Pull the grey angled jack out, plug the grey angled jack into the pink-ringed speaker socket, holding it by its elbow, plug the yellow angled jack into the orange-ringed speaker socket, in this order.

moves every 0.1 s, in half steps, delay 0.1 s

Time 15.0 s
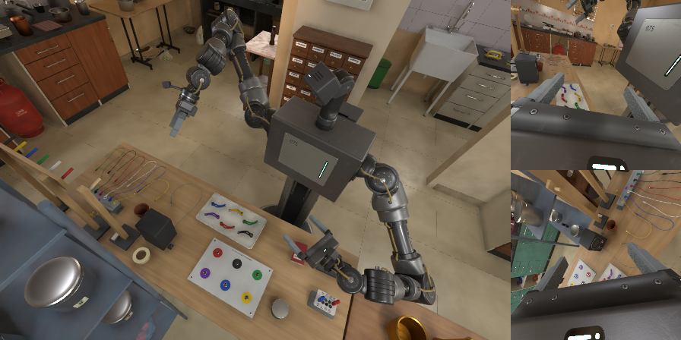C551 R434658412455573449471542586110e480599508 L552684333440507580580497560110e652705291

hold
R500496500 L500496500
R500484500e500484500 L500484500e500484500
R500466500e500466500 L500466500e500466500
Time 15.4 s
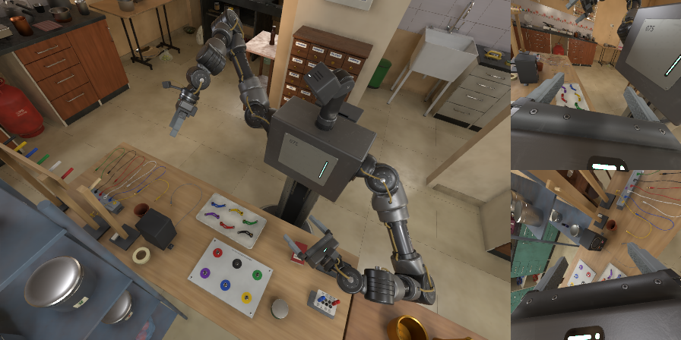C551 R434658412455573449471542586110e480599508 L552684333440507580580497560110e652705291

R500450500e502452500 L500450500e500452500
R502444500e504450500 L502444502e498450498
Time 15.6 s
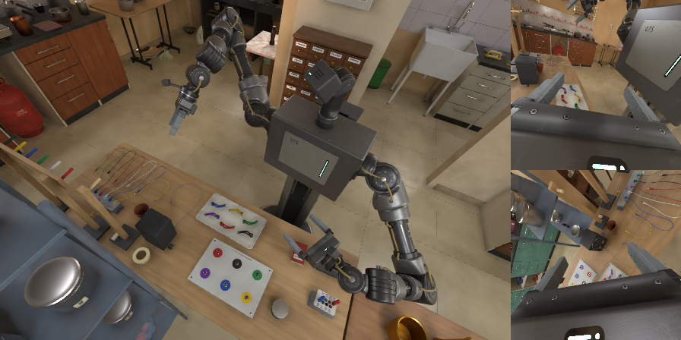C551 R434655412455573449471542586110e480597508 L552681333440507580580497560110e652702291

R500444500e504452500 L502446502e498452498
R500452500e502454500 L500452500e500454500
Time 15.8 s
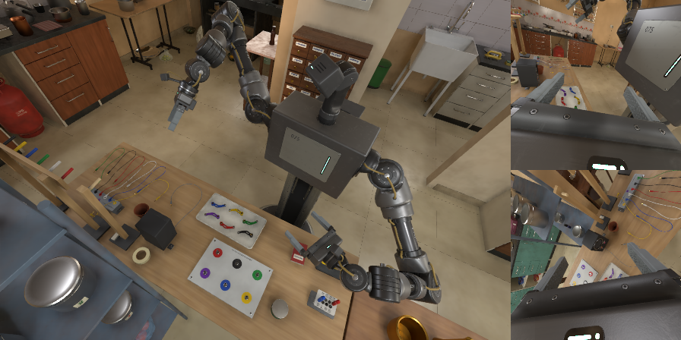C551 R434649412455573449471542586110e480591508 L552675333441507580580497560110e652697291

R500456500e500456500 L498456498e500456500
R500456500e500456500 L498456498e500456500
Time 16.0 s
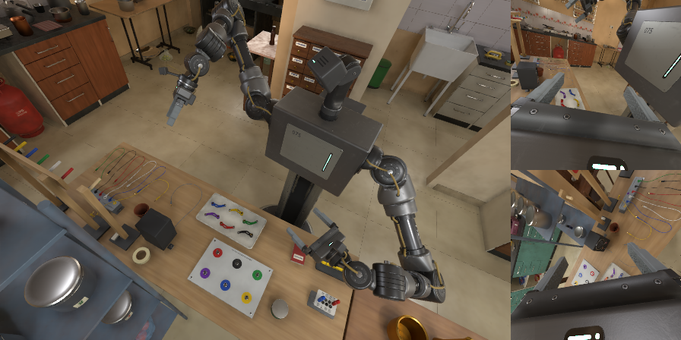C551 R434644412455573449471542586110e481587508 L552671333441507580580497560110e652692291

R500456500e500456500 L500456500e500456500
R500456500e500456500 L502456502e500456500
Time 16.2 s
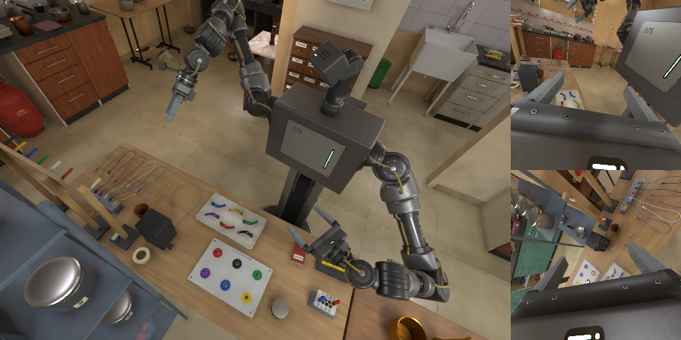C551 R434640412455573449471542586110e481583508 L552666333440507580580497560110e652688291

R502466500e496460500 L502464502e502460502
R500480500e492470501 L500480500e504470504
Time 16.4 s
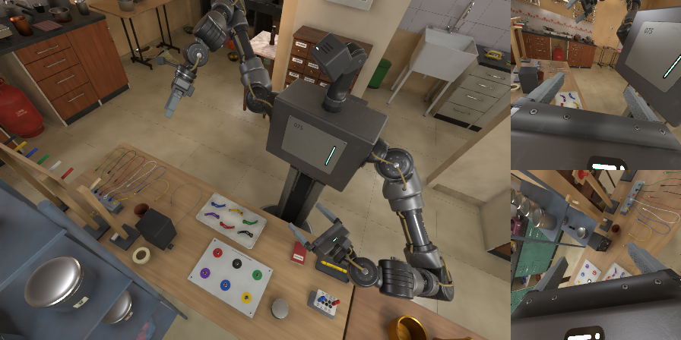C551 R434635412455573449471542586110e481578508 L552662333441507580580497560110e652684291

Re494486501
hold
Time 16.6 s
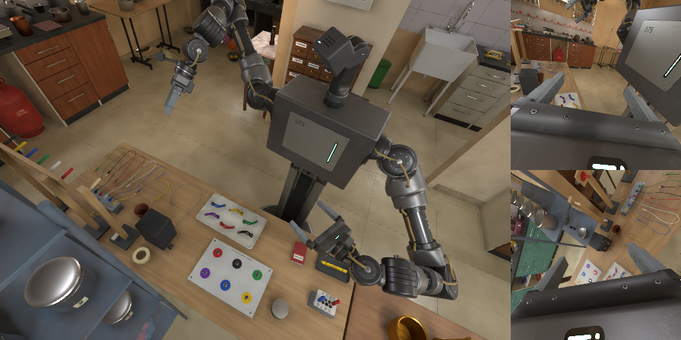C551 R434633412455573449471542586110e480575508 L552659333441507580580497560110e652680291

R500500500
hold
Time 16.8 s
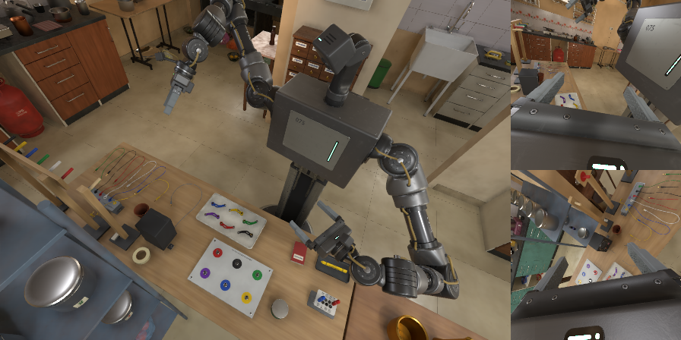C551 R434633412455573449471542586110e480575508 L552660333441507580580497560110e652680291

hold
B500500501
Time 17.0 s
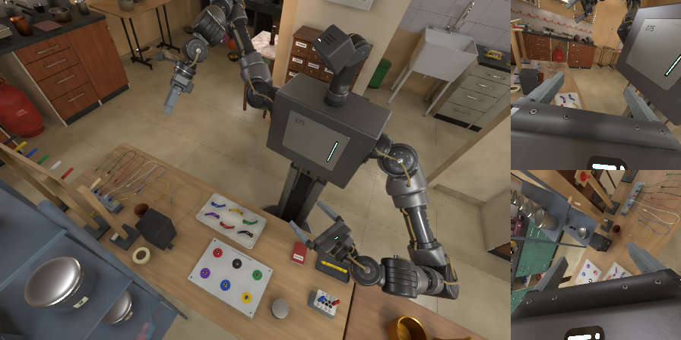C551 R434633412455573449471542586110e480574508 L552659333441507580580497560110e652680291

B500500504
B500500511
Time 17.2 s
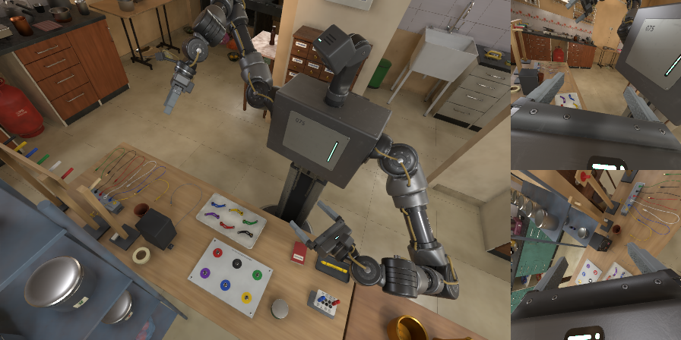C551 R434633412455573449471542586110e480574508 L552659333440507580580497560110e652680291

B500500519
B500500527
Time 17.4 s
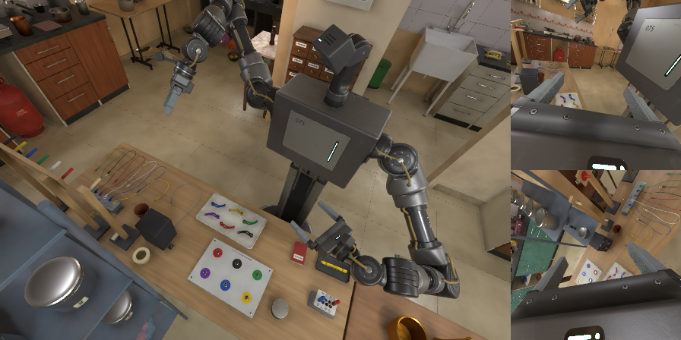C551 R434633410456573448470542585110e479574507 L553659333440507579579497561110e654680292

B500500533
R502498498 L502500498 B500500540
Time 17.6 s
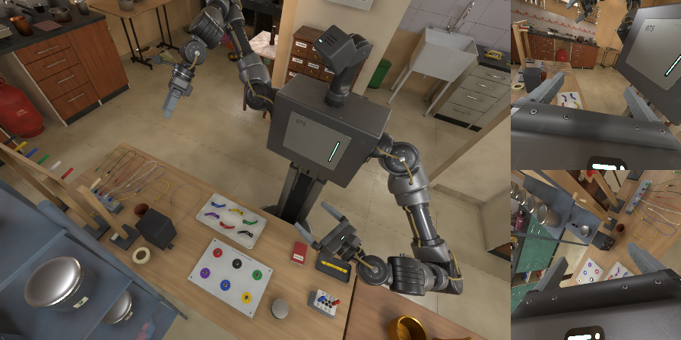C551 R435633405458573447467542584110e476574503 L556659332437507577577497564110e658680295

R500500498 B500500547
R500500498 L502500500 B500500553
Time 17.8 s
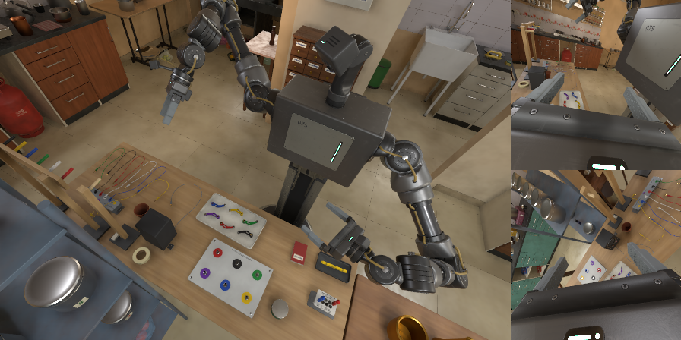C551 R436633397461573444462542582110e471574497 L561659330433507574574497568110e665680299

B500500558
B500500564
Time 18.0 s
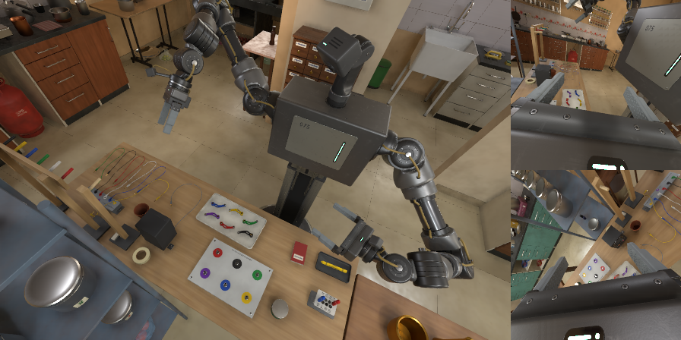C551 R438633386465573442456542579110e466574488 L568659329427507568568497573110e674680306

B500500569
B500500574
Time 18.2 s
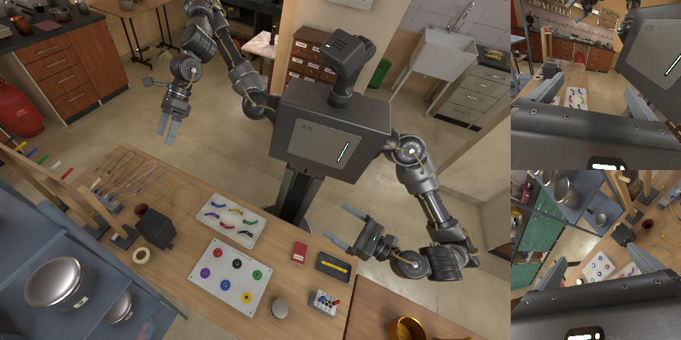C551 R441633373471573439449542575110e460574477 L576659328421507561561497579110e684680315

R502500498 L502498500 B500500577
B500500580
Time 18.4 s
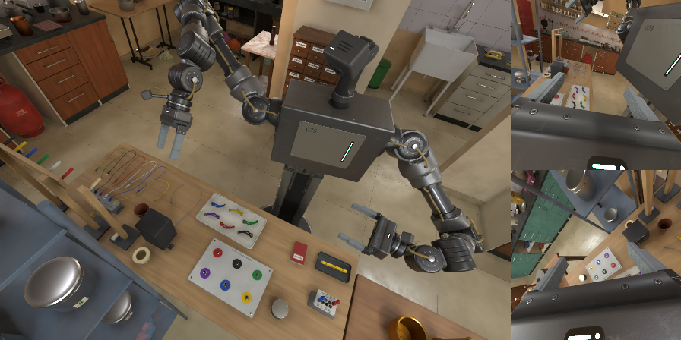C551 R447633358477573436441542569110e455574464 L586659328415507553553497585110e695680326

B500500583
B500500586
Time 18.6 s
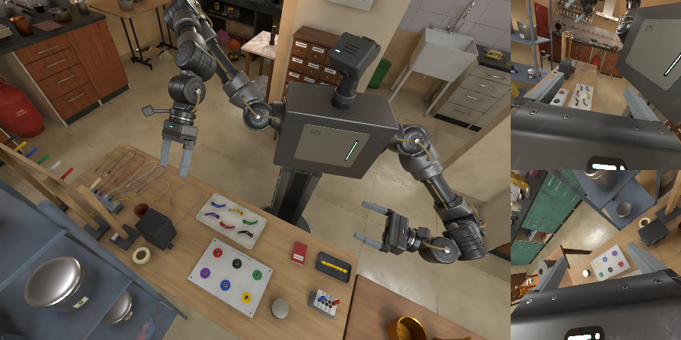C551 R455633343485573434434542562110e450574449 L597659329410507543543497590110e705680340

B500500587
B500500588
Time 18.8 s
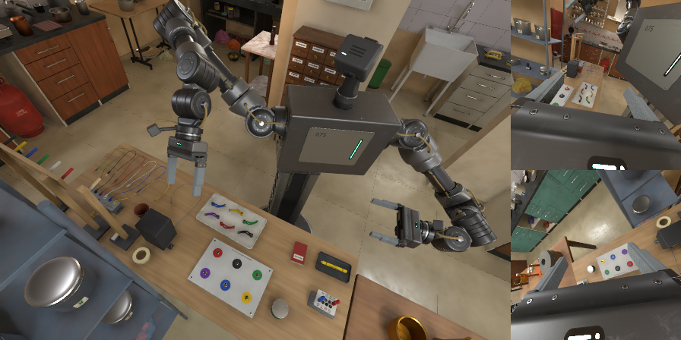C551 R466633328493573432427542553110e448574432 L608659332405507531531497595110e714680356

B500500589
B500500588
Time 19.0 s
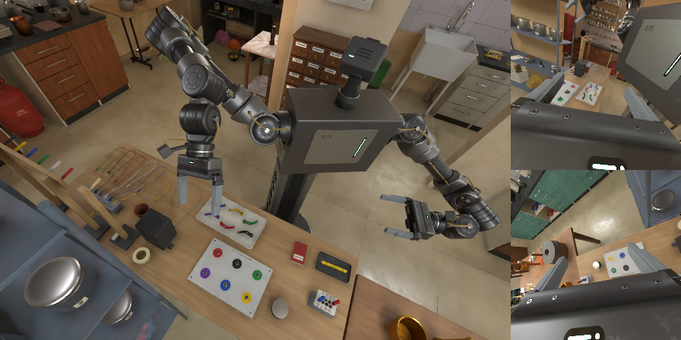C551 R479633314502573432420542543110e447574415 L619659336402507519519497598110e721680373

B500500587
B500500585
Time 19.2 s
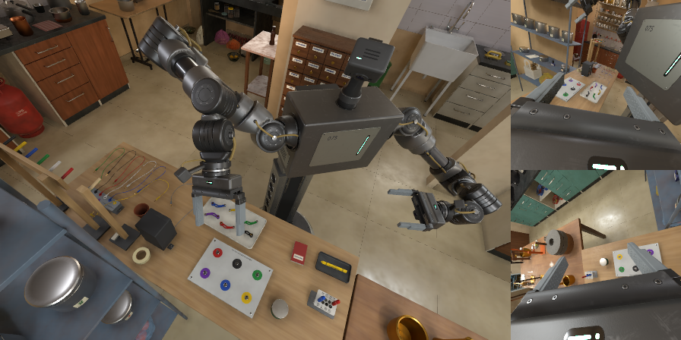C551 R493633302511573433415542533110e449574398 L629659342400507506506497600110e726680392

B500500585
B500500581
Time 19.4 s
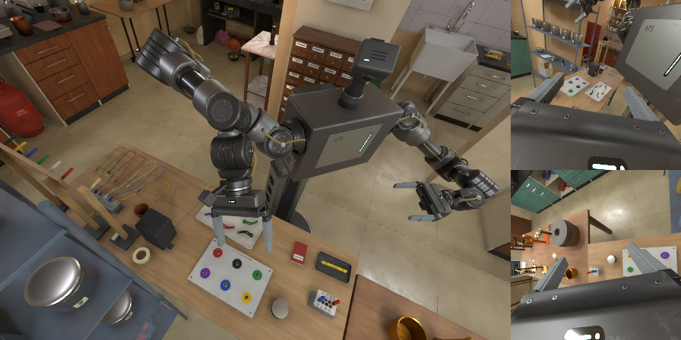C551 R509633292519573435412542522110e453574382 L639659348400507493493497600110e728680410

B500500577
B500500573
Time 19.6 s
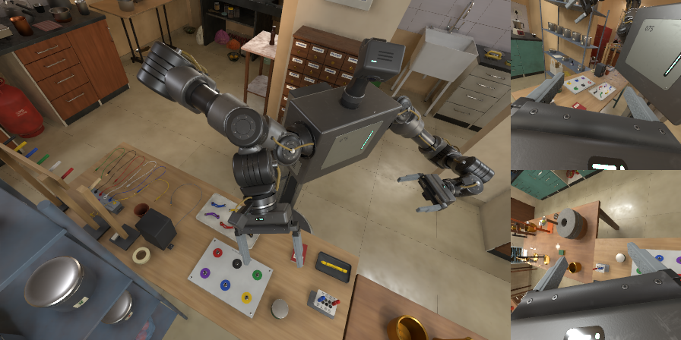C551 R524633284526573437410542511110e458574367 L647659356402507482481497598110e728680428

B500500568
B500500565
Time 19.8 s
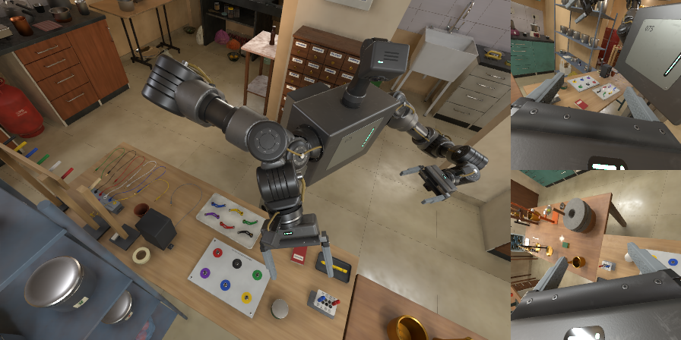C551 R539633279533573441409542502110e464574354 L653659363404507471471497596110e727680443

B500500559
R498498500 B500500553
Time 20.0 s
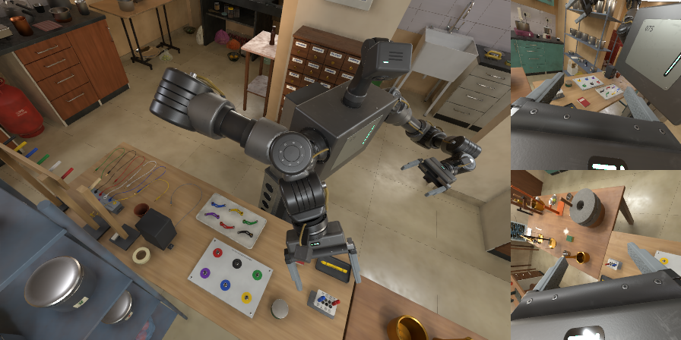C551 R553633275538573444410542493110e471574343 L658659370408507462462497592110e724680457

B500500547
L498500498 B500500541
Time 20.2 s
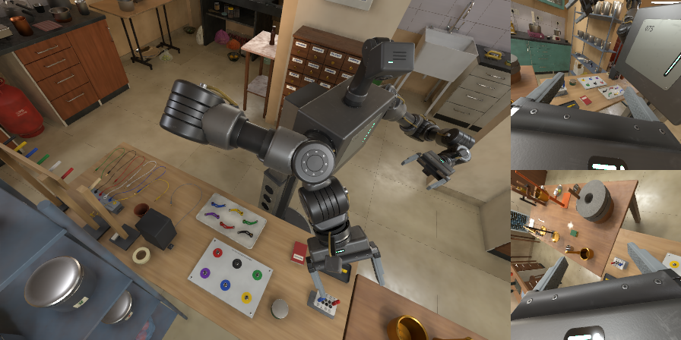C551 R565633274543573447410542486110e478574335 L662659377411507455455497589110e720680468

R498500500 B500500534
R498500500 B500500526
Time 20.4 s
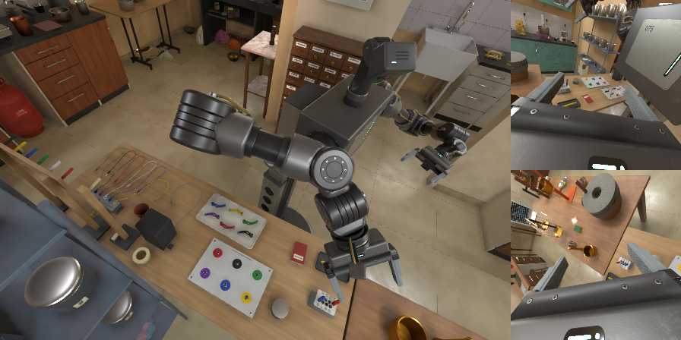C551 R574633273546573450411542480110e483574328 L665659382414507449449497586110e717680477

B500500520
R498500502 B500500512
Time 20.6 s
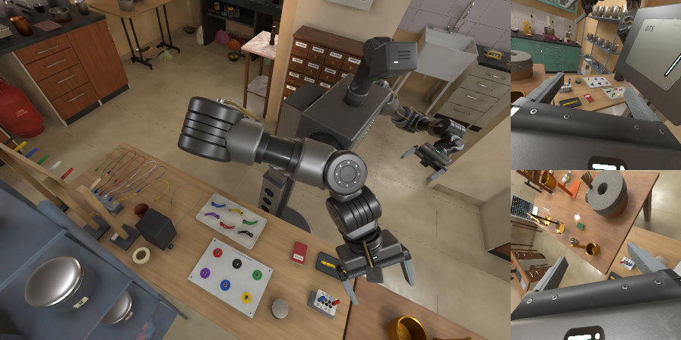C551 R580633273548573452412542477110e487574325 L666659385416507446446497584110e715680482

R496500502 L498500500
B495500501
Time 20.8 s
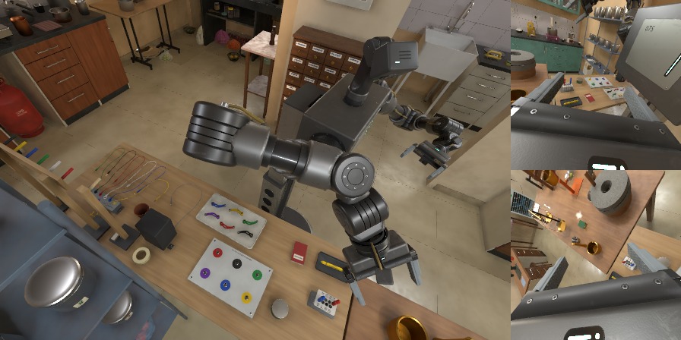C551 R583633273549573453413542475110e489574323 L667659387417507444444497583110e713680485

B487500500
B477500500
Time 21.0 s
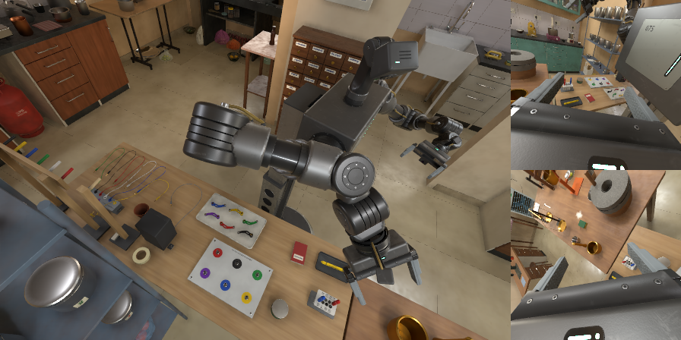C551 R582633273549573453413542475110e488574323 L667659387417507444444497583110e713680485

B468500499
B459500499
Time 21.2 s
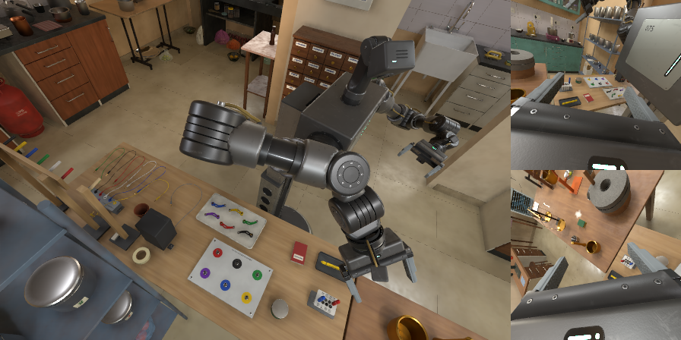C551 R579633275549574453413542475110e485574326 L664660389417507444444497583110e709680488

B451500499
B445500500
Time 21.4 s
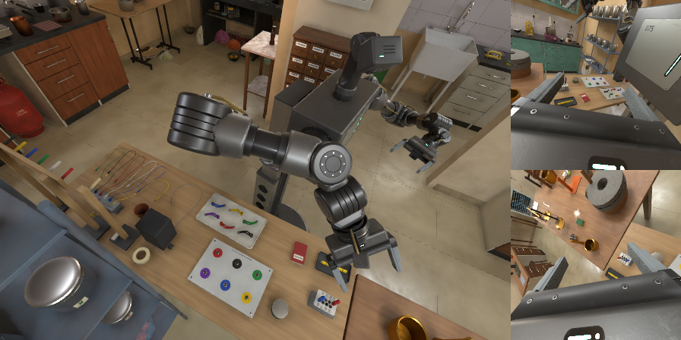C551 R572633280549573453413542475110e478574331 L657659394417507444444497583110e703680493

B440500500
R500500500 B434500500
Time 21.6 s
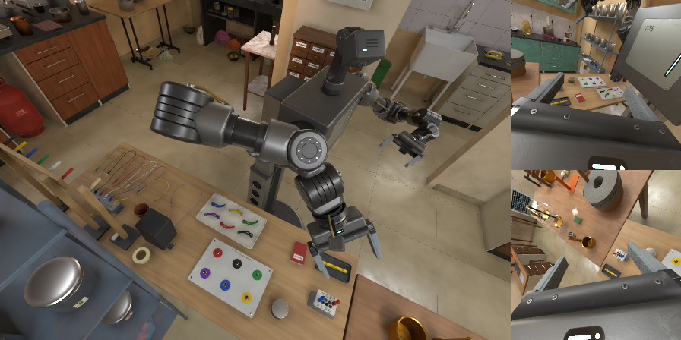C551 R563633287549573453413542475110e469574338 L648659401417507444444497583110e694680500

B431500499
B428500499
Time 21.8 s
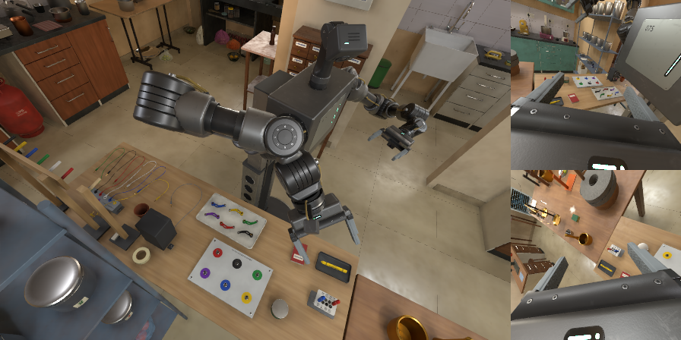C551 R553633295549573453413542475110e459574346 L637659409417507444444497583110e683680508

B428500499
B427500500
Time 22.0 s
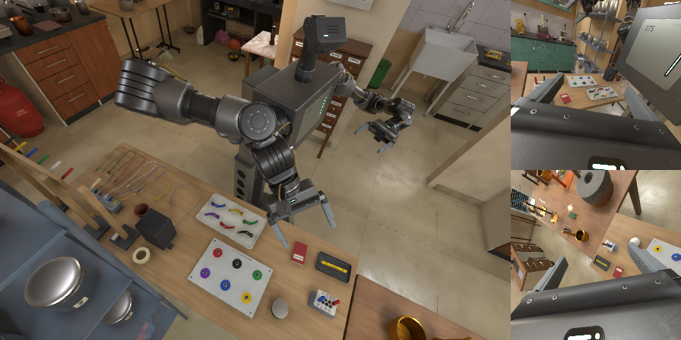C551 R540633305549573453413542475110e447574355 L625659419417507444444497583110e672680517

B430500500
B433500500
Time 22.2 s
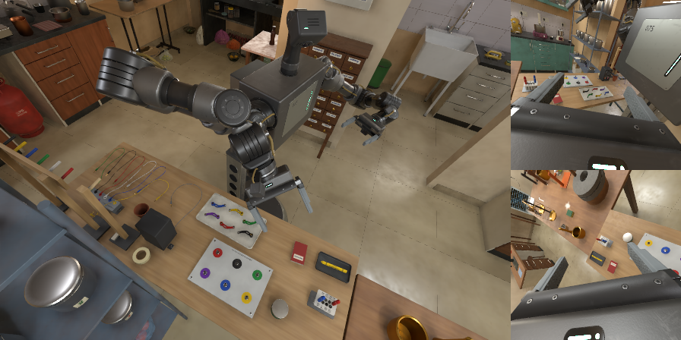C551 R528633314549573453413542475110e435574364 L613659428417507444444497583110e660680526

B438500500
B444500500
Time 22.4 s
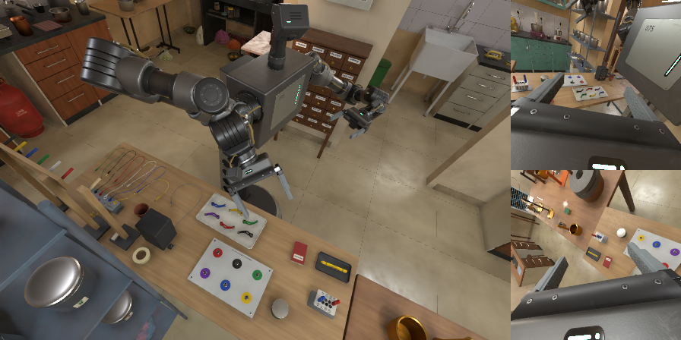C551 R517633323549573453413542475110e423574373 L601659437417507444444497583110e648680535

B450500499
B458500499
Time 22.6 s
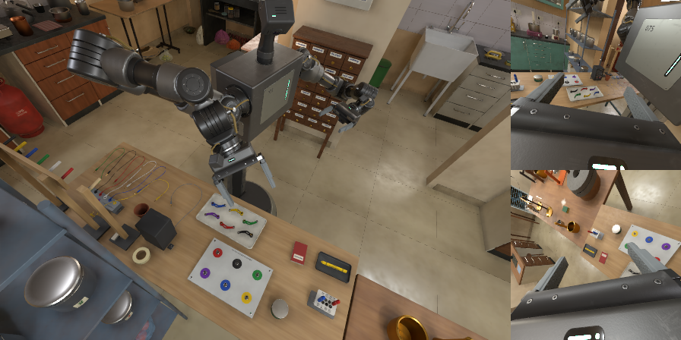C551 R507633330549573453413542475110e414574380 L592659444417507444444498583110e639680542

B467500500
B476500500
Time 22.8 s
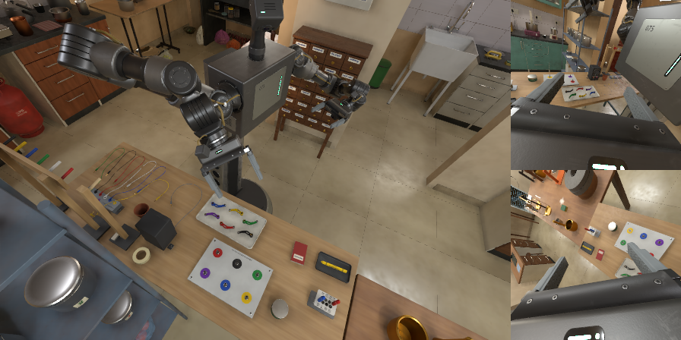C551 R499633336549573453413542475110e406574386 L584659450417507445444498583110e632680548

B485500500
B494500499
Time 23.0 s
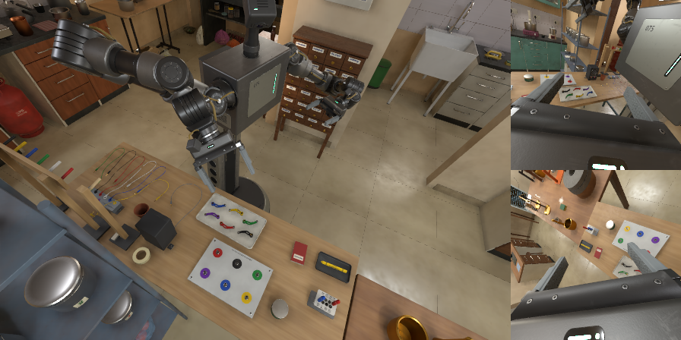C551 R495633339549573453413542475110e402574389 L580659453417507444444498583110e627680551

B500500495
B501500487
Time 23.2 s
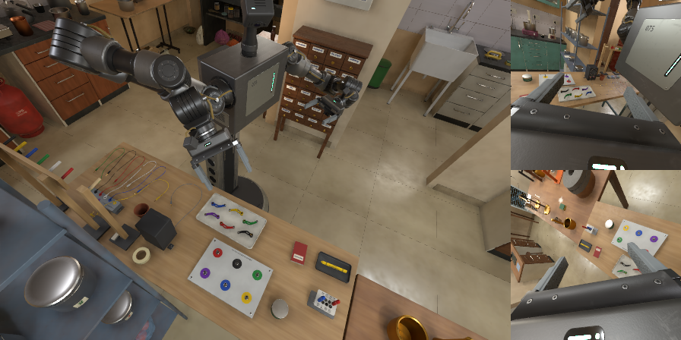C551 R494633340549573453413542475110e401574391 L579659454417507445444498583110e626680552

B500500477
R496498502 B500500469
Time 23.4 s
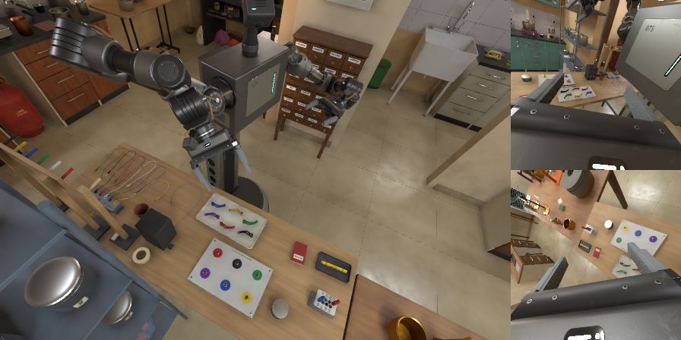C551 R493633340548573452412542476110e400574392 L579659452416507446446497584110e627680550

R492498503 L494498501 B500500461
B500500453
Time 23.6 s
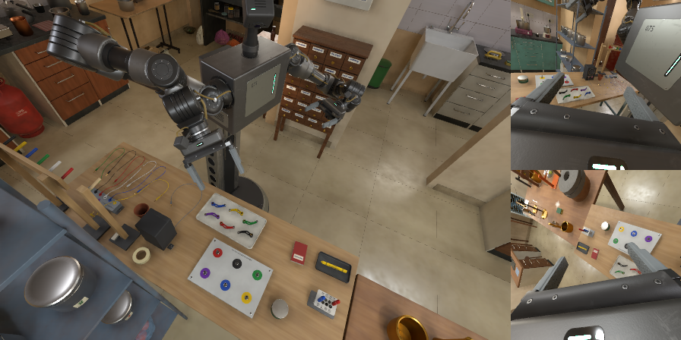C551 R486633340546573450411542480110e396574396 L578659449414507449449497586110e630680544

Re501494506 B500500446
R500500498 B500500440
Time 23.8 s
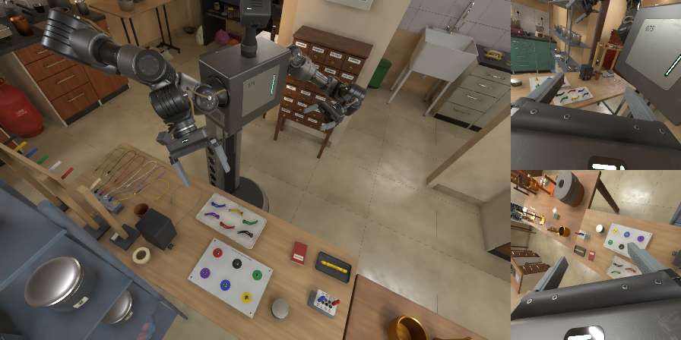C551 R476633341543573447410542486110e390575403 L574659444411507455455497589110e633680535

L500500498 B500500434
B500500428
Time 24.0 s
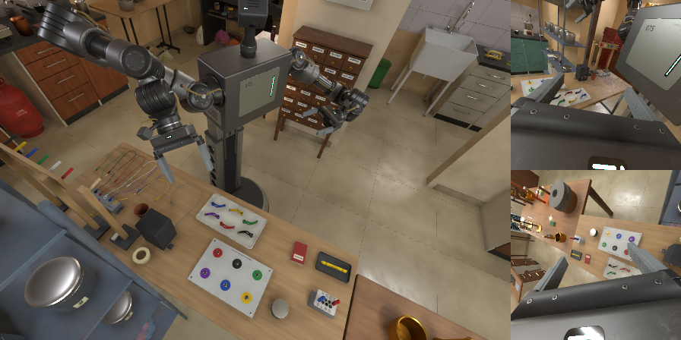C551 R464633343538573444409542494110e383574413 L571659436407507463463497593110e637680523

R496500502 B500500424
B500500419
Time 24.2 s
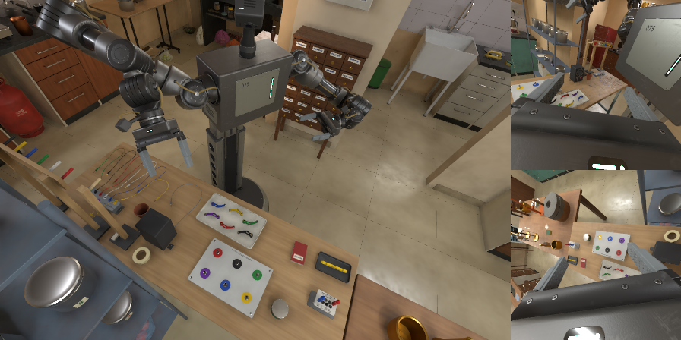C551 R449633347532573440409542503110e376574424 L565659429404507473472497596110e639680508

B500500417
B500500415
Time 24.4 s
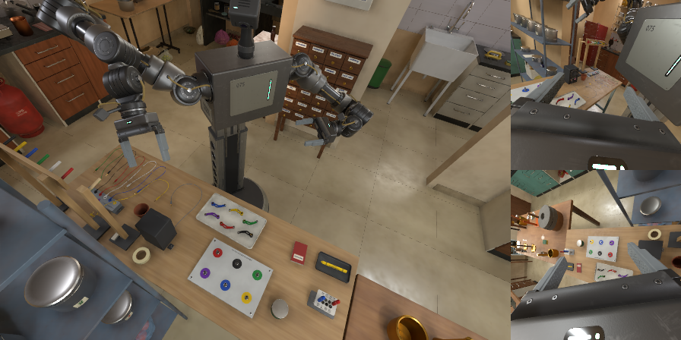C551 R433633353525573437410542513110e369574439 L557659421402507484484497599110e641680491

B500500414
B500500413
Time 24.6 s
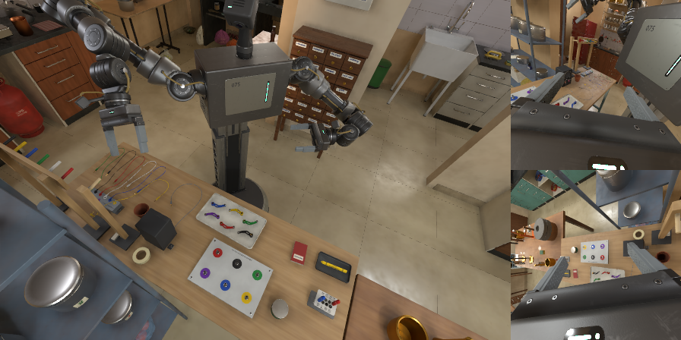C551 R417633362517573434413542524110e364574454 L549659414400507496496497600110e640680473

Re508492505 B500500414
B500500416
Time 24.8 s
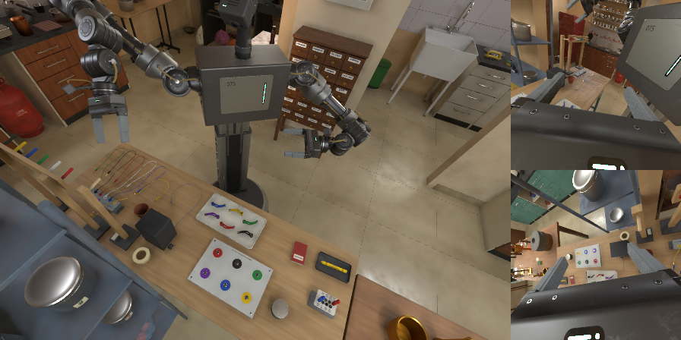C551 R402633372509573433416542535110e361574471 L539659407401507509509497600110e637680454

B500500418
B500500422
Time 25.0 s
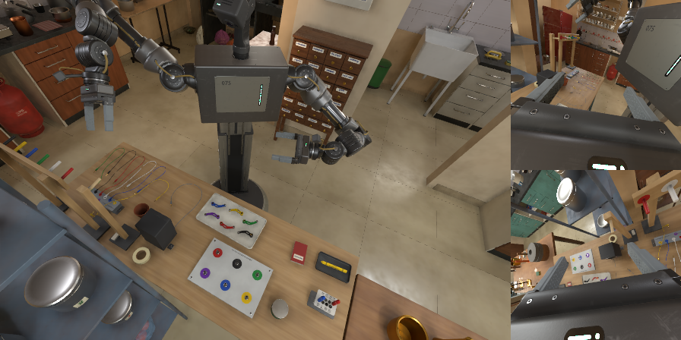C551 R388633385500573432421542545110e361573488 L529659402403507521521497598110e632680437

B500500425
B500500430
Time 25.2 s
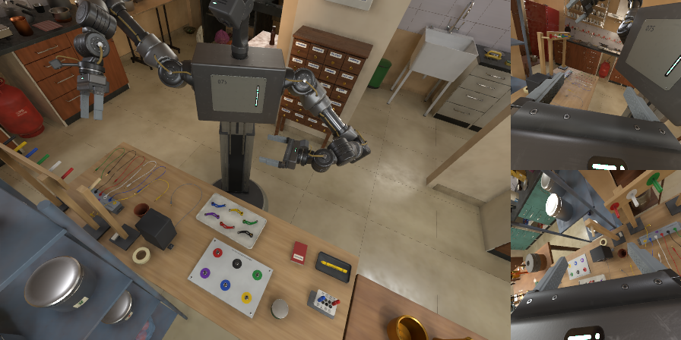C551 R377633398492573432427542554110e362573503 L519659399406507532532497595110e625680421

B500500436
Re496502498 B500500442
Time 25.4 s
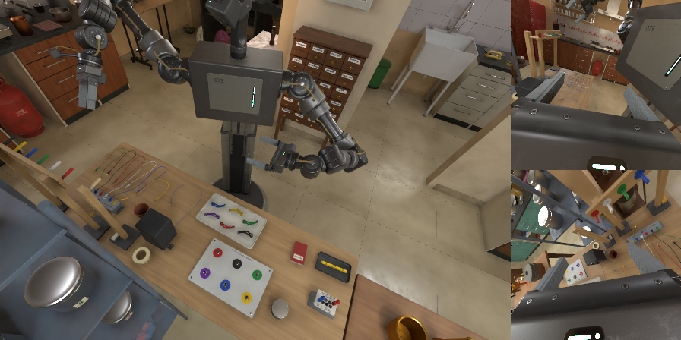C551 R368633410485573434433542561110e365573517 L510659397409507542542497591110e618680408

B500500449
R502498498 B500500456
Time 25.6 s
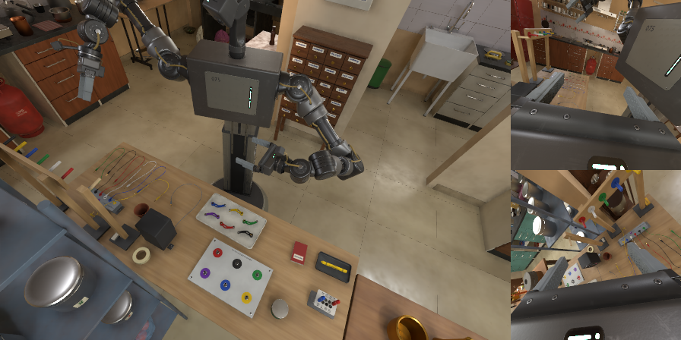C551 R362633421480573435439542567110e367573528 L502659396413507549549497587110e611680398

R502500498 B500500465
Re494504498 L502500500 B500500472
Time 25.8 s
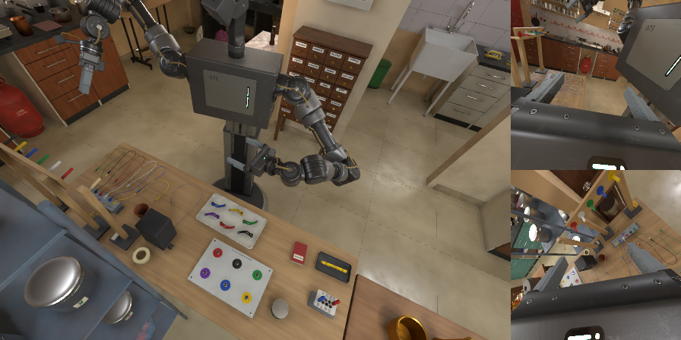C551 R358633430475573437443542571110e370573536 L496659396417507555555497583110e604680390

R502500498 B500500481
B500500490
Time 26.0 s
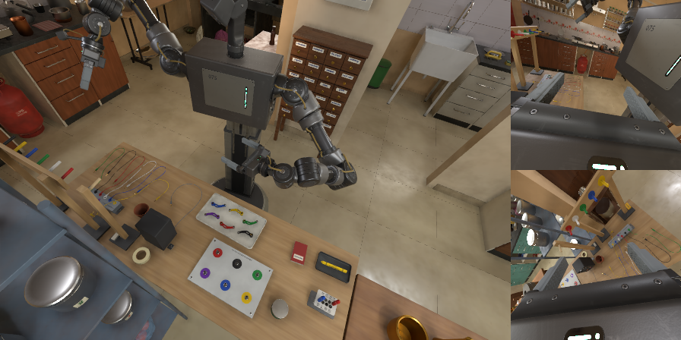C551 R356633436473573438447542573110e372574541 L492659396419507559559497581110e600680385

Re494504498 L502500500
R502500498
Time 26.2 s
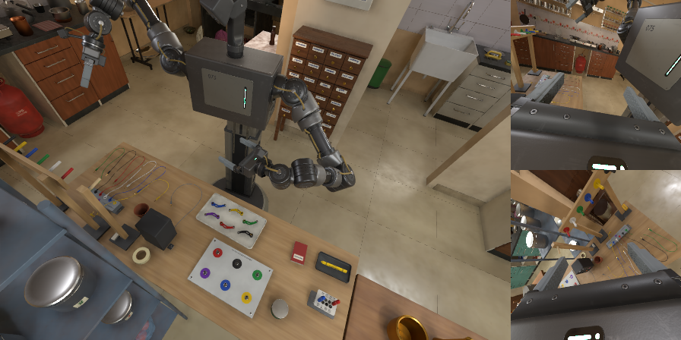C551 R355633438472573438448542574110e373574543 L490659396420507560560497580110e598680384

hold
hold
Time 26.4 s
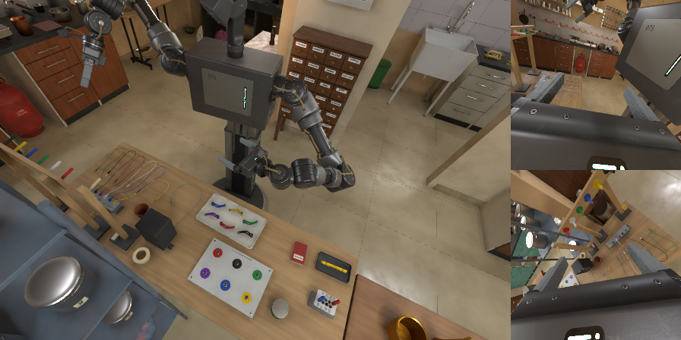C551 R355633438472573438448542574110e372574543 L490659396420507560560497580110e598680384

hold
R485518493504494494460 L484518495499494492460
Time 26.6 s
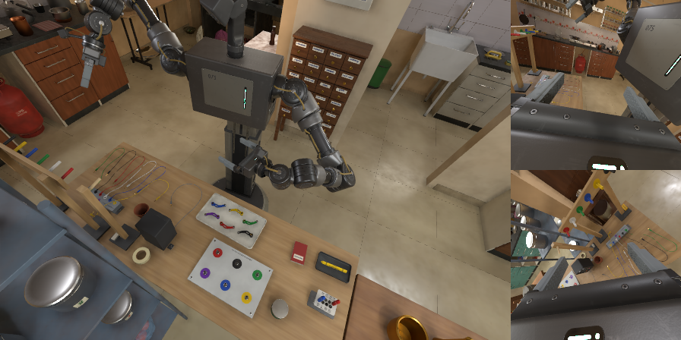C551 R355633438472573438448542574110e372574543 L490659396420507560560497580110e598680384

R469538481507486491460 L467540485499486484460
R450560472509478487460 L450560478500478476460
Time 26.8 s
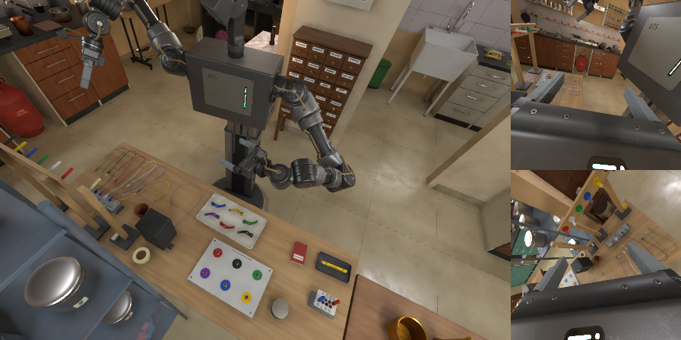C551 R354635438475575439447542574110e371575543 L489661395419510558558496581110e598680383

R443574467509474485460 L438572473500474472500
R445584467507474487460 L436578473499472470500
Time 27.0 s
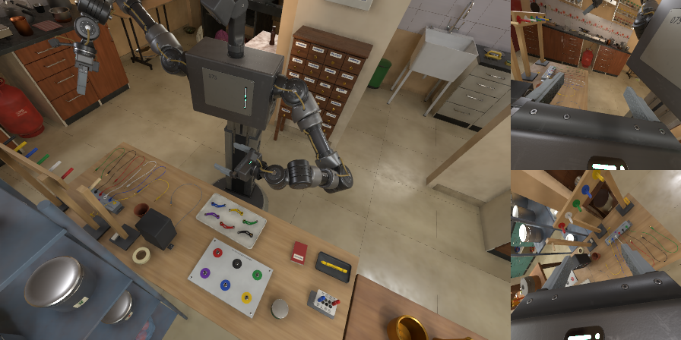C551 R349641434483578439443542570082e363580540 L484668393416516552551491586110e596681383

R453586468505476490460 L436582473499472470500
R460588471502476496460 L438586473501470470500
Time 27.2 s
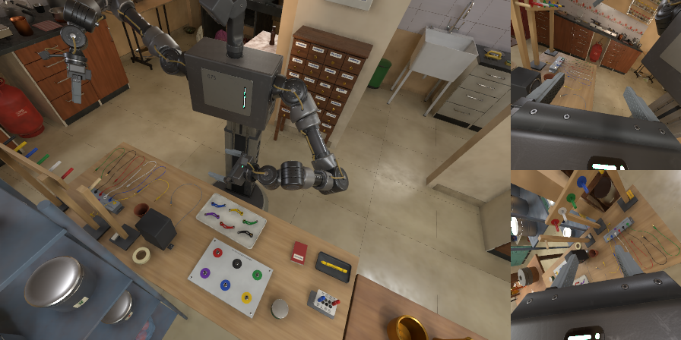C551 R343649431492580440439544566060e356587536 L477675390414525544542486590102e592682381

R466590471500478500465 L438588471500470472460
R472596472498480504500 L436592471500470472460
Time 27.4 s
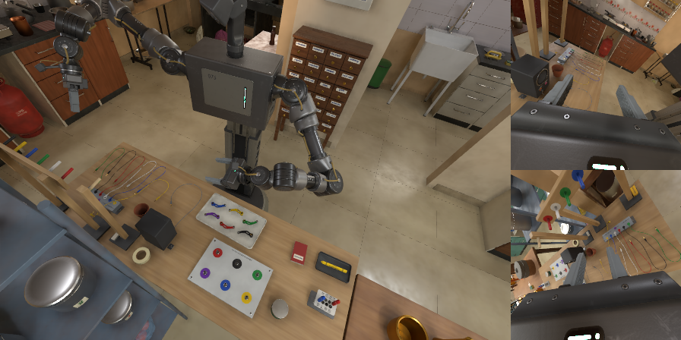C551 R340658428499580440434544561031e350594532 L471684387413533536531482593073e587684380

R476598470495484508500 L434592470502468472462
R480598470495486510500 L434596472502468474500
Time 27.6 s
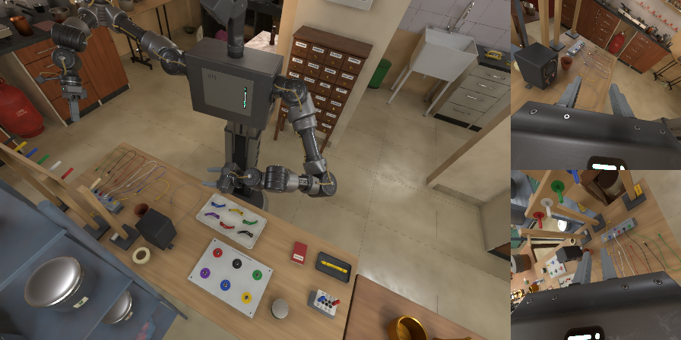C551 R337668425502580440429544556018e346600529 L465693384413541527521480596044e581687379

R487598469497488512500 L436596473502466474500
R491598467499490514500 L436598473502466476500
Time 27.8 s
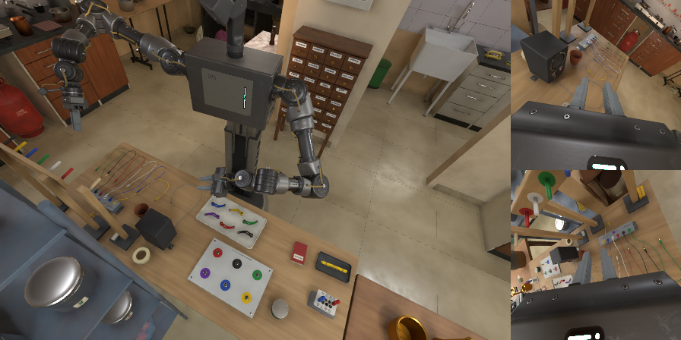C551 R335678422502579439426542552018e342607526 L458702382414548519509477597028e575690379

R495598463501490514500 L438596473502466476500
R495596461505492514500 L440598475502466478500
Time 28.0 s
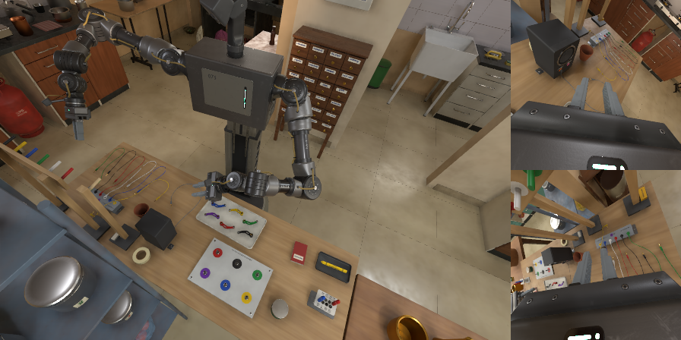C551 R334687419501579438422539549018e339614523 L452712379417555510496476597028e568694380

R495596459507494513500 L440594475502464478500
R498596458509494513500 L444592477502462480500
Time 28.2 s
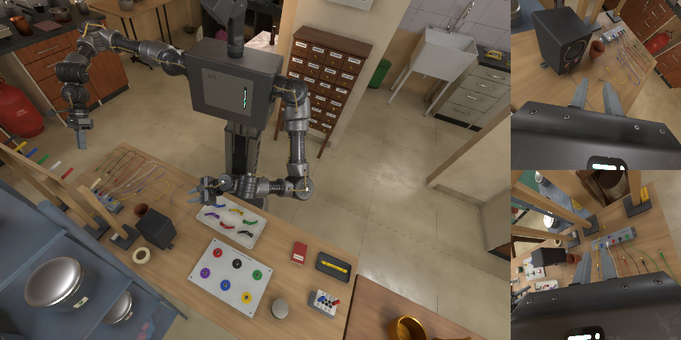C551 R334697415499580440419534547018e336623518 L446721377421561501483476596028e561697382

R498596456509494513500 L448586478500462480500
R498594454511496513500 L456582480500462482500
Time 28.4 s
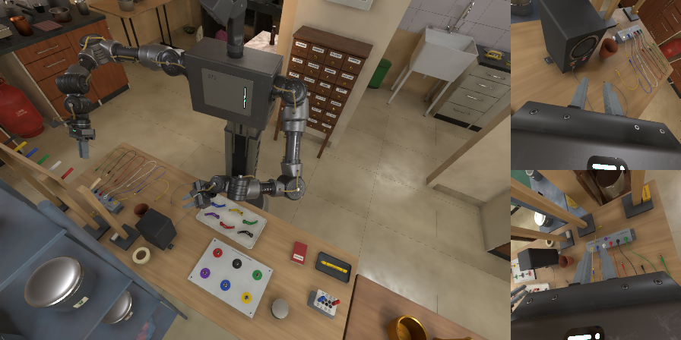C551 R333706411497582442416530546018e334636513 L440730374425566492470477593028e554701385

R498592452515496511500 L460572479497462484500
R496590450517496509500 L465564481495460486500
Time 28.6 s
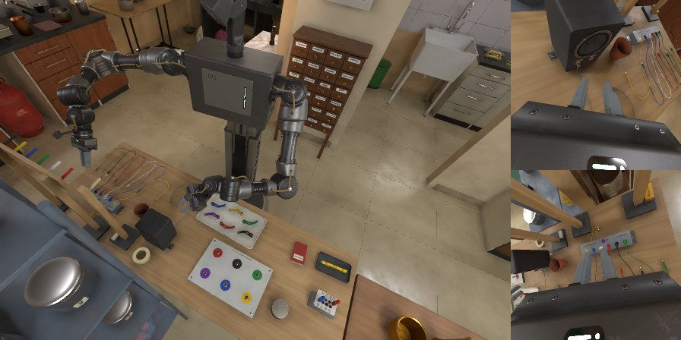C551 R333716406494584445415524546018e334648507 L436738372431571483458480588028e547704388

R496588448519496508500 L471558484493460487500
R495590445521496508500 L477550486493460489500
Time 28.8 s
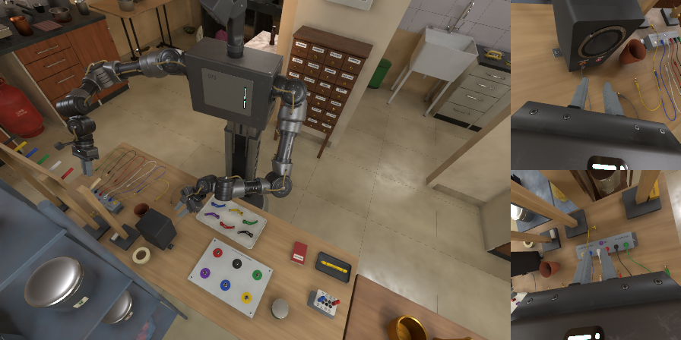C551 R333725401493587450413519546018e336658499 L432744371438574474446483582028e542706391

R495588445521496508500 L483542485491460491500
R495586443524498506500 L489532487489460493500
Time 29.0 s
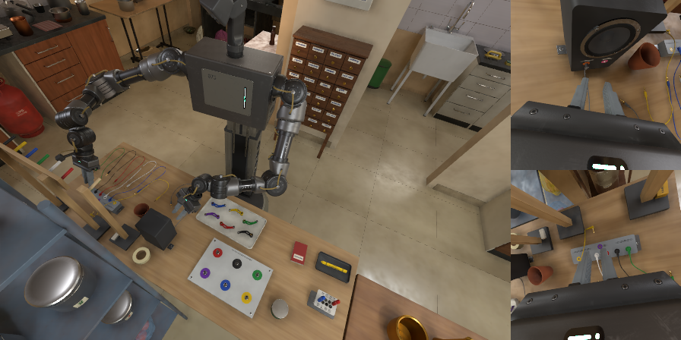C551 R332734396492590457412514545018e338666489 L430749369444575464435487575028e538708394

R493584443524498504500 L493524489487462493500
R491580443526498502500 L499516490486462495500
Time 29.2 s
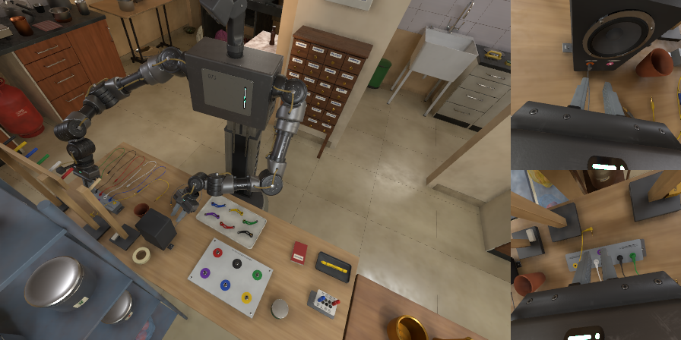C551 R332743390491593464411509545018e341671479 L429752368452575455425492566028e534707394

R490576447526496502500 L501510492486464495500
R492558457520498502500 L505506492488470497500
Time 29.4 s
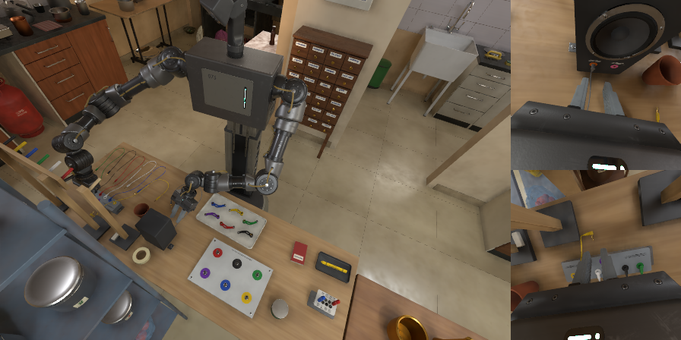C551 R331751385491596472411505545018e345674467 L429753367460573445417496556028e529705393

R495540469514498503500 L504502496490480497500
R495518486508500503500 L504498498494488499500
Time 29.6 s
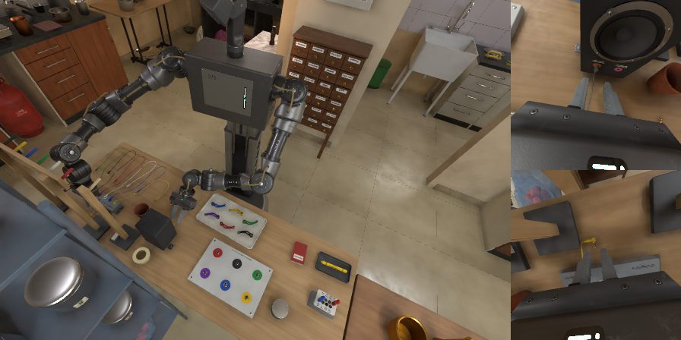C551 R331757380492597478410502544018e350675455 L429754366466572439412499548028e525703392

R497504494
L500498500
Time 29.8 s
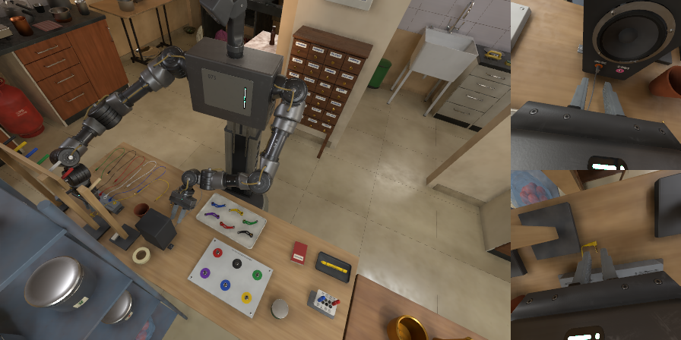C551 R330758379491598481410500543018e353675450 L429754366468571437411500545028e523702391

hold
hold
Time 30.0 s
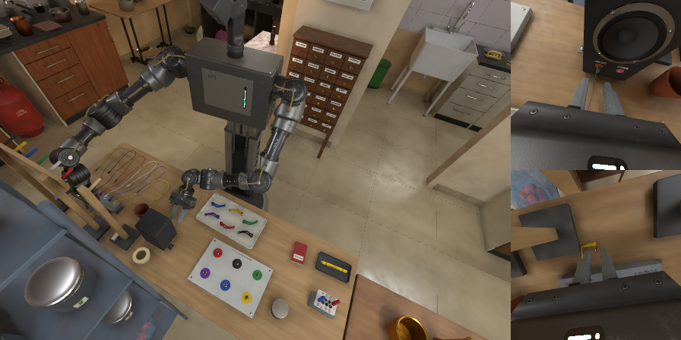C551 R330758379491598481410500543018e353674449 L429754366468571437411500545028e523702391

hold
hold
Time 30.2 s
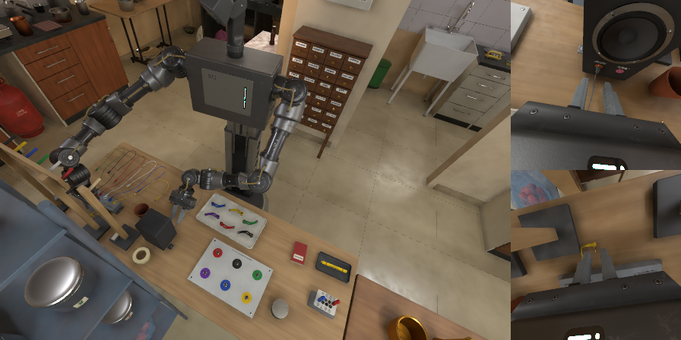C551 R330758379491598481410500544018e353674449 L429754366468571437411500545028e523702391

hold
hold
R500500502
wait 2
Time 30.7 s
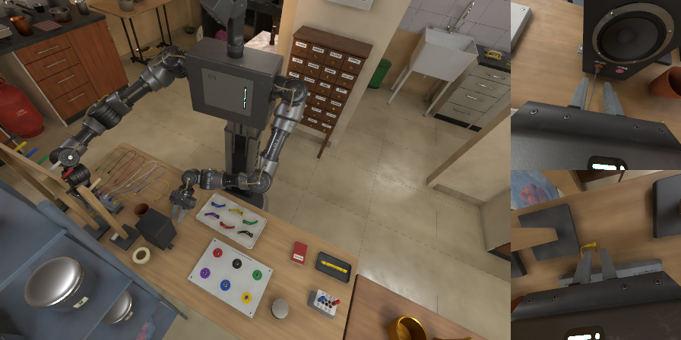C551 R330758379491598480410500544018e353674449 L429754366468571437411500545028e523702391

hold
R500512500506500497500 L495502490
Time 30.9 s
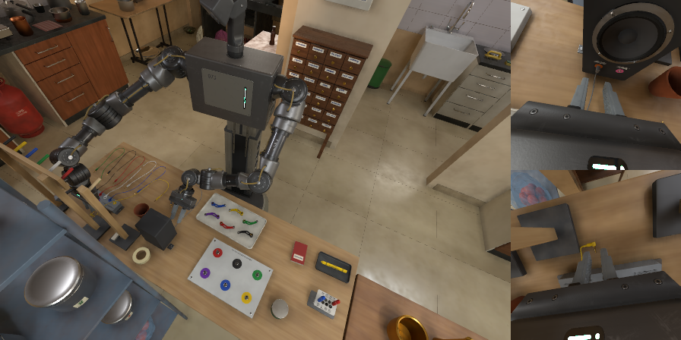C551 R330758379491598480410500544018e353674449 L429754366468571437411500545028e523702391

R502522500510498495500 L490504479
R502530498515496493500 L488504475e491504509
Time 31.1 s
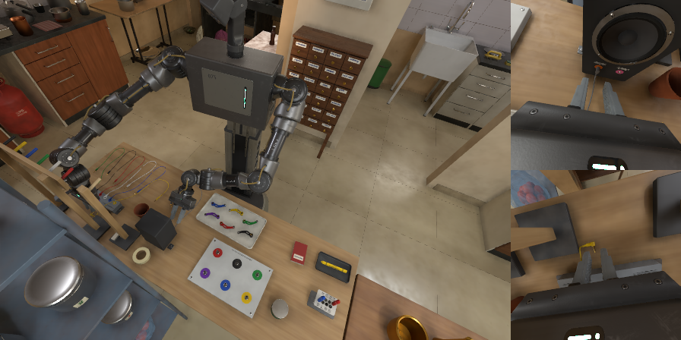C551 R330759380492598483410500544018e353674448 L429754365468571437411500545028e523702391

R502528500512496495500 L490504477
R502518500508500497500 L491502483
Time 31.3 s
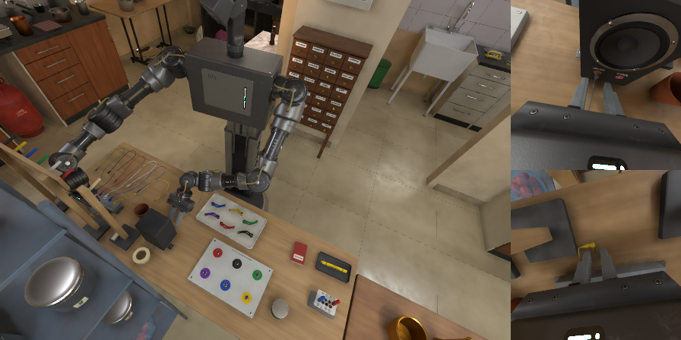C551 R330763379494599487409500542018e357673442 L427754363468571437411500545028e521702392

R502508502 L493500487
R500504500
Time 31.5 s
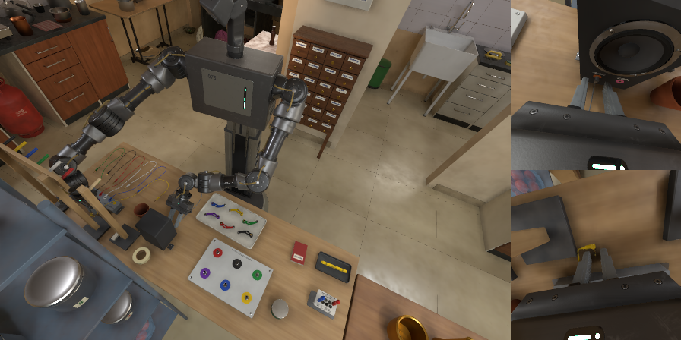C551 R330764379495599490409500542018e360672437 L427755361468571437411500545028e521702393

R500502500
L500500500
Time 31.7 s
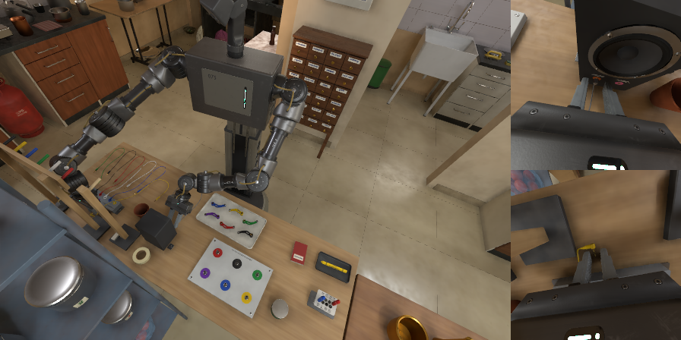C551 R330764379495599490410500543018e361672435 L426755361468571437411500545028e520702393

hold
hold
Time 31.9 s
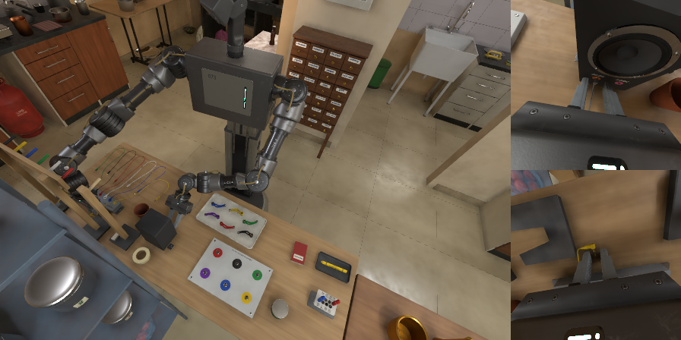C551 R330764379495599490409500543018e361672435 L426755361468571437411500545028e520702393

R500500500500500500482 L500500500500500500472
R500498500
hold
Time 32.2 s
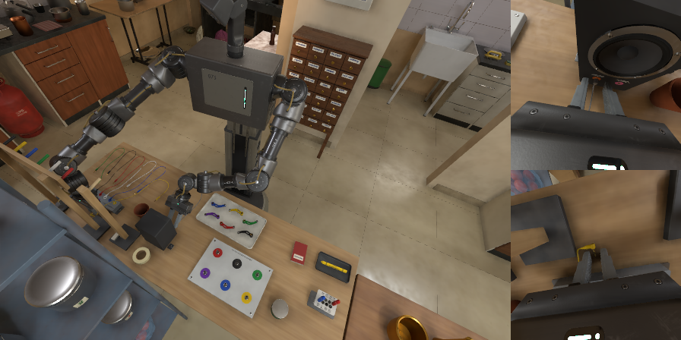C551 R330764379495599490409500543018e361672435 L426755361468571437411500545024e520702393

hold
hold
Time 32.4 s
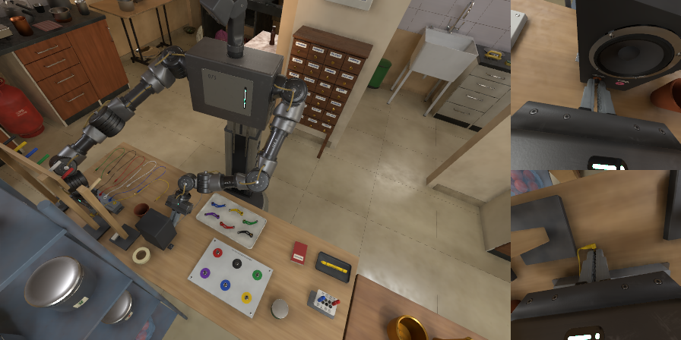C551 R330764379495599490409500542003e361672435 L426755360468571437411500545007e520702393

R498500502
hold
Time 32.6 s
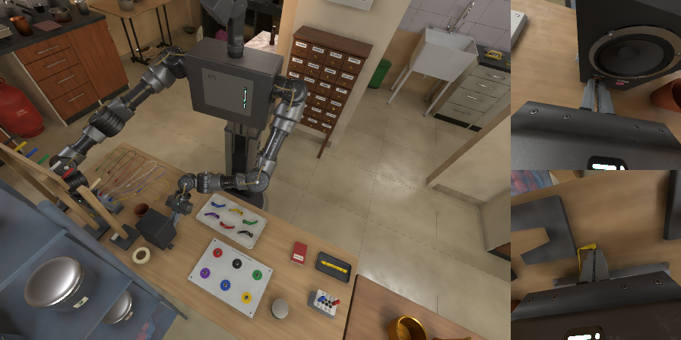C551 R330764379495599490409500542002e361672435 L426755360468571437411500545006e520702393

hold
hold
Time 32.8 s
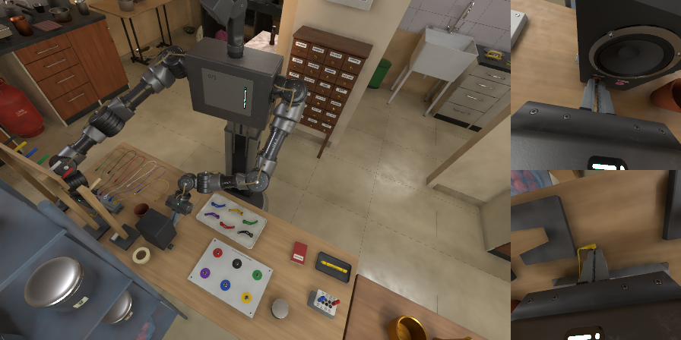C551 R330764379495599490409500543002e361672435 L426755360468571437411500545006e520702393

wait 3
R502500498
hold
hold
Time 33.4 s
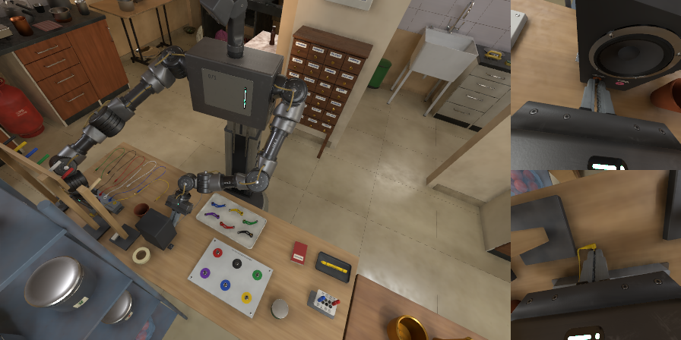C551 R330764379495599490409500542002e361672435 L426755360468571437411500545006e520702393

hold
R496490498494494501500 L501498506
R492482495486488503500 L505500512
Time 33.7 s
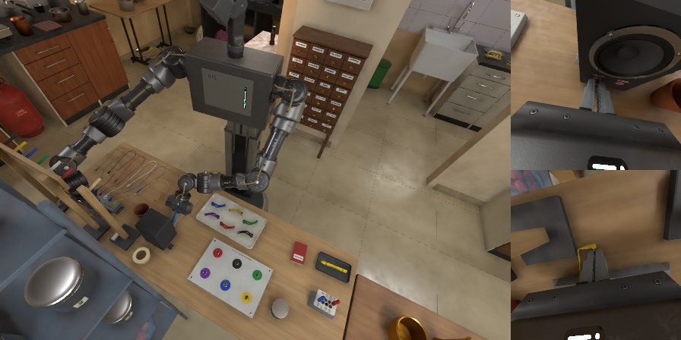C551 R330764379495599490409500543002e361672435 L426755360468571437411500545006e520702393

R488480497478480504500 L510500523
R488482497471476506500 L513500535
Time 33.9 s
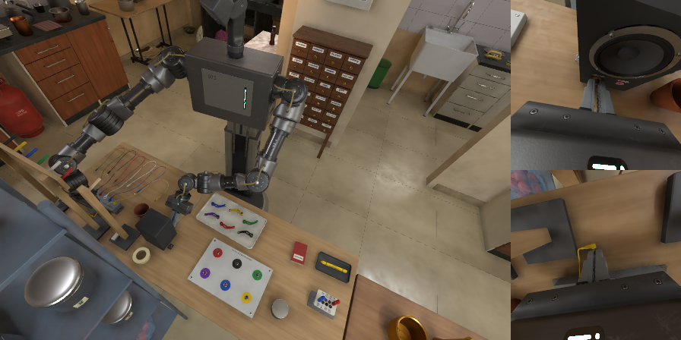C551 R329763378494599486408500539002e358673440 L426755360468570437411500545006e520702393

R490482497469472507500 L508498545
R492480495469472509500 L494498546
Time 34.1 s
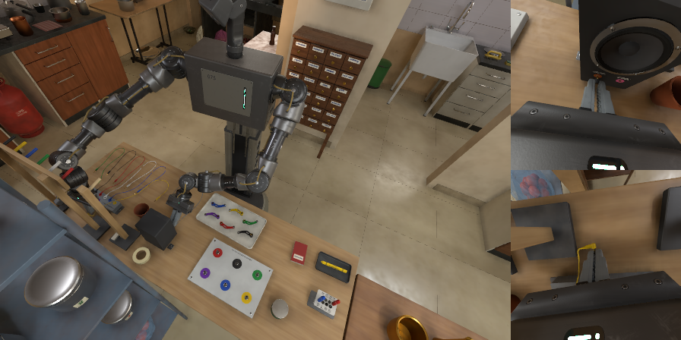C551 R328761378494597477405502532002e353674448 L427755363468570436411500545007e521702392

R495482494471470510500 L475500534
R497484492471470512500 L460502527
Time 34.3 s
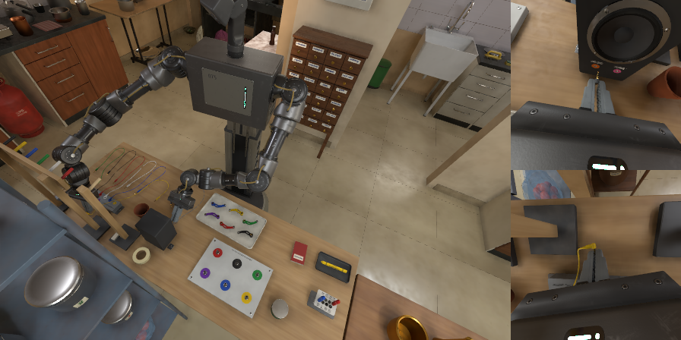C551 R327759378494594467403501522002e350675456 L427754368468570437411500545006e521702393

R499482494473470512500 L459500513
R502478496475470514500 L470500501
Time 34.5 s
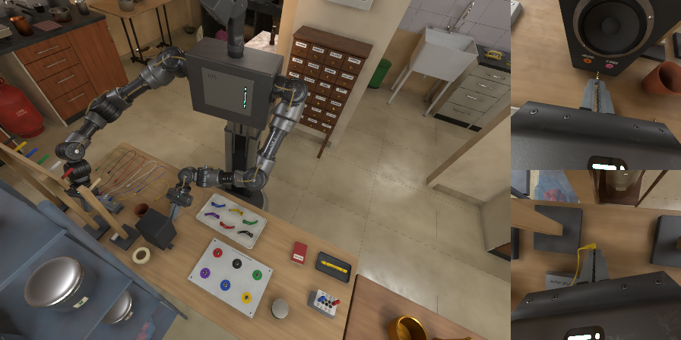C551 R327758377494590457401499512002e348676463 L423755370468571437411500545006e517702395

R508476497477470516500 L484500497
R516476497478470518500
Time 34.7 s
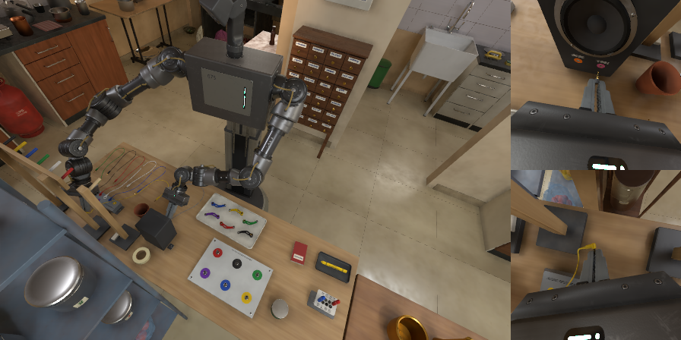C551 R327756376495586449400495502002e346676469 L420755371468571437411500545006e513701396

R520474498480470518500
R522474498484470519500
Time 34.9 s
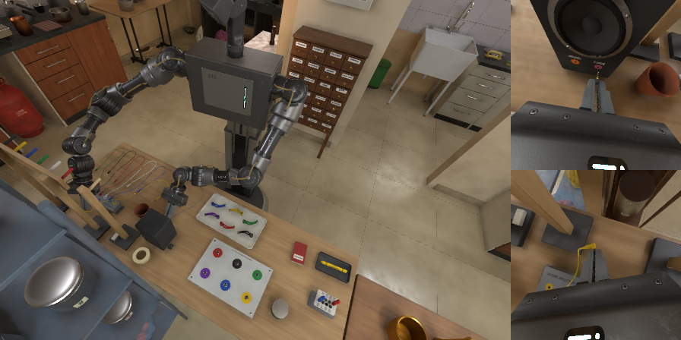C551 R328753376495582443401489492002e344676473 L419755370468571437411500545006e513701397

R520478500487474515500
R516484499491482511500
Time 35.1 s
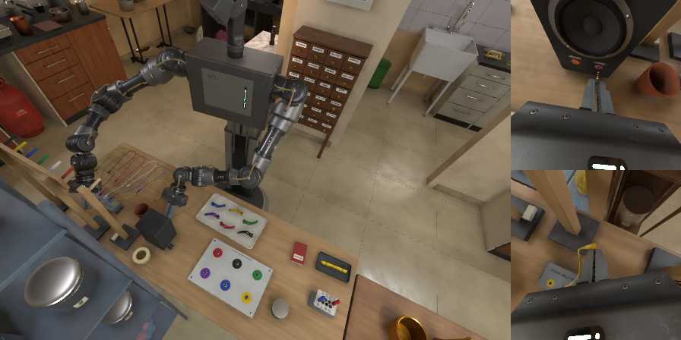C551 R330751376496578438403482483002e343675477 L419755370468571437411500545006e513701397

R510492501496490506500
R504496498
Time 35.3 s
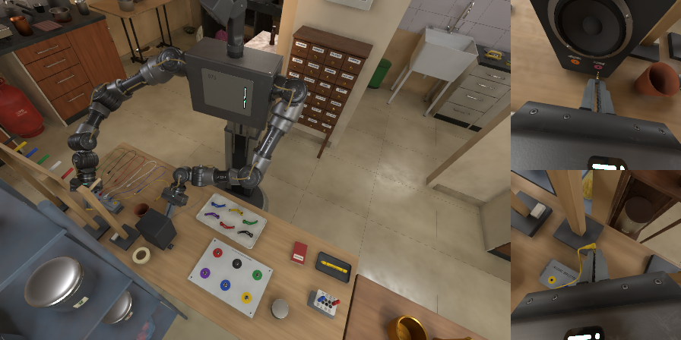C551 R332749376498576435405477477002e343674479 L419755370468571437411500545006e513701397

hold
hold
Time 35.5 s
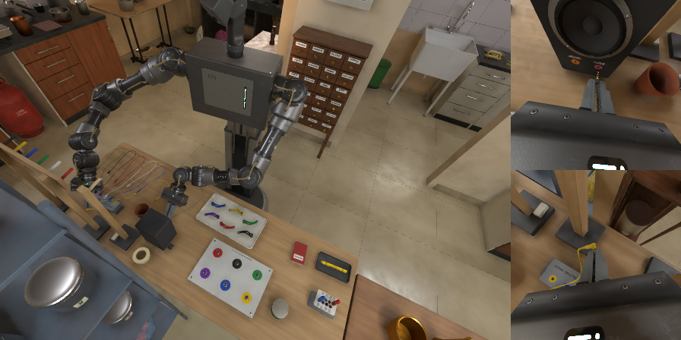C551 R333749376498575434406476476002e343674480 L419755370468571437411500545006e513701397

hold
hold
hold
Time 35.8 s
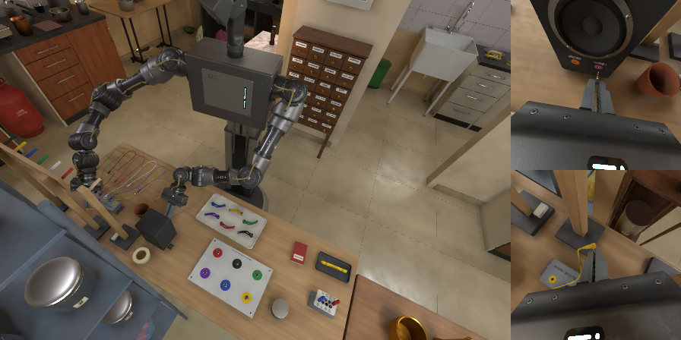C551 R333749376498575434406476476002e343674480 L419755370468571437411500545006e513701397

R508494503498494504500 L497498490
R518490506497490508500 L494498481
R527484510497484514500 L490498477
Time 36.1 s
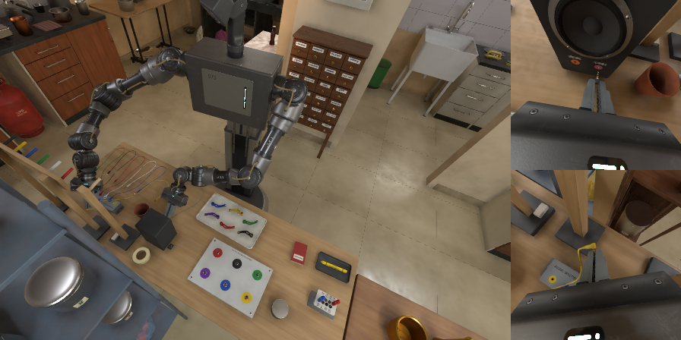C551 R333748376498575434406476475002e342674480 L419755370468571437411500545006e513701397

R535480511495480516500 L490500481
R539478513495476516500 L490498481
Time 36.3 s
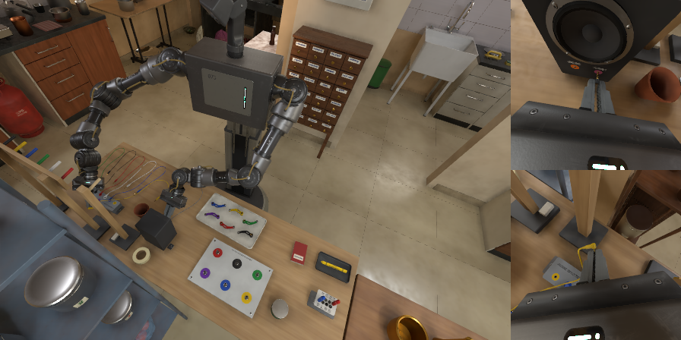C551 R335747377498574433409471470002e342673482 L418755368468571437411500545006e512701397

R541480512497476516500 L490498481
R541480510499476516500 L492498481
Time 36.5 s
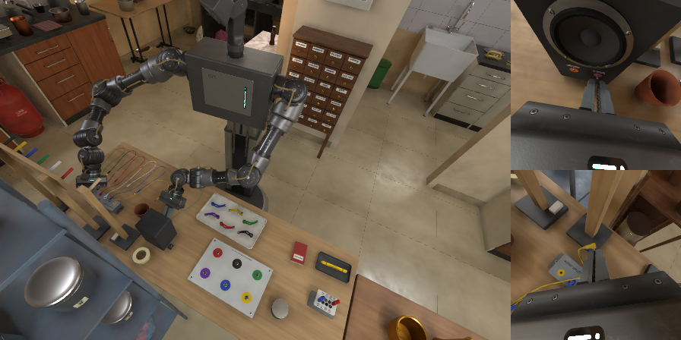C551 R339745378499573432413466464002e341672484 L418755366468571437411500545006e511700397

R543480510501476516500 L492498481
R545480512501476516500 L489498483
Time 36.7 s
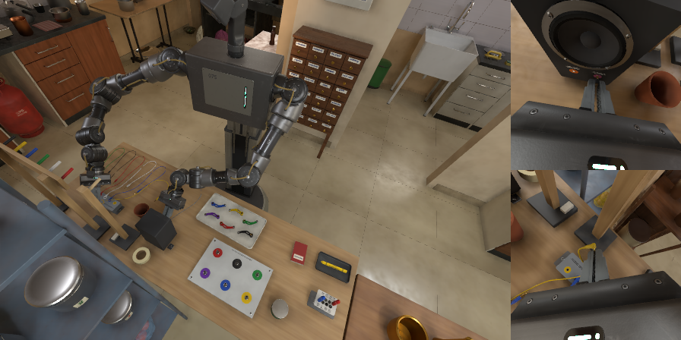C551 R343742380501572431418460458002e340671486 L417755366469572438411500545006e511700397

R547480512501476516500 L491498485
R551480510503476516500 L493498487
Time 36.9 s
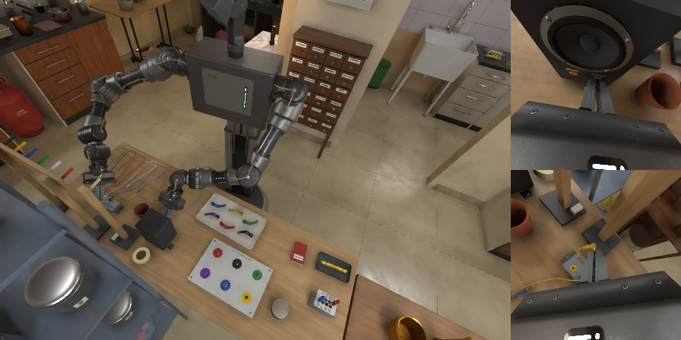C551 R348740381502573431425456451002e339669487 L417755365469572438411500545006e510700397

R549480510503476516500 L491498487
R547484508503478514500 L493498487
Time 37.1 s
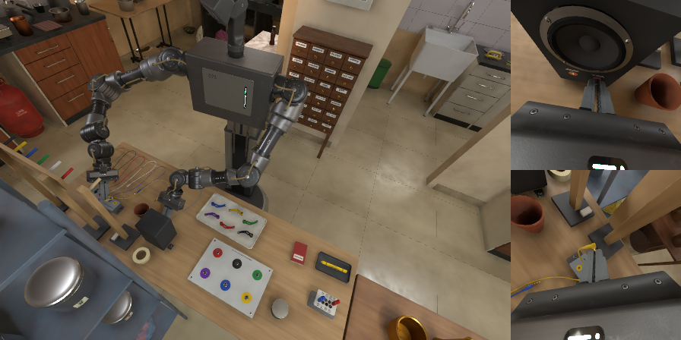C551 R353738382503573432431452445002e339668488 L417755365469572438411500545006e510700397

R544486508503480512500 L493498489
R534490505503484508500 L496498496
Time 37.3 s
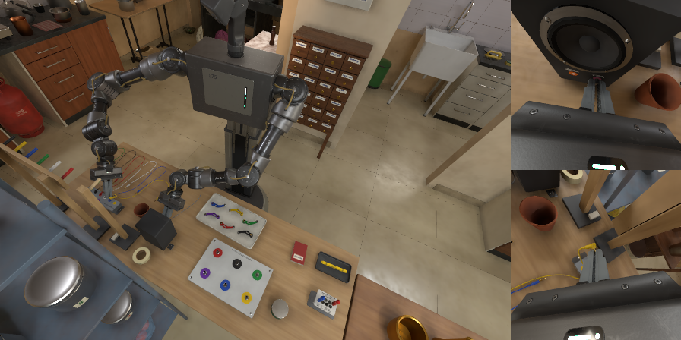C551 R358736383505574433439449440002e338667488 L417755365469572438411500545006e510700397

R522492504503488506500 L498498500
R512496501 L500498500
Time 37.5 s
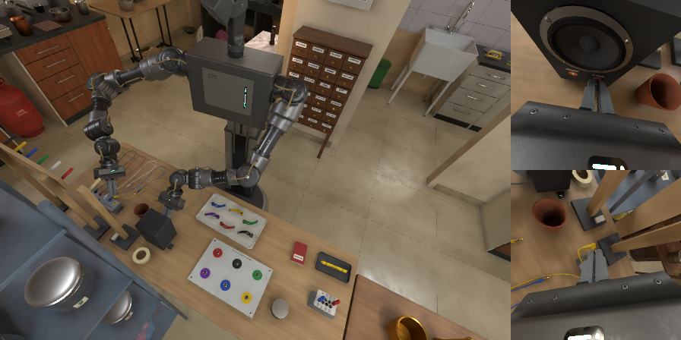C551 R362735384506575434444447436002e338666488 L417755365469571437411500545006e510700397

hold
hold
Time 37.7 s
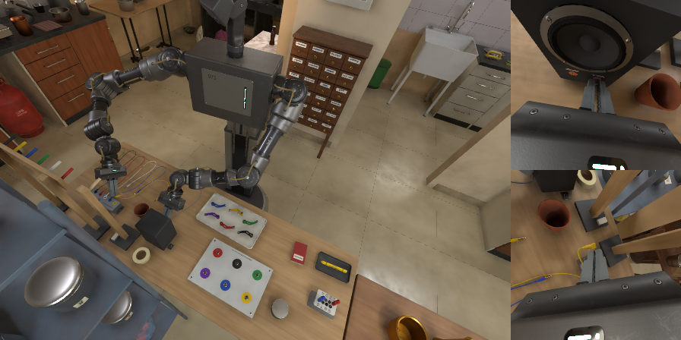C551 R363734384507575435447447434002e338666488 L417755365468571437411500545006e511700397

R502500500
hold
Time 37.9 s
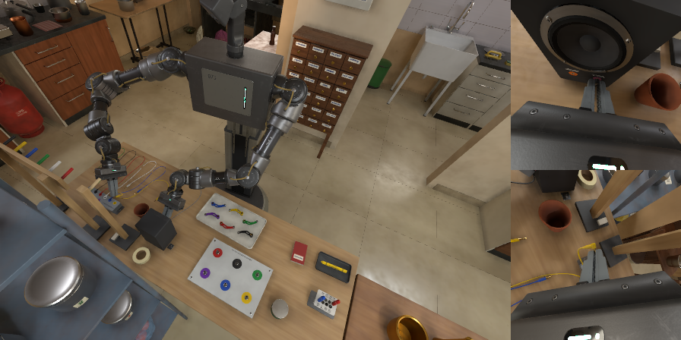C551 R363734384507575435447447434002e338666487 L417755365468571437411500545006e511700397

hold
R500500500 L500498500500500500516
hold
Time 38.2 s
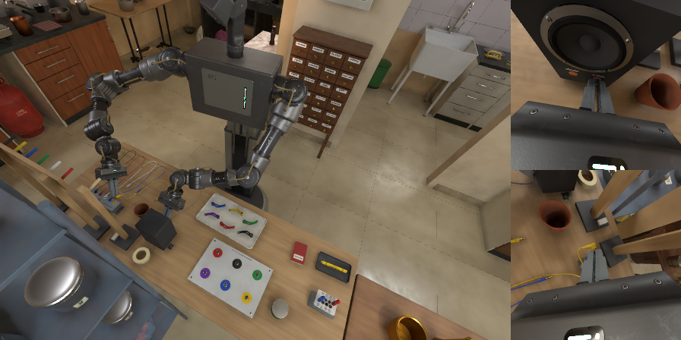C551 R363734384507575435447447434002e338666487 L417755365468571437411500545006e511700397

hold
hold
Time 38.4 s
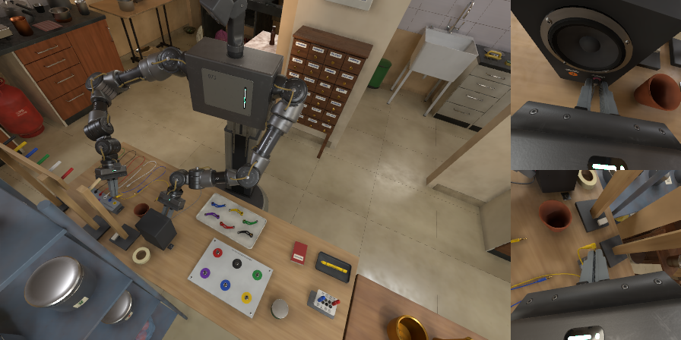C551 R363734384507575435447447434002e338666487 L417754365468571437411500545022e511700397

R504498500500498502500 L502500502
R522492504501490506500 L510500519500502502500
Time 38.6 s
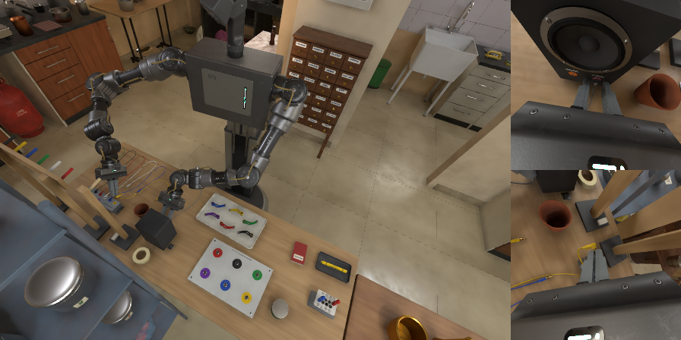C551 R363734384507575435447447434002e338666487 L417754365468571437411500545022e511700397

R544484508503482510500 L517500536501504506500
R563478511507474515500 L511498533505512512500
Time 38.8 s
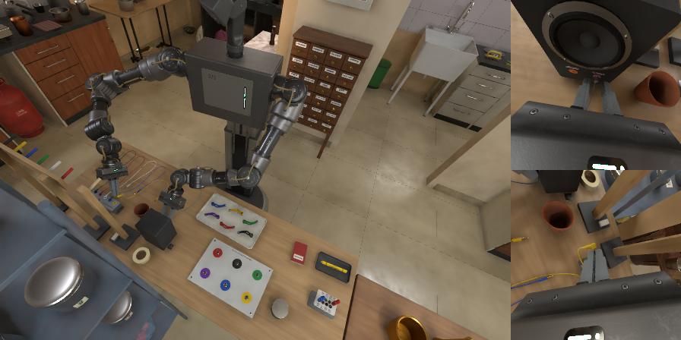C551 R365734385508576435451446432002e338666487 L418754367467571437411499546022e511700397

R575474514506468519500 L500496520510520519500e552522496
R581474513506466521500 L495492512514526523500e560526499
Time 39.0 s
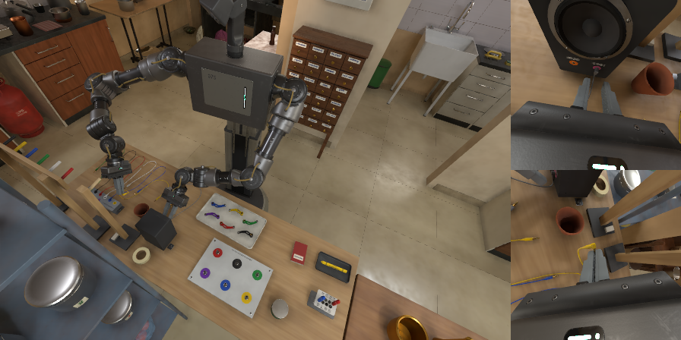C551 R372731386509578438460446426002e338666486 L419754371461570440413494550022e515702396

R581474513506464519500 L495490512516528525500
R581476511506464519500 L495484516516528525500
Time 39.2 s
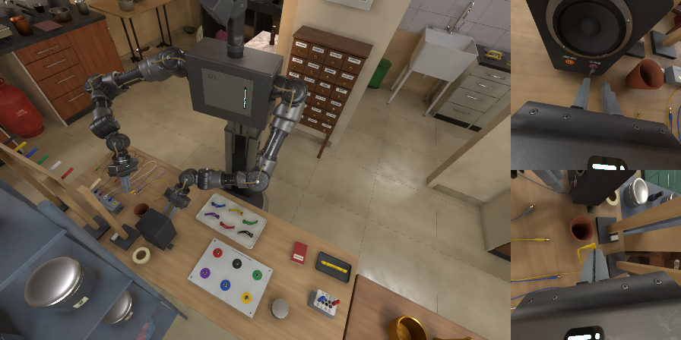C551 R380729387511579440473444421002e338665483 L418753372450570448419485557022e521704396

R579478511504464518500 L496480518518526524500
R580478507502464518500 L498474524520528522500
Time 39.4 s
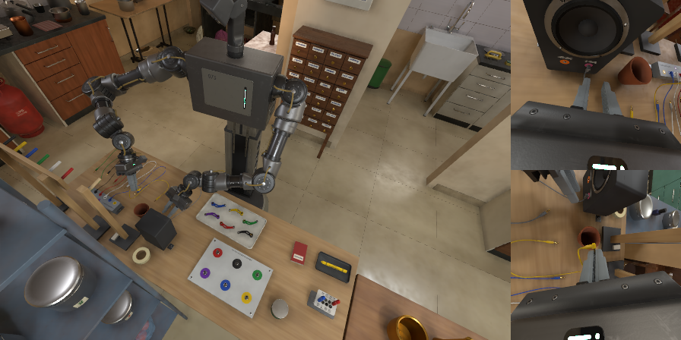C551 R388726389513581443487445418002e339665478 L418752373440568457426475563022e527706395

R578478505501464516500 L500470524520528520500
R572482500499464516500 L502466528523528518500
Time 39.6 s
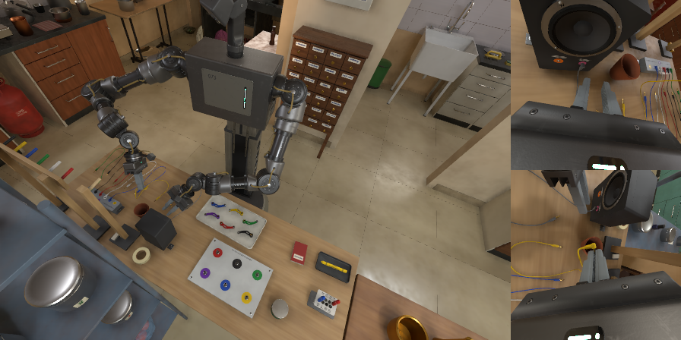C551 R396724389515582445500445417002e340666472 L417749376432565467435465567022e531707395

R564484497499466516500 L503462530523528516500
R551488494497474514500 L503456532525528516500
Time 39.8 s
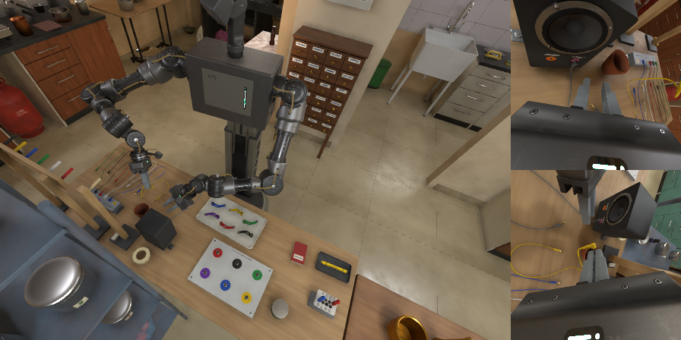C551 R403723389517583446513444418002e342667466 L418746378425563479443457570022e535708395

R535490495497482512500 L505454533525526516500
R518496498498490506500 L505450535527526516500
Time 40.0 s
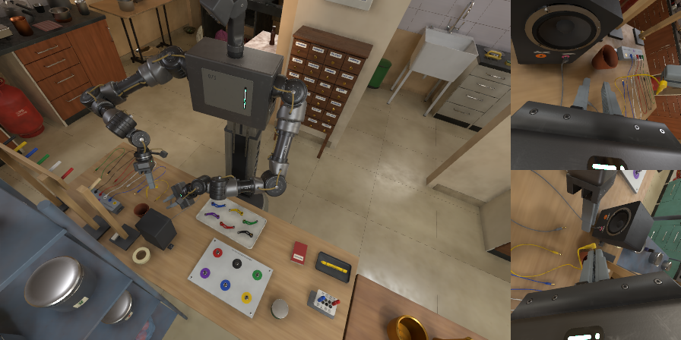C551 R407721389518583447523444420002e344667461 L418741382421560491452448571022e537707393

L505450535527526514500
L503450532527526516500
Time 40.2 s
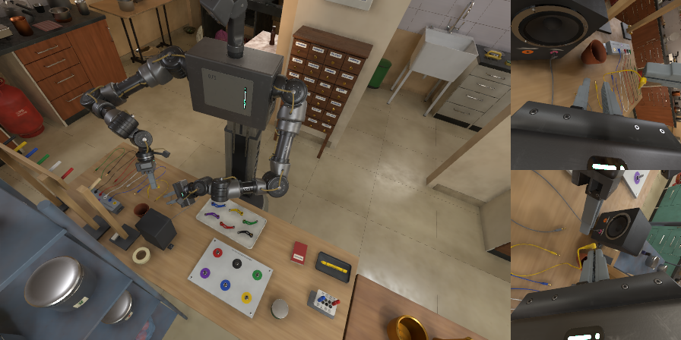C551 R409721388518583447526444421002e345667459 L419737385417556503461440570022e538705391

L501450530525526518500
L502452528523526518500
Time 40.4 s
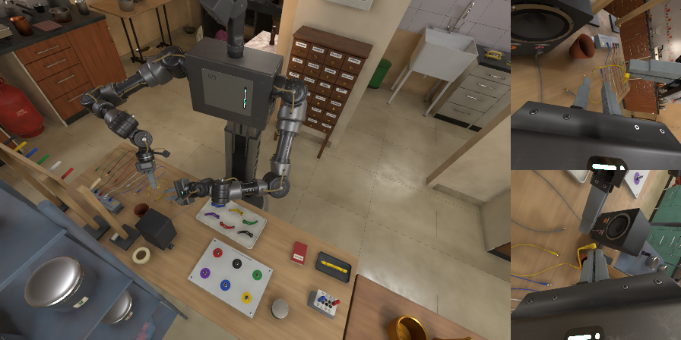C551 R409721389518583447526444421002e345667459 L419732388415550515471432567022e539704389

L502454522521524518500e495490492
L502462518517520515500
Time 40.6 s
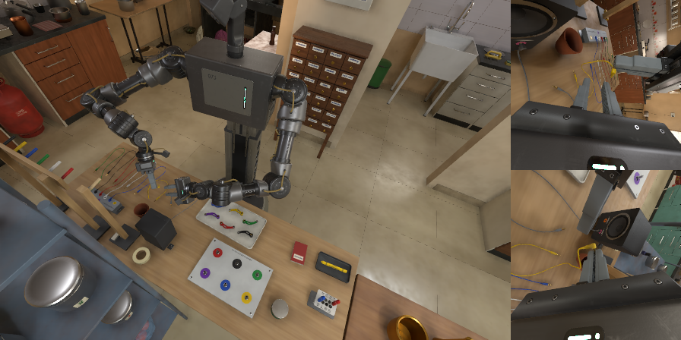C551 R409721388518583447526444421002e345667459 L419727391414544525481426564022e539703387

L501474514513514513500
L499486508507508507500
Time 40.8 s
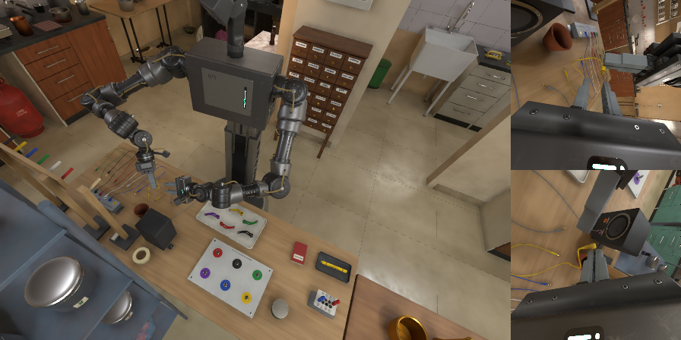C551 R409721388518583447526444421002e345667459 L420724392414538533489421561022e539702387

L500494502
hold
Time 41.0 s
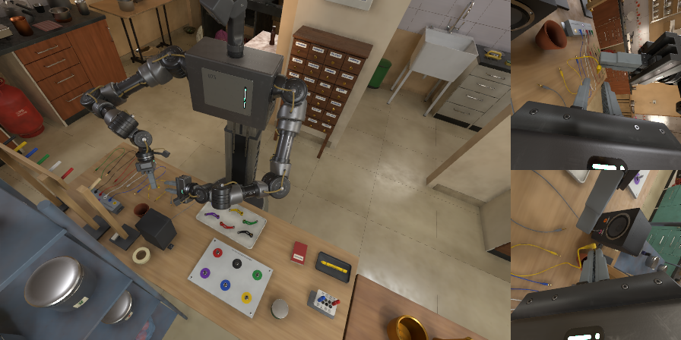C551 R409721388518583447526444421002e345667459 L419722393414535536492420559022e539702387

hold
hold
hold
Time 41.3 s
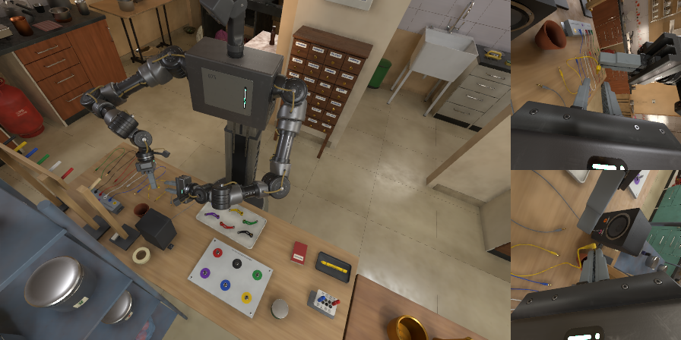C551 R409721388518583447526444421002e345667459 L419722393414535536492420559022e538701386

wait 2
L488500497500502502500
L476498494
L468496493498502502500
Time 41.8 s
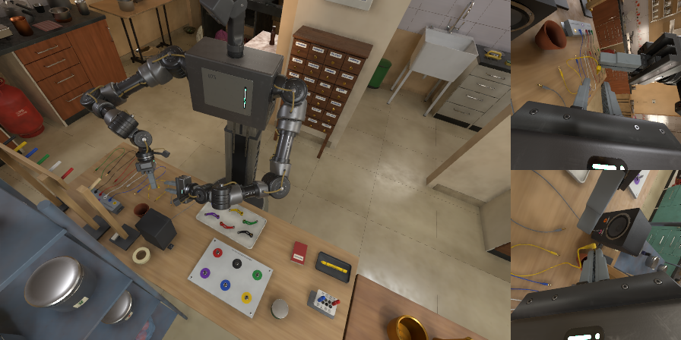C551 R409721388518583447526444421002e345667459 L419722393414535536492420559022e538701386

L473496492498502502500
L482498494
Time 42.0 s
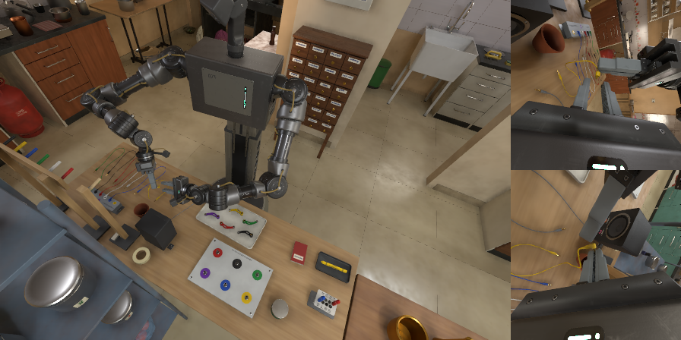C551 R409721388518583447526444421002e345667459 L416722392414535537493420559022e535700386

hold
hold
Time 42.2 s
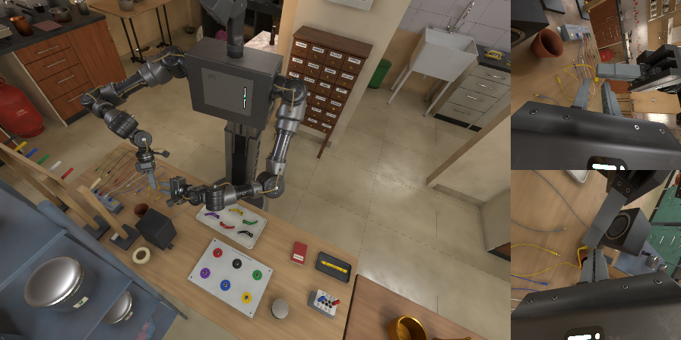C551 R408721388518583447526444421002e345667459 L413722391414534537494420560022e532699385

hold
hold
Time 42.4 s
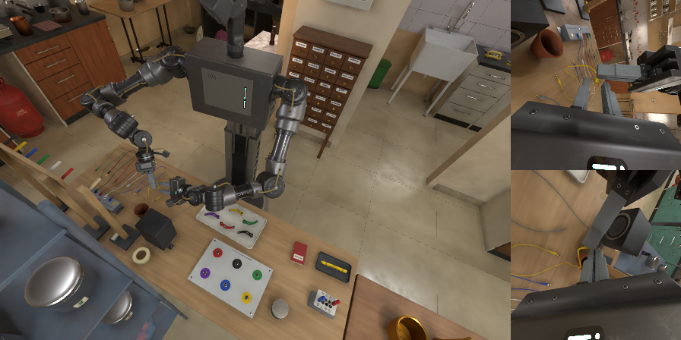C551 R409721388518583447526444421002e345667459 L413722391414534537494420560022e532699385

L500500500500500500478
hold
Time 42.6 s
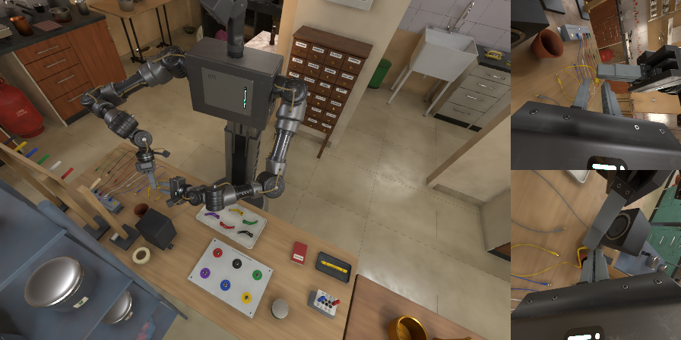C551 R409721388518583447526444421002e345667459 L414722391414534537494420560022e532699385

hold
hold
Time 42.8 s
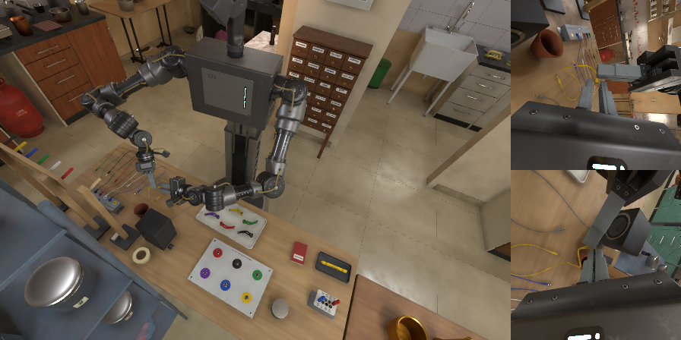C551 R409721388518583447526444421002e345667459 L413722391414534537494420560008e532699385

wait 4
R500500500500500500516
hold
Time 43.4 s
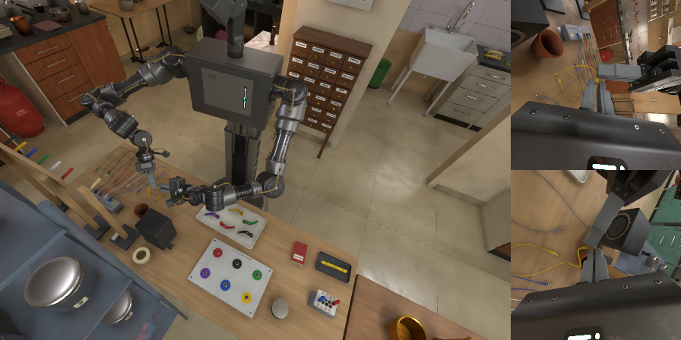C551 R409721388518583447526444421002e345667459 L414722391414534537494420560006e532699385

hold
hold
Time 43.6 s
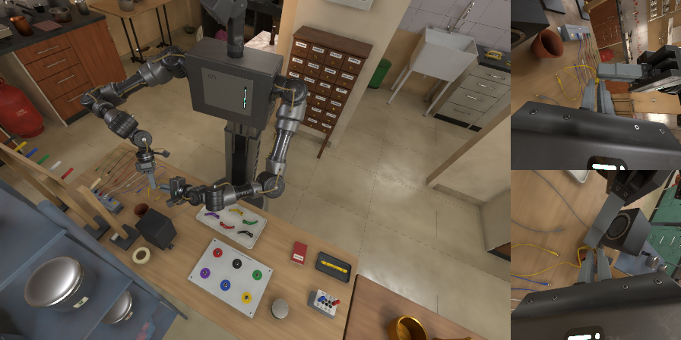C551 R409721388518583447526444421015e345667459 L414722391414534537494420560006e532699385

R499488506500498498500 L510502501500498498500
R496464518502496496500 L526508502498496496500
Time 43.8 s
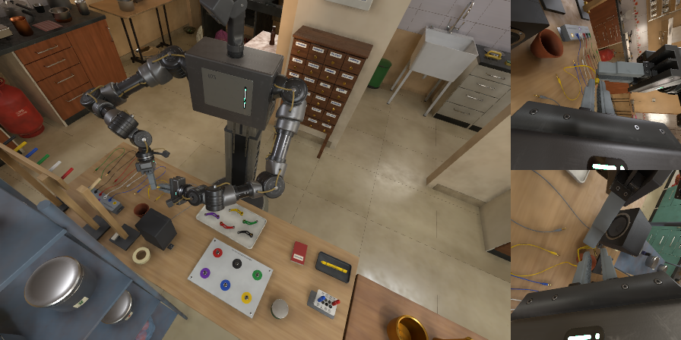C551 R409721388518583447526444421018e345667459 L414722391414534537494420560006e532699385

R495438530503492490500 L532520499493492491500
R497418536506488482500 L523534488487484483500
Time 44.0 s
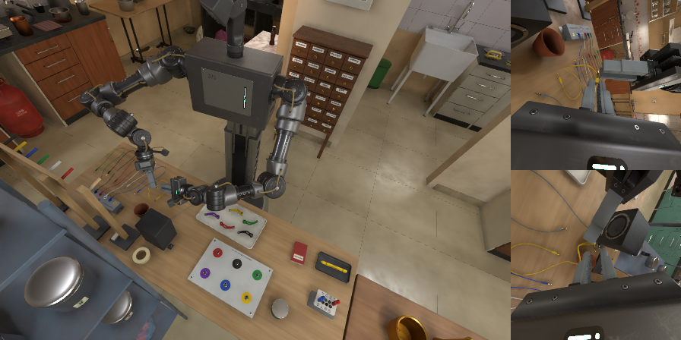C551 R408718390520583448526444421018e344665460 L415722391414536536492420560006e534700386

R497420534508486479500 L512542477482478476500
R496434528507486483500 L506546472480476474500
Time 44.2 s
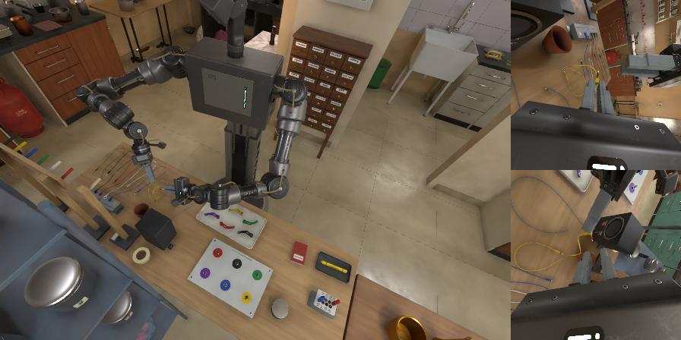C551 R408711393526582450526444422018e341660463 L418725390414541531486423563006e537701386

R496460518505490488500 L505546470478476474500
R499480506 L507548470478476474500
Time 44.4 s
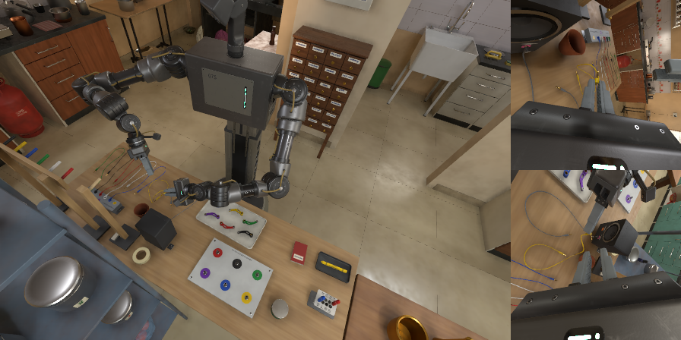C551 R407704396533582453526444421018e338655466 L419730388416550521474429566006e538701386

R502494500 L509546471478474476500
R502498500500500498500 L511546469478474478500
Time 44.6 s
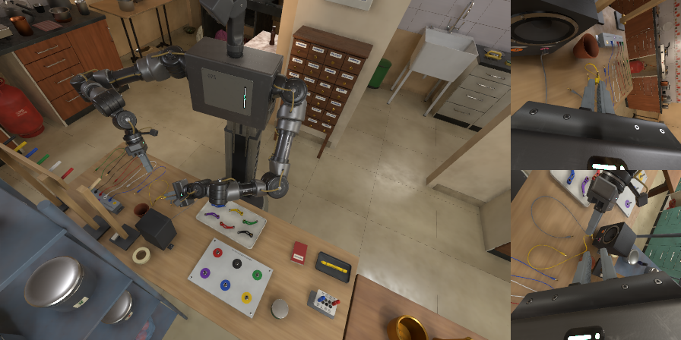C551 R407702397536581454527444421018e337654468 L419735385419558510463437568006e537701387

L512544471478474478500
L512542471478474478500
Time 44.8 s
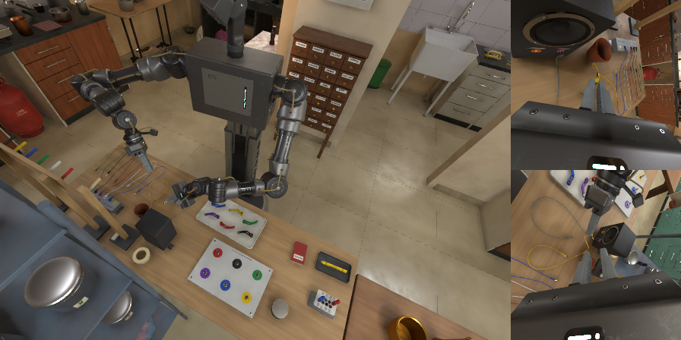C551 R408701397536581455526444421018e337654468 L420739382424565499452445569006e536702388

L512540473478474478500
L514536473476474480500
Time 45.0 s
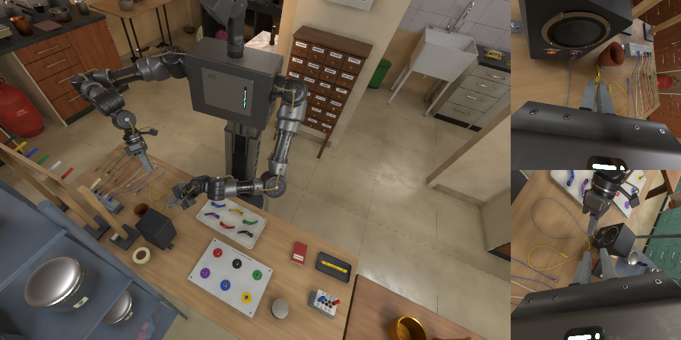C551 R407701397537581454526444421018e337654468 L422744379429570487443454568006e535703389

L518534475476474480500
L520530478475474482500
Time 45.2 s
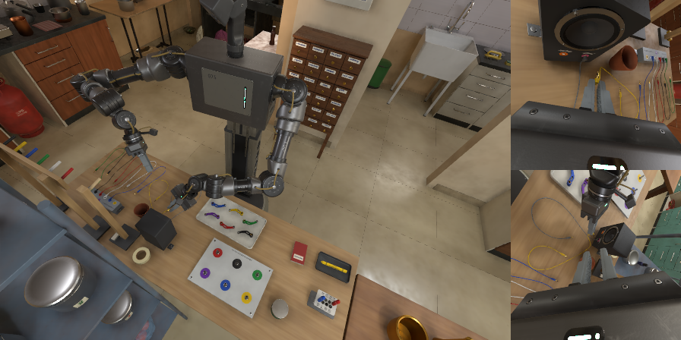C551 R407701397537581454526444421018e337654468 L423747376436573476434464566006e534704390

L522524482475472482500
L523520484475472482500
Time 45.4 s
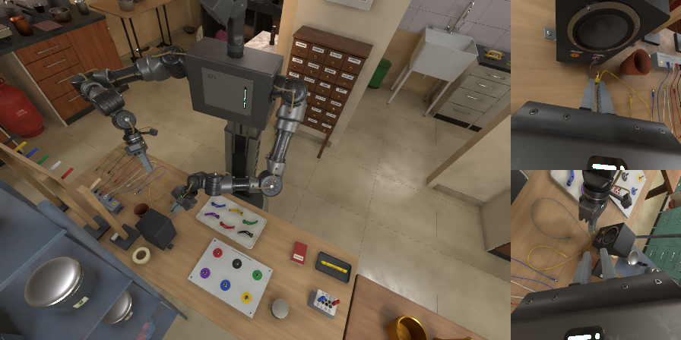C551 R407701397537581454526444421018e337654468 L425750374444575465426474562006e532704391

L523516486475474482500
L523514484475476482500
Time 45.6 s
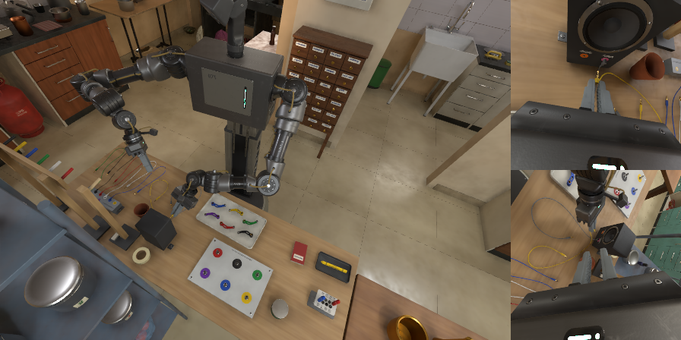C551 R407701397537581454526444421018e337654468 L427753372452574453419483557006e530703390

L514510479479480484500
L501504468487486491500
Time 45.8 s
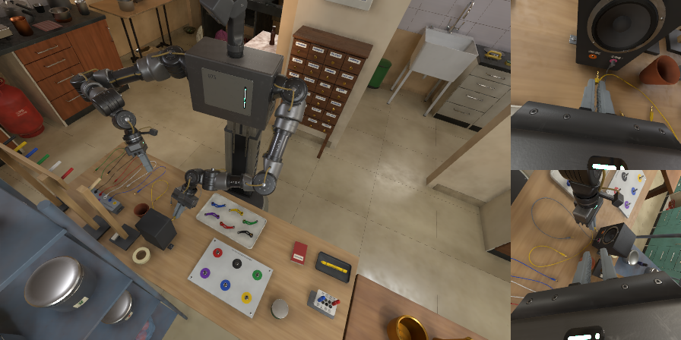C551 R407701397537581454526444421018e337654468 L429754371461573444414493551006e526700389

L491500467494494496500
hold
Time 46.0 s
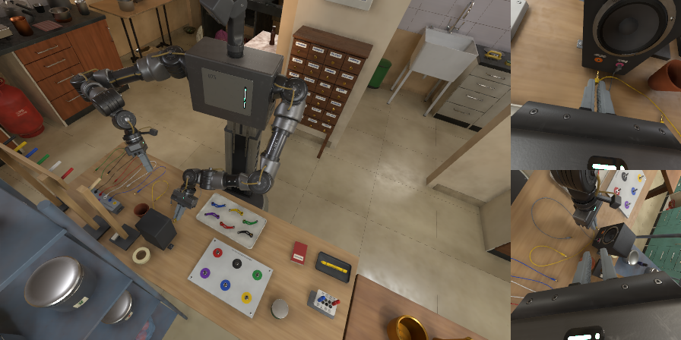C551 R407701397537581454526444421018e337654468 L430755368467571438411499546006e523698388

L497500494500500500500
hold
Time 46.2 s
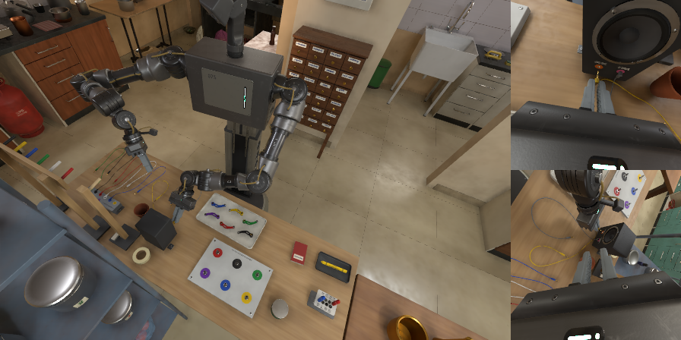C551 R407701397537581454526444421018e337654468 L429755365468571437411500546006e521698388

hold
R500500500
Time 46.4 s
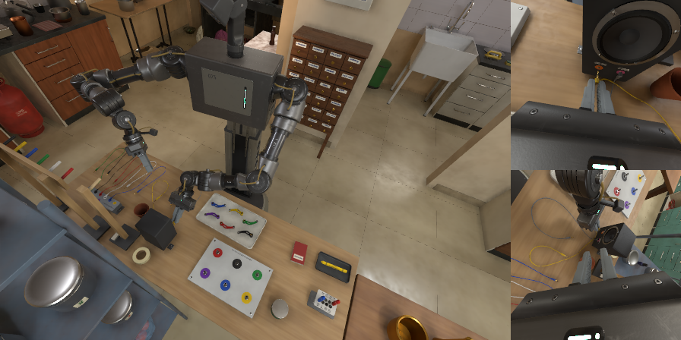C551 R407701397537581454526444421018e337654468 L429755365468571437411500545006e521698388

hold
hold
L497500494
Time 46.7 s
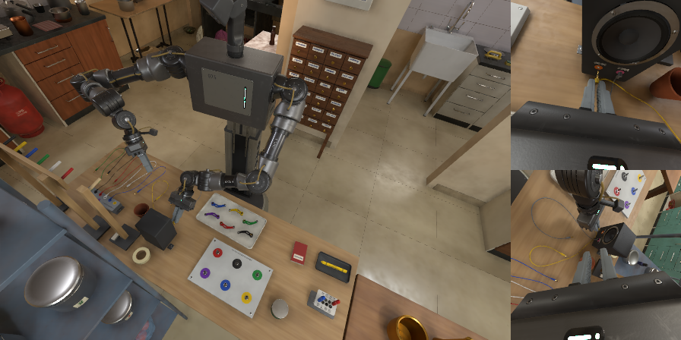C551 R407701397537581454526444421018e337654468 L429755365468571437411500546006e521698388

L493500485
L490500479
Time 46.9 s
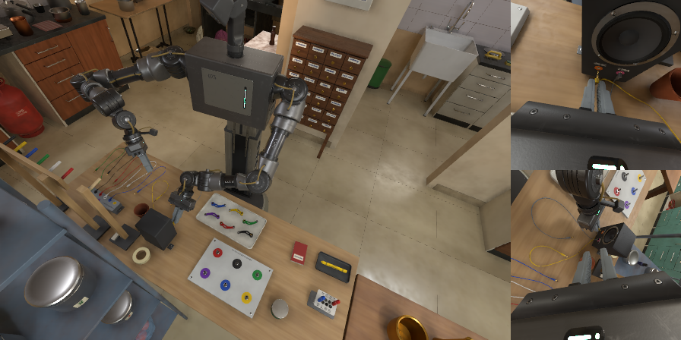C551 R407701397537581454526444421018e337654468 L428755365468571437411500546006e521698388

L490500479
L490500481
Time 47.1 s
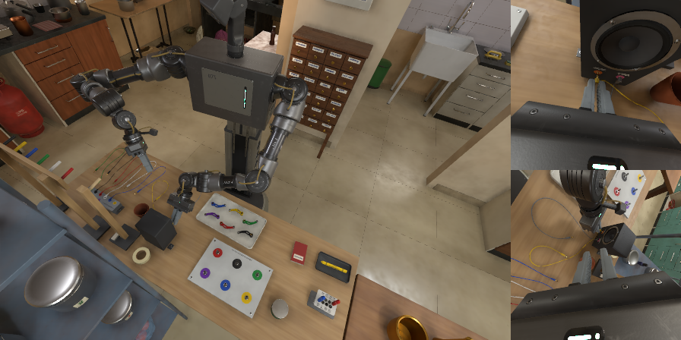C551 R407701397537581454526444421018e337654468 L427755363468571437411500545006e520698388

L490500481
L488500481
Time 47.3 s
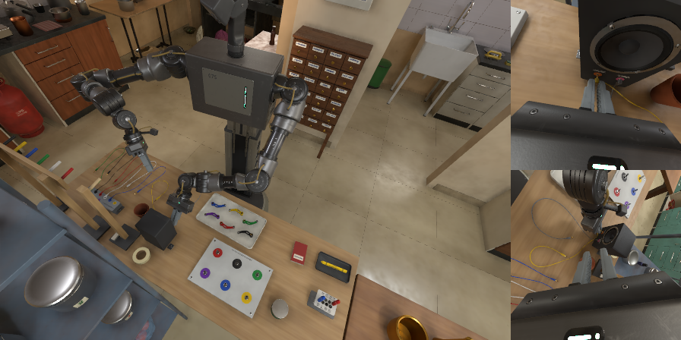C551 R408701397536581454526444421018e337654468 L427755362468571438411500545006e520697389

L489500483
R496502498 L489500485
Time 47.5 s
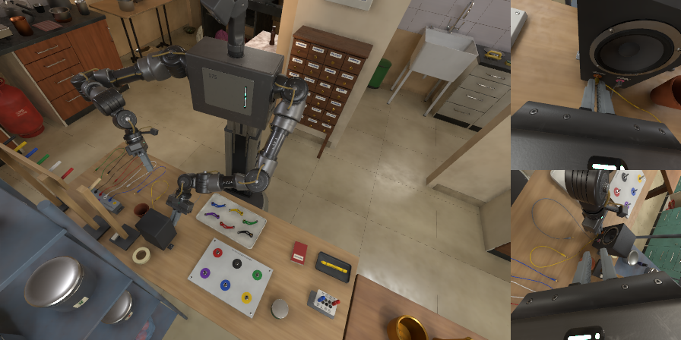C551 R408701398536581454526444421018e337654468 L427755361468571437411500545006e519697389

L489500485
L491500489
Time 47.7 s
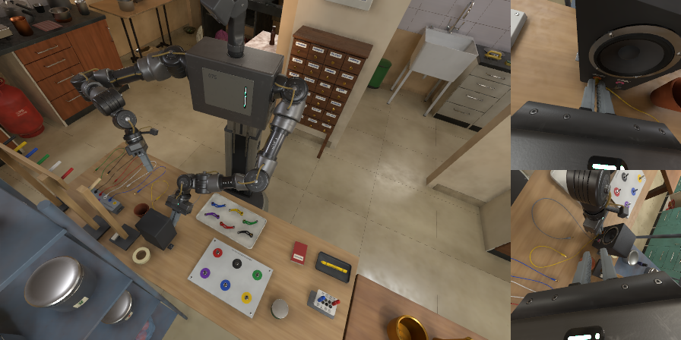C551 R408701397536581454526444421018e337654468 L426755361468571437411500545006e519697389

hold
hold
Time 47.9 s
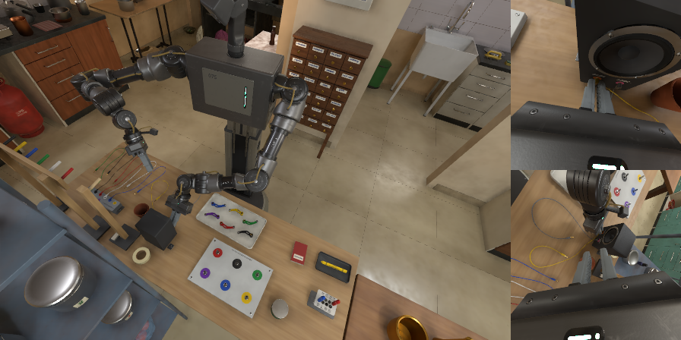C551 R408701398536581454526444421018e337654468 L426755361469571437411500545006e519697389

L493500491
L494500496
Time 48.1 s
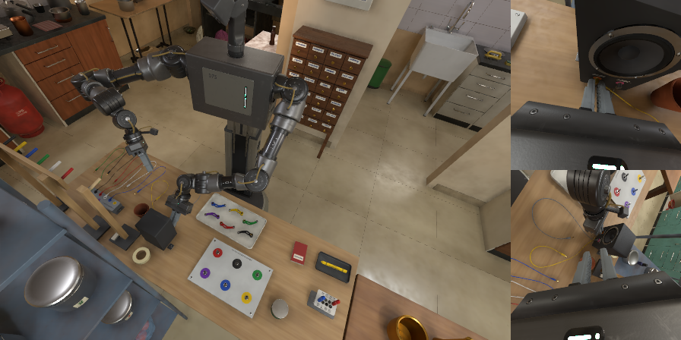C551 R408701398536581454526444421018e337654468 L426755361469571437411500545006e519697389

L498500502
R500502498 L500500502
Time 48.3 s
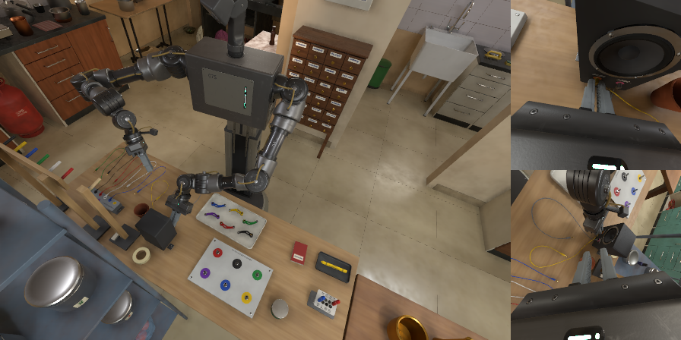C551 R407701397536581454526444421018e337654468 L426755361468571437411500545006e519697389

hold
hold
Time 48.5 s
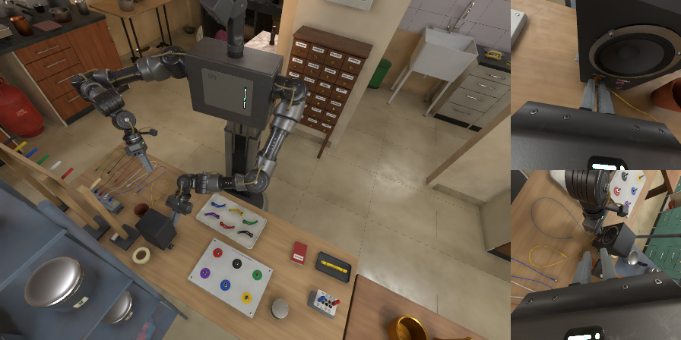C551 R407702397537581454526444421018e337654468 L426755361468571437411500545006e519697388

hold
L498500502500500500520
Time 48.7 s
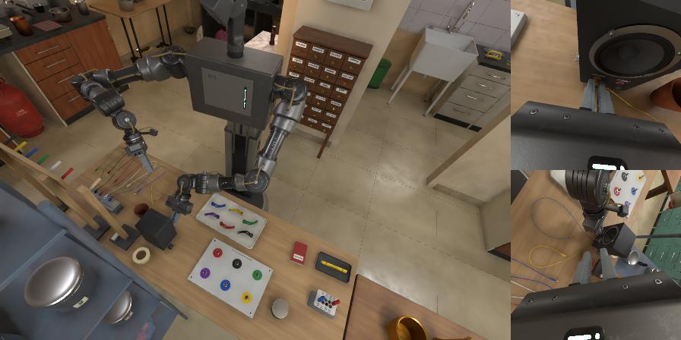C551 R407702397537581454526444421018e337654468 L426755361468571437411500545006e519697388

hold
hold
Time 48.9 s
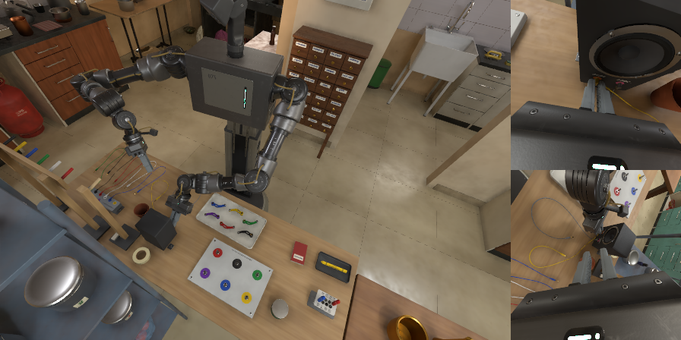C551 R407702397537581454526444421018e337654468 L426755361468571437411500545013e519697388

hold
hold
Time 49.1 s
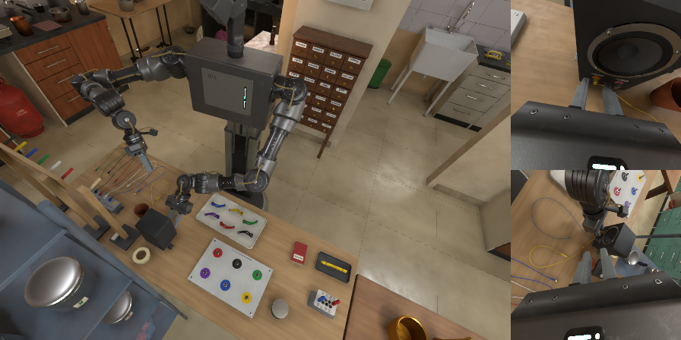C551 R407702397537581454526444421018e337654468 L426755361468571437411500545026e519697388

hold
L509498513
L525498536502500498500
L549494558510500495500
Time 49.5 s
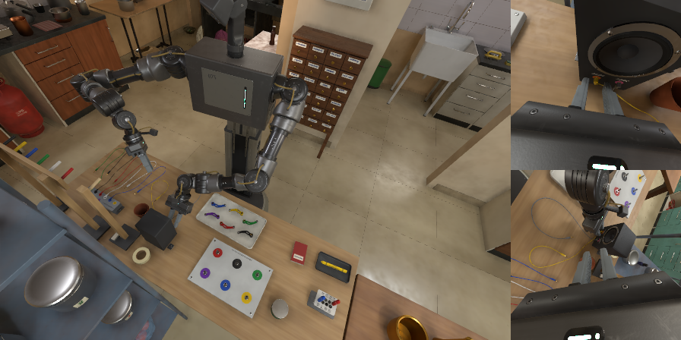C551 R407702397537581454526444421018e337654468 L427755361468571437411500545026e519697388

L574488571521500490500
R502498500 L581482563525500488500
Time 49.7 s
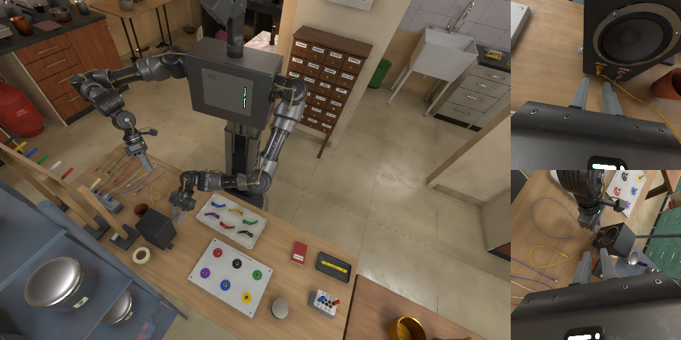C551 R407702397537581454526444421018e337654468 L431754367469573439411500545026e523699389

L572484550521500488500
L548490530515500491500
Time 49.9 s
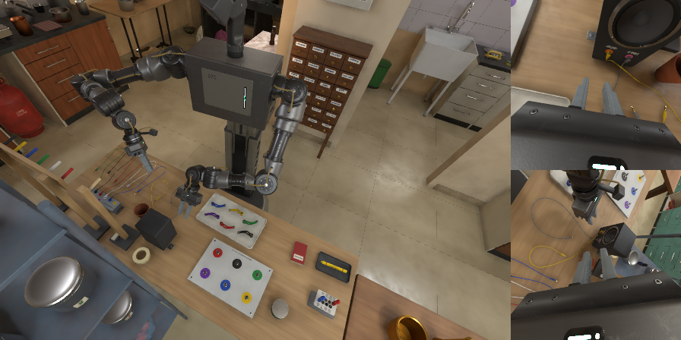C551 R407702397537581454526444421018e337654468 L439753374472579446411500546026e531706394

L523496514
hold
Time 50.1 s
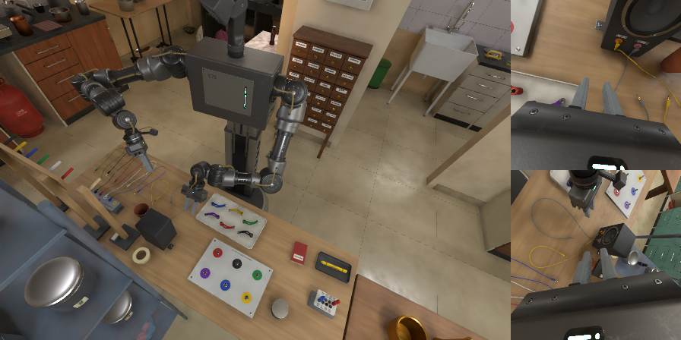C551 R408701397537581454526444421018e337654468 L444751377474583450411500546026e535711400

hold
hold
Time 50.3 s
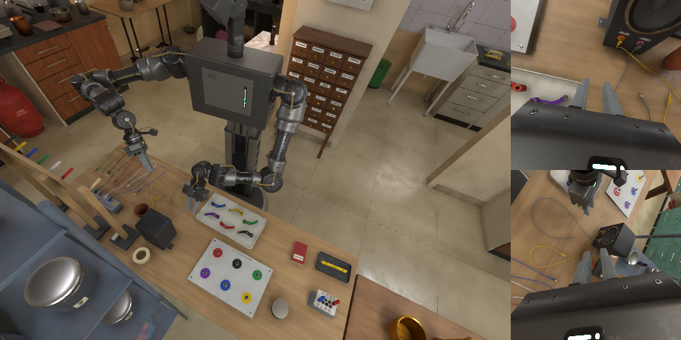C551 R407701397537581454526444421018e337654468 L445751378475583451411500546026e535712402

hold
hold
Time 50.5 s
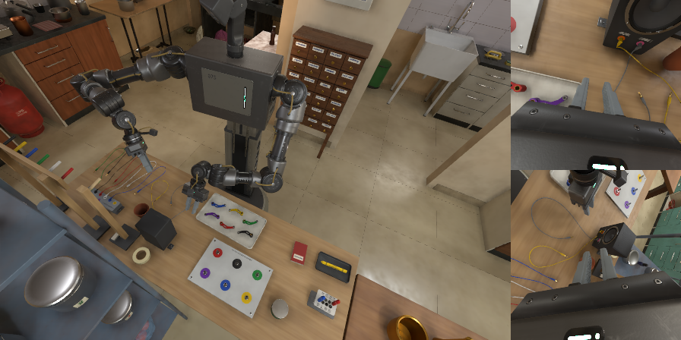C551 R407701397537581454526444421018e337654468 L445751377475583451411500546026e535712401

hold
hold
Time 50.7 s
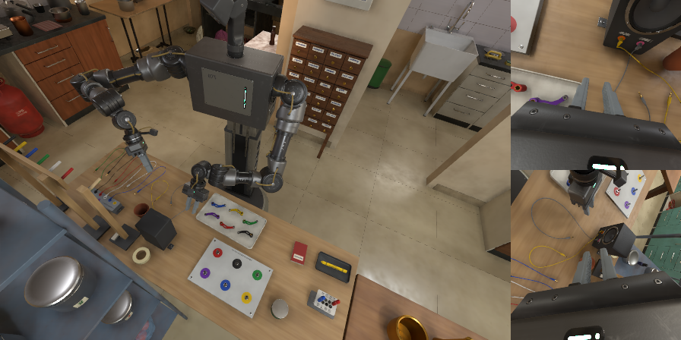C551 R407701397537581454526444421018e337654468 L445751378475583451411500546026e535712401

hold
hold
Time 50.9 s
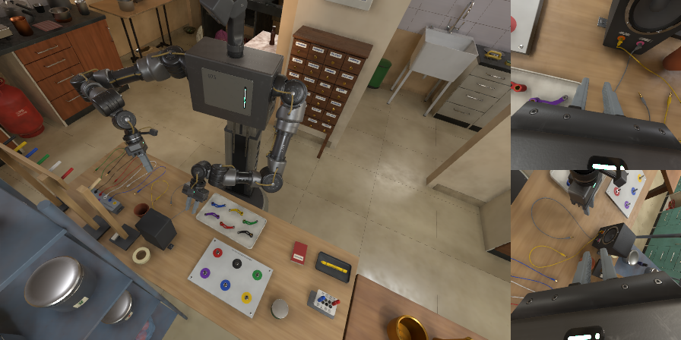C551 R407701397537581454526444421018e337654468 L445751378475583451411500545026e535712401

hold
hold
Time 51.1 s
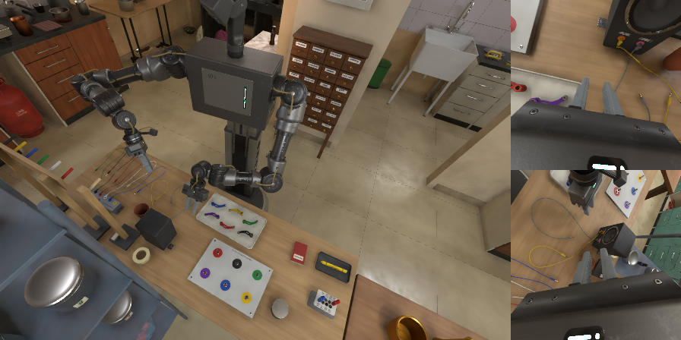C551 R407701397537581454526444421018e337654468 L445751378475583451411500545026e535712401

hold
hold
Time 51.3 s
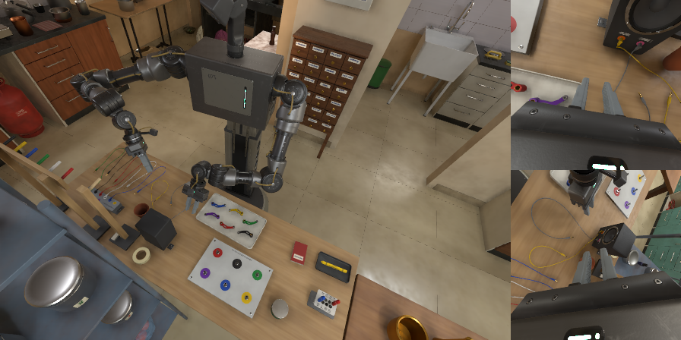C551 R407701397537581454526444421018e337654468 L445751378475583451411500545026e535712401

done
